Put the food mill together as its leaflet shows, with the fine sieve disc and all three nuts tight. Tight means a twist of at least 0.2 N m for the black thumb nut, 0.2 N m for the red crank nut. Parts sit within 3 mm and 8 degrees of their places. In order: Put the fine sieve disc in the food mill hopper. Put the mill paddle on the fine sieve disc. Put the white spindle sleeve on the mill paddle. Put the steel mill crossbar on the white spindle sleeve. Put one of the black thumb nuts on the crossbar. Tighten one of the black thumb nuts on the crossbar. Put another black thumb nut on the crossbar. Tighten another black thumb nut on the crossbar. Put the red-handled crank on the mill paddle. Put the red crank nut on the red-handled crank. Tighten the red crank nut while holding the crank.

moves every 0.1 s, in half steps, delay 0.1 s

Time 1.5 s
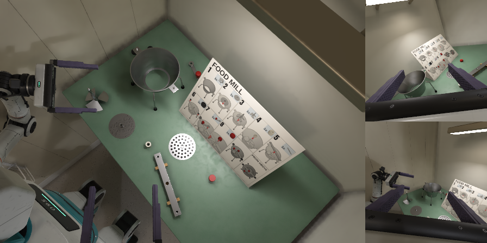C572 R468653260494526596599513503128e516695178 L436688339598519503498524403128e346747327

hold
R500496500 L500496500
R500484500e500484500 L500484500e500484500
R500468500e500468500 L500468500e500468498
R500454500e500456500 L500454500e500456500
R500448500e500448504 L500448500e502448506
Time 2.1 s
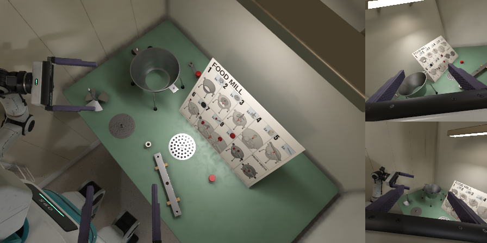C572 R468648260494526597599513503128e516691178 L436683339598518503498524403128e346743327

R500450500e500450502 L500450500e502450506
R500456500e500456500 L500456500e500456502
R500458500e500460500 L500460500e500460500
R500460500e500460500 L500460500e500462500
R500462500e500462500 L500460500e500462500
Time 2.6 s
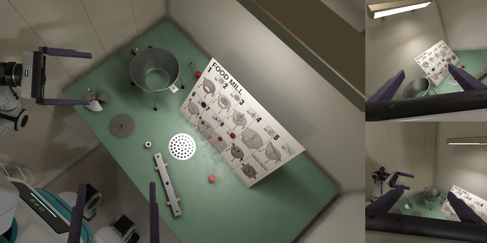C572 R469636260494526596599513503128e516678178 L436671339598519503498524403128e346730328

R500464500e500464498 L500464500e498464498
R500474500e498472494 L500474500e497472490
R500488500 Le497486490
L500498500
hold
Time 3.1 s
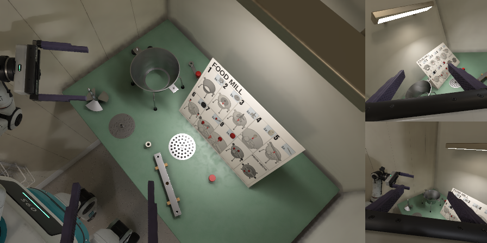C572 R469628260494526596599513503128e516670177 L436664339598519503498524403128e346722327

hold
hold
R503502512498498498500
R508508531494496498500
R514514555490492495500
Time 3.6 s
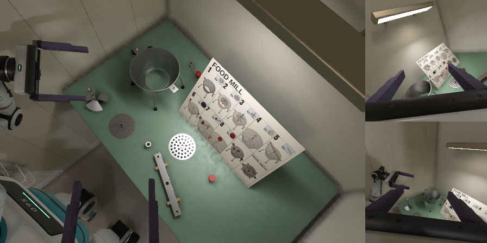C572 R469629262493527596599512504128e516670178 L436664338598519503498524403128e346722327

R519518573486488493500
R523522586486486493500
R524524590485486491500
R526524592485486491500
R524522592485486491500
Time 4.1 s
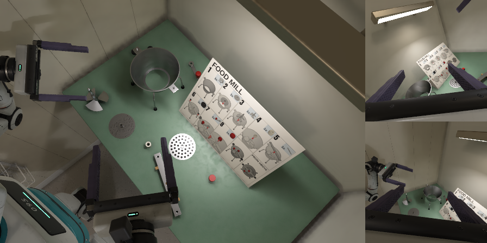C572 R475634283484541590599507515128e517670194 L436664339598519503498524403128e346722327

R520524591485486491500
R514528589485486491500
R504536588485486491500
R492544586485486491500
R479550579485486489500
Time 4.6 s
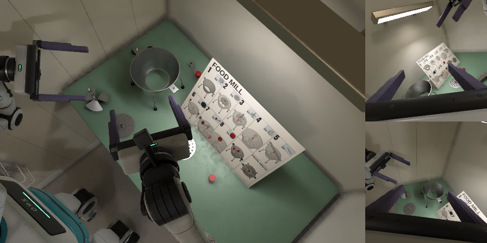C572 R478643308475556579596502529128e515667214 L436664339598519503499524403128e346722327

R467554572485486489500
R460556568485486491500
R454558565485486491500
R452560563485486491500
R452560561485486491500
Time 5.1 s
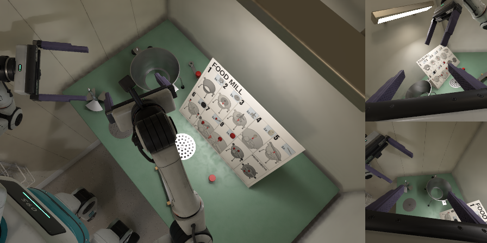C572 R468658327471570565591499542128e507665232 L436664339598519503498524403128e346722327

R454558561487486491500
R454558563487486491500
R454556561486488493500
R458552555486488493500
R469540540490490493500
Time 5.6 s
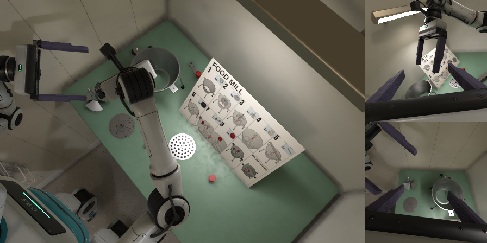C572 R456674344468581549584500554128e494662248 L436664339598519503498524403128e346722327

R480524525494494496500
R491508511
R498502504
hold
hold
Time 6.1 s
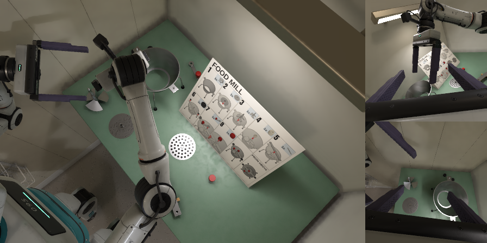C572 R452679349469584545582500558128e486660255 L436664339598519503498524403128e346722327

B499500499
B495500492
B487500480
R502498496 B477501465
L500498496 B468501452
L500498496 B461502441
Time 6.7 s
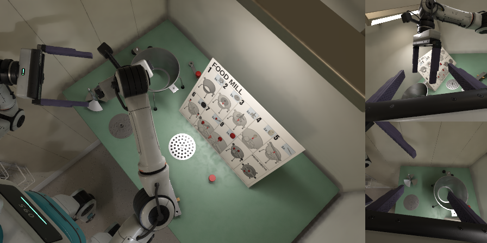C572 R456680341471584546585500553128e484661245 L439664332598519497493524403128e348722325

R500498498 B456503434
B453503430
B452503428
R500500498 B454503430
L500500500 B458503435
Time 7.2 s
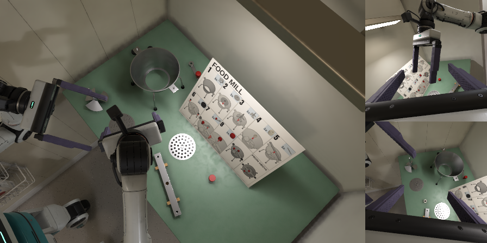C572 R467679302484584552595500530128e470661202 L448664298594519473469524408128e358722314

B463502443
R500502504 B469501453
L500500502 B478501466
R500500504 B488501481
L502502506 B498500492
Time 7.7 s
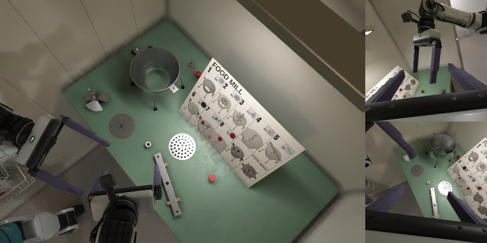C572 R467679270495583555599500510128e451661172 L448663270587518455451525416128e364722304

R500504506 L502502506 B509500489
R502502500 B520499476
B531499461
L506504496 B540498449
R504502498 B547497439
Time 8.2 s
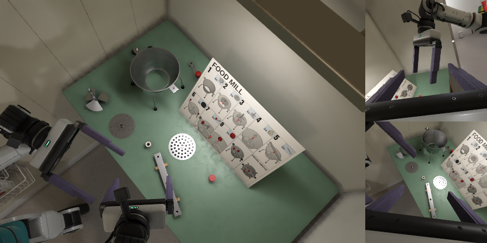C572 R479679264499584555600500502128e455661167 L460663265583518448445525420128e379722305

B552497432
R502500496 B555496428
L502500498 B555496428
B553496431
B548497437
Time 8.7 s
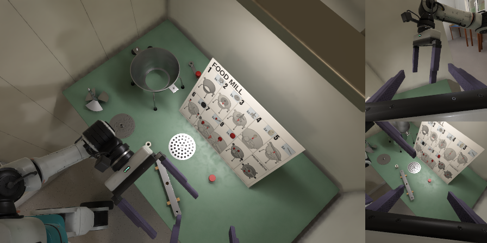C572 R521679234513584553597500477128e473661146 L503664240567519428426524437128e434722299

B541498446
L496498502 B533499458
B523499471
R498500504 L496498504 B511500485
R496498506 L496498506 B502500498
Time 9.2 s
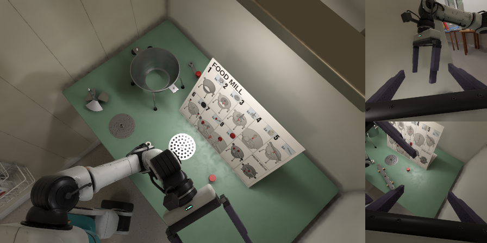C572 R545679207522584550592500460128e482661129 L528664216553519417416524451128e473722287

B500500510
R498498502 B502500520
B504500528
R504502500 B505500536
B505500544
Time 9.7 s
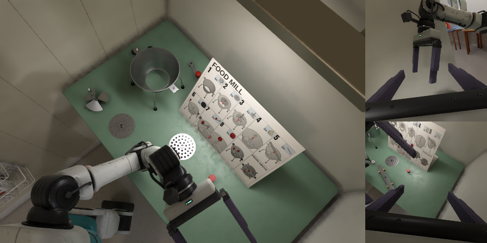C572 R547679212520584551593500463128e487661133 L529664221556519420418524448128e470722290

R498500504 B506501552
L500500502 B507501559
B507500565
L500500502 B507500570
B508501575
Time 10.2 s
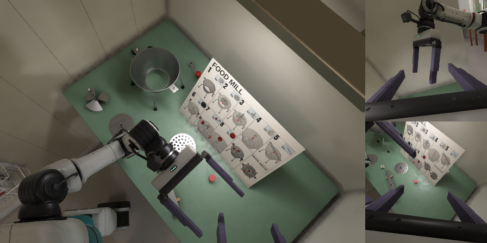C572 R544679242509584554599500483128e502661151 L525664247572519433431524432128e453722302

B509501578
R500500504 B509501579
B509500580
B509500580
B508501579
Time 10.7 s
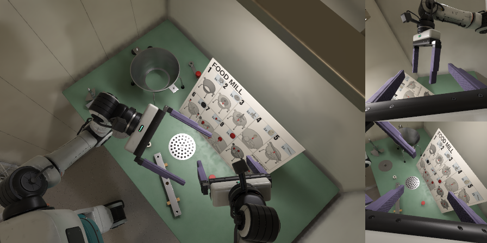C572 R530679282493584554599500513128e516660183 L510664281588518457453524415128e425722312

B508501577
B508501574
B508500569
R502500498 B507500564
B506500558
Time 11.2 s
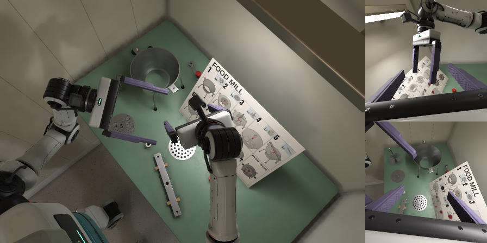C572 R505679315478584550591500540128e520660216 L487664308597518484480524405128e396722314

B505501551
B505500543
B504500534
R504500498 L504500498 B503500525
B502500517
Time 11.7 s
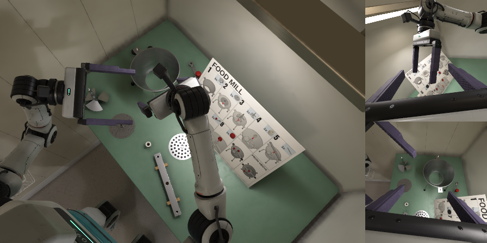C572 R485679331469584545583500556128e518660237 L468664321598518502497524403128e378722311

R502500498 L502500498
hold
hold
hold
hold
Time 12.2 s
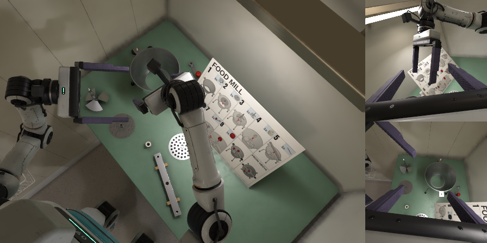C572 R482679333468584544581500559128e518661240 L466664323598519505500524403128e376722310

L494488494498496502460
L489472487494490504460
L479450477490482507460
L470432466483474511500
L464422462481470511500e507366571
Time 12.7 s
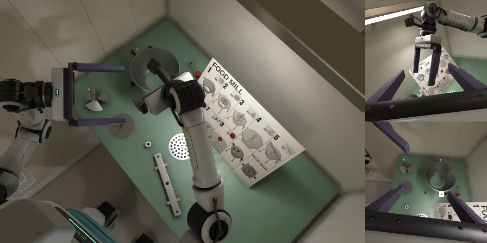C572 R482679333468584544581500559128e518661240 L463658320597522511507520402128e376715315

L463424460481470511460e496344562
L460440463479466513460e479334545
L456460469475460514472e490338523
L463504486471456514500e486380505
L476556504471456516500e464430498
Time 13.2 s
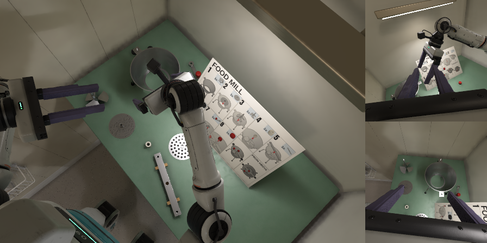C572 R482679333468584544581500559128e518661240 L452641310585538536537504407041e376673329

L485590521475460514500e444464492
L490604527477466513500e441484490
L492608526479470511500e451492489
L490608523479470511500e465492490
L490608523479470513500e474488492
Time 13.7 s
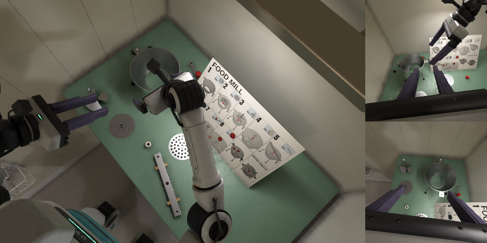C572 R482679333468584544581500559128e518661240 L448664315562558553569492428041e363663328

L490608523479470513500e484488495
L490608523481468511500e504504502
L491608521481468511500e520522507
L491610521479470513500
L491608521479470513500
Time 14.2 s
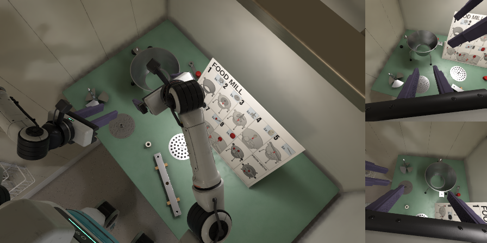C572 R482679333468584544581500559128e518661240 L446694321539574556588489454041e362663327

L491606519481468513500
L491606519481468513500
L491602517477466513500e526530502
L489598515475460514500e526514504
L491592513481468511500e520520501
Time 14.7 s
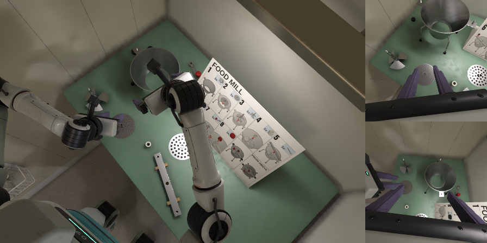C572 R482679333468584544581500559128e518661240 L443723327512587547599495485041e369674329

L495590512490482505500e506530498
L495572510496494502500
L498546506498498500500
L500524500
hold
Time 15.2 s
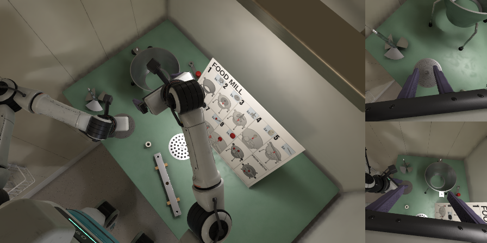C572 R482679333468584544581500559128e518661240 L442744330499592539600500502041e371680328

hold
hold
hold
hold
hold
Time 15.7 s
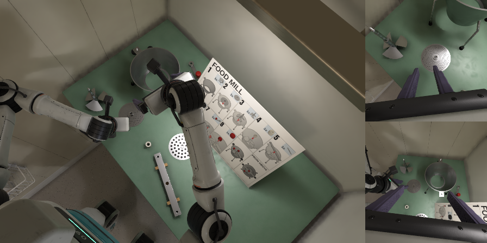C572 R482679333468584544581500559128e518661240 L442745330500592539600500502041e371681328

hold
hold
L505500508500504500500
L515500519500506500500
L526500534500512500500
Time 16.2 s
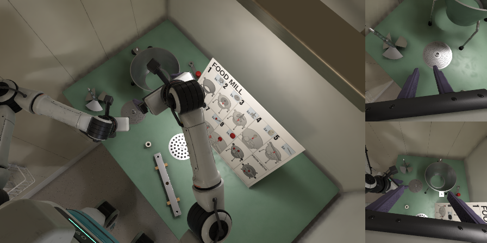C572 R482679333468584544581500559128e518661240 L442745331500592539600500501041e371681328

L535500544500518500500
L539500551500520500500
L537500548500518500500
L528500536500512498500
L517500523
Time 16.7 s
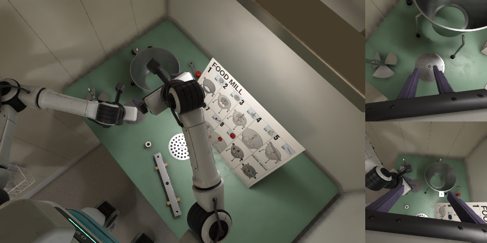C572 R482679333468584544581500559128e518661240 L451745342505592538599501486041e374680329

L507500510502500500500
hold
hold
hold
L500510502
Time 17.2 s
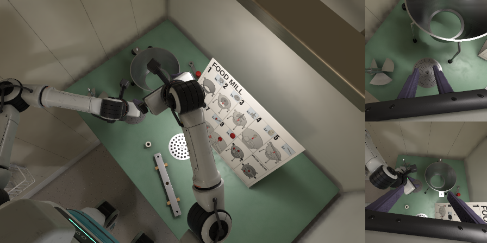C572 R482679333468584544581500559128e518661240 L454745345506592539599500484041e375680329

L500522502
L500538500
L500546500500500498500
L500538500
L500526500
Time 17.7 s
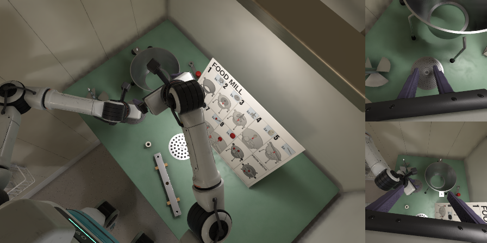C572 R482679333468584544581500559128e518661240 L454752346506592539599500484041e375684328

L500512500
L500504500
hold
L500500500500500500460
L500500500500500500460
L500500500500500500460
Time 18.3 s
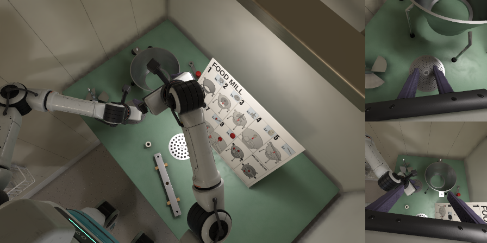C572 R482679333468584544581500559128e518661240 L454756346507592539599500484041e375685328

hold
L500500500500500500477
hold
L500498500
L500490500
L500478500e498482504
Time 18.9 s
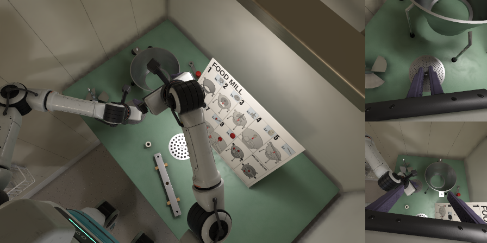C572 R482679333468584544581500559128e518661240 L454756345506592539599500484016e375685328

L500462500
L500450500
L500456500
L500472498
L500486500
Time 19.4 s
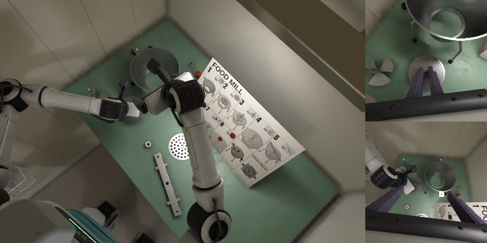C572 R482679333468584544581500559128e518661240 L454746345507592539599499484016e375680329

hold
hold
hold
R506506494500508500500 L500486500500502500500
R517516487500518500500 L502466498500506500500
R530528474500530500500 L502438498500512500500
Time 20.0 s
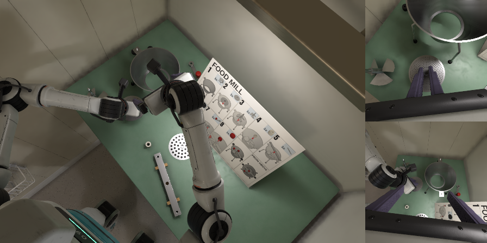C572 R483680333469584545582500557128e519661239 L454744346507592539599500484016e375679329

R538538464500542500500 L502418500500516500500
R545542459500548500500 L502406502500518500500
R547546455498550500500 L506402504500520500500
R547546457498550502500 L517404517500522500500
R543542459500546502500 L528416534500524500500
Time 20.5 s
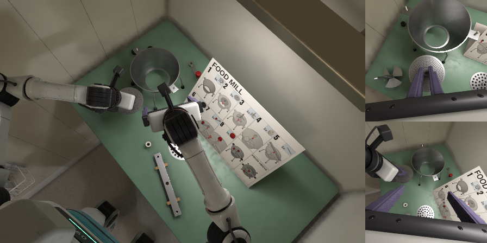C572 R493690323489584554598499521128e531670228 L455722346513592537595499469016e372670329

R532532468498536500500 L545440553500524500500
R519520481498522500500 L556462568500524500500e542480501
R510510493498510500500 L561482578502524498500e546484499
L563496580502522498500
L561506578502520498500
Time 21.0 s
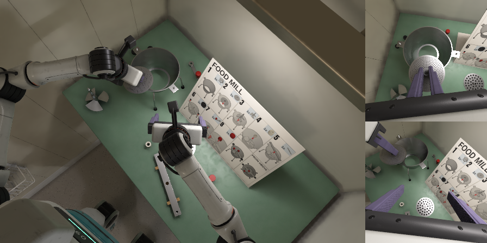C572 R500697316504584555600500493128e536673222 L465707358520593532587499450016e381663329

L558508570502518498500
L539516549504512498500
L520518527
L507514512
hold
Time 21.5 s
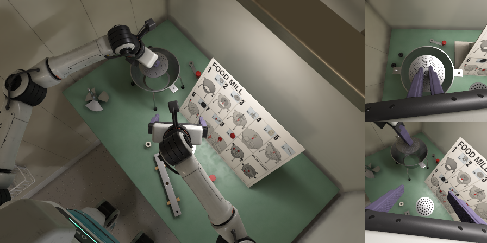C572 R501697316504584554600500493128e536673223 L479709375525592530578499437016e394664327

L500502500
hold
L500502500
L500512500
L500524498
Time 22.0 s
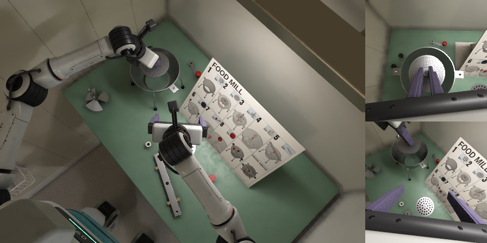C572 R501697316504584554600500493128e536673223 L480711376525592530578499437016e395665327

L498540498
L498550498498500500500
L498556498
L500556500
L498556500
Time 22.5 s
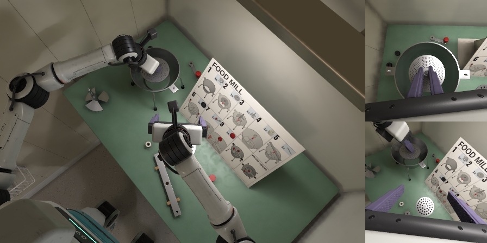C572 R501697316504584554600500493128e536673223 L479722376525592529578499437016e393670328

L498554500
L500550500
L500546500
L500534500
L500524500
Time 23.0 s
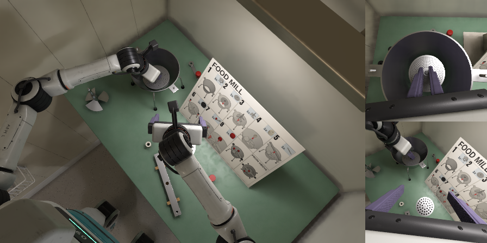C572 R501697316504584554600500493128e536673223 L479737376525592529578499437016e393677328

L500516498
L500510500
L500504500
hold
hold
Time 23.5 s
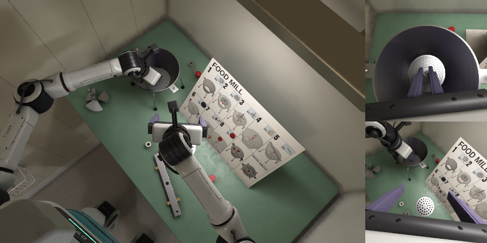C572 R501697316504584554600500493128e536673223 L479741376525592530578499437016e393679327

L498502500500500500518
hold
L500502500
hold
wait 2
L500492500
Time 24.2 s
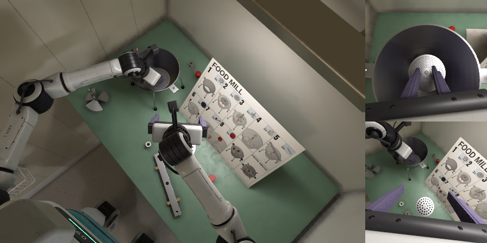C572 R501697316504584554600500493128e536673223 L479741376525592530578499437034e393679327

L500476500500498500500
L500450500500496500500
L500424500500494500500
L494404500502488500500
L484398497502484502500
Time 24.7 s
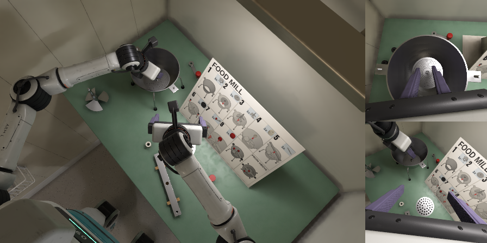C572 R501697316504584554600500493128e536673223 L479728376524592531580499440034e393674328

L458418491504476502503
L427454481504464500500
L407484476506452500500
L407498476506444502500
L407502476506438502500
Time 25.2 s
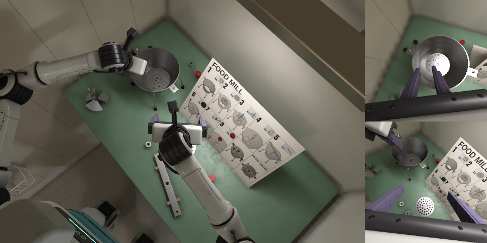C572 R501697316504584554600500493128e536673223 L462713372512590541595501469037e383666329

L399500473506436502500
L394500469506436502500
L394502469508436503500e464488498
L400506470508438503500e462472496
R500500500 L404508470506444502500e462460492
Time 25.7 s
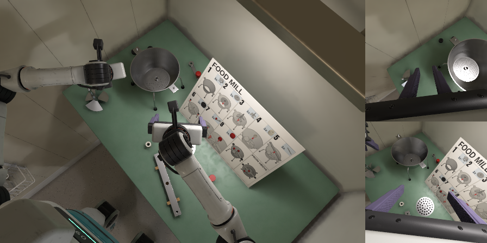C572 R501697316504584554600500493128e536673223 L435713364485587547596502528037e372665329

L410520470504448502500e465464490
L418534473504450502500e472478492
L439542480502462502500e482486495
L469542488500480500500e492494497
L488530495
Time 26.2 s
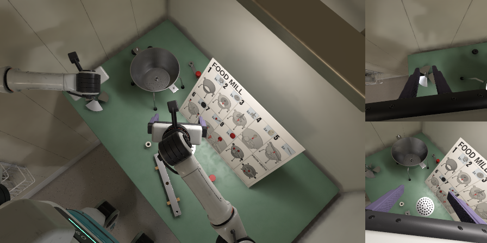C572 R500697316504584554600500493128e535673223 L415721358466585541576500564037e363658327

hold
hold
hold
hold
L500510500
L500520498500500502500
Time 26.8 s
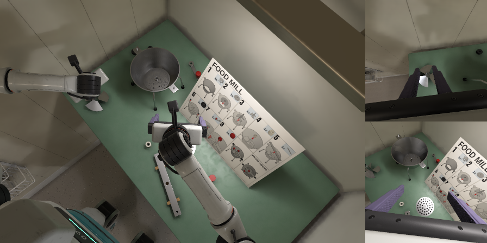C572 R501697316504584554600500493128e535673223 L414723358466585540576500565037e362658327

L500534498
L500544500
L498550500
L500546500
L500536500
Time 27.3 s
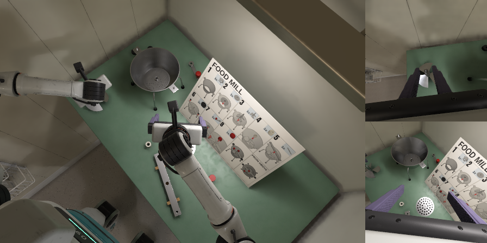C572 R501697316504584554600500493128e535673223 L414734357464585540576501566037e364662328

L500522500
L500510500
hold
hold
L500500500500500500463
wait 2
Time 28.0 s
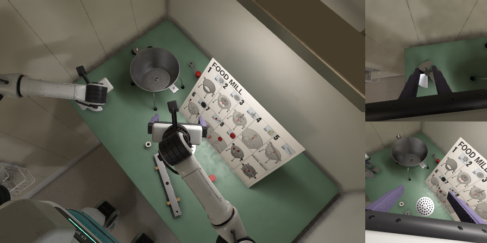C572 R501697316504584554600500493128e535673223 L414738357465585540576501565037e364665328

hold
hold
hold
hold
L500490500
L500478500
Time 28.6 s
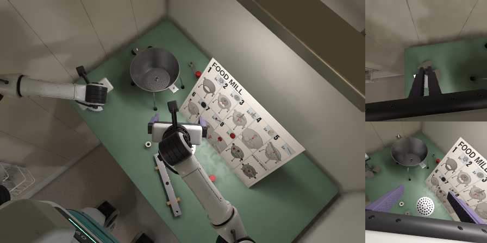C572 R501697316504584554600500493128e535673223 L414738357465585540576501565010e364665328

L500460500
L500450500
L502456500
L500470500
L500486500e502486498
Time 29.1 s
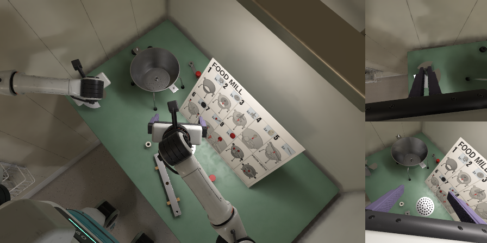C572 R501697316504584554600500493128e535673223 L414728357465585540576501565010e363661327

Le502488498
hold
hold
L512488497502508500500
L526474494500518500500
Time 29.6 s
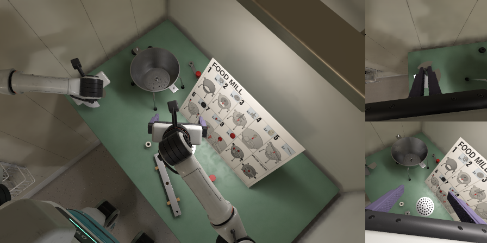C572 R501697316504584554600500493128e535673223 L414727357465585540576501565010e363659327

L547456489500534500500
L565442486500548500500
L577432483500556500500
L582428479500558500500
L582430479500560500500
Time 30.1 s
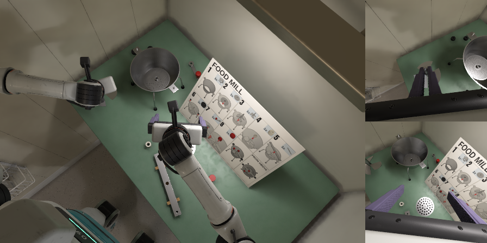C572 R501697316504584554600500493128e535673223 L430713354483585551595501530010e366654327

L579432481500560500500
L577438489500560500500
L576446499500562500500
L577458515500562500500e500490498
L578468533500560500500e504496500
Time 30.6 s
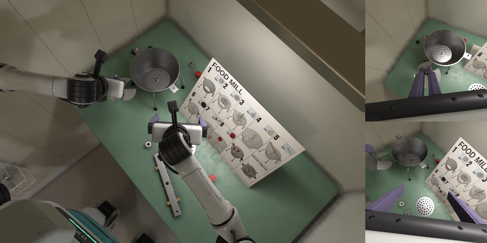C572 R501697316504584554600500493128e535673223 L452696351513585551596501473010e369648325

L575482551500560500500e508510505
L570496565500562498500e511524509
L564508568500562498500e513526509
L554520564500560498500
L545536555502550498500
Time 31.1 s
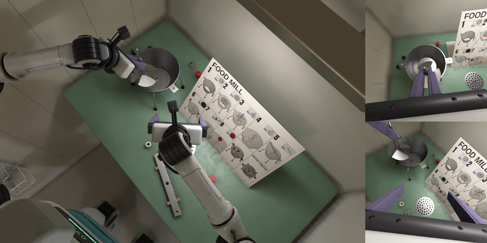C572 R501697316504584554600500493128e536673223 L470694364537585537570501428010e372651327

L537554546502538500500
L526572532502524500500
L515584519500514500500
L503570510500506500500
L500544502500504500500
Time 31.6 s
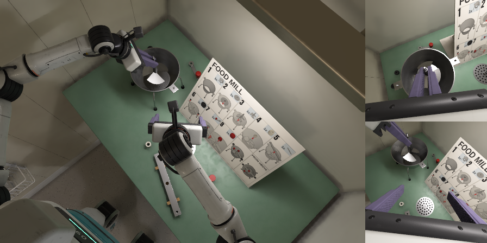C572 R501697316504584554600500493128e536673223 L479712375547585523543501410010e379661329

L498520498
hold
hold
L498514498500498498500
L500524498
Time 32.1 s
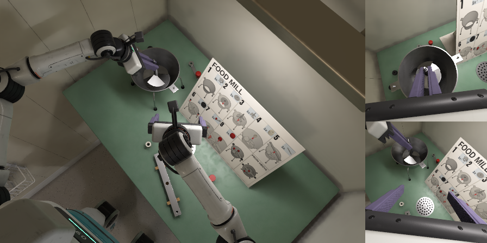C572 R501697316504584554600500493128e536673223 L479716375547585523541501409010e378664329

L500528500
L500522500
L500518498
L500512498
hold
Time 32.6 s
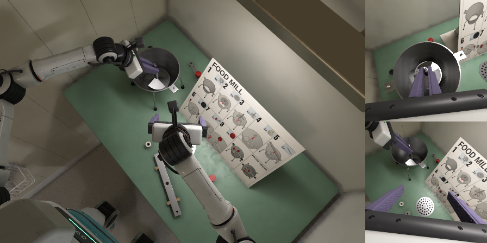C572 R501697316504584554600500493128e536673223 L479722375548585523542501409010e377667329

hold
L500504500500500500522
hold
hold
hold
hold
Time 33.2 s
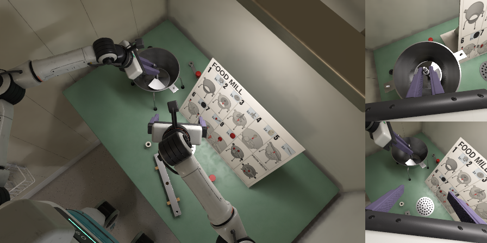C572 R501697316504584554600500493128e536673223 L479723374548585523542501409029e377667329

hold
R506500496500502500500 L500490500
R518500493500504500500 L500476500
R539500488500508500500 L500452500500498500500
R561498480500514500500 L500424500500496500500
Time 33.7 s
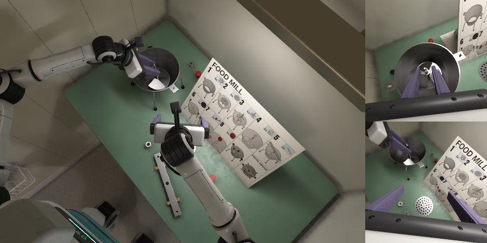C572 R503697315505584554600500491128e536673222 L479720375548585523542501409032e377666329

R576498475500516500500 L500404498500490500516
R582498473500518500500 L499398492500480500500e510444493
R584498473500518500500 L496416468500470500500
R582498473500518500500 L492448431500464502500
R568500478500514500500 L492476407500462502500
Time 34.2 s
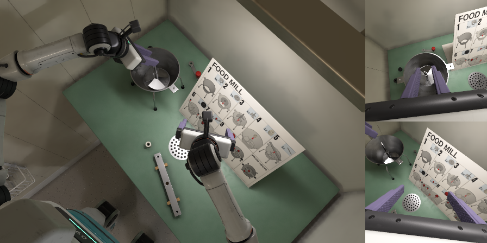C572 R525697308513584553597500475128e542674212 L478696369543584532558501419037e378655328

R545500485500510500500 L492492399498464500500
R525500492 L493500397498466500500
R510500499 L491502397498466500500
L493502395498468500500
R500500500 L493500393498468502500e551462483
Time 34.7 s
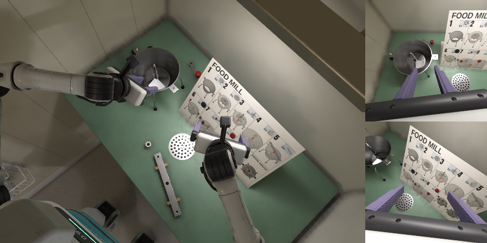C572 R533697305516584552595500469128e544674206 L475694342531584544582500442048e380647326

L491506393498466502500
L491514395498462500500
R500500500500502500500 L492534405498460500500
L493560423498460502500
L491586447498460502500
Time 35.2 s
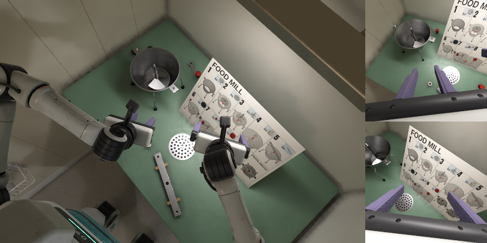C572 R533697305517584552595500469128e544674207 L473699314515584552596500473048e397639320

L494600474500462500500
L495606492500464500500
L494606498498464500500e546552495
L496604500498468498500e541550493
L496602500500474498500e534556494
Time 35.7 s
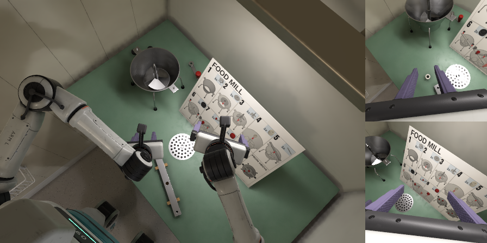C572 R533697305517584552595500469128e544673207 L471727309495585553600500509048e414650317

L496586498500482500500
L498558498
L500530500
L500512500
hold
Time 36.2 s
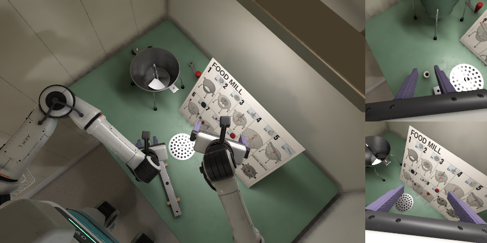C572 R533697305517584552595500469128e544673207 L471744309489585552598500519048e421661316

hold
hold
L500506500
L500514500
L500524500
L500532498
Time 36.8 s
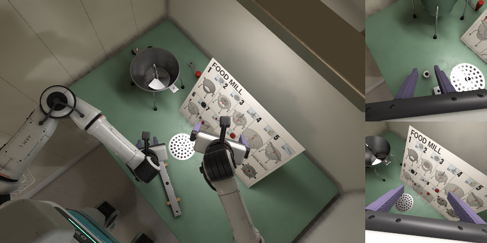C572 R533697305517584552595500469128e544673207 L471746309490585552598500519048e421662316

L500534498
L500534500
L500526500
L500516500
L500508500
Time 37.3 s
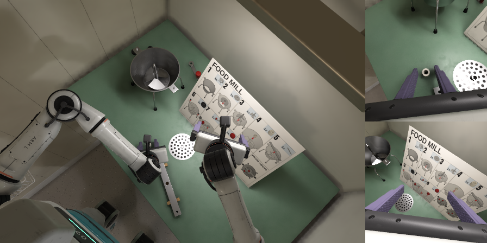C572 R533697305517584552595500469128e544673207 L471754309490585552598500519048e422667315

hold
hold
L498500500498500500460
L498500500498500500460
L500500500500500500460
hold
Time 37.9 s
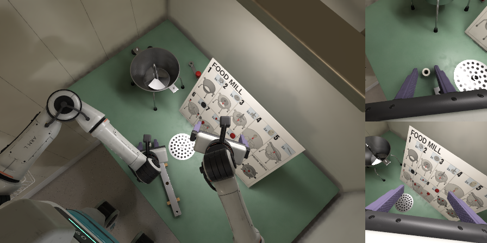C572 R533697305517584552595500469128e544673207 L470755309490585551598500519048e422668315

hold
L500500500500500500468
hold
hold
L500498500
L500490500
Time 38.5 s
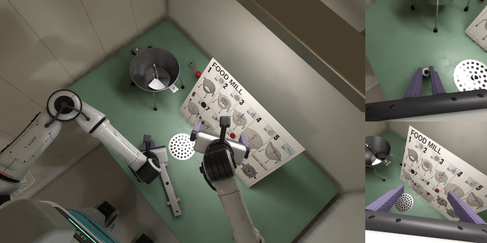C572 R533697305517584552595500469128e544673207 L470755309490585552598500519021e422668315

L500478500
L500462500
L500452502
L500458500
L500472500
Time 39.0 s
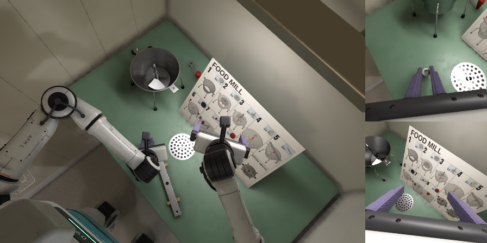C572 R533697305517584552595500469128e544673207 L470746309490585552598500519021e421663316

hold
L500498500
L500500500
hold
L500498502
L493492510500504500500
L487482521500508500500
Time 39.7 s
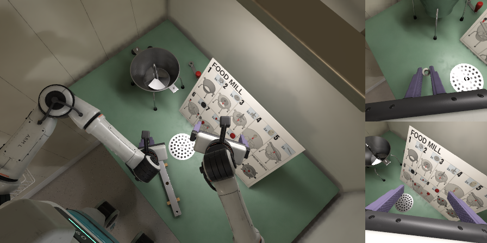C572 R533697305517584552595500469128e544673207 L470743309490585552598500519021e420661316

L475464539500516500500
L464448556500524500500
L460440564500528500500e400452532
L458438565500528500500e394456523
L460438568500528500500e389466517
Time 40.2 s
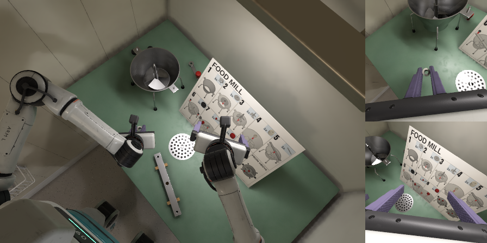C572 R533697305517584552595500469128e544674207 L463732321500585553600500501021e403653323

L463440570500530500500
L475440575500532502500
L491444580500534502500
L513450583500532500500
L533458586502532498500
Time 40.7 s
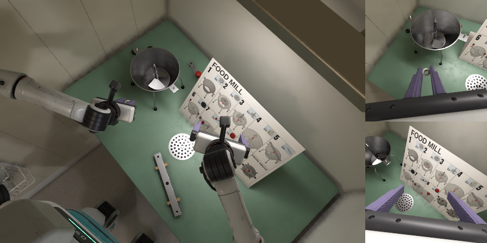C572 R533697305517584552595500469128e544674207 L456716341515585550596500472021e374647326

L549466583502532500500
L557472580502530500500e520500501
L561474576502528498500e532498502
L558476570502526498500
L543484551502520500500
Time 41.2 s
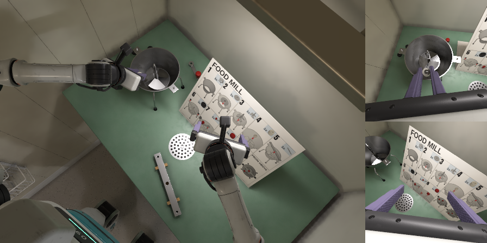C572 R533697305517584552595500469128e544674207 L469706363528585544584500446021e375648326

L528490532500514500500
L515494515
hold
hold
hold
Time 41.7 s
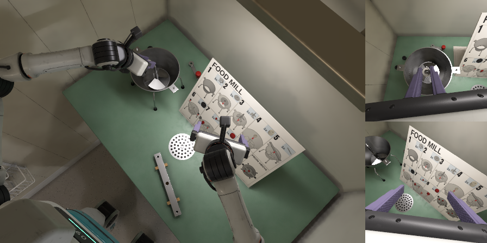C572 R533697305517584552595500469128e544673207 L475704371533585541578500437021e380649326

L508506507
L515512515502500498500
L519514519502502498500
L517512519
L511516511
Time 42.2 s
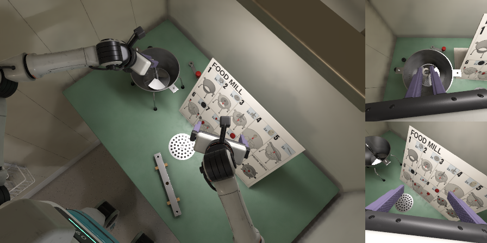C572 R533697305517584552595500469128e544673207 L478706374534585541578500437021e383650327

L504522502
L500534500
L498548500
L500554500
L500548500
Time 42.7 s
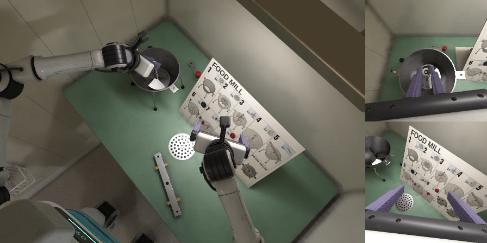C572 R533697305517584552595500469128e544673207 L479714375534584541578500437021e384654327

L500536500
L500524500
L500514500
L500508500
hold
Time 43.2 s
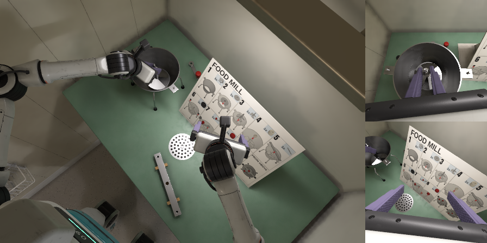C572 R533697305517584552595500469128e544673207 L479723375534584541578500437021e384658328

L500504500
hold
hold
L500504500500500500521
hold
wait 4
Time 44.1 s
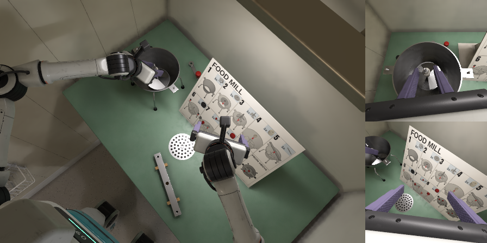C572 R533697305517584552595500469128e544674207 L479723375534584542578500437042e384658328

L500492500
L500478500
L500452500500502500500
L500422498500506500500e498464494
L502404494500512502510e497456490
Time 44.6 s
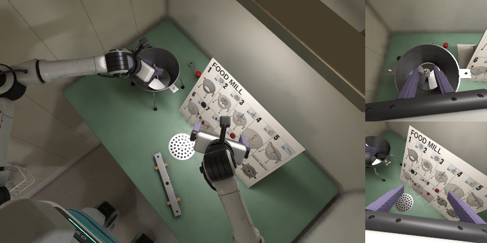C572 R533697305517584552595500469128e544673207 L479718375534584541577500436042e384656328

L505398486500524502500
L508418464500534502500
L510450435500540502500
L516476409500544502500
L519490395500546500500
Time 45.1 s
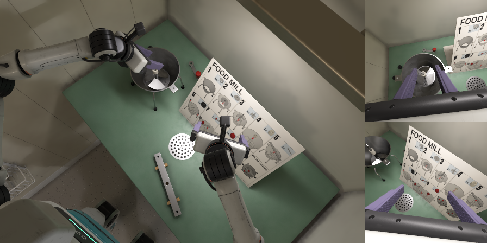C572 R533697305517584552595500469128e544674207 L481696367542585532559501419052e380648326

L517498389498546502500
L515502387498542502500
L515502387500540502500
L515502387500542502500
L515500387498542502500e510496499
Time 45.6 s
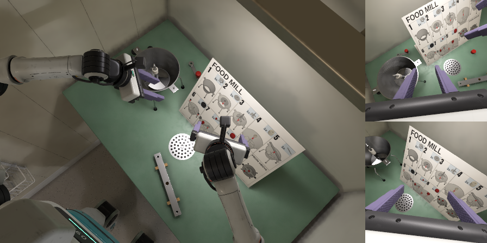C572 R533697305517584552595500469128e544674207 L485695337550585513522502402052e377649326

L515502389498540502500e516494499
L515502389498540502500e522496499
L515502387498542502500
L513502387500542502500
L513500389500542500500
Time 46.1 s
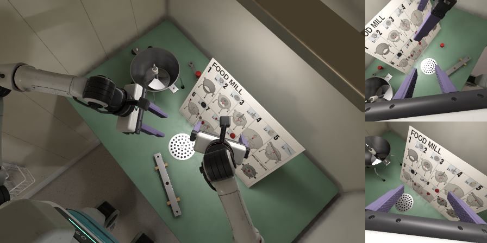C572 R533697305517584552595500469128e544673207 L489695306550586493483502402052e382648326

L511504390498544500500
L509512390498550502500
L508532402500552502500
L507558420500548502500
L504582444498546502500
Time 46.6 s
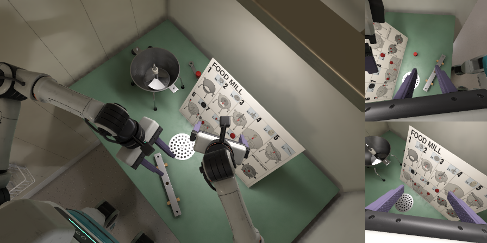C572 R533697305517584552595500469128e544673207 L491697279543587475446502416052e395650325

L500598470498544502500e530558502
L495606488500542500500
L492606495500546500500
L494604498500542500500
L496600498500534502500
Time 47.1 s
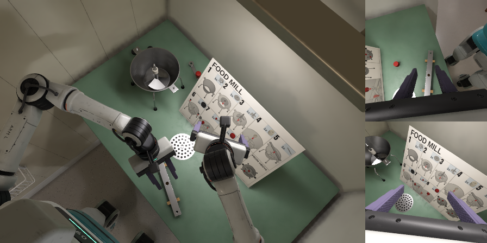C572 R533697305517584552595500469128e544674207 L491725268525587458413501450052e404667324

L498580500502522500500
L498556502
L500532502
L500512500500500500500
hold
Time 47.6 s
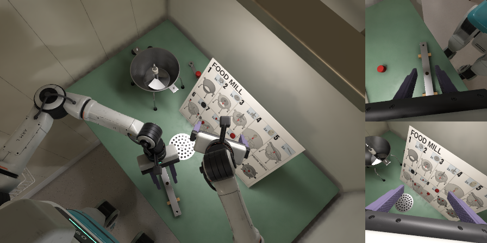C572 R533697305517584552595500469128e544674207 L490744268517588455406500466052e408678323

hold
L500508500
L500520500
L500536500
L500544500
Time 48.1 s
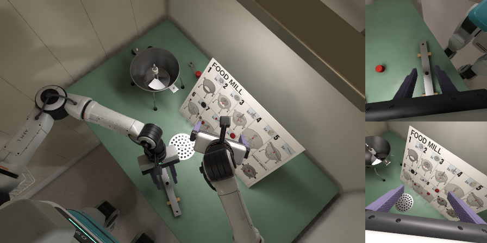C572 R533697305517584552595500469128e544674207 L490746268516588455406500467052e408679322

L500538500
L502526502
hold
L500504500
L500500500500498500460
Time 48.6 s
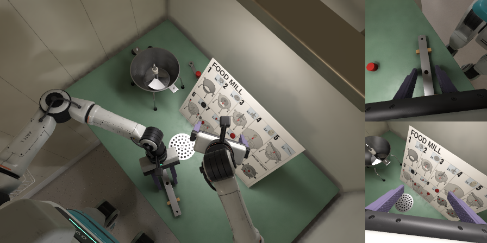C572 R533697305517584552595500469128e544674207 L490754268516588454406500467052e409684322

L500500500500498500460
L500500500500500500460
L500500500500502500460
L500500500500500500474
hold
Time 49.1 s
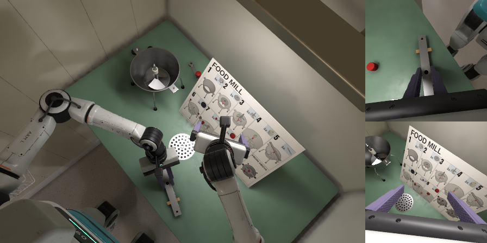C572 R533697305517584552595500469128e544674207 L490754268516588455406500466026e409684322

L500498500
L500490500
L500478500
L500460500
L500450500e502466504
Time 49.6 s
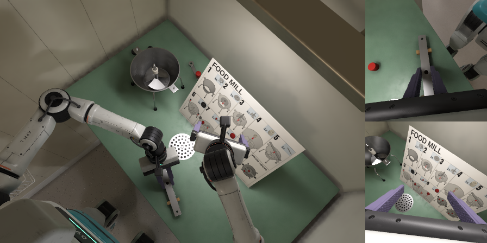C572 R533697305517584552595500469128e544674207 L490752268517588455406500466026e408683322

L500456500e504470502
L500470498
L500484500
hold
hold
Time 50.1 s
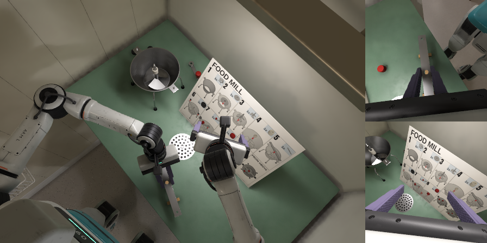C572 R533697305517584552595500469128e544674207 L490743268517588455406500466026e408677323

hold
R496492500500506500500
R488480501500514500500
R478462503500528500500
R470448502500538500500
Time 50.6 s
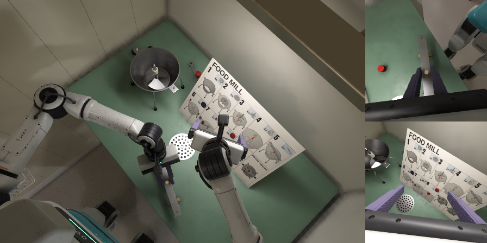C572 R532694305521584550592501461128e544672208 L490743268517588455406500466026e408677323

R466442502500542498500e466438554
R468444502500542500500e465424544
R476458500500532500500e470434530
R486474499500520500500e479458519
R494488500500510500500
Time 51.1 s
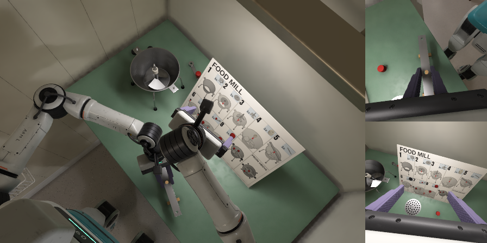C572 R524680306537584540574500432128e536656220 L490743268517588455406500466026e408677323

hold
hold
hold
B502500496
B509500484
B518499467
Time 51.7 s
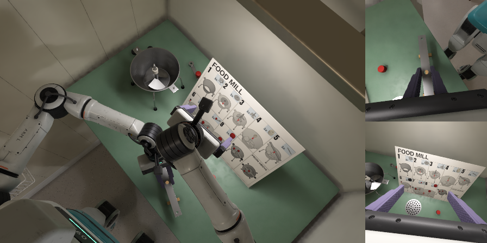C572 R525679305539584539571500429128e535654221 L491743268516588454406500467026e409677323

R506502500 L504502500 B527499452
R506502498 L504502498500502502500 B534498441
B537498434
B537498433
R500500498 B534498438
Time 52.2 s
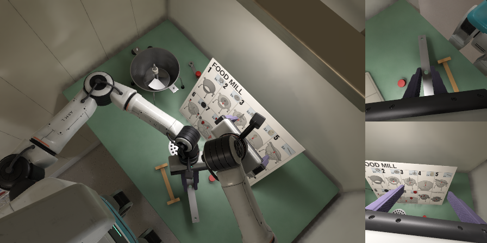C572 R555679293546584530555500416128e546654210 L514743263505588452401500488026e442677333

B530498447
B523499459
B514500475
R496498502 B504500491
R494498504 L496496502498498498500
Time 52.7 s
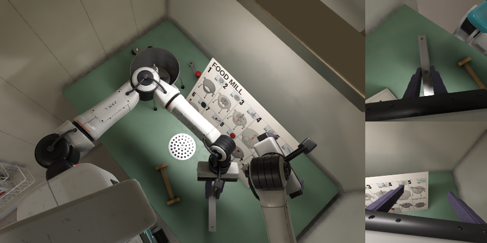C572 R576680279549584523541500409128e555654197 L531743256498588452400499504026e475677337

hold
L500498502500500500500
L502500500
hold
hold
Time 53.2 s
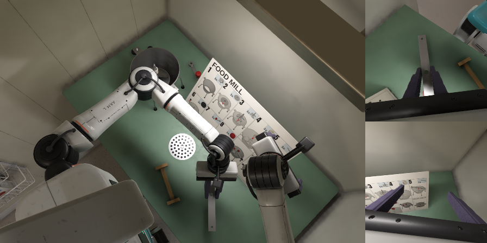C572 R575680280550584523541500409128e555654197 L530743257499587452400500503026e474677337

hold
hold
L500488504500492500500
L497472510500480500500
L497450518500464500500
L496432524500450500500
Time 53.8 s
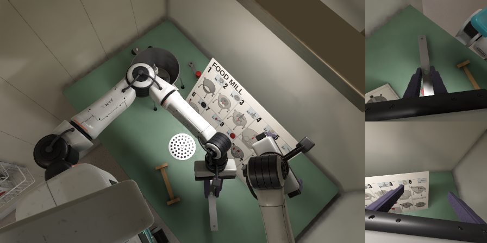C572 R575679280550584523541500409128e555654197 L530739258504588452400500492026e472675339

L494422528500442500500
L494418532500440500500
L494416534500438502500
L492418534498438502500
L490420535500438502500
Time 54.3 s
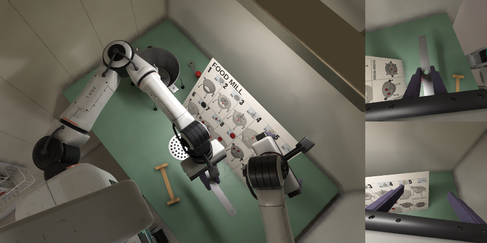C572 R575679280550584523541500409128e555654197 L529717266529588462420500440026e460660348

L489422539500438500500e462432502
L485430549500438500500e456436501
L476442559500438502500
L474456562500438502500
L474472562500438500500
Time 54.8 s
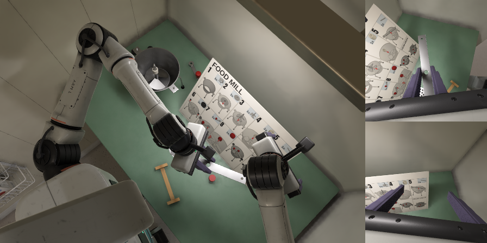C572 R575679280550584523541500409128e555654197 L524699280546588484467500406026e448643349

L472484568500438500500
L467490576500438500500
L463494582500438502500e462480502
L458498586502438502500
L456500585502438502500
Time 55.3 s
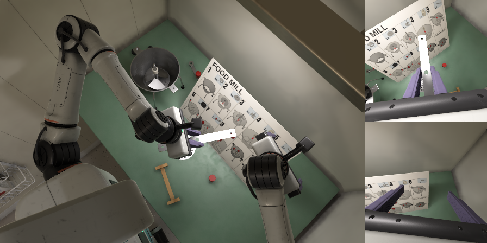C572 R575679280550584523541500409128e555654197 L515695300547588512525500403026e437637350

L454500585502438500500
L454500585500438500500
L454500585500438500500e474498500
L455500583502438502500
L453498583502438502500
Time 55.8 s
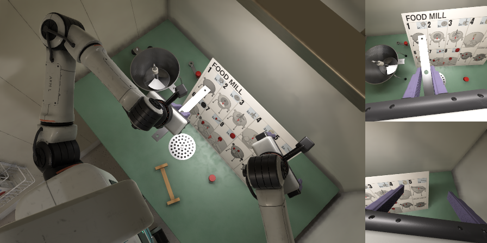C572 R575679280550584523541500409128e555654197 L503696324532588536575500434026e428637352

L451498583502438500500
L453500579502438500500
L455502571500438502500e492502501
L460502562500438502500e498496498
L462506556502438500500e498486494
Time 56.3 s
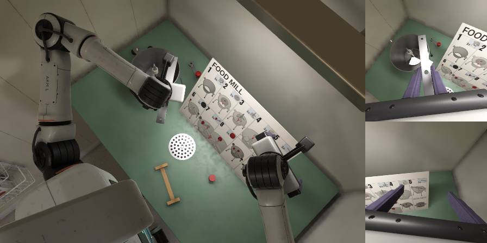C572 R575679280550584523541500409128e555654197 L491696345505588547599501487026e423638353

L462510556502440500500e498490496
L458520567502444500500e490508503
L453532577502446500500
L453540575502446500500
L458540561502446500500
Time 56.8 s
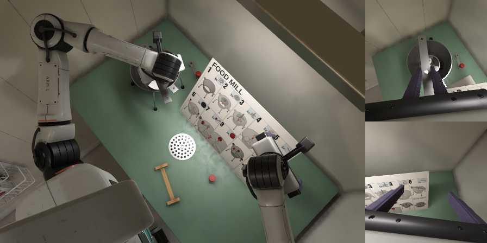C572 R575680280550584523541500409128e555654197 L480701361482588544593501537026e421640354

L471530542502460500500
L484518525502476500500
L491508511500488500500
hold
hold
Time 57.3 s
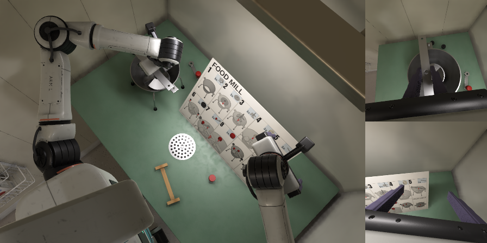C572 R575679280550584523541500409128e555654197 L473708372468587536576501565026e420644356

L502498498
hold
hold
L508502507
L517504513502500500500
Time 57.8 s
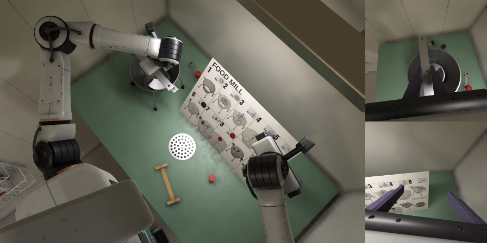C572 R575679280550584523541500409128e555654197 L474708372468588536576501565026e420644356

L521506515
L519506513
L511510509
L504518502
L500532500e502506502
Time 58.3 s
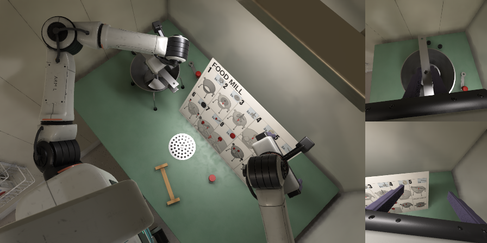C572 R575679280550584523541500409128e555654197 L478710375468587537576501565026e425645355

L498544500e504508502
L500538500
L500528500
L498532502
L498530504
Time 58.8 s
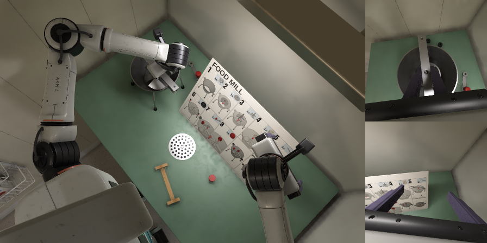C572 R575679279550584523541500409128e555654197 L478717375468587538576500565026e426646356

hold
hold
hold
hold
L502500502500500500520
hold
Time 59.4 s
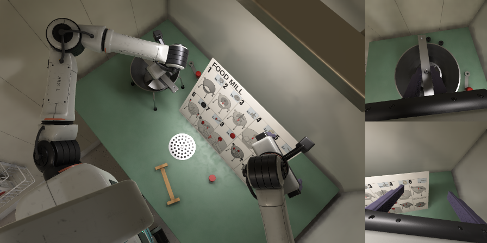C572 R575679280550584523541500409128e555654197 L478721376468587537576501565026e426647356

hold
hold
L500500500
hold
L498496500
L500484500500502500500
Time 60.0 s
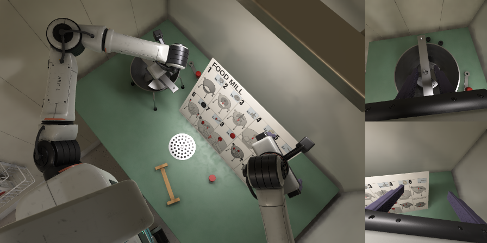C572 R575679280550584523541500409128e555654197 L478721376468587537576500565046e426647356

L500468502498504500500
L497444510496508500500
L496428526492514497506
L488450557488522497500
L482484587484530497500
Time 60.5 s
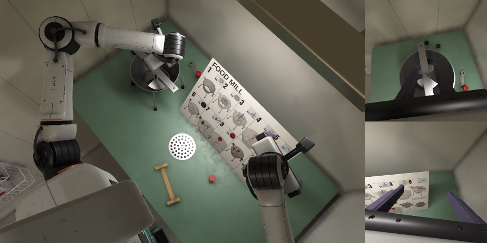C572 R575679279550584523541500409128e555654197 L477709379471589536580502560046e422645356

L479504601480538497500
L479506601480544497500e470518504
L482516597478546495500e482514503
L482532591478548495500
L485558577478548495500
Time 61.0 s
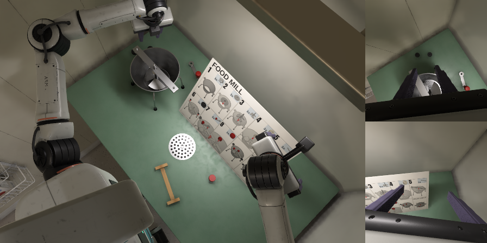C572 R575679280550584523541500409128e555654197 L472708404486596526596507527052e413649357

L490580561476548494500
L493596542476548494500
L498602526478546493500
L499600516484538495500
L499590512488530497500
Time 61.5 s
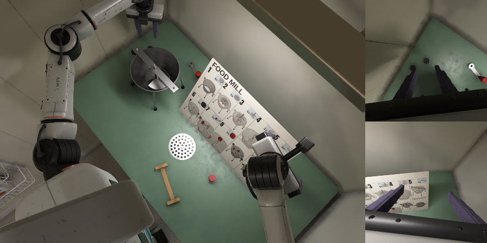C572 R575679280550584523541500409128e555654197 L470730419498600506598503482052e420659359

L499568508494518498500
L502544504498506498500
L500520502
L500506500
hold
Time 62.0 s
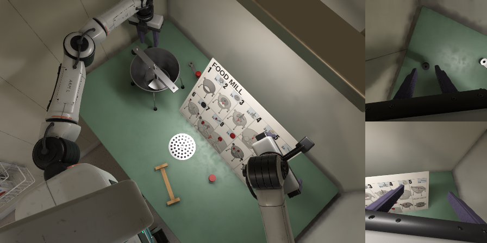C572 R575679280550584523541500409128e555654197 L469746420500600500595500467052e427667360

hold
L500506500
L500516500
L500526500
L500534500
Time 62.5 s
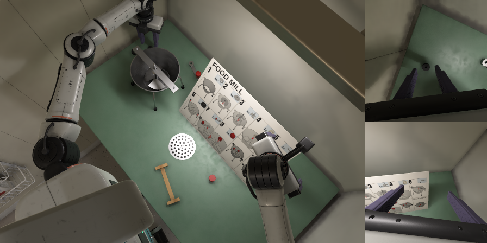C572 R575679280550584523541500409128e555654197 L469748420500600500595500468052e427668360

L498538502
L498534502
L500526500
L502518500
hold
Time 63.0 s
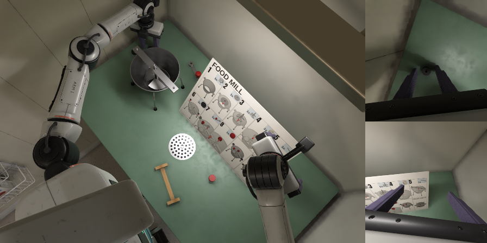C572 R575679280550584523541500409128e555654197 L469757421500600500595500468052e428672359

L500502500
hold
L498500500500500500460
L500500500500500500460
L500500500500500500460
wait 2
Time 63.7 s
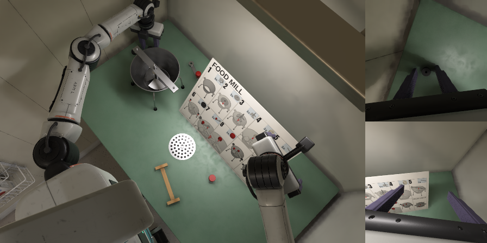C572 R575679280550584523541500409128e555654197 L469757421500600500595500468052e429672359

L500500500500500500469
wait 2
L500494500
L500486500
L500472500
L500456500
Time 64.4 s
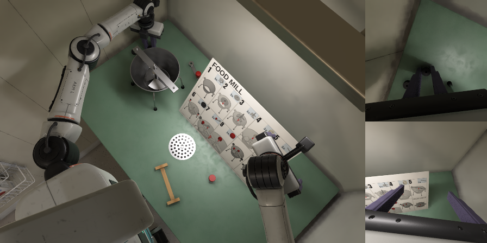C572 R575679280550584523541500409128e555654197 L469756421500600500595500468026e428672359

L500452500
L498464498
L500480500
hold
hold
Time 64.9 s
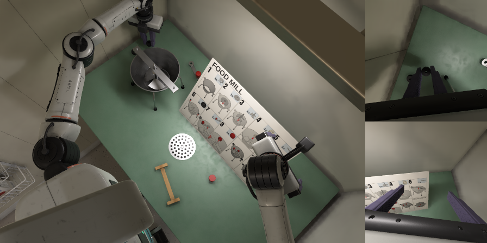C572 R575679280550584523541500409128e555654197 L469746421500600500595500468026e426667360

L500500500
hold
L504494498
L512482495502500498500
L525462490506502496500e482470499
L537442484510502497500
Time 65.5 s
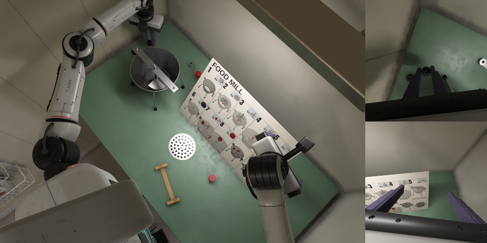C572 R575679280550584523541500409128e555654197 L470744420501600501595500468026e426666360

L549426479512502497500
L554420475512502495500
L556418476514502495500
L556418478514502495500
L556416476512504495500
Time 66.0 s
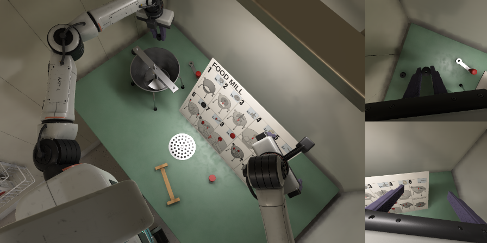C572 R575679280550584523541500409128e555654197 L482727415504599512594500466026e421656359

L558418476512504495500
L556418476514502495500
L554418471516502493500
L548420463516502493500e505464488
L541426449516502493500e499462488
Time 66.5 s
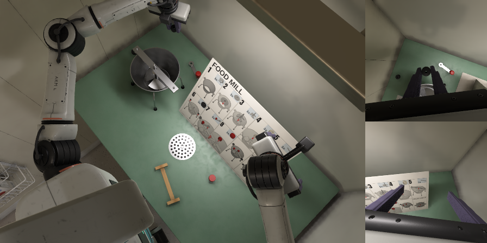C572 R575679280550584523541500409128e555654197 L499702407511596527593500463026e424647356

L530438434514504495500
L517450421514504495500
L506460412512502495500
L498468406512502495500
L496474408512502495500
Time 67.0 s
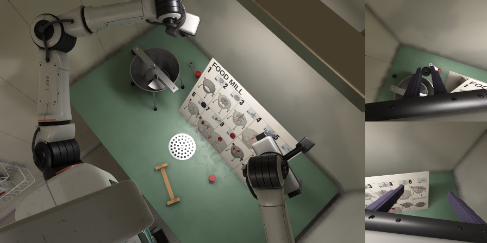C572 R575679280550584523541500409128e555654197 L505687391517590539592500461026e420640354

L496478410512502495500e489478489
L495482424508502497500
L495488448506502498500
L498494472
L501498490
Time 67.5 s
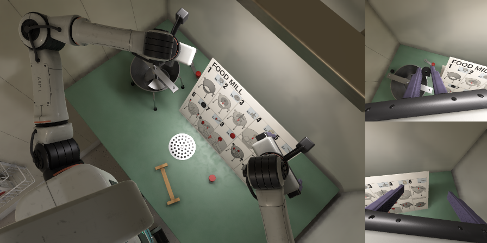C572 R575679279550584523541500409128e555654197 L504680368522584549591500459026e417635352

hold
hold
hold
B501500505
B504500519
R500500502 B509500537
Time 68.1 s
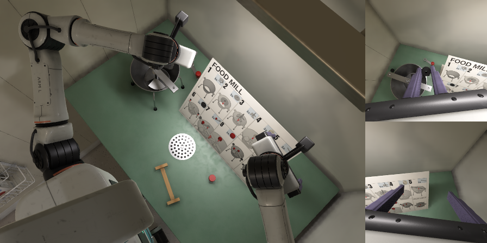C572 R575679280550584523542500409128e555654198 L503679366522584550591500459026e417635351

L498502504 B512500548
R500502504 B512501548
L498500500 B509501538
B504500521
L502498496
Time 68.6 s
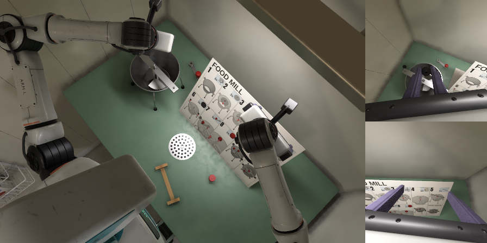C572 R569680304545584530555500417128e562654219 L485680378514584552596500474026e401635350

R502498496
hold
hold
hold
hold
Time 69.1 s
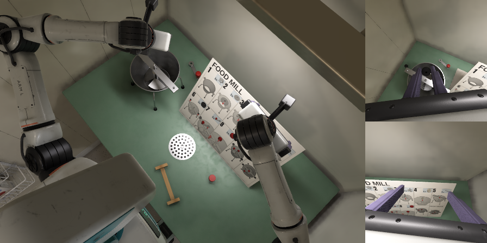C572 R568679305545584531556500417128e562654220 L484680377514584553597500475026e401635349

L496504504498492498500
L492510507494482496500
L483520515491466491500
L477528519487452489500
L475532520485446489500
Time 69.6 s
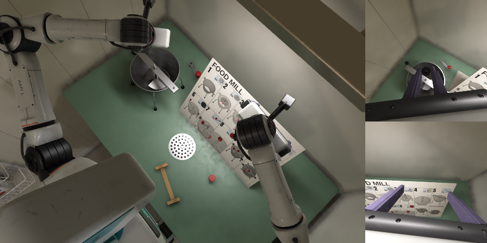C572 R568679305545584531556500417128e562654220 L482682379509586551599496489026e401636350

L473532522485442487500
L473532522485442487500
L473532520485442487500e504506504
L475532520485442487500e502506502
L477532521485442487500
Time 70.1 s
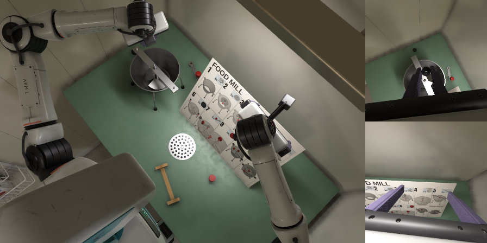C572 R568679305545584531556500417128e562654220 L474691385496592538589487543026e403638351

L477532519485442487500
L477528517485442487500
L481526515485444487500
L485524513485444485500
L487520511485442485500
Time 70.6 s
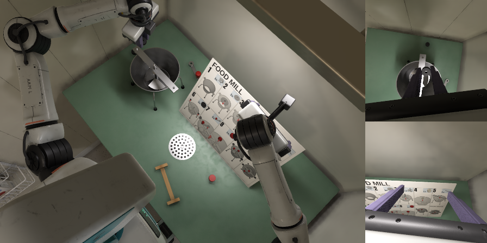C572 R568679305545584531556500417128e562654220 L468699390491598519551488585026e404643353

L487520509485442487500
L485528515487450489500
L483536521489458489500e488514503
L485532517493468492500
L491524509494480494500
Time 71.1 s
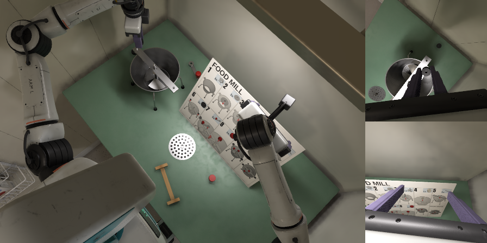C572 R568679305545584531556500417128e562654220 L464707394497600503503498600026e402647354

L496514504498490498500
hold
hold
hold
L494508500
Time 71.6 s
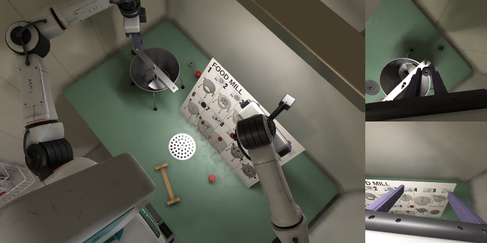C572 R568679305545584531556500417128e562654220 L463710396500600500493500600026e400648354

L488518499
L486522499
L488520499
L492516499
L496512500
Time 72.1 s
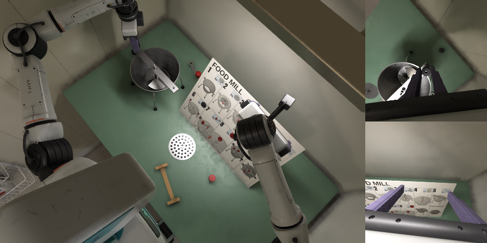C572 R568679305545584531556500417128e562654220 L460714395500600500493500600026e397651354

L500512500
L500516500
L500514500
L500508500
L500504500
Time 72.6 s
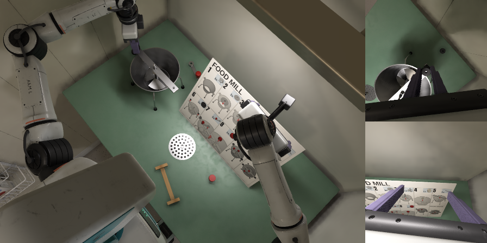C572 R568679305545584531556500417128e562654220 L460718395500600500493500600026e397652355

hold
hold
L500502500500544500500
L500502500498588500500
L500502500498602500500
L500502498500604500500e500498500
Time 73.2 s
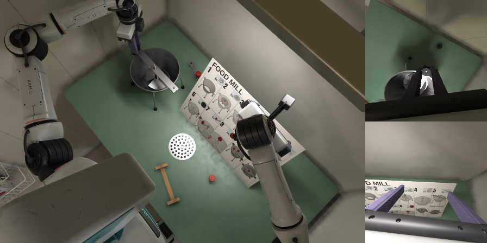C572 R568679305545584531556500417128e562654220 L460718396500600500534500594026e397653355

L500502498500604500500
L500502498498606500500
L500502498498606500500
L498502496498604500500
L498502496498604500500
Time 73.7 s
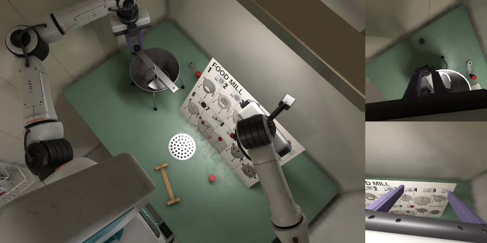C572 R568679305545584531556500417128e562654220 L460718396500600500597500523026e397654355

L498502496498604500500e500498500
L496502496498604500500
L496502496498606500500
L496502498498606502500
L496502498498604502500
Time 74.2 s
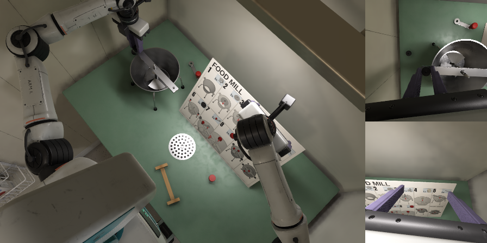C572 R569679305545584531556500417128e562654220 L461718396500600500572500431026e397654355

L496502498498604500500
L496502498500604500500e498498500
L494502498500604500500
L494502500498604502500
L494502500498604502500
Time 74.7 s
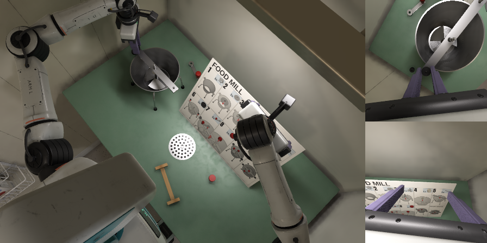C572 R569679305545584531556500417128e562654220 L461718395501600500482501402026e396655355

L496502500500604502500
L496502500500606502500
L496502502500606502500e502498500
L496502502500604500500
L496502502500604500500
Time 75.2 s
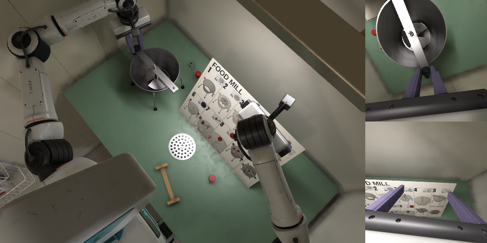C572 R568679305545584531556500417128e562654220 L460718395500600500412500453025e397656356

L498502502500604502500
L498502502500604502500
L498502502500604500500e500500500
L498502502500598500510
L498502502500562502500
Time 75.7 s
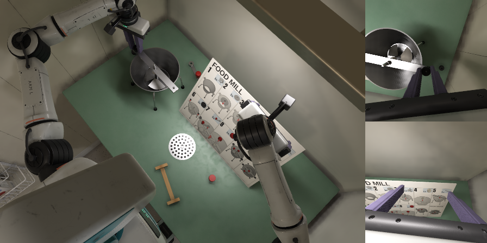C572 R568679305545584531556500417128e562654220 L460718395500600500417500555025e396657356

L500502502500522502500
L500502502500504500500
L500500500
hold
hold
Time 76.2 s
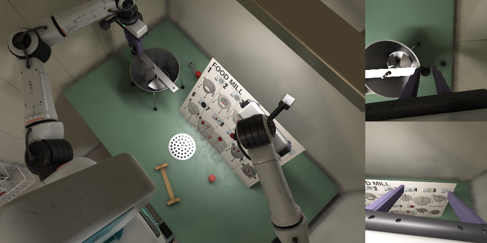C572 R568679305545584531556500417128e562654220 L460719395500600500429500570035e397657356

hold
hold
L500500500500454500500
L502500500500410500500e504492500
L500500500500394500500
L500500500500394500500
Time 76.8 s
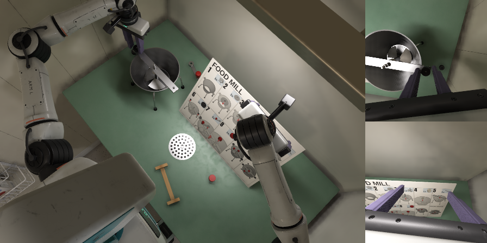C572 R568679305545584531556500417128e562654220 L460719395500600500410500543035e397657356

L498500500500392500500
L500500500500392500500
L500500500500392502500e500496498
L500500500500392502500
L502500500502394500500
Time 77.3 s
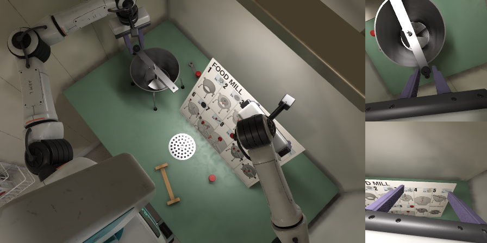C572 R568679305545584531556500417128e562654220 L460719395499600500416499445035e397656356

L500500500502394500500e498494498
L498500500500392500500
L500500500500392500500
L500500500500392500500
L500500500502394500500e496494498
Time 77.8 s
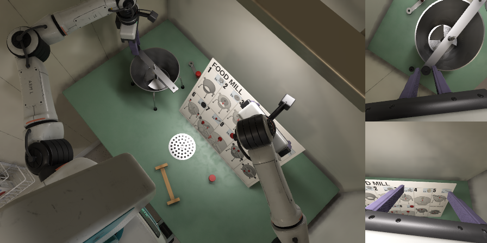C572 R568679305545584531556500417128e562654220 L460719395499600500502500400035e397655355

L500500500502394500500
L502500500500392500500
L500500500500392500500
L500500500500392500500e498494498
L500500500502392500500
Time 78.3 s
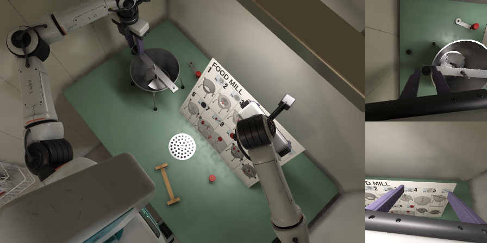C572 R568679305545584531556500417128e562654220 L460718395500600500586500449035e397655355

L500500500502394500500
L500500500500394500500
L498500500500392500500e500490498
L500500500500392502500
L502500500500392500500
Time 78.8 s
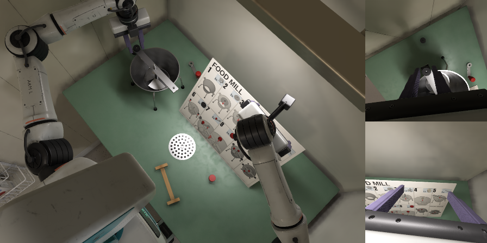C572 R568679305545584531556500417128e562654220 L460719395500600500593500537035e397653355

L500502500500392500500
L498500500500394500500
L498500500500394502500
L500500500500400502464
L502500500500436500500e502492498
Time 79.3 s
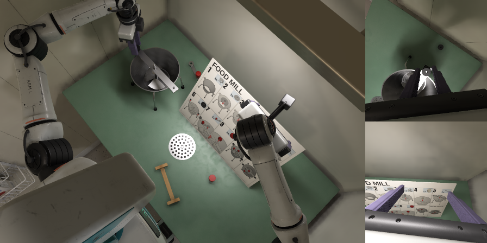C572 R568679305545584531556500417128e562654220 L460718395500600500507500600035e397653355

L500500500500476500500
hold
hold
hold
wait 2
L500500500500546500500
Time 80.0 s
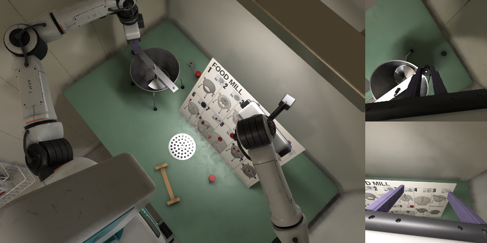C572 R568679305545584531556500417128e562654220 L460719395500600500478500598025e397652355

L500500500500590500500
L500500500500606500500
L500500500500608500500
L500500498498608500500e500500500
L500500498498606500500
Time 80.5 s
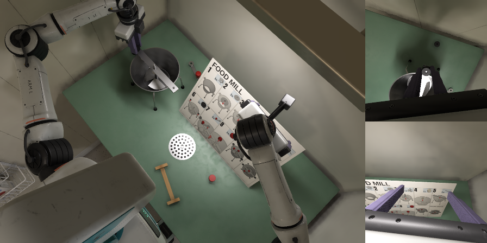C572 R568679305545584531556500417128e562654220 L460719396500600500550500587025e397653355

L500500498498608500500
L500500498498608500500
L498500498498608500500
L498500498498608500500e500500500
L498500498498606500500
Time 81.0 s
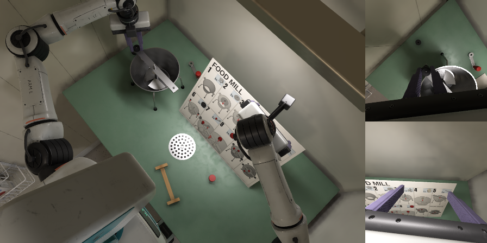C572 R568679305545584531556500417128e562654220 L460719396500600501599500513025e397654355

L498500498498606500500
L498500498498608502500
L496500498498608502500e502498500
L496500498498608500500
L496500498498608500500
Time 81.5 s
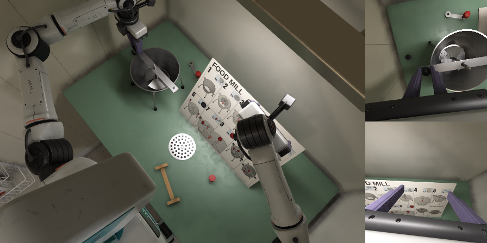C572 R569679305545584531556500417128e562654220 L461719396500600500555500417025e397655355

L496500498498606502500
L496500500498606502500
L496500500498608500500e502496500
L496500500498608500500
L496500500500606502500
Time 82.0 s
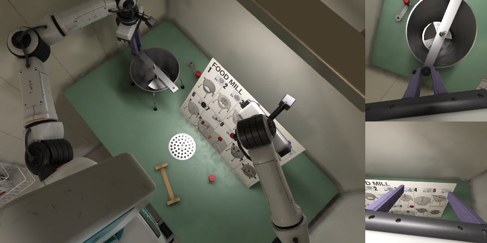C572 R568679305545584531556500417128e562654220 L461719395500600500468500405025e397656355

L496500500500606502500
L496500502500608502500
L496500502500608502500
L498500502500606500500
L498500502500606500500e502496500
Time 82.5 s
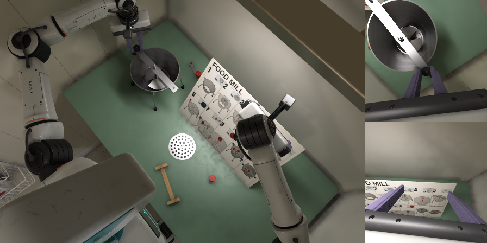C572 R568679305545584531556500417128e562654220 L460719395500600500401500488025e396657356

L498500502500608500500
L498500502500600500510
L498500502500564502500
L500500502500524500500
L500500502500504500500
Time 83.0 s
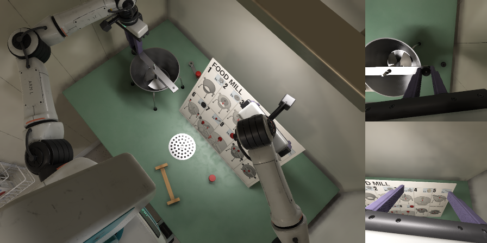C572 R568679305545584531556500417128e562654220 L460719395500600500427500569025e397657356

hold
hold
hold
hold
hold
L500500498500454500500
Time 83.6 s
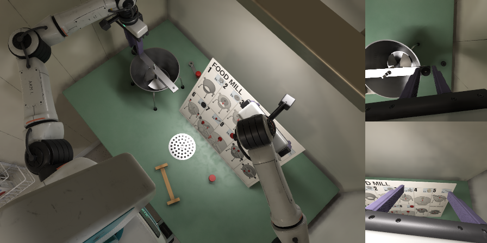C572 R568679305545584531556500417128e562654220 L460719395500600500429500570035e397657356

L500500498500410500500
L500500500500394500500e502494500
L500500502500392500500
L500498500500392500500
L500500500500392500500
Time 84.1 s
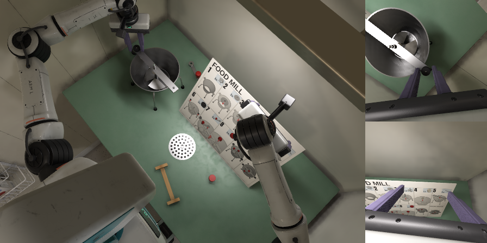C572 R568679305545584531556500417128e562654220 L460719395500600500400500493035e397657356

L500500500500394500500e498494498
L500500500500394500500
L500498500500392502500
L500500500500392502500
L500502500502392500500
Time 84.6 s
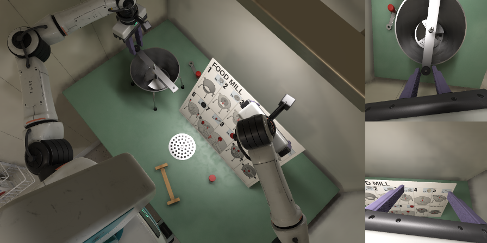C572 R568679305545584531556500417128e562654220 L460719395499600499453499412035e397656356

L500502500502392500500e496494498
L500500500500394500500
L500498500500394500500
L500500500502392500500
L500500500502392500500e498494498
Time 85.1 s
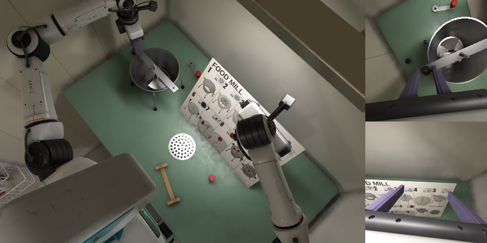C572 R568679305545584531556500417128e562654220 L460719395499600500551500414035e397655355

L500500500500392500500
L500500500500392500500
L500500500500394500500
L500500500500394500500e500492498
L500500500500392502500
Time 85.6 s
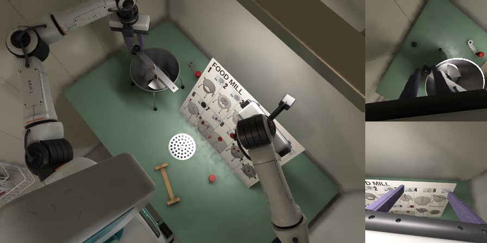C572 R568679305545584531556500417128e562654220 L460719395500600500600500497035e397655355

L500498500502392502500
L500500500502394500500
L500500500500394500500
L500500500500392500500e500492498
L500500500500392500500
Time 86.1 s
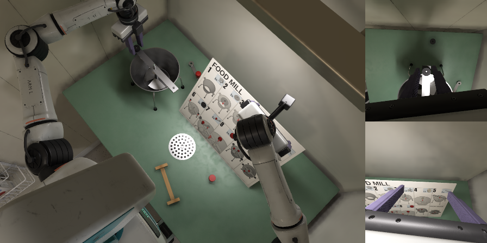C572 R568679305545584531556500417128e562654220 L460719395500600500555500584035e397653355

L500500500500392500500
L500500500500400502465
L500500500500438502500
L500500500500476500500
hold
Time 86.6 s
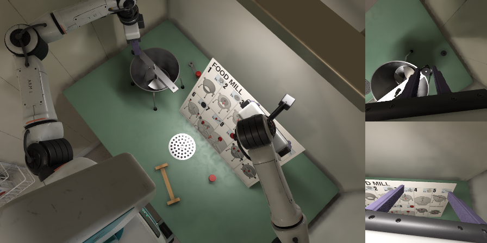C572 R568679305545584531556500417128e562654220 L460719395499600500479500598032e397652355

hold
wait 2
L500500500500546500500
L500500500500592500500e500498500
L500500500500606500500
L500500500498606500500
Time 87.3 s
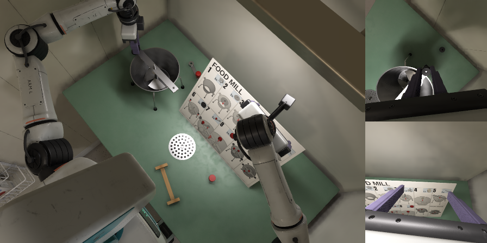C572 R568679305545584531556500417128e562654220 L460719395499600500512500599025e397652355

L500500500498608500500
L500500498498608500500
L500500498498608500500e502500500
L498500498498608500500
L498500498498606500500
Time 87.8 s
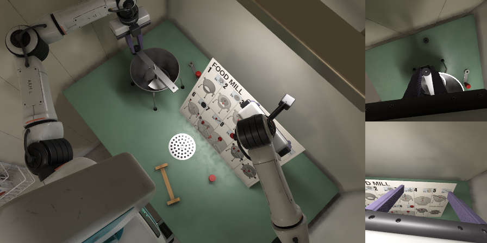C572 R568679305545584531556500417128e562654220 L460719396500600500591500542025e397654355

L498500498498606500500
L498500498498608500500e500500500
L498500498498608500500
L498500498498608500500
L498500498498608500500
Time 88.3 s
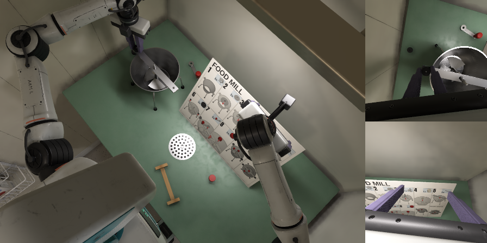C572 R569679305545584531556500417128e562654220 L460719396500600500584500445025e397654355

L498500498498606500500
L496500498498606500500e500498500
L496500498498608500500
L496500500498608502500
L496500500498608502500
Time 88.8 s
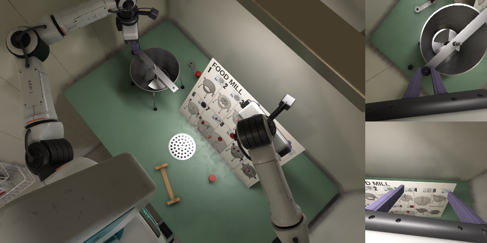C572 R569679305545584531556500417128e562654220 L460719395500600501498501400025e396655355

L496500500498608502500
L496500500498606502500e502498500
L496500500498606502500
L498500500500608502500
L498500500500608502500
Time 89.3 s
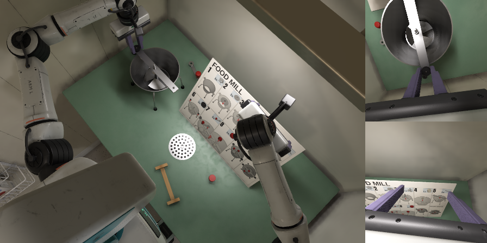C572 R568679305545584531556500417128e562654220 L460719395500600500419500441025e396656356

L498500502500608502500
L498500502500606500500e502498500
L498500502500606500500
L498500500500600500510
L498500500500564500500
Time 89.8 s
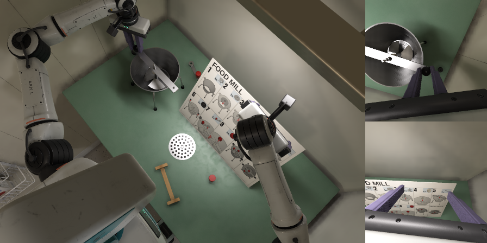C572 R569680305545584531556500417128e562654220 L460719395500600500407500537025e396657356

L500500500500524502500
hold
L502500500500500500500
hold
hold
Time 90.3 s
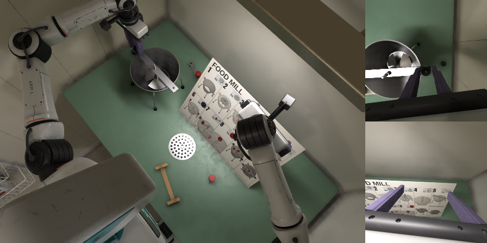C572 R568679305545584531556500417128e562654220 L460719395499600500429499570035e397657356

hold
hold
L500500500500458500500
L500500500500416500500e502494500
L500500500500402500500
L500500500500402500500
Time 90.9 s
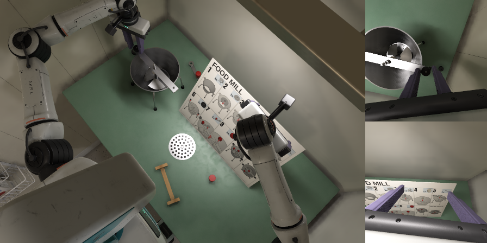C572 R568679305545584531556500417128e562654220 L460719395499600500411500545035e397657356

L500500500500400500500
L500500500500400500500
L500500500500400500500e500490498
L500500500500400500500
L500498500502402500500
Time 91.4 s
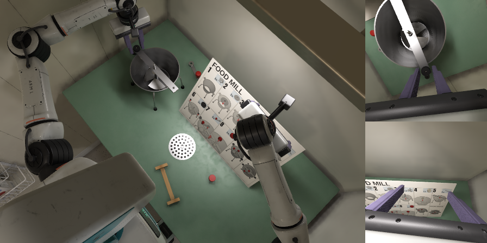C572 R568679305545584531556500417128e562654220 L460719395500600500416500446035e397656356

L500502500500402500500
L500502500500400500500
L500500500500400500500
L500500500500402500500
L500500500500402502500e500494498
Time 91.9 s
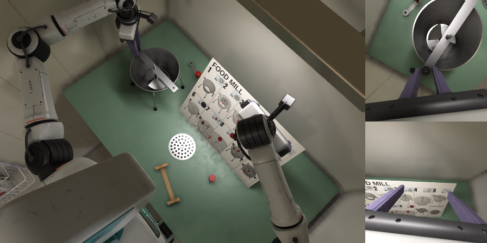C572 R568679305545584531556500417128e562654220 L460719395500600500494500400035e397656356

L500500500502400502500
L500498500502400500500
L500500500500400500500e498494498
L500500500500408500465
L500500500500442500500
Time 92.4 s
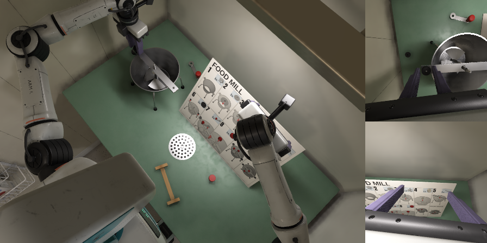C572 R568679305545584531556500417128e562654220 L460719395500600500577500436035e397655355

L500500500500478500500
hold
hold
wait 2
L500500500500544500500
L500500500500590500500
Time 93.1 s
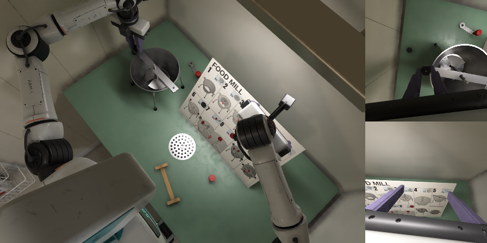C572 R568679305545584531556500417128e562654220 L460719395500600500587500451026e397654355

L500500500500606500500
L500500500500606500500e498496498
L500500500500606500500
L500500500498606500500
L500500500498606500500
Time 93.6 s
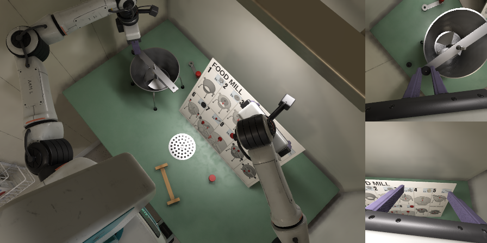C572 R568679305545584531556500417128e562654220 L460719395499600500512500401026e397655355

L500500500498604500500
L500500498498604500500
L500500498498606500500e500500500
L500500498498606500500
L500500498498606500500
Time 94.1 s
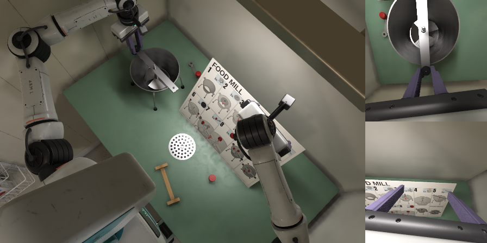C572 R568679305545584531556500417128e562654220 L460719396500600500423500436026e397656356

L498500500498608500500
L498500500498608500500e502498500
L498500500500608500500
L498500498500600500500
L500500500500564500500
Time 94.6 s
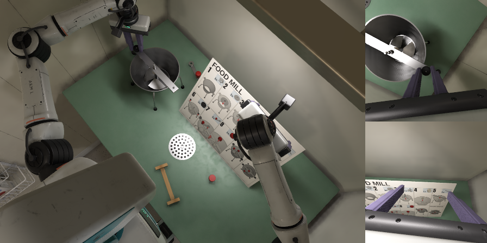C572 R568679305545584531556500417128e562654220 L460719395500600500402500520026e397657356

L500500500
hold
hold
L500500500500520500500
L500500500500536500500
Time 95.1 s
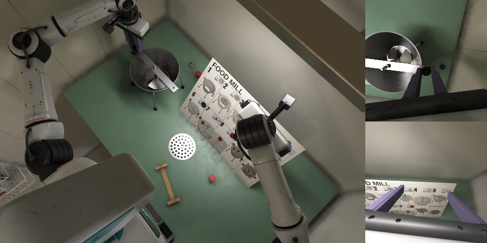C572 R568679305545584531556500417128e562654220 L460719395500600500416500555026e397657356

L500500500500528500500
hold
hold
L500500500500500500516
hold
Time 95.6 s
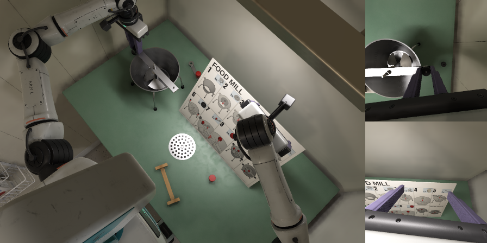C572 R568679305545584531556500417128e562654220 L460719395500600500427500568026e397658356

hold
hold
L500498500
L502486502
L506472506500496500500
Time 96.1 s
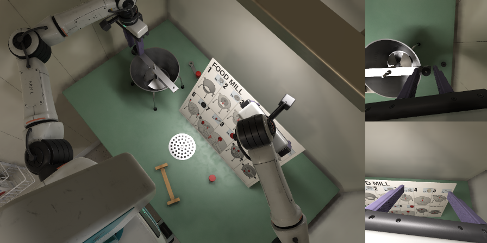C572 R568679305545584531556500417128e562654220 L460719395500600500427500568042e397658356

L517468517500484500500
L526474530500470500510
L534492538500454500500e556482506
L535508542502444502500
L535520546502440500500
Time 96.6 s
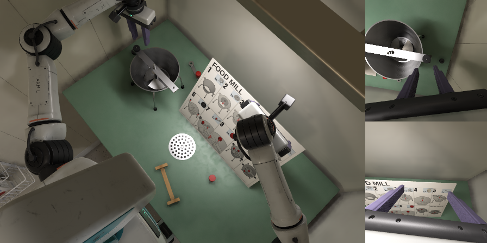C572 R568679305545584531556500417128e562654220 L466713402500600499411500546052e406654357

L529532546502440500500
L515538543502442500500
L500542536502442500500
L482544527502440500500
L469544518502440500500
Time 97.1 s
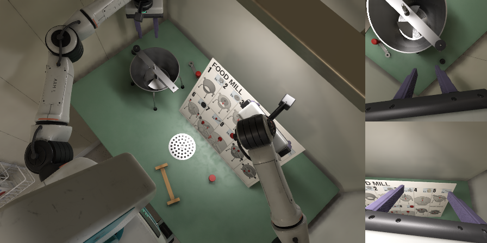C572 R568679305545584531556500417128e562654220 L471723413499600499400499491052e421657358

L457546513502440500500
L451548509502440500500
L454544505502440500500
L458542503500444498500
L460544503500454498500
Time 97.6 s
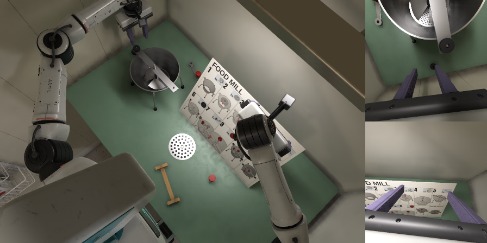C572 R568679305545584531556500417128e562654220 L459735416499600500421500438052e412662358

L460548503500466500500
L472544502500480500500e484508499
L486534501
L496516500
L498504500500500500500
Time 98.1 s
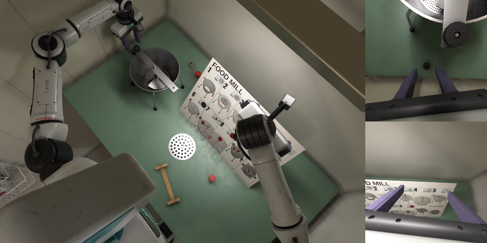C572 R568679305545584531556500417128e562654220 L451746417500600500437500423052e406665358

L500500500
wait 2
L500506500
L500514500
L500526498
L498534498
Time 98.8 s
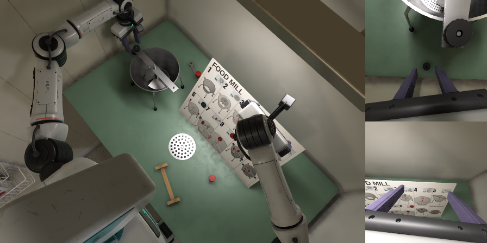C572 R568679305545584531556500417128e562654220 L451748417500600500437500423052e406666358

L498536500
L500534500
L500526500
L500518500
L500508500
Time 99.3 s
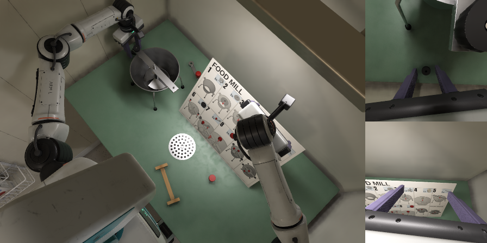C572 R568679305545584531556500417128e562654220 L451756416500600500437500423052e407670359

hold
L500500500500500500460
L500500500500500500460
L500500500500500500460
hold
hold
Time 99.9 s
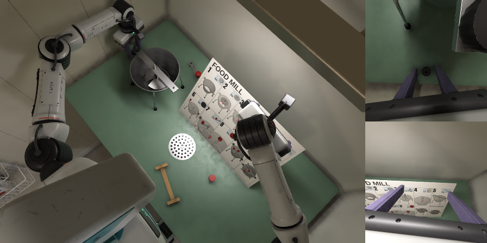C572 R568679305545584531556500417128e562654220 L451758416500600500437500423040e407670359

L498500500500500500471
L498498500
L500490500
L500478500
L500462500
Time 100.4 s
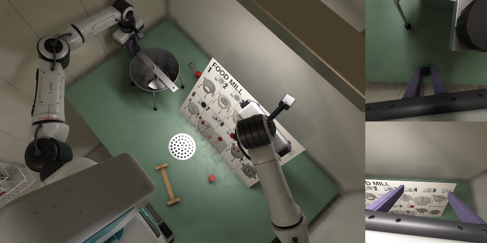C572 R568679305545584531556500417128e562654220 L451756416500600500437500423026e407670359

L500452500
L500460500
L502472500
hold
L500496500
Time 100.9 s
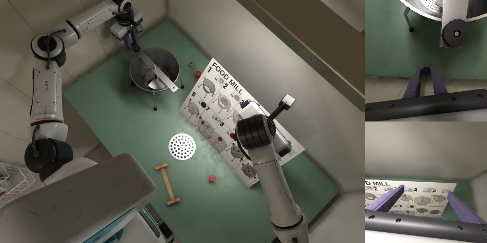C572 R568679305545584531556500417128e562654220 L451746416500600500437500423026e405666358

hold
hold
L502488498500490500500
L504474496500480500500
L507454490500464500500
L509436487500450500500
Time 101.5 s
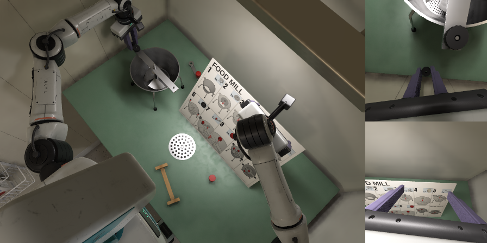C572 R568679305545584531556500417128e562654220 L452744416500600500443500418026e405665358

L511424487500442500500
L511422487498440502500
L513422485498440502500e506464494
L513422485500438500500
L511420485500438500500
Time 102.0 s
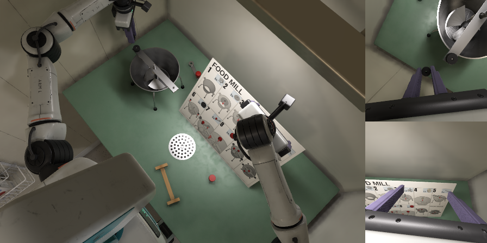C572 R568679305545584531556500417128e562654220 L454724412500600500492500400026e404657357

L511422483500438500500
L515430481500438502500
L520438475500438502500
L524446469500438500500
L529456462500440500500
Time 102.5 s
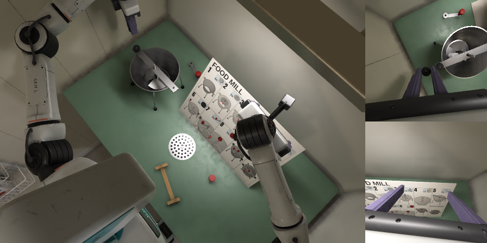C572 R568679305545584531556500417128e562654220 L458704407499600500549500413026e405649356

L533466456498440500500e507476492
L537476450500438500500
L542486445500438500500
L544496439498438500500
L548498437498438500500
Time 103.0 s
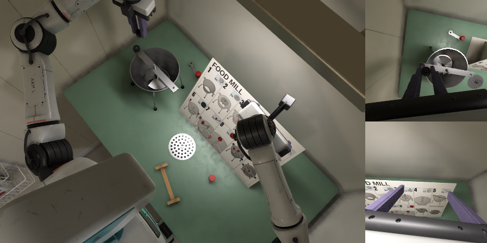C572 R568679305545584531556500417128e562654220 L468695394499600501589501454026e406644354

L550498437500438500500
L550500435500438500500
L548502435500438500500
L544502439498438500500e522480493
L542504445498438500500e523478491
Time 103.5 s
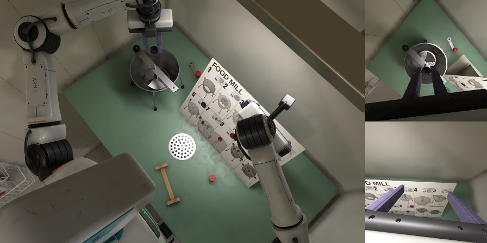C572 R568679305545584531556500417128e562654220 L481695377499600500599501511026e411641353

L539506448500438500500
L537512448500438500500
L542526445500440500500
L544542441500442500500
L537546450500444500500
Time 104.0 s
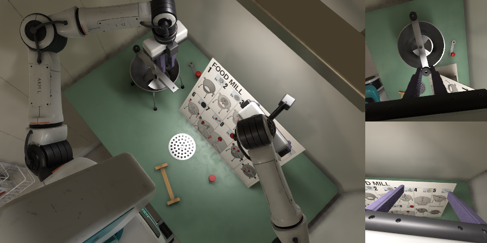C572 R568679305545584531556500417128e562654220 L492698361499600500577501564026e418636351

L526542466500448498500
L515536479498468498500
L509530489498488498500
L504518494
hold
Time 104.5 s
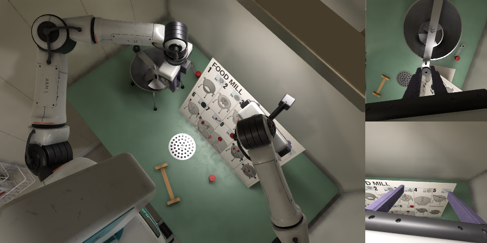C572 R568679305545584531556500417128e562654220 L498709353499600499550501587026e424637351

hold
hold
L494508504
L490518507502500502500
L487522509
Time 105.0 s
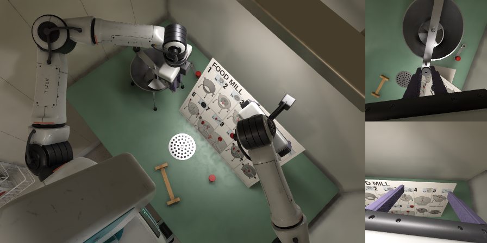C572 R568679305545584531556500417128e562654220 L498711353500600500549500587026e423638351

L490520507
L494514506
L498510502
L500512500
L500516500e502500500
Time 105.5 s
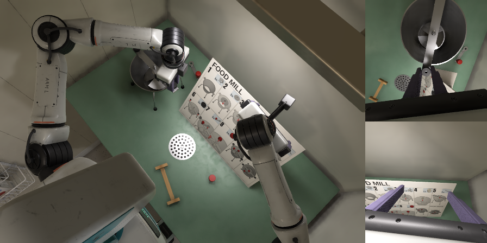C572 R568679305545584531556500417128e562654220 L496716354499600500549500587026e422639352

L500514500e500498498
L500508500
L500504500
hold
hold
L500500502500542500500
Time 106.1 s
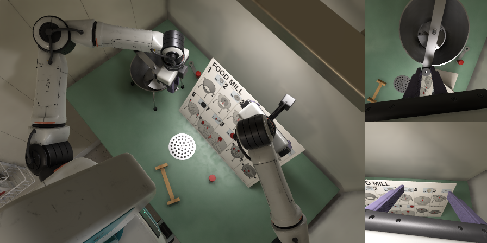C572 R568679305545584531556500417128e562654220 L496718354499600500549500587026e422640352

L500500502498586500500
L498500500498602500500
L498500500498604500500
L498500500498604500500e500508504
L498500500500604500500
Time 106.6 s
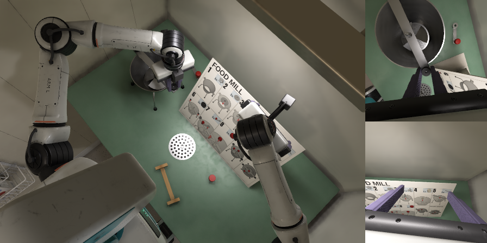C572 R569679305545584531556500417128e562654220 L496718354499600500594501534026e422643354

L498500500500604500500
L496500500498604500500
L496500500498604502500
L496500500498604502500
L496500500498604500500e500506502
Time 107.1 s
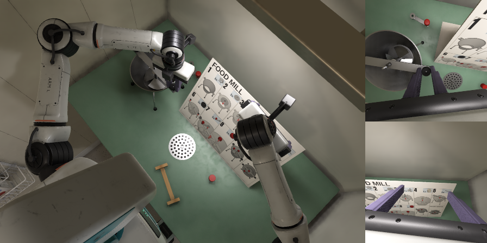C572 R569679305545584531556500417128e562654220 L496718354500600500580500440026e422646355

L496500502500604500500
L496500502500604500500
L496500502500604502500
L496500502500602502500
L496500504498602502500e500502500
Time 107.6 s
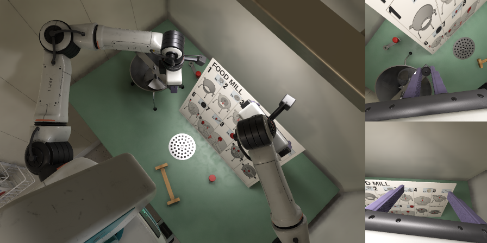C572 R569679305545584531556500417128e562654220 L496718354500600500494500400026e421649356

L496500504498604502500
L496502504500604500500
L496502504500604500500
L496500504500604502500
L496500506500604502500e502502500
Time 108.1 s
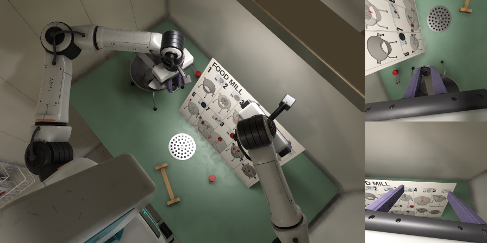C572 R569679305545584531556500417128e562654220 L496718354500600500414500449026e421652356

L498500506500602502500
L498500506500602502500
L498502504500604500500
L498500506500604500500
L498500506500604500500e504500500
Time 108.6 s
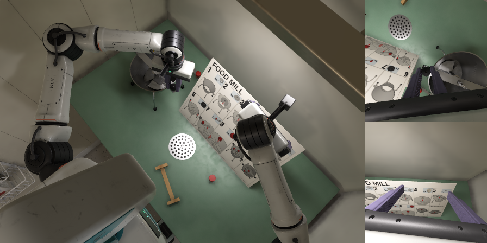C572 R568679305545584531556500417128e562654220 L496718354500600499410500543026e421654357

L500500504500604500500
L500500504500596500510
L500500504500560500509
L500500504500522500500
hold
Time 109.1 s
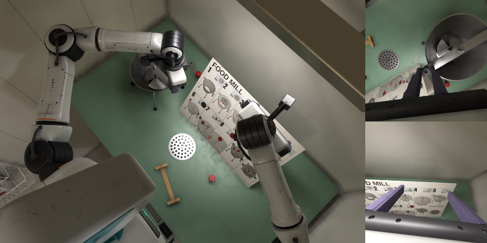C572 R568679305545584531556500417128e562654220 L496719354499600500473500596028e422655357

L500500498500500500500
L500500498
hold
hold
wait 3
L500500500500456500500
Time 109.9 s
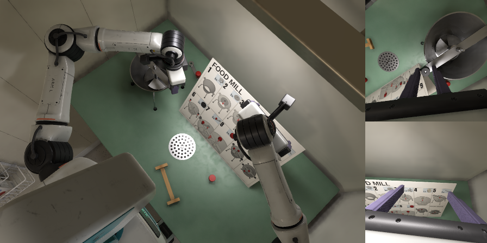C572 R568679305545584531556500417128e562654220 L496718354499600500475500597035e422655357

L500500500502410500500
L500500500502394500500e498490498
L500500500502392500500
L500500500500392500500
L500500500500392500500
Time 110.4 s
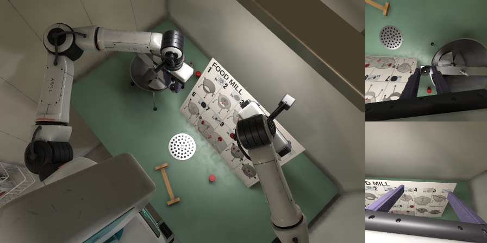C572 R568679305545584531556500417128e562654220 L496719354499600500422499563035e421654357

L500500500502392500500e498488498
L500500500502394500500
L500500500500394500500
L502500500500392500500
L500500500502392500500e498486496
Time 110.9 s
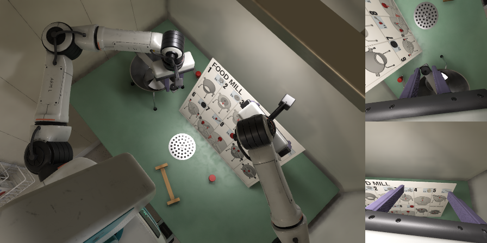C572 R568679305545584531556500417128e562654220 L496719354499600500409499458035e421652357

L500500500502392500500
L500498500502394500500
L500500500502394500500
L500500500502392500500e500486496
L500500500502392500500
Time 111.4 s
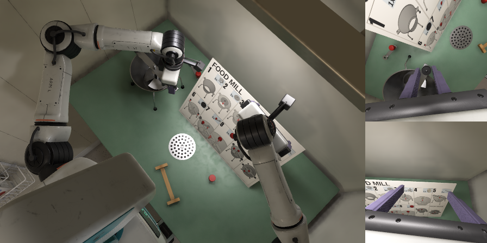C572 R568679305545584531556500417128e562654220 L496719354499600500489500401035e422649356

L500500500502392500500
L500500500500394498500
L500500500502394498500
L500500500502392500500e502484494
L500500500500392500500
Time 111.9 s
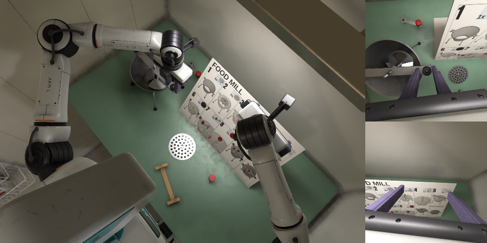C572 R568679305545584531556500417128e562654220 L496719354500600500579500438035e421647355

L500498500500392500500
L498500500500392502500
L500500500502394500500e504482494
L502500500502394500500
L500500500500392500500
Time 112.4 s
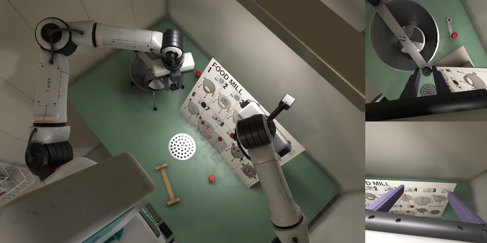C572 R568679305545584531556500417128e562654220 L496719354499600500594501535035e422643354

L500500500500392500500
L500500500502400500465
L500500500502438502500
L500500500500478500500e502490494
L500500502500496500500
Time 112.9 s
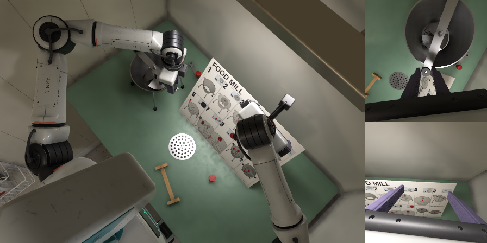C572 R568679305545584531556500417128e562654220 L496718354499600500534500594026e422640353

hold
L500500502500500500500
hold
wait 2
L500500502500546500500
L500500502498590500500
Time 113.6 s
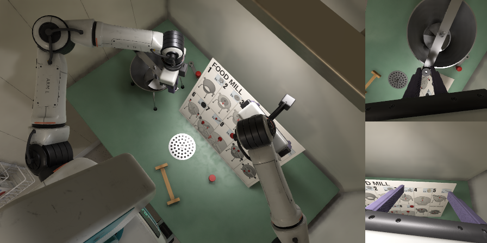C572 R568679305545584531556500417128e562654220 L496718354499600500532500595026e422639352

L500500500498606500500
L500500500498606500500
L498500500498608500500
L498500500498608500500e500508504
L498500500498608500500
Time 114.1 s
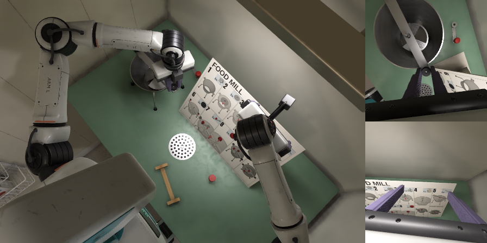C572 R568679305545584531556500417128e562654220 L496719354499600500595500530026e422644354

L498500500498608500500
L496500500498608500500
L496500500500606500500
L496500500500606500500e498506502
L496500500498608502500
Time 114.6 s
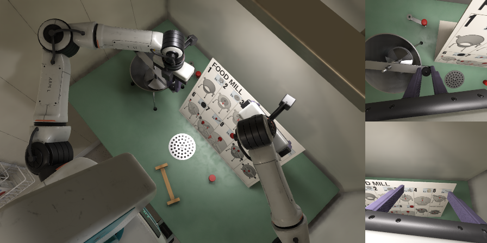C572 R569679305545584531556500417128e562654220 L496719354500600500576500435026e421647355

L496502500498608502500
L496502502500608500500
L494500502498608500500
L494500504498606502500e498506502
L496502504500606502500
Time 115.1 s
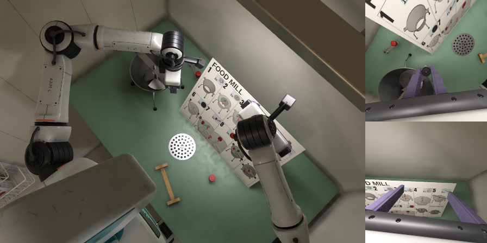C572 R569679305545584531556500417128e562654220 L496718354500600500484500401026e421650356

L496502504500608502500
L496502504498608502500
L496502506498606502500e502502500
L496502506500606502500
L498500506500606500500
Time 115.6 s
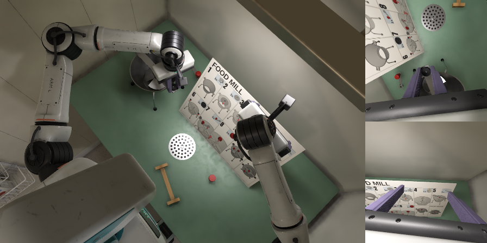C572 R568679305545584531556500417128e562654220 L496719353500600499408499462026e421652356

L498502506500608500500
L498500506500608500500
L498500506502606500500e502500500
L498500506500606500500
L500500506500608500500
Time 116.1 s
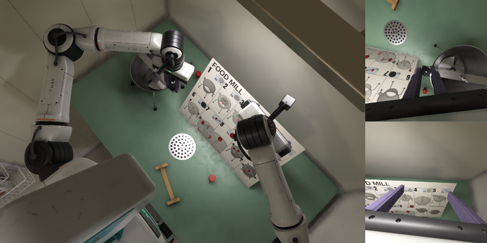C572 R568679305545584531556500417128e562654220 L496719354499600499419500558026e421654357

L500500504500600500510
L500500504500562500509
L500500504500524500500
hold
hold
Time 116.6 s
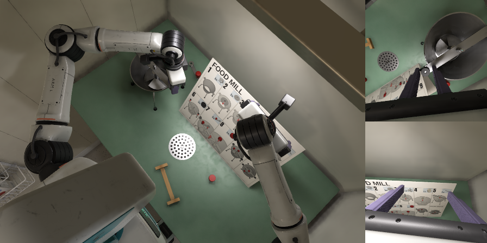C572 R568679305545584531556500417128e562654220 L496719354499600500475500597036e422656357

hold
hold
hold
L500500498500454500500
L500500498502410500500e498490498
L500500500502394500500
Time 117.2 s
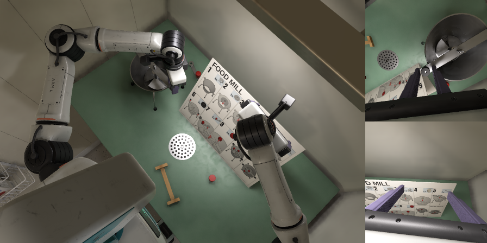C572 R568679305545584531556500417128e562654220 L496719354499600500462500592035e422656357

L500500500502392500500
L500500500502392500500
L500500500500394500500e498488498
L500500500500394500500
L500500500502392500500
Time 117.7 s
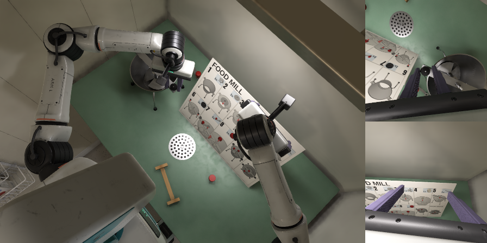C572 R568679305545584531556500417128e562654220 L496719354499600500401499517035e422653357

L500500500502392500500
L500500500502392498500e498490498
L500500500502392498500
L500500500500394500500
L500500502500394500500e502488496
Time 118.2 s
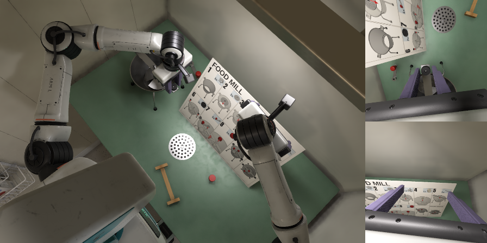C572 R568679305545584531556500417128e562654220 L496719354499600500434500425035e421651356

L500500500500392500500
L500500500502392500500
L500500500502392500500
L500500500502394500500
L500500500500394500500e500486496
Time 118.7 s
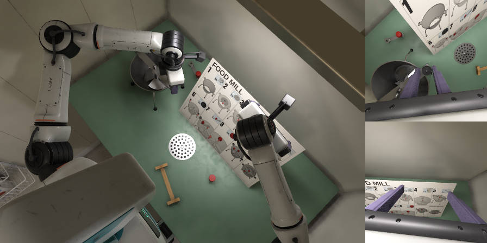C572 R568679305545584531556500417128e562654220 L496719354499600500529500404035e421649356

L500500500500392500500
L500498500502392500500
L500500498502394500500
L500500500502394500500e502484494
L500500500502392500500
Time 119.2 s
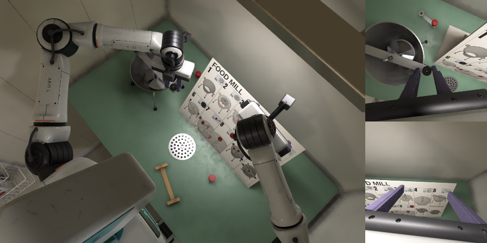C572 R568679305545584531556500417128e562654220 L496719354499600500594501465035e421646355

L500500500500392500500
L500500500500392500500
L500500502500392500500
L500500500502394500500e505480492
L500500500502400502465
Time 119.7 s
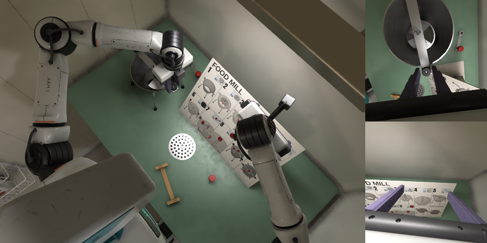C572 R568679305545584531556500417128e562654220 L496719354500600500572500569035e422642353

L500500500500436502500
L500500500500476500500
hold
hold
hold
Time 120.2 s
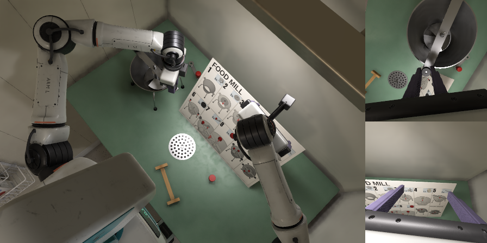C572 R568679305545584531556500417128e562654220 L496719354499600500531500595026e422640352

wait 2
L500500500500546500500
L500500500498590500500
L500500500498606500500
L500500500498608500500
L498500500498608500500e498510504
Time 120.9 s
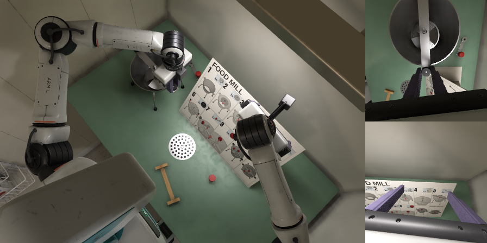C572 R568679305545584531556500417128e562654220 L496719354499600500575500566026e422642353

L498500498498608500500
L498500498498606500500
L496500498498606502500
L496500500498608502500e500508502
L496500500498608502500
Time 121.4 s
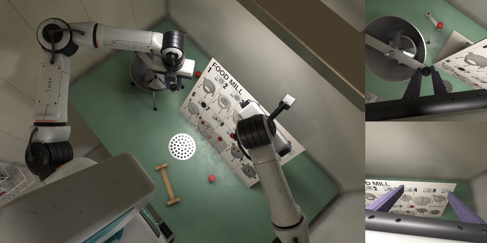C572 R569679305545584531556500417128e562654220 L496719354500600500596500470026e422646355

L496500500498608500500
L496500502498608500500
L496500502500606502500
L496500502500606502500e500504502
L496500502500608502500
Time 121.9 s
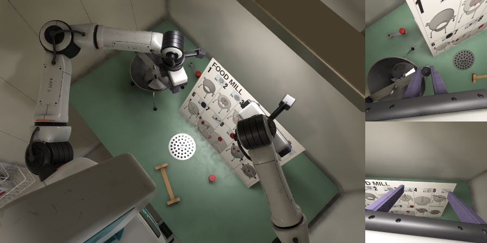C572 R569679305545584531556500417128e562654220 L497719354500600500525500403026e421649356

L494500504498608500500
L494500504498606500500
L496502504500606502500e502504500
L496502504500608502500
L496502506500608502500
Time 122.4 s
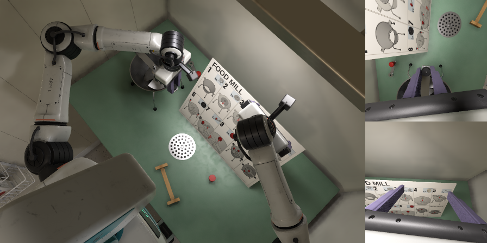C572 R568679305545584531556500417128e562654220 L496719354500600500438500421026e421651356

L496500506500606502500
L498502506500606502500
L498502506500606500500e502500500
L497500508500606500500
L498500506500608500500
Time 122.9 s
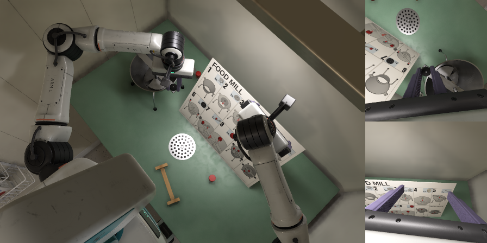C572 R568679305545584531556500417128e562654220 L496719353499600499401500511026e421653357

L500500506500608500500
L500500506500606500500
L500500506500600500510
L500500506502564500500
Le498496500
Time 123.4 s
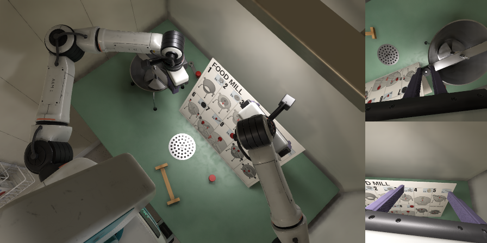C572 R568679305545584531556500417128e562654220 L496719354499600499465500594025e422656357

L500500504500504500500
hold
hold
hold
hold
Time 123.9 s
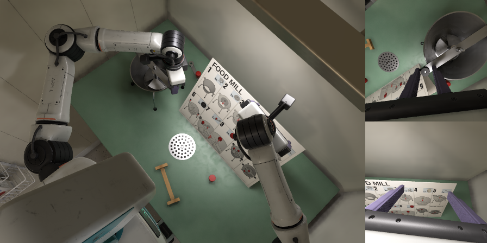C572 R568679305545584531556500417128e562654220 L496719354499600499475500597036e422656357

hold
L500500500502456500500
L500500500502414500500
L500500500502400500500e498490498
L500500500500400500500
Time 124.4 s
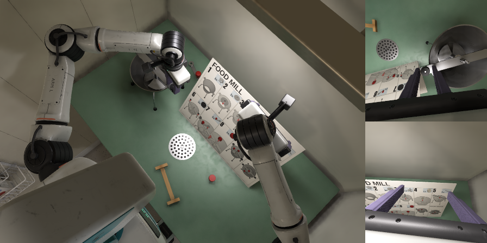C572 R568679305545584531556500417128e562654220 L496719354499600500438499579036e422655357

L500500500500400500500
L500500500502400500500
L500500500502400500500e496490498
L500500500502400500500
L500500500500398500500
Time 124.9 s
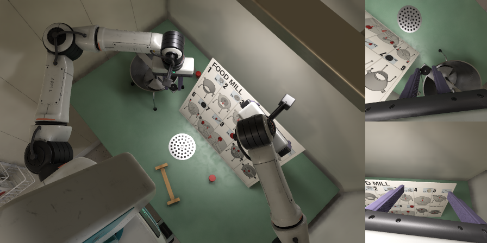C572 R568679305545584531556500417128e562654220 L496719354499600500400499496036e421653357

L500500500500398500500
L500500500502400500500e496490498
L502500500502400500500
L500500500502400500500
L500500500502400500500e500486496
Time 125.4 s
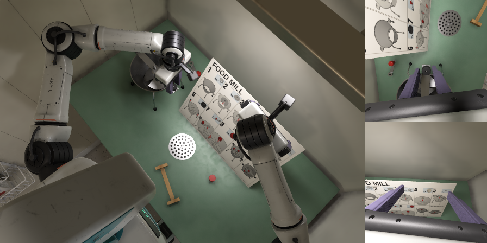C572 R568679305545584531556500417128e562654220 L496719354499600500446499416036e422651356

L500500500500398498500
L500498500500398498500
L498500500502400500500
L500500500502406500464
L502500500500440500500
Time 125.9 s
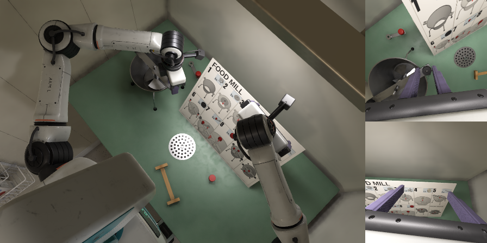C572 R568679305545584531556500417128e562654220 L496719354499600500537500407036e421649356

L500500500
L500502500500496500500
hold
L498500504
hold
hold
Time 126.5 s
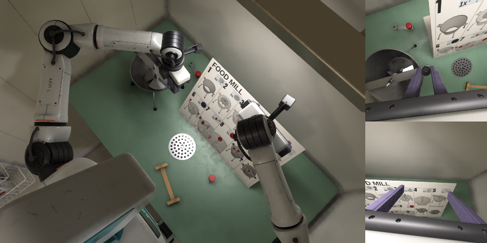C572 R568679305545584531556500417128e562654220 L496719354500600500553500415026e421649356

hold
L498500504500546500500e502494498
L498500504500592500500
L498500504500608500500
L498500504500608500500
L498500504500608500500
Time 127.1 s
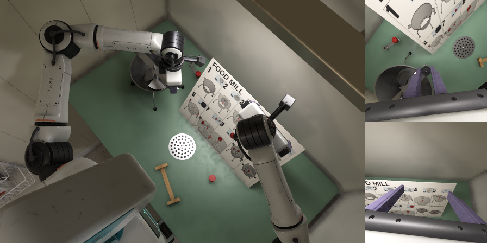C572 R568679305545584531556500417128e562654220 L496719354500600500493500400026e421649356

L498500504498608500500
L498500504498610502500e500508502
L498500504500610502500
L498500504500608500500
L498500504500608500500e502502500
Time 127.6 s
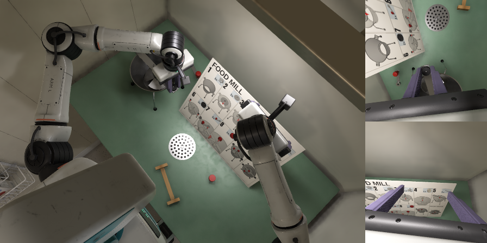C572 R568679305545584531556500417128e562654220 L496719354500600500417500445026e421652357

L498500504500610500500
L498500504500610500500
L498500502500610502500
L498500500500610502500
L496500500500610502500e502502500
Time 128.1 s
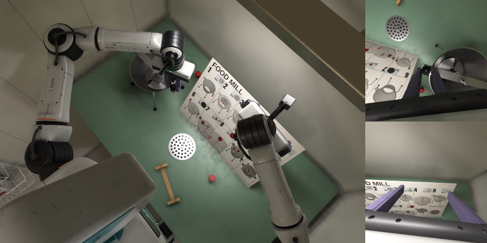C572 R569679305545584531556500417128e562654220 L496719354500600500414500550026e421654357

L496500500500604500500
L496500502500566502500
L496502502500524502500
hold
hold
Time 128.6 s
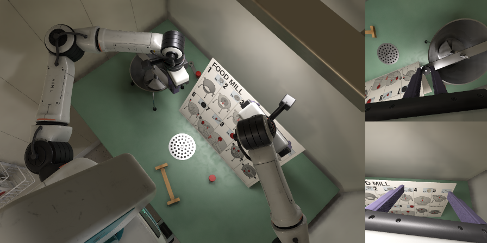C572 R569679305545584531556500417128e562654220 L496719354499600499456500590025e422655357

L496502504502522500500
L496502504502538500500
L496502504500528502500
L496502504500512502500
hold
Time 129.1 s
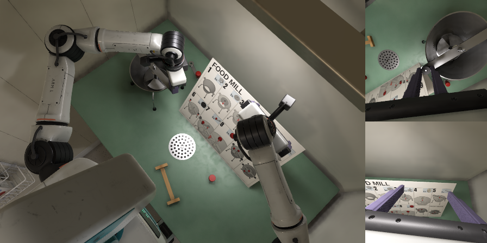C572 R568679305545584531556500417128e562654220 L496719354499600499472501596026e421656357

hold
L500500502500500500500
hold
hold
hold
L500500500
hold
hold
hold
L500500500500500500516
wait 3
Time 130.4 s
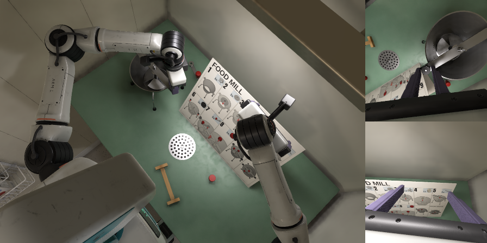C572 R568679305545584531556500417128e562654220 L496719354500600499472501596041e422656357

L500496500
L500484502500498500500
L500468506500492500500
L503456514498478500500
L510454527496462500506
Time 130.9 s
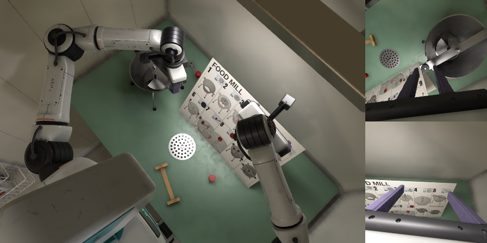C572 R568679305545584531556500417128e562654220 L496714355500600499468501595042e422655357

L521472545494448500500
L528492560494442498500
L525500552494438498500
L520500539494436498500
L518500537494436496500
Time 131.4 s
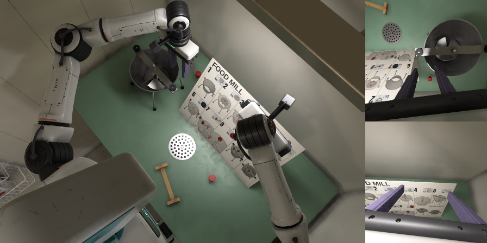C572 R568679305545584531556500417128e562654220 L502709367503600493425507566048e427653356

L518500539496438496500e510498499
L521500543494438498500e518496495
L523500546494436498500e524500496
L521502545494436498500e520504495
L521504545494438496500e520502495
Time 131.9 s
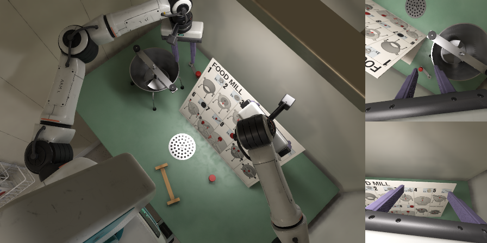C572 R568679305545584531556500417128e562654220 L507709377509599491402511517048e432653355

L521508543494438496500
L519510541496436498500
L518514537494436498500
L516518535494438496500
L516526533494438496500
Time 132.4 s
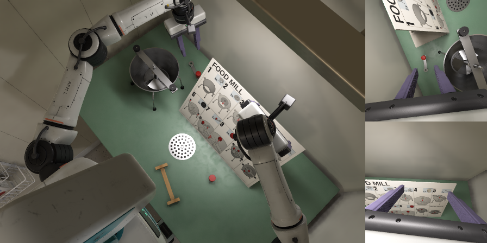C572 R568679305545584531556500417128e562654220 L513712389518598493413512452048e438655354

L514530533494436498500
L512534529494436498500
L510538525494438498500
L507544520494438498500
L507548516494436498500
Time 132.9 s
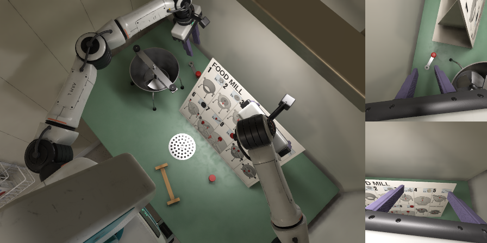C572 R568679305545584531556500417128e562654220 L516721397522598499456509411048e441659354

L505544514494436496500
L503542514494436496500
L503538512494436498500
L503538510494440498500
L503546508494450498500e506510498
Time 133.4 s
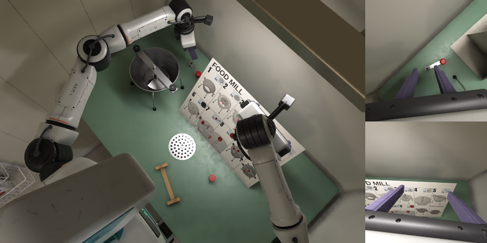C572 R568679305545584531556500417128e562654220 L518733401523597507515504401048e440663354

L503554510496464498500
L503548508498480498500
L502538506500490500500
L500518502
L500506500
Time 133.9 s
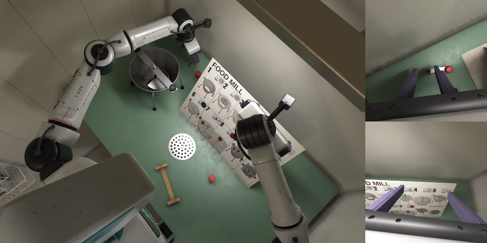C572 R568679305545584531556500417128e562654220 L518745402521597510539501408048e442668354

hold
hold
L500506500
L500514498
L498524498500500498500
L498534498498500498500
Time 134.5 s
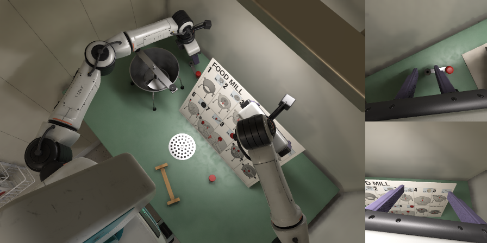C572 R568679305545584531556500417128e562654220 L518746402522597510539501408048e442669354

L498536498
L502532498
L500526500
L500516500
L500508500
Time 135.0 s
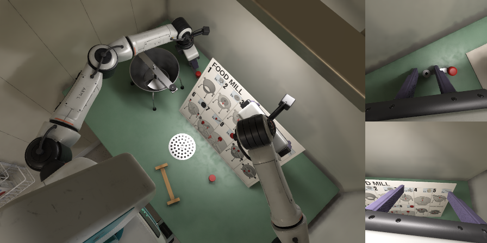C572 R568679305545584531556500417128e562654220 L518755402523597509539500408048e443674354

hold
hold
L500500500500500500460
L500500500500500500460
L500500500500500500460
L500500500500500500462
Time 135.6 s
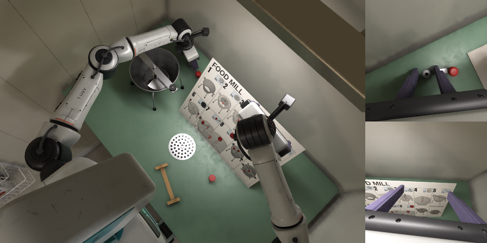C572 R568679305545584531556500417128e562654220 L518756402523597509539500408038e443674354

hold
hold
L500498500
L500490500
L498478500
L498462500
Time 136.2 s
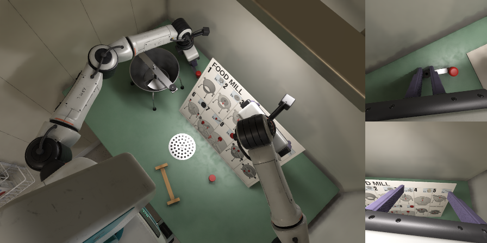C572 R568679305545584531556500417128e562654220 L518755402523597509539500408021e443674354

L500452500
L502458500
L500472500
L500486500
hold
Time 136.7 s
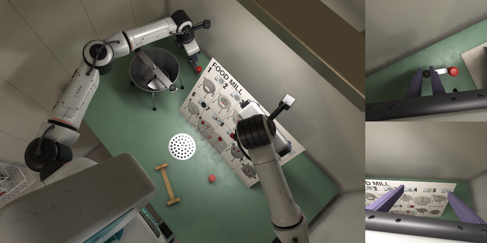C572 R568679305545584531556500417128e562654220 L518745402523597509539500408021e441669354

hold
L498486498500498500500
L496468498500496500500
L490442495500492500500
L487420491500490500500
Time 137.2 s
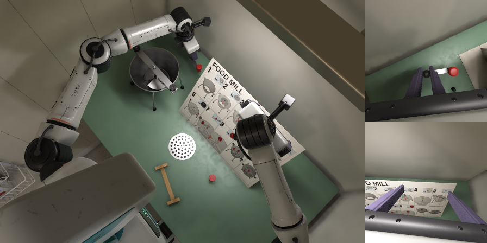C572 R568679305545584531556500417128e562654220 L517740402522597510541500409021e440667355

L485406489500488500500
L483404487498486502500
L479406485498486502500
L473410478498486500500e466450496
L456424467500484500500
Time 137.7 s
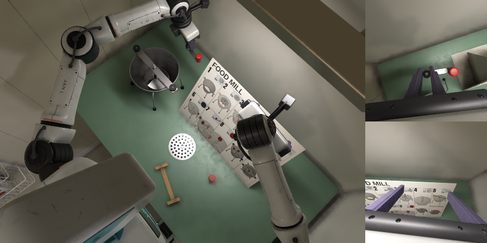C572 R569679305545584531556500417128e562654220 L512715398521597513552500414021e433654355

L441440458500482500500
L429464449498484500500
L424484443498486502500
L420496441498486502500
L420500441498484502500
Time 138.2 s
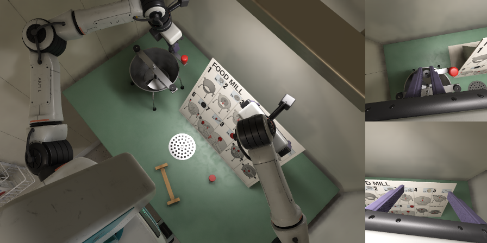C572 R568679305545584531556500417128e562654220 L497703387520597516563500422021e412647355

L422502441496486502500
L427504447496490502500e431514488
L448510463498494502500
L473514478498496502500
L489512491
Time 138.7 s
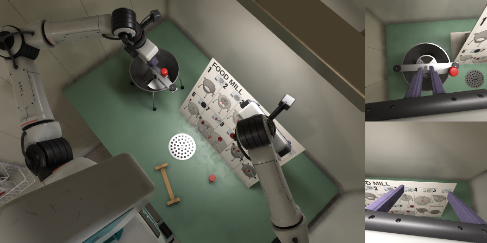C572 R568679305545584531556500417128e562654220 L477704373518597518571500430021e392651353

hold
hold
hold
L508504507
L515510515500502500500
L517512519
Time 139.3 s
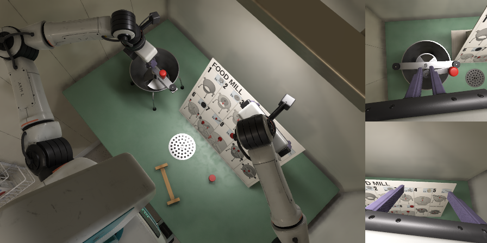C572 R568679305545584531556500417128e562654220 L477705373517597517572500430021e391651353

L515512519502502498500
L509512513
L504514504
L502518500
L500520500
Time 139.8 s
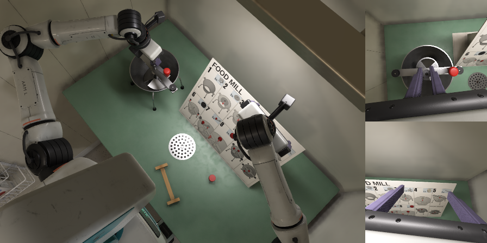C572 R568679305545584531556500417128e562654220 L480709376517597517571500429021e394652354

L498520500
L500516500
L500510500
L500506500
hold
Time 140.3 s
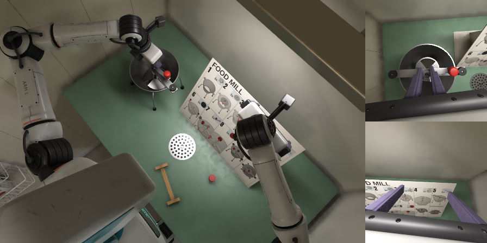C572 R568679305545584531556500417128e562654220 L480714376518597517571500429021e394653354

hold
L500502500500500500523
hold
hold
hold
L500498500
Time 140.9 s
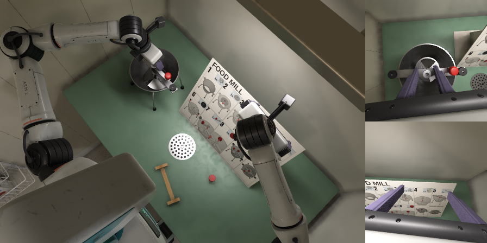C572 R568679305545584531556500417128e562654220 L480714376518597517571500429044e394654354

L500484498
L500468494
L504450472
L507442446498498502508e510468495
L511454419496496504500
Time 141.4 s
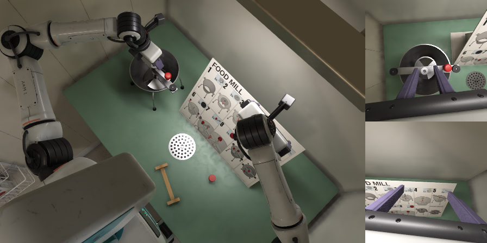C572 R568679305545584531556500417128e562654220 L480708374518597517571500429044e394652354

L512474403494492504500
L513490397494492504500
L515496395494494504500
L515496395494494504500e543464493
L513496395496494504500
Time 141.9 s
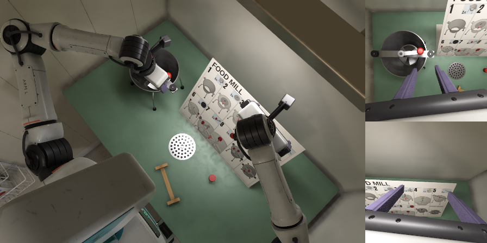C572 R568679305545584531556500417128e562654220 L483701345514598514575499434052e401644353

L515500395496494504500
L521504397494494504500
L530514402492494503500
L542526407494494504500e585468479
L551538417494494504500e594476476
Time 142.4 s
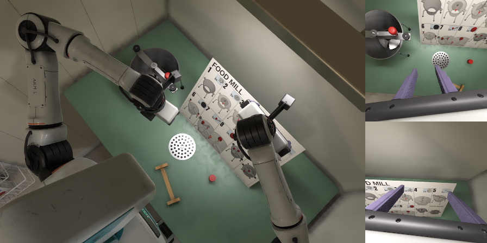C572 R568679305545584531556500417128e562654220 L489702317509599511579499439052e417634350

L559546428494494504500e598490476
L564554436494494502500e598504474
L568558442494494502500e596514472
L570558444494494502500
L570558444494494502500
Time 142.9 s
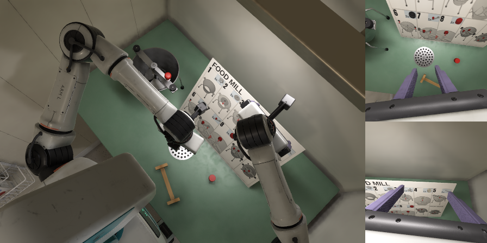C572 R568679305545584531556500417128e562654220 L505716298504600507583500444052e444631342

L570560444494494502500
L570560446496494500500
L570560446496494500500
L570560446494494502500
L565562452494494502500
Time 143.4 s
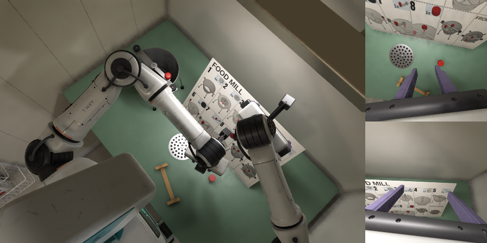C572 R568679305545584531556500417128e562654220 L524732282501600503586501449052e468641330

L557564460496496500500
L538552474
L519536489
L508518499
hold
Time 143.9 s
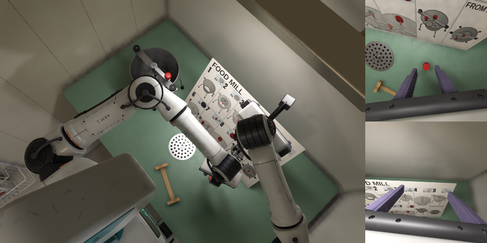C572 R568679305545584531556500417128e562654220 L534745274500600500587500451052e480652320

L502502502
hold
hold
L500500500
L500504500
L500510500
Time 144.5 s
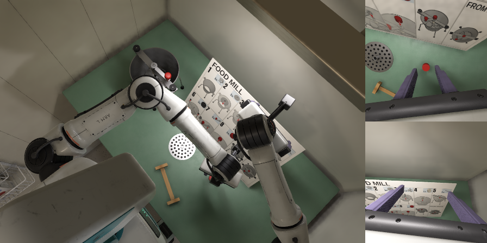C572 R568679305545584531556500417128e562654220 L534746274500600500587500451052e480653320

L498518500
L498528498500498500500
L498534498
L500536500
L500530500
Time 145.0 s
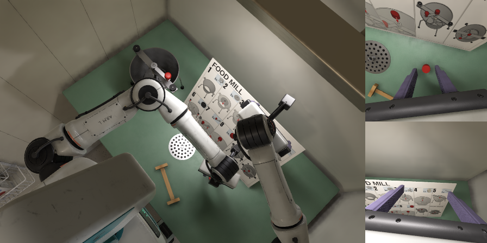C572 R568679305545584531556500417128e562654220 L534752274500600500588500452052e481656319

L500520500
L500512500
hold
hold
L500500500500500500460
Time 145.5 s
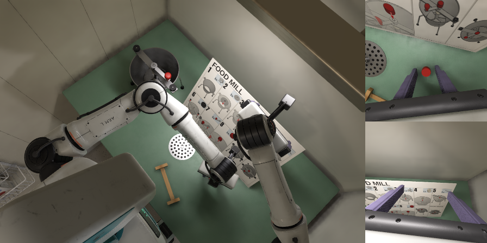C572 R568679305545584531556500417128e562654220 L534757274500600500588500452052e482659319

L500500500500500500460
L500500500500500500460
hold
L500500500500500500460
L500500500500500502474
L500498500
L500490500500500500500
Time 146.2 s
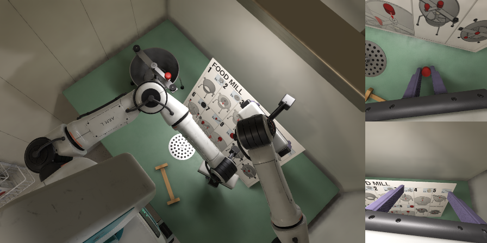C572 R568679305545584531556500417128e562654220 L534757274500600500588500452026e482659319

L500478500
L500462500
L500452500
L500458500
L500472500
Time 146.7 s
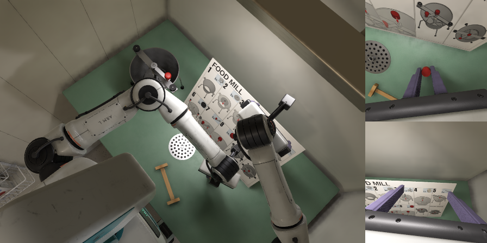C572 R568679305545584531556500417128e562654220 L534749274500600500588500452026e480655320

L500486500
hold
hold
L492492507500494500500
L479480519500486500500
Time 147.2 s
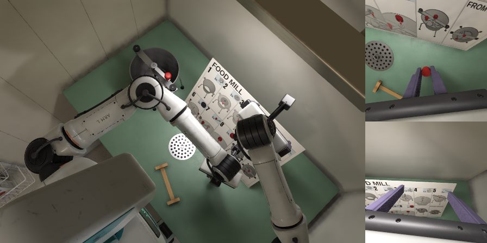C572 R568679305545584531556500417128e562654220 L534745274500600500588500452026e480653320

L462460534500476500500e464456532
L445446545500466500500
L437438552500460502500
L434434554500458502500
L434434556500458502500
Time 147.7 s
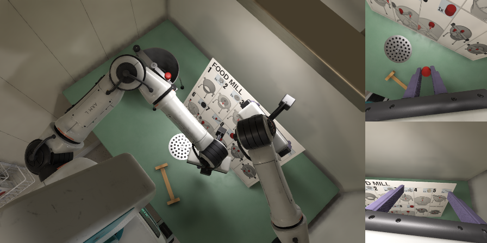C572 R568679305545584531556500417128e562654220 L522734284501600500597499476026e468641330

L432434554500458502500
L432434554500458504500
L432432556500456504500
L432434558500456502500
R498500502500498500460 L434436558500456502500
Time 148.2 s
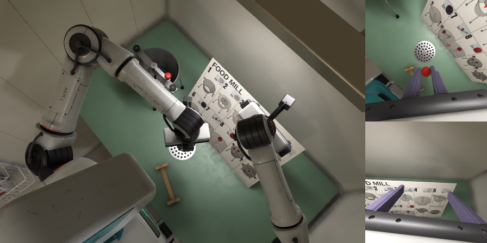C572 R568679305545584531556500417128e562654220 L506718297501600500599499512026e444630340

R487502509502494500460e500494496 L438440566502454502500
R475508520504486498460e501490492 L443448576502452502500
R452514537508472499500e502502494 L452462587500452502500
R433520552512458499500 L464476598500454502500
R422524561514452499460 L475488607502456502500
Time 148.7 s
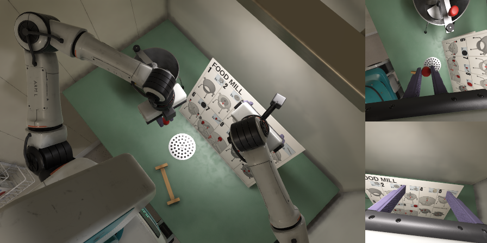C572 R562681310542582539566502425108e562654219 L489701318501600500583499556026e418628346

R418524565516450497464 L483498611502458502500e465514508
R414524565516450497500 L487504611502458502500
R412524562516450499500 L487504611502456502500
R412522560516448499500 L487506609502454502500
R412522560516448499500 L487506607502454500500
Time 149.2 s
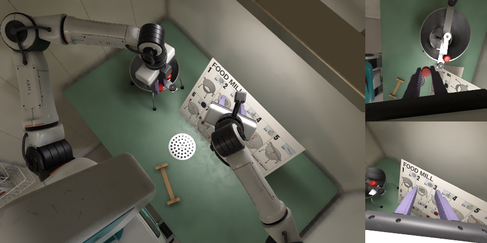C572 R540688327519574564593508463052e563663222 L484700347500600499553501585026e409633349

R412524560516450499500 L490506600502456500500
R412524558516450497500 L490510588502462500500
R412524556516450497500 L492514562502476500500
R414524555516450499500 L496514538
R423520545518446499500 L499510518
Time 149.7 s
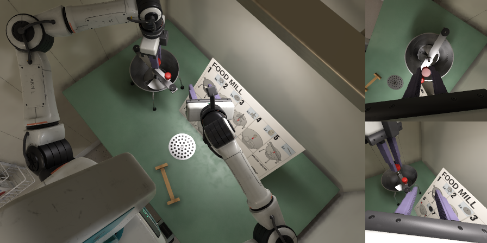C572 R516694343487564576599507511052e559674229 L481702371500600499520501598026e409637351

R433518538518446497500
R440520536514456499500
R442526534510468499500
R458528525508480499500
R477524513504488498500
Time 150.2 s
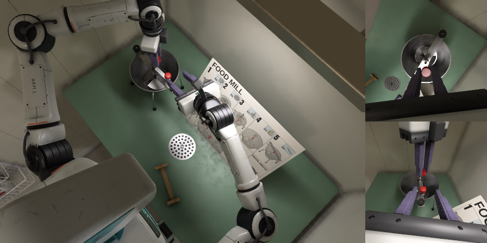C572 R497700355455554571585502553052e551684239 L481704374500600500520500598026e409637351

R492514503502494500500
L500500500
hold
hold
R498504504 L492508501
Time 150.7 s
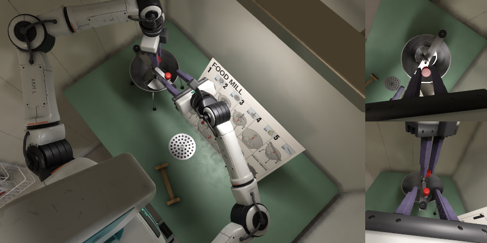C572 R494703356451553569582500557052e549687240 L481704374500600500520500598026e409637351

R493510510 L486518501
R487518517500498500500 L484522503
R484522523 L486520503e488518507
R484526525500498500500 L492514501500500502500e490520507
R484526525 L496510500e498516506
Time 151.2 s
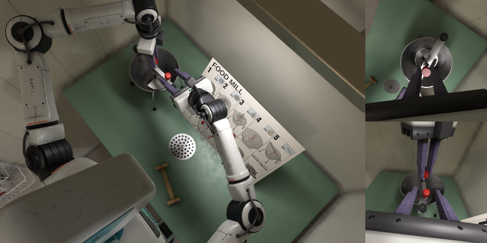C572 R491707360450553569581500558052e546688243 L478708374500600500520500598026e406640352

R487520519 L500512500
R491512511500500500474 L500516500
R498504506 L500514500
L500510500
hold
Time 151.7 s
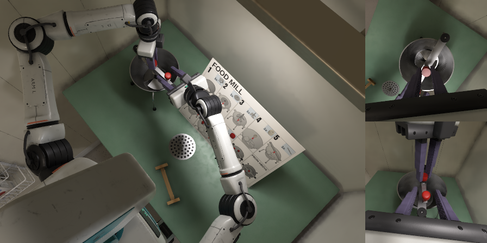C572 R489711364450553568581500559052e542690247 L477711374499600500520500598026e406643353

hold
R500500500
hold
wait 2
L500502500500544500500
L500502500500588500500
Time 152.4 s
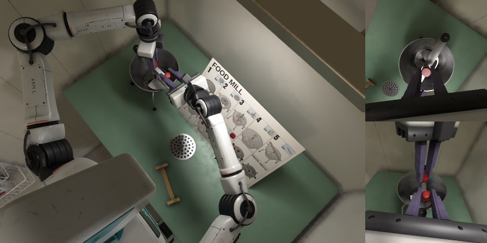C572 R489711364450553569581500559026e542690247 L478712374499600500524500597026e406643353

L500502500498604500500
L500502500498606500500
L500502500498606500500e498506502
L498502498498604500500
L498502498498604500500
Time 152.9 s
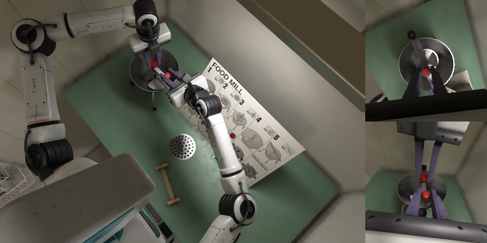C572 R489711364450553569581500559026e542689247 L478712375500600500594500534026e406646354

L498502498498606500500
L498502498498606500500e500504502
L498502498498604500500
L498502498500604502500
L496502498500606502500
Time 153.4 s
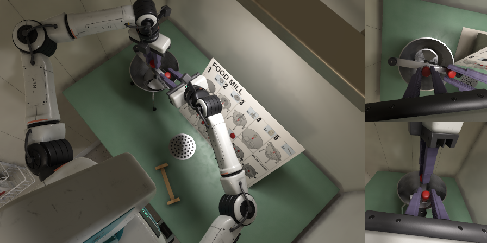C572 R489711364450553569581500559026e542689247 L478712374500600500580500440026e405648355

L496502500498606502500
L496502500498604502500e500502500
L496502500498604500500
L496502500498606502500
L496502500500606502500
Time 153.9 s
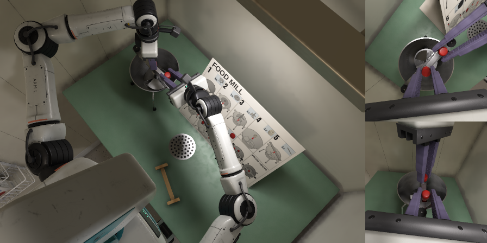C572 R489711364450553569581500559026e542689247 L478712374500600500493500400026e405650355

L498502500500604500500
L498502500498604500500e500500500
L498502500498604502500
L498502500500604502500
L498502500500606502500
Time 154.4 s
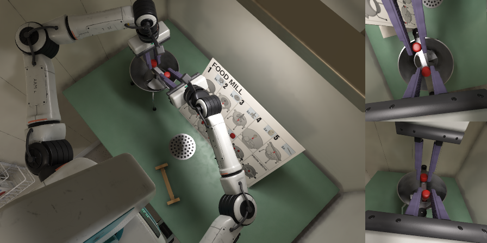C572 R489711364450553569581500559026e542689247 L478712374500600500413500451026e405651356

L498502500498606502500
L498502500498604502500e502500500
L500502500498604500500
L500502500500606500500
L500502500500606500500
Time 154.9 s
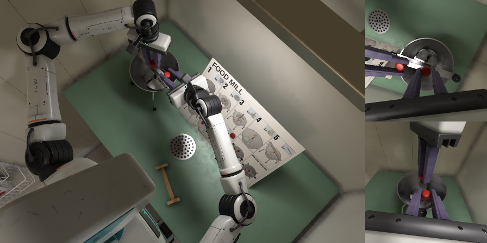C572 R489711364450553569581500559026e542689247 L478712374500600500411500546026e405653356

L500502500500598502510
L500502500500562502509
L500502500500522500500
hold
hold
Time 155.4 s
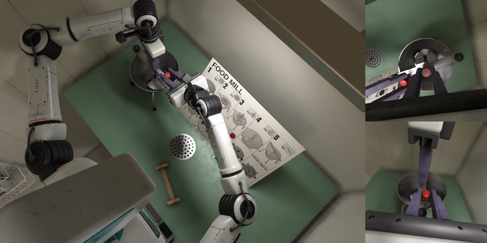C572 R489711364450553569581500559026e542689247 L478712374500600500451500587026e405654357

L500500502500500500500
hold
hold
hold
L502500500500454500500e500490498
L502500500500408500500
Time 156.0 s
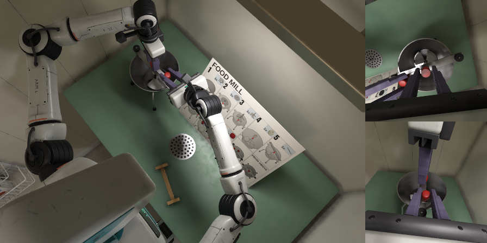C572 R489711364450553569581500559026e542689247 L477712374500600500448500585035e405654357

L500498500500394500500
L500500500500394500500
L500500500500392500500e500492498
L500500500502392500500
L500498500502394500500
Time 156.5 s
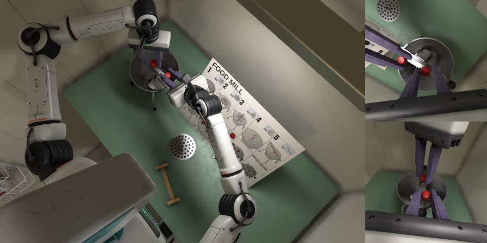C572 R489711364450553569581500559026e542689247 L477712374499600500400499501035e405652356

L500500500500394500500
L500500500500392500500e500492498
L500502500500392500500
L502500498502392500500
L500500500500392500500
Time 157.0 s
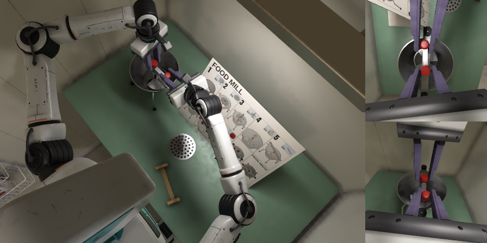C572 R489711364450553569581500559026e542689247 L478712374499600500446500416035e405651356

L500500500500394500500e500492498
L500500500502394500500
L500500500502392500500
L500500500500392500500e498490496
L500500500500392500500
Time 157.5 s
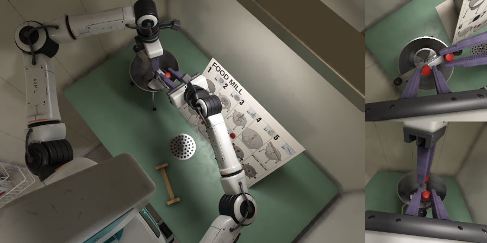C572 R489711364450553569581500559026e542689247 L478712374499600500543500410035e406650356

L500498500502392500500
L500500500502394500500
L500500500502394500500
L500500500500392500500e500486496
L500500500500392500500
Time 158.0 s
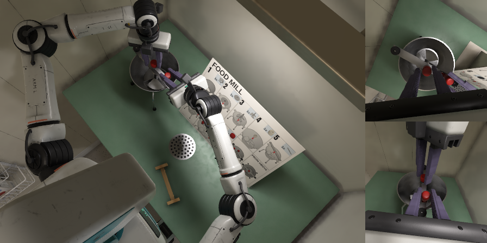C572 R489711364450553569581500559026e542690247 L478712374500600500599500489035e405648355

L500500500500392500500
L500500500500394500500
L500500500502394500500
L500500500502392502500e502488496
L500500500500392500500
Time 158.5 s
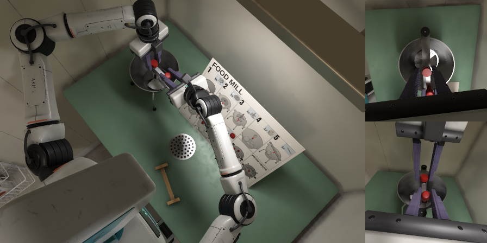C572 R489711364450553569581500559026e542689247 L477712374500600500561500579035e405645354

L500500500500400500465
L498502500500438500500
L500500500500476500500
hold
hold
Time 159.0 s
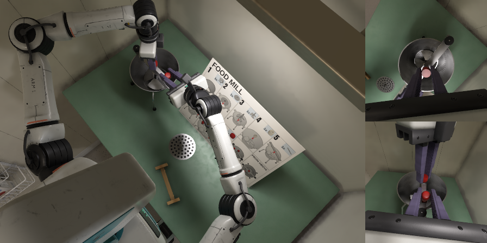C572 R489711364450553569581500559026e542689247 L477712374500600500506500600026e405644354

hold
hold
L500500500500546500500e502498500
L500500500498592500500
L500500500498606500500
L500500498500606500500
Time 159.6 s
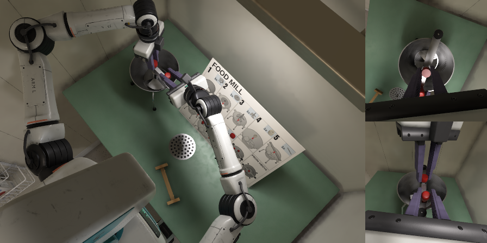C572 R489711364450553569581500559026e542689247 L478712375500600500548500588025e405644354

L500500498500608500500
L500500498498608500500e500502500
L500500498498608500500
L498500496498608500500
L498500496498608502500
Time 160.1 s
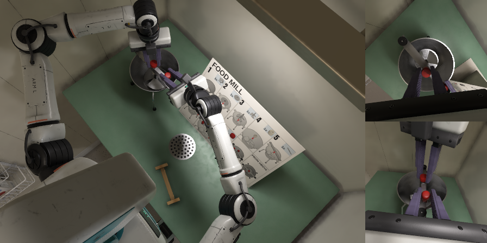C572 R489711364450553569581500559026e542689247 L478712375500600500600500505025e405646355

L498500496498608502500
L496500498498606502500e502506502
L496500498498606500500
L496500498498608502500
L494500498498608502500e500500500
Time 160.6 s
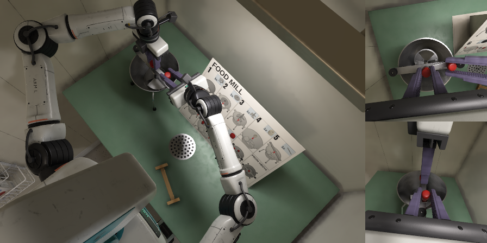C572 R489711364450553569581500559026e542689247 L478712375500600501557500418025e405649355

L494500498498608502500
L494500498498608502500
L496500500500606502500
L496500500498606502500
L496500500498608502500
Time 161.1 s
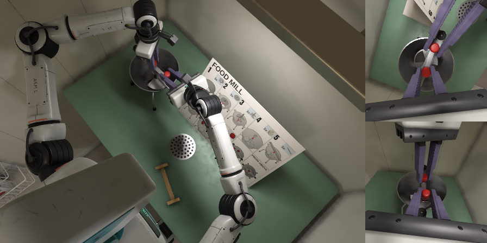C572 R489711364450553569581500559026e542689247 L478712374500600500460501408025e405651356

L496500500500608502500e500500500
L496500500500608502500
L498500502500606502500
L498500502500606502500
L498500502500608502500
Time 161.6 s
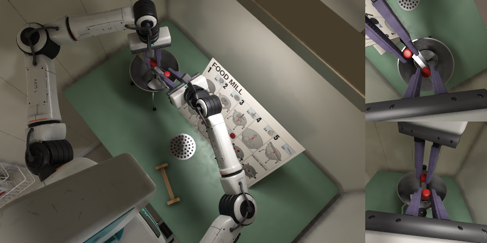C572 R489711364450553569581500559026e542689247 L478712374500600500401500486025e405652356

L498500502500608500500e502500500
L498500500498608500500
L500500500500608502500
L500500500500600502510
L500500500500562500500
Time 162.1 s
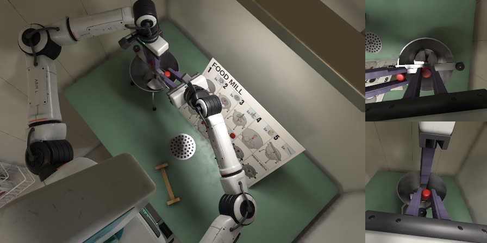C572 R489711364450553569581500559026e542690247 L478712374500600500436500577025e405654357

L500500500500524500500
hold
hold
hold
hold
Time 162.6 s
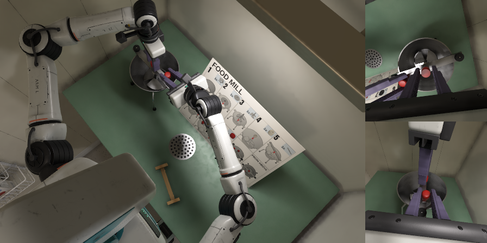C572 R489711364450553569581500559026e542690247 L478712374500600500452500587035e405654357

hold
L500500500500454500500e500490498
L500500500500410500500
L500498500500394500500
L500500500500392500500
L500500500500392500500
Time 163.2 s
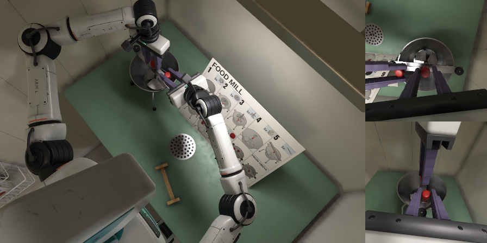C572 R489711364450553569581500559026e542689247 L478712374500600500414500550035e405653356

L500500498500394500500e500490498
L500500498500394500500
L500500500502392500500
L500500502502392500500
L500500500500392500500e500492498
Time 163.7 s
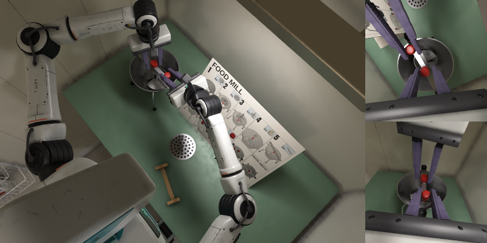C572 R489711364450553569581500559026e542689247 L478712374500600500412500453035e405652356

L500500500500392500500
L500500500500394500500
L500500500500394500500
L500500500502392500500e500492498
L500500500502392500500
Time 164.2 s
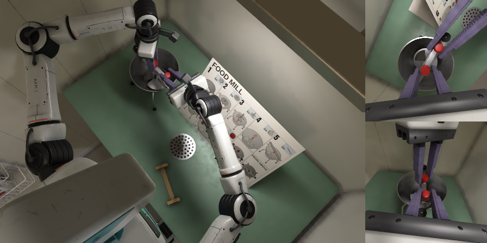C572 R489711364450553569581500559026e542689247 L478712374499600500483500401035e405651356

L500498500500392500500
L500500500500392500500e498488496
L500500500502394500500
L500500500502394500500
L500500500500392500500
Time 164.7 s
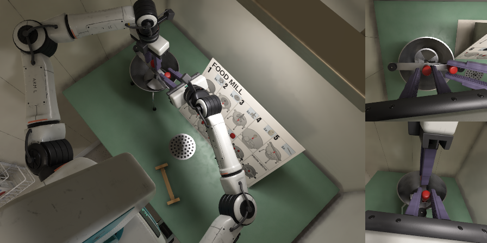C572 R489711364450553569581500559026e542689247 L478712374500600500582500442035e405648355

L500500500500392500500
L500500500500392500500e500488496
L500500500502394500500
L500500500502394500500
L500500500500392500500
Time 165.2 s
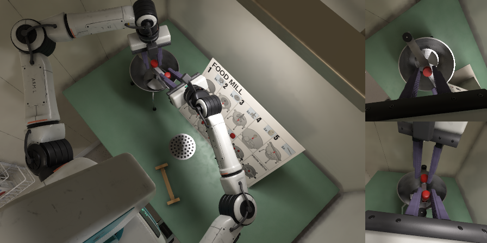C572 R489711364450553569581500559026e542689247 L478712374500600500592500539035e405646354

L500500500500392500500e504488496
L500500500500392500500
L500498500500400500464
L500500500500438500500
L500500500500476500500
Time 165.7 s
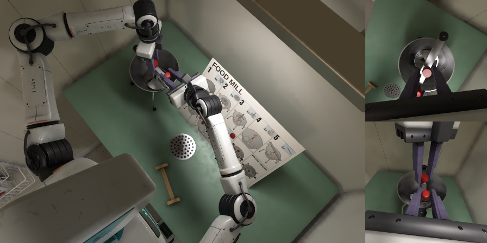C572 R489711364450553569581500559026e542690247 L478712374500600500517500599035e405644354

hold
hold
hold
hold
L500500500500546500500
L500500500498592500500
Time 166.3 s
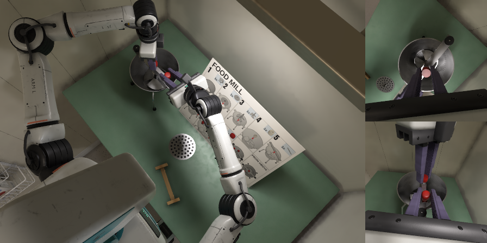C572 R489711364450553569581500559026e542690247 L478712374500600500506500600025e405644354

L500500500498606500500e502504502
L500500498500606500500
L500500498500608500500
L500500498498608502500
L500500498498608502500
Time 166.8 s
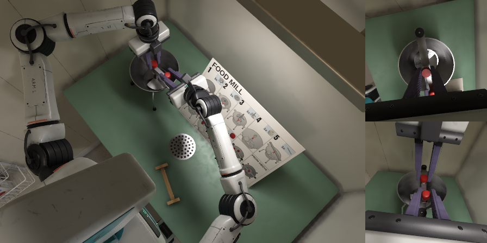C572 R489711364450553569581500559026e542689247 L478712375500600500579500562025e405646354

L498500498500608500500e498504502
L498500498498608500500
L498500498498608500500
L496500498498608502500
L496500498498606502500e500504500
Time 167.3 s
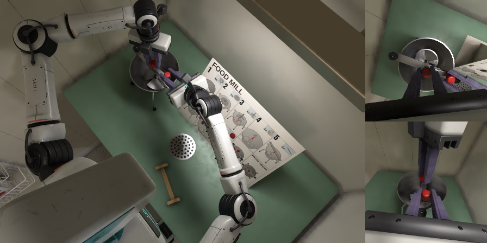C572 R489711364450553569581500559026e542689247 L478712375500600500590500456025e405648355

L496500498498606502500
L496500498498608502500
L494500498498608502500
L494500498498608500500e498504502
L496500498498608502500
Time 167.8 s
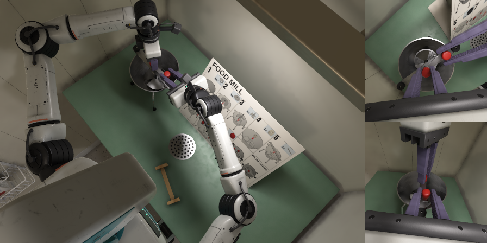C572 R489711364450553569581500559026e542690247 L478712374500600500510500400025e405650356

L496500500500606502500
L496500500500606502500
L496500500498608502500e502502500
L496500502498608502500
L498500502500608502500
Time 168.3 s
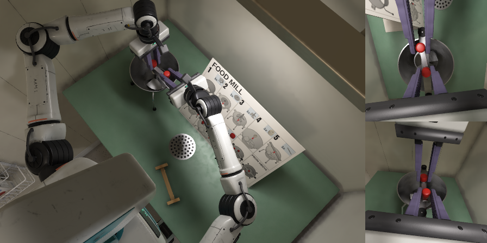C572 R489711364450553569581500559026e542689247 L478713374500600500420500440025e405652356

L498500502500608502500
L498500502500606502500e502500500
L498500502500606500500
L498500500500608500500
L500500500500608502500
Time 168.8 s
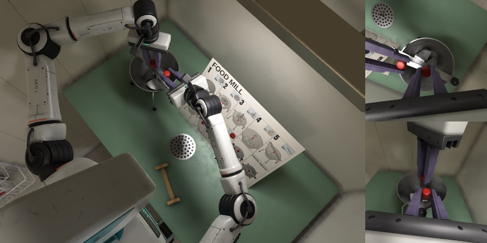C572 R489711364450553569581500559026e542690247 L478713374500600500407500536025e405653356

L500500500500600502510e504498500
L500500500500564500500
L500500500500524500500
L500500500
hold
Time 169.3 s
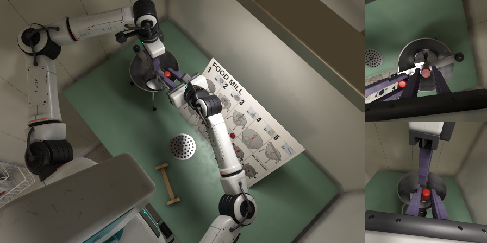C572 R489711364450553569581500559026e542689247 L478713374500600500451500587035e405654357

hold
hold
hold
L500500500500456500500
L500500500500410500500
L500500500502394500500
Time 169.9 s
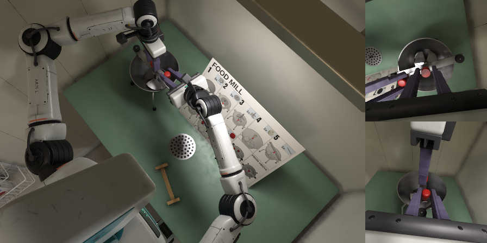C572 R489711364450553569581500559026e542689247 L478713374500600500440500580035e405654357

L500500500502394500500
L500500500500394500500e500490498
L500500500500392500500
L500500500500392500500
L500500500500394500500
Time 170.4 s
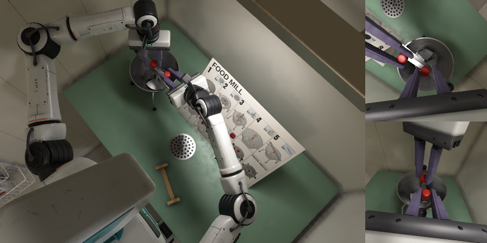C572 R489711364450553569581500559026e542689247 L478713374499600500400499492035e405652356

L500500500500394500500e498492498
L500500500502394500500
L500500500502392500500
L500500500500392500500
L500500500500394500500e498490496
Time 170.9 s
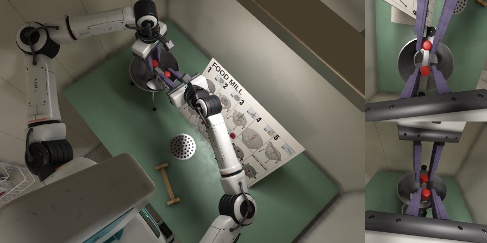C572 R489711364450553569581500559026e541689247 L478713374499600500454500411035e405651356

L500500500502394500500
L500498500502394500500
L500500500500392500500
L500500500500392500500
L500500500502394500500e498486496
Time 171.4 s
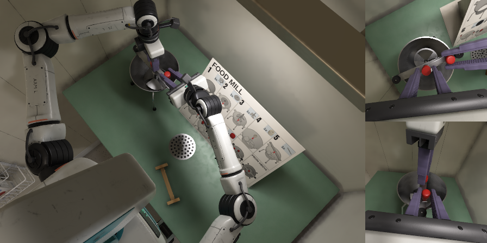C572 R489711364450553569581500559026e542690247 L478713374499600500551500414035e405650355

L500500500502394500500
L500500500500394500500
L500500500500394500500
L500500500502392500500
L500500500502392500500e500488496
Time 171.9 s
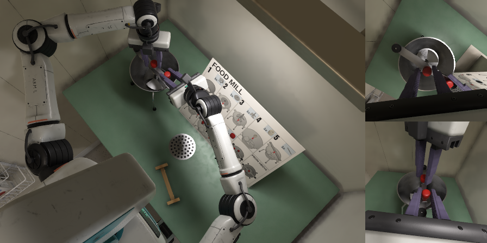C572 R489711364450553569581500559026e542689247 L478713374500600500600500497035e405647355

L500500500500400500464
L500500500500438500500
L500500500500478500500
L500500500500496500500
hold
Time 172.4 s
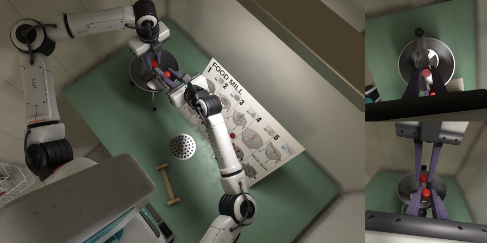C572 R489711364450553569581500559026e542689247 L478713374500600500579500562026e405646354

hold
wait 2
L500500498500544500500
L500500498498586500500
L498500500498602502500
L498500498498604500500e502504502
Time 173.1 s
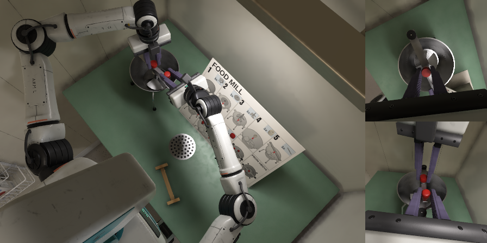C572 R489711364450553569581500559026e542689247 L478713374500600500594500534026e405647355

L498500498500602500500
L498500498500602500500
L498500500498604502500
L496500500498604502500e498502500
L496500500498604500500
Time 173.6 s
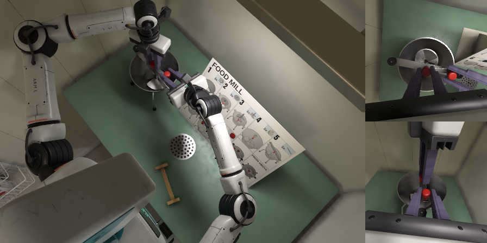C572 R489711364450553569581500559026e542689247 L478713374500600500581500441026e406649355

L496500500500604500500
L496500500500602500500
L498500500498602502500
L498500500498604502500e502502500
L498500498500604500500
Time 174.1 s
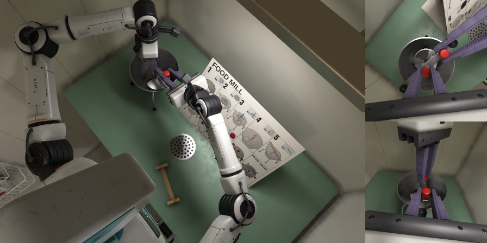C572 R488711364450553568581500559026e541689247 L478713375500600500498500400026e405651356

L498500498500604500500
L498500500498604502500
L498500500498604502500e504504502
L498500498498604502500
L498500498498606500500
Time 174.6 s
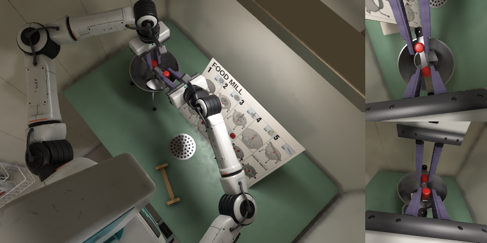C572 R488711364450553568581500559027e541689247 L478713375500600500416500445026e405652356

L498500498498606500500e500500500
L498500498498606502500
L498500498500606502500
L496500498500606502500
L498500498500598500500
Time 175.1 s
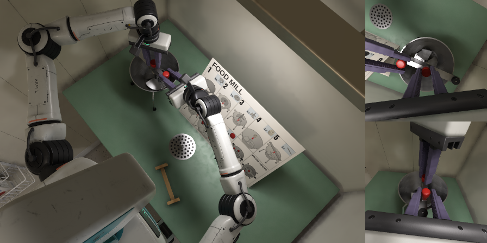C572 R488711364449553568580500559027e541690247 L478713374500600500408500539026e405653356

L500500500500562500500
hold
hold
hold
hold
L502500500500522500500
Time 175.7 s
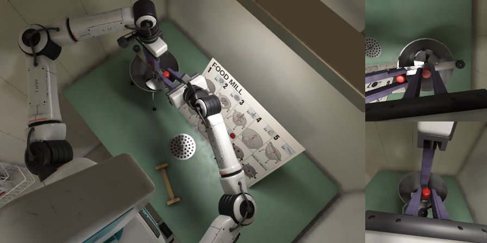C572 R488711364450553568581500559027e541689247 L477713374500600500435500576026e405654357

L502500500500538500500e500492498
L502500500500528500500
L502500500500512500500
hold
hold
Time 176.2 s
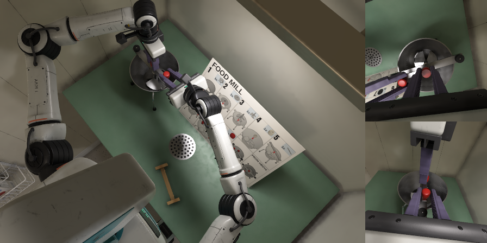C572 R488711364450553568581500559027e542690247 L477713374500600500449500586026e405653356

R502500502500500500517 L500500500500502500518
hold
hold
hold
L500500500
hold
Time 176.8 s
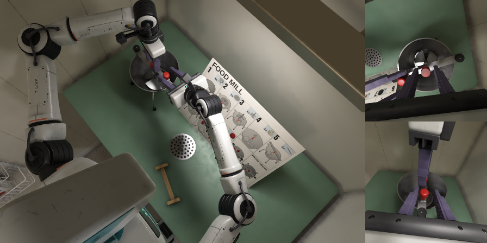C572 R489711364450553568581500559044e541689247 L478713374500600500450500587044e405653356

R500498498 L500498500
R505492492 L500490500
R513482485 L500478500
R522466471 L500458498
R531452460 L500442498
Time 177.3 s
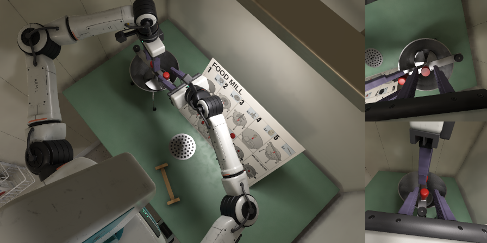C572 R490709363450553568581500559044e543689246 L477710374500600500450500587044e405653356

R537444450 L498434494508500495500
R540440446 L495432492519500489500
R537440448 L489436489523500485500
R535444452 L491440487521500485500
R526458464 L495456490517500489500
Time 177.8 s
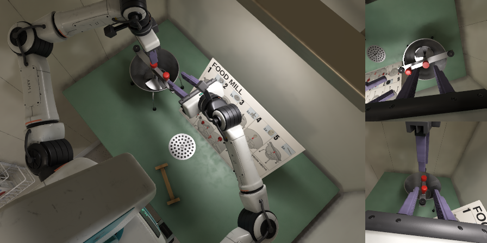C572 R499694350450553569581500559044e554683235 L476693372507599511450494586044e400649354

R518474477 L496472494510500493500
R509488491 L498488498
R502496498
hold
hold
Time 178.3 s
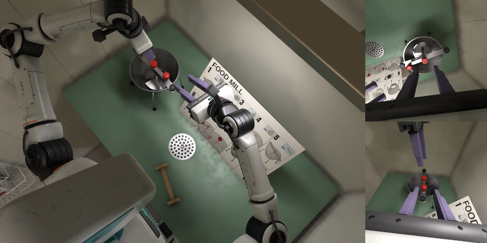C572 R504688344450553568581500559044e557680231 L475686371514597520449489585044e396648353

hold
hold
hold
hold
hold
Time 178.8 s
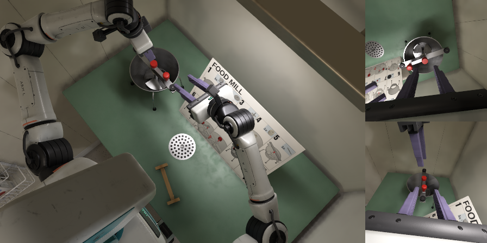C572 R504688344450553568581500559044e557680231 L475686371513597520449490586044e396648353

hold
hold
hold
hold
hold
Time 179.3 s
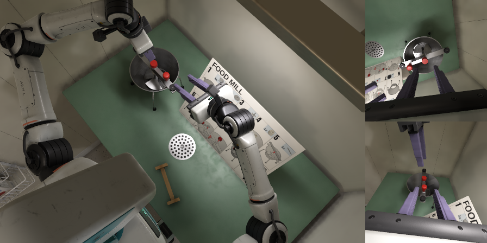C572 R504688344450553568581500559044e557680231 L475686371513597520449490586044e396648353

done
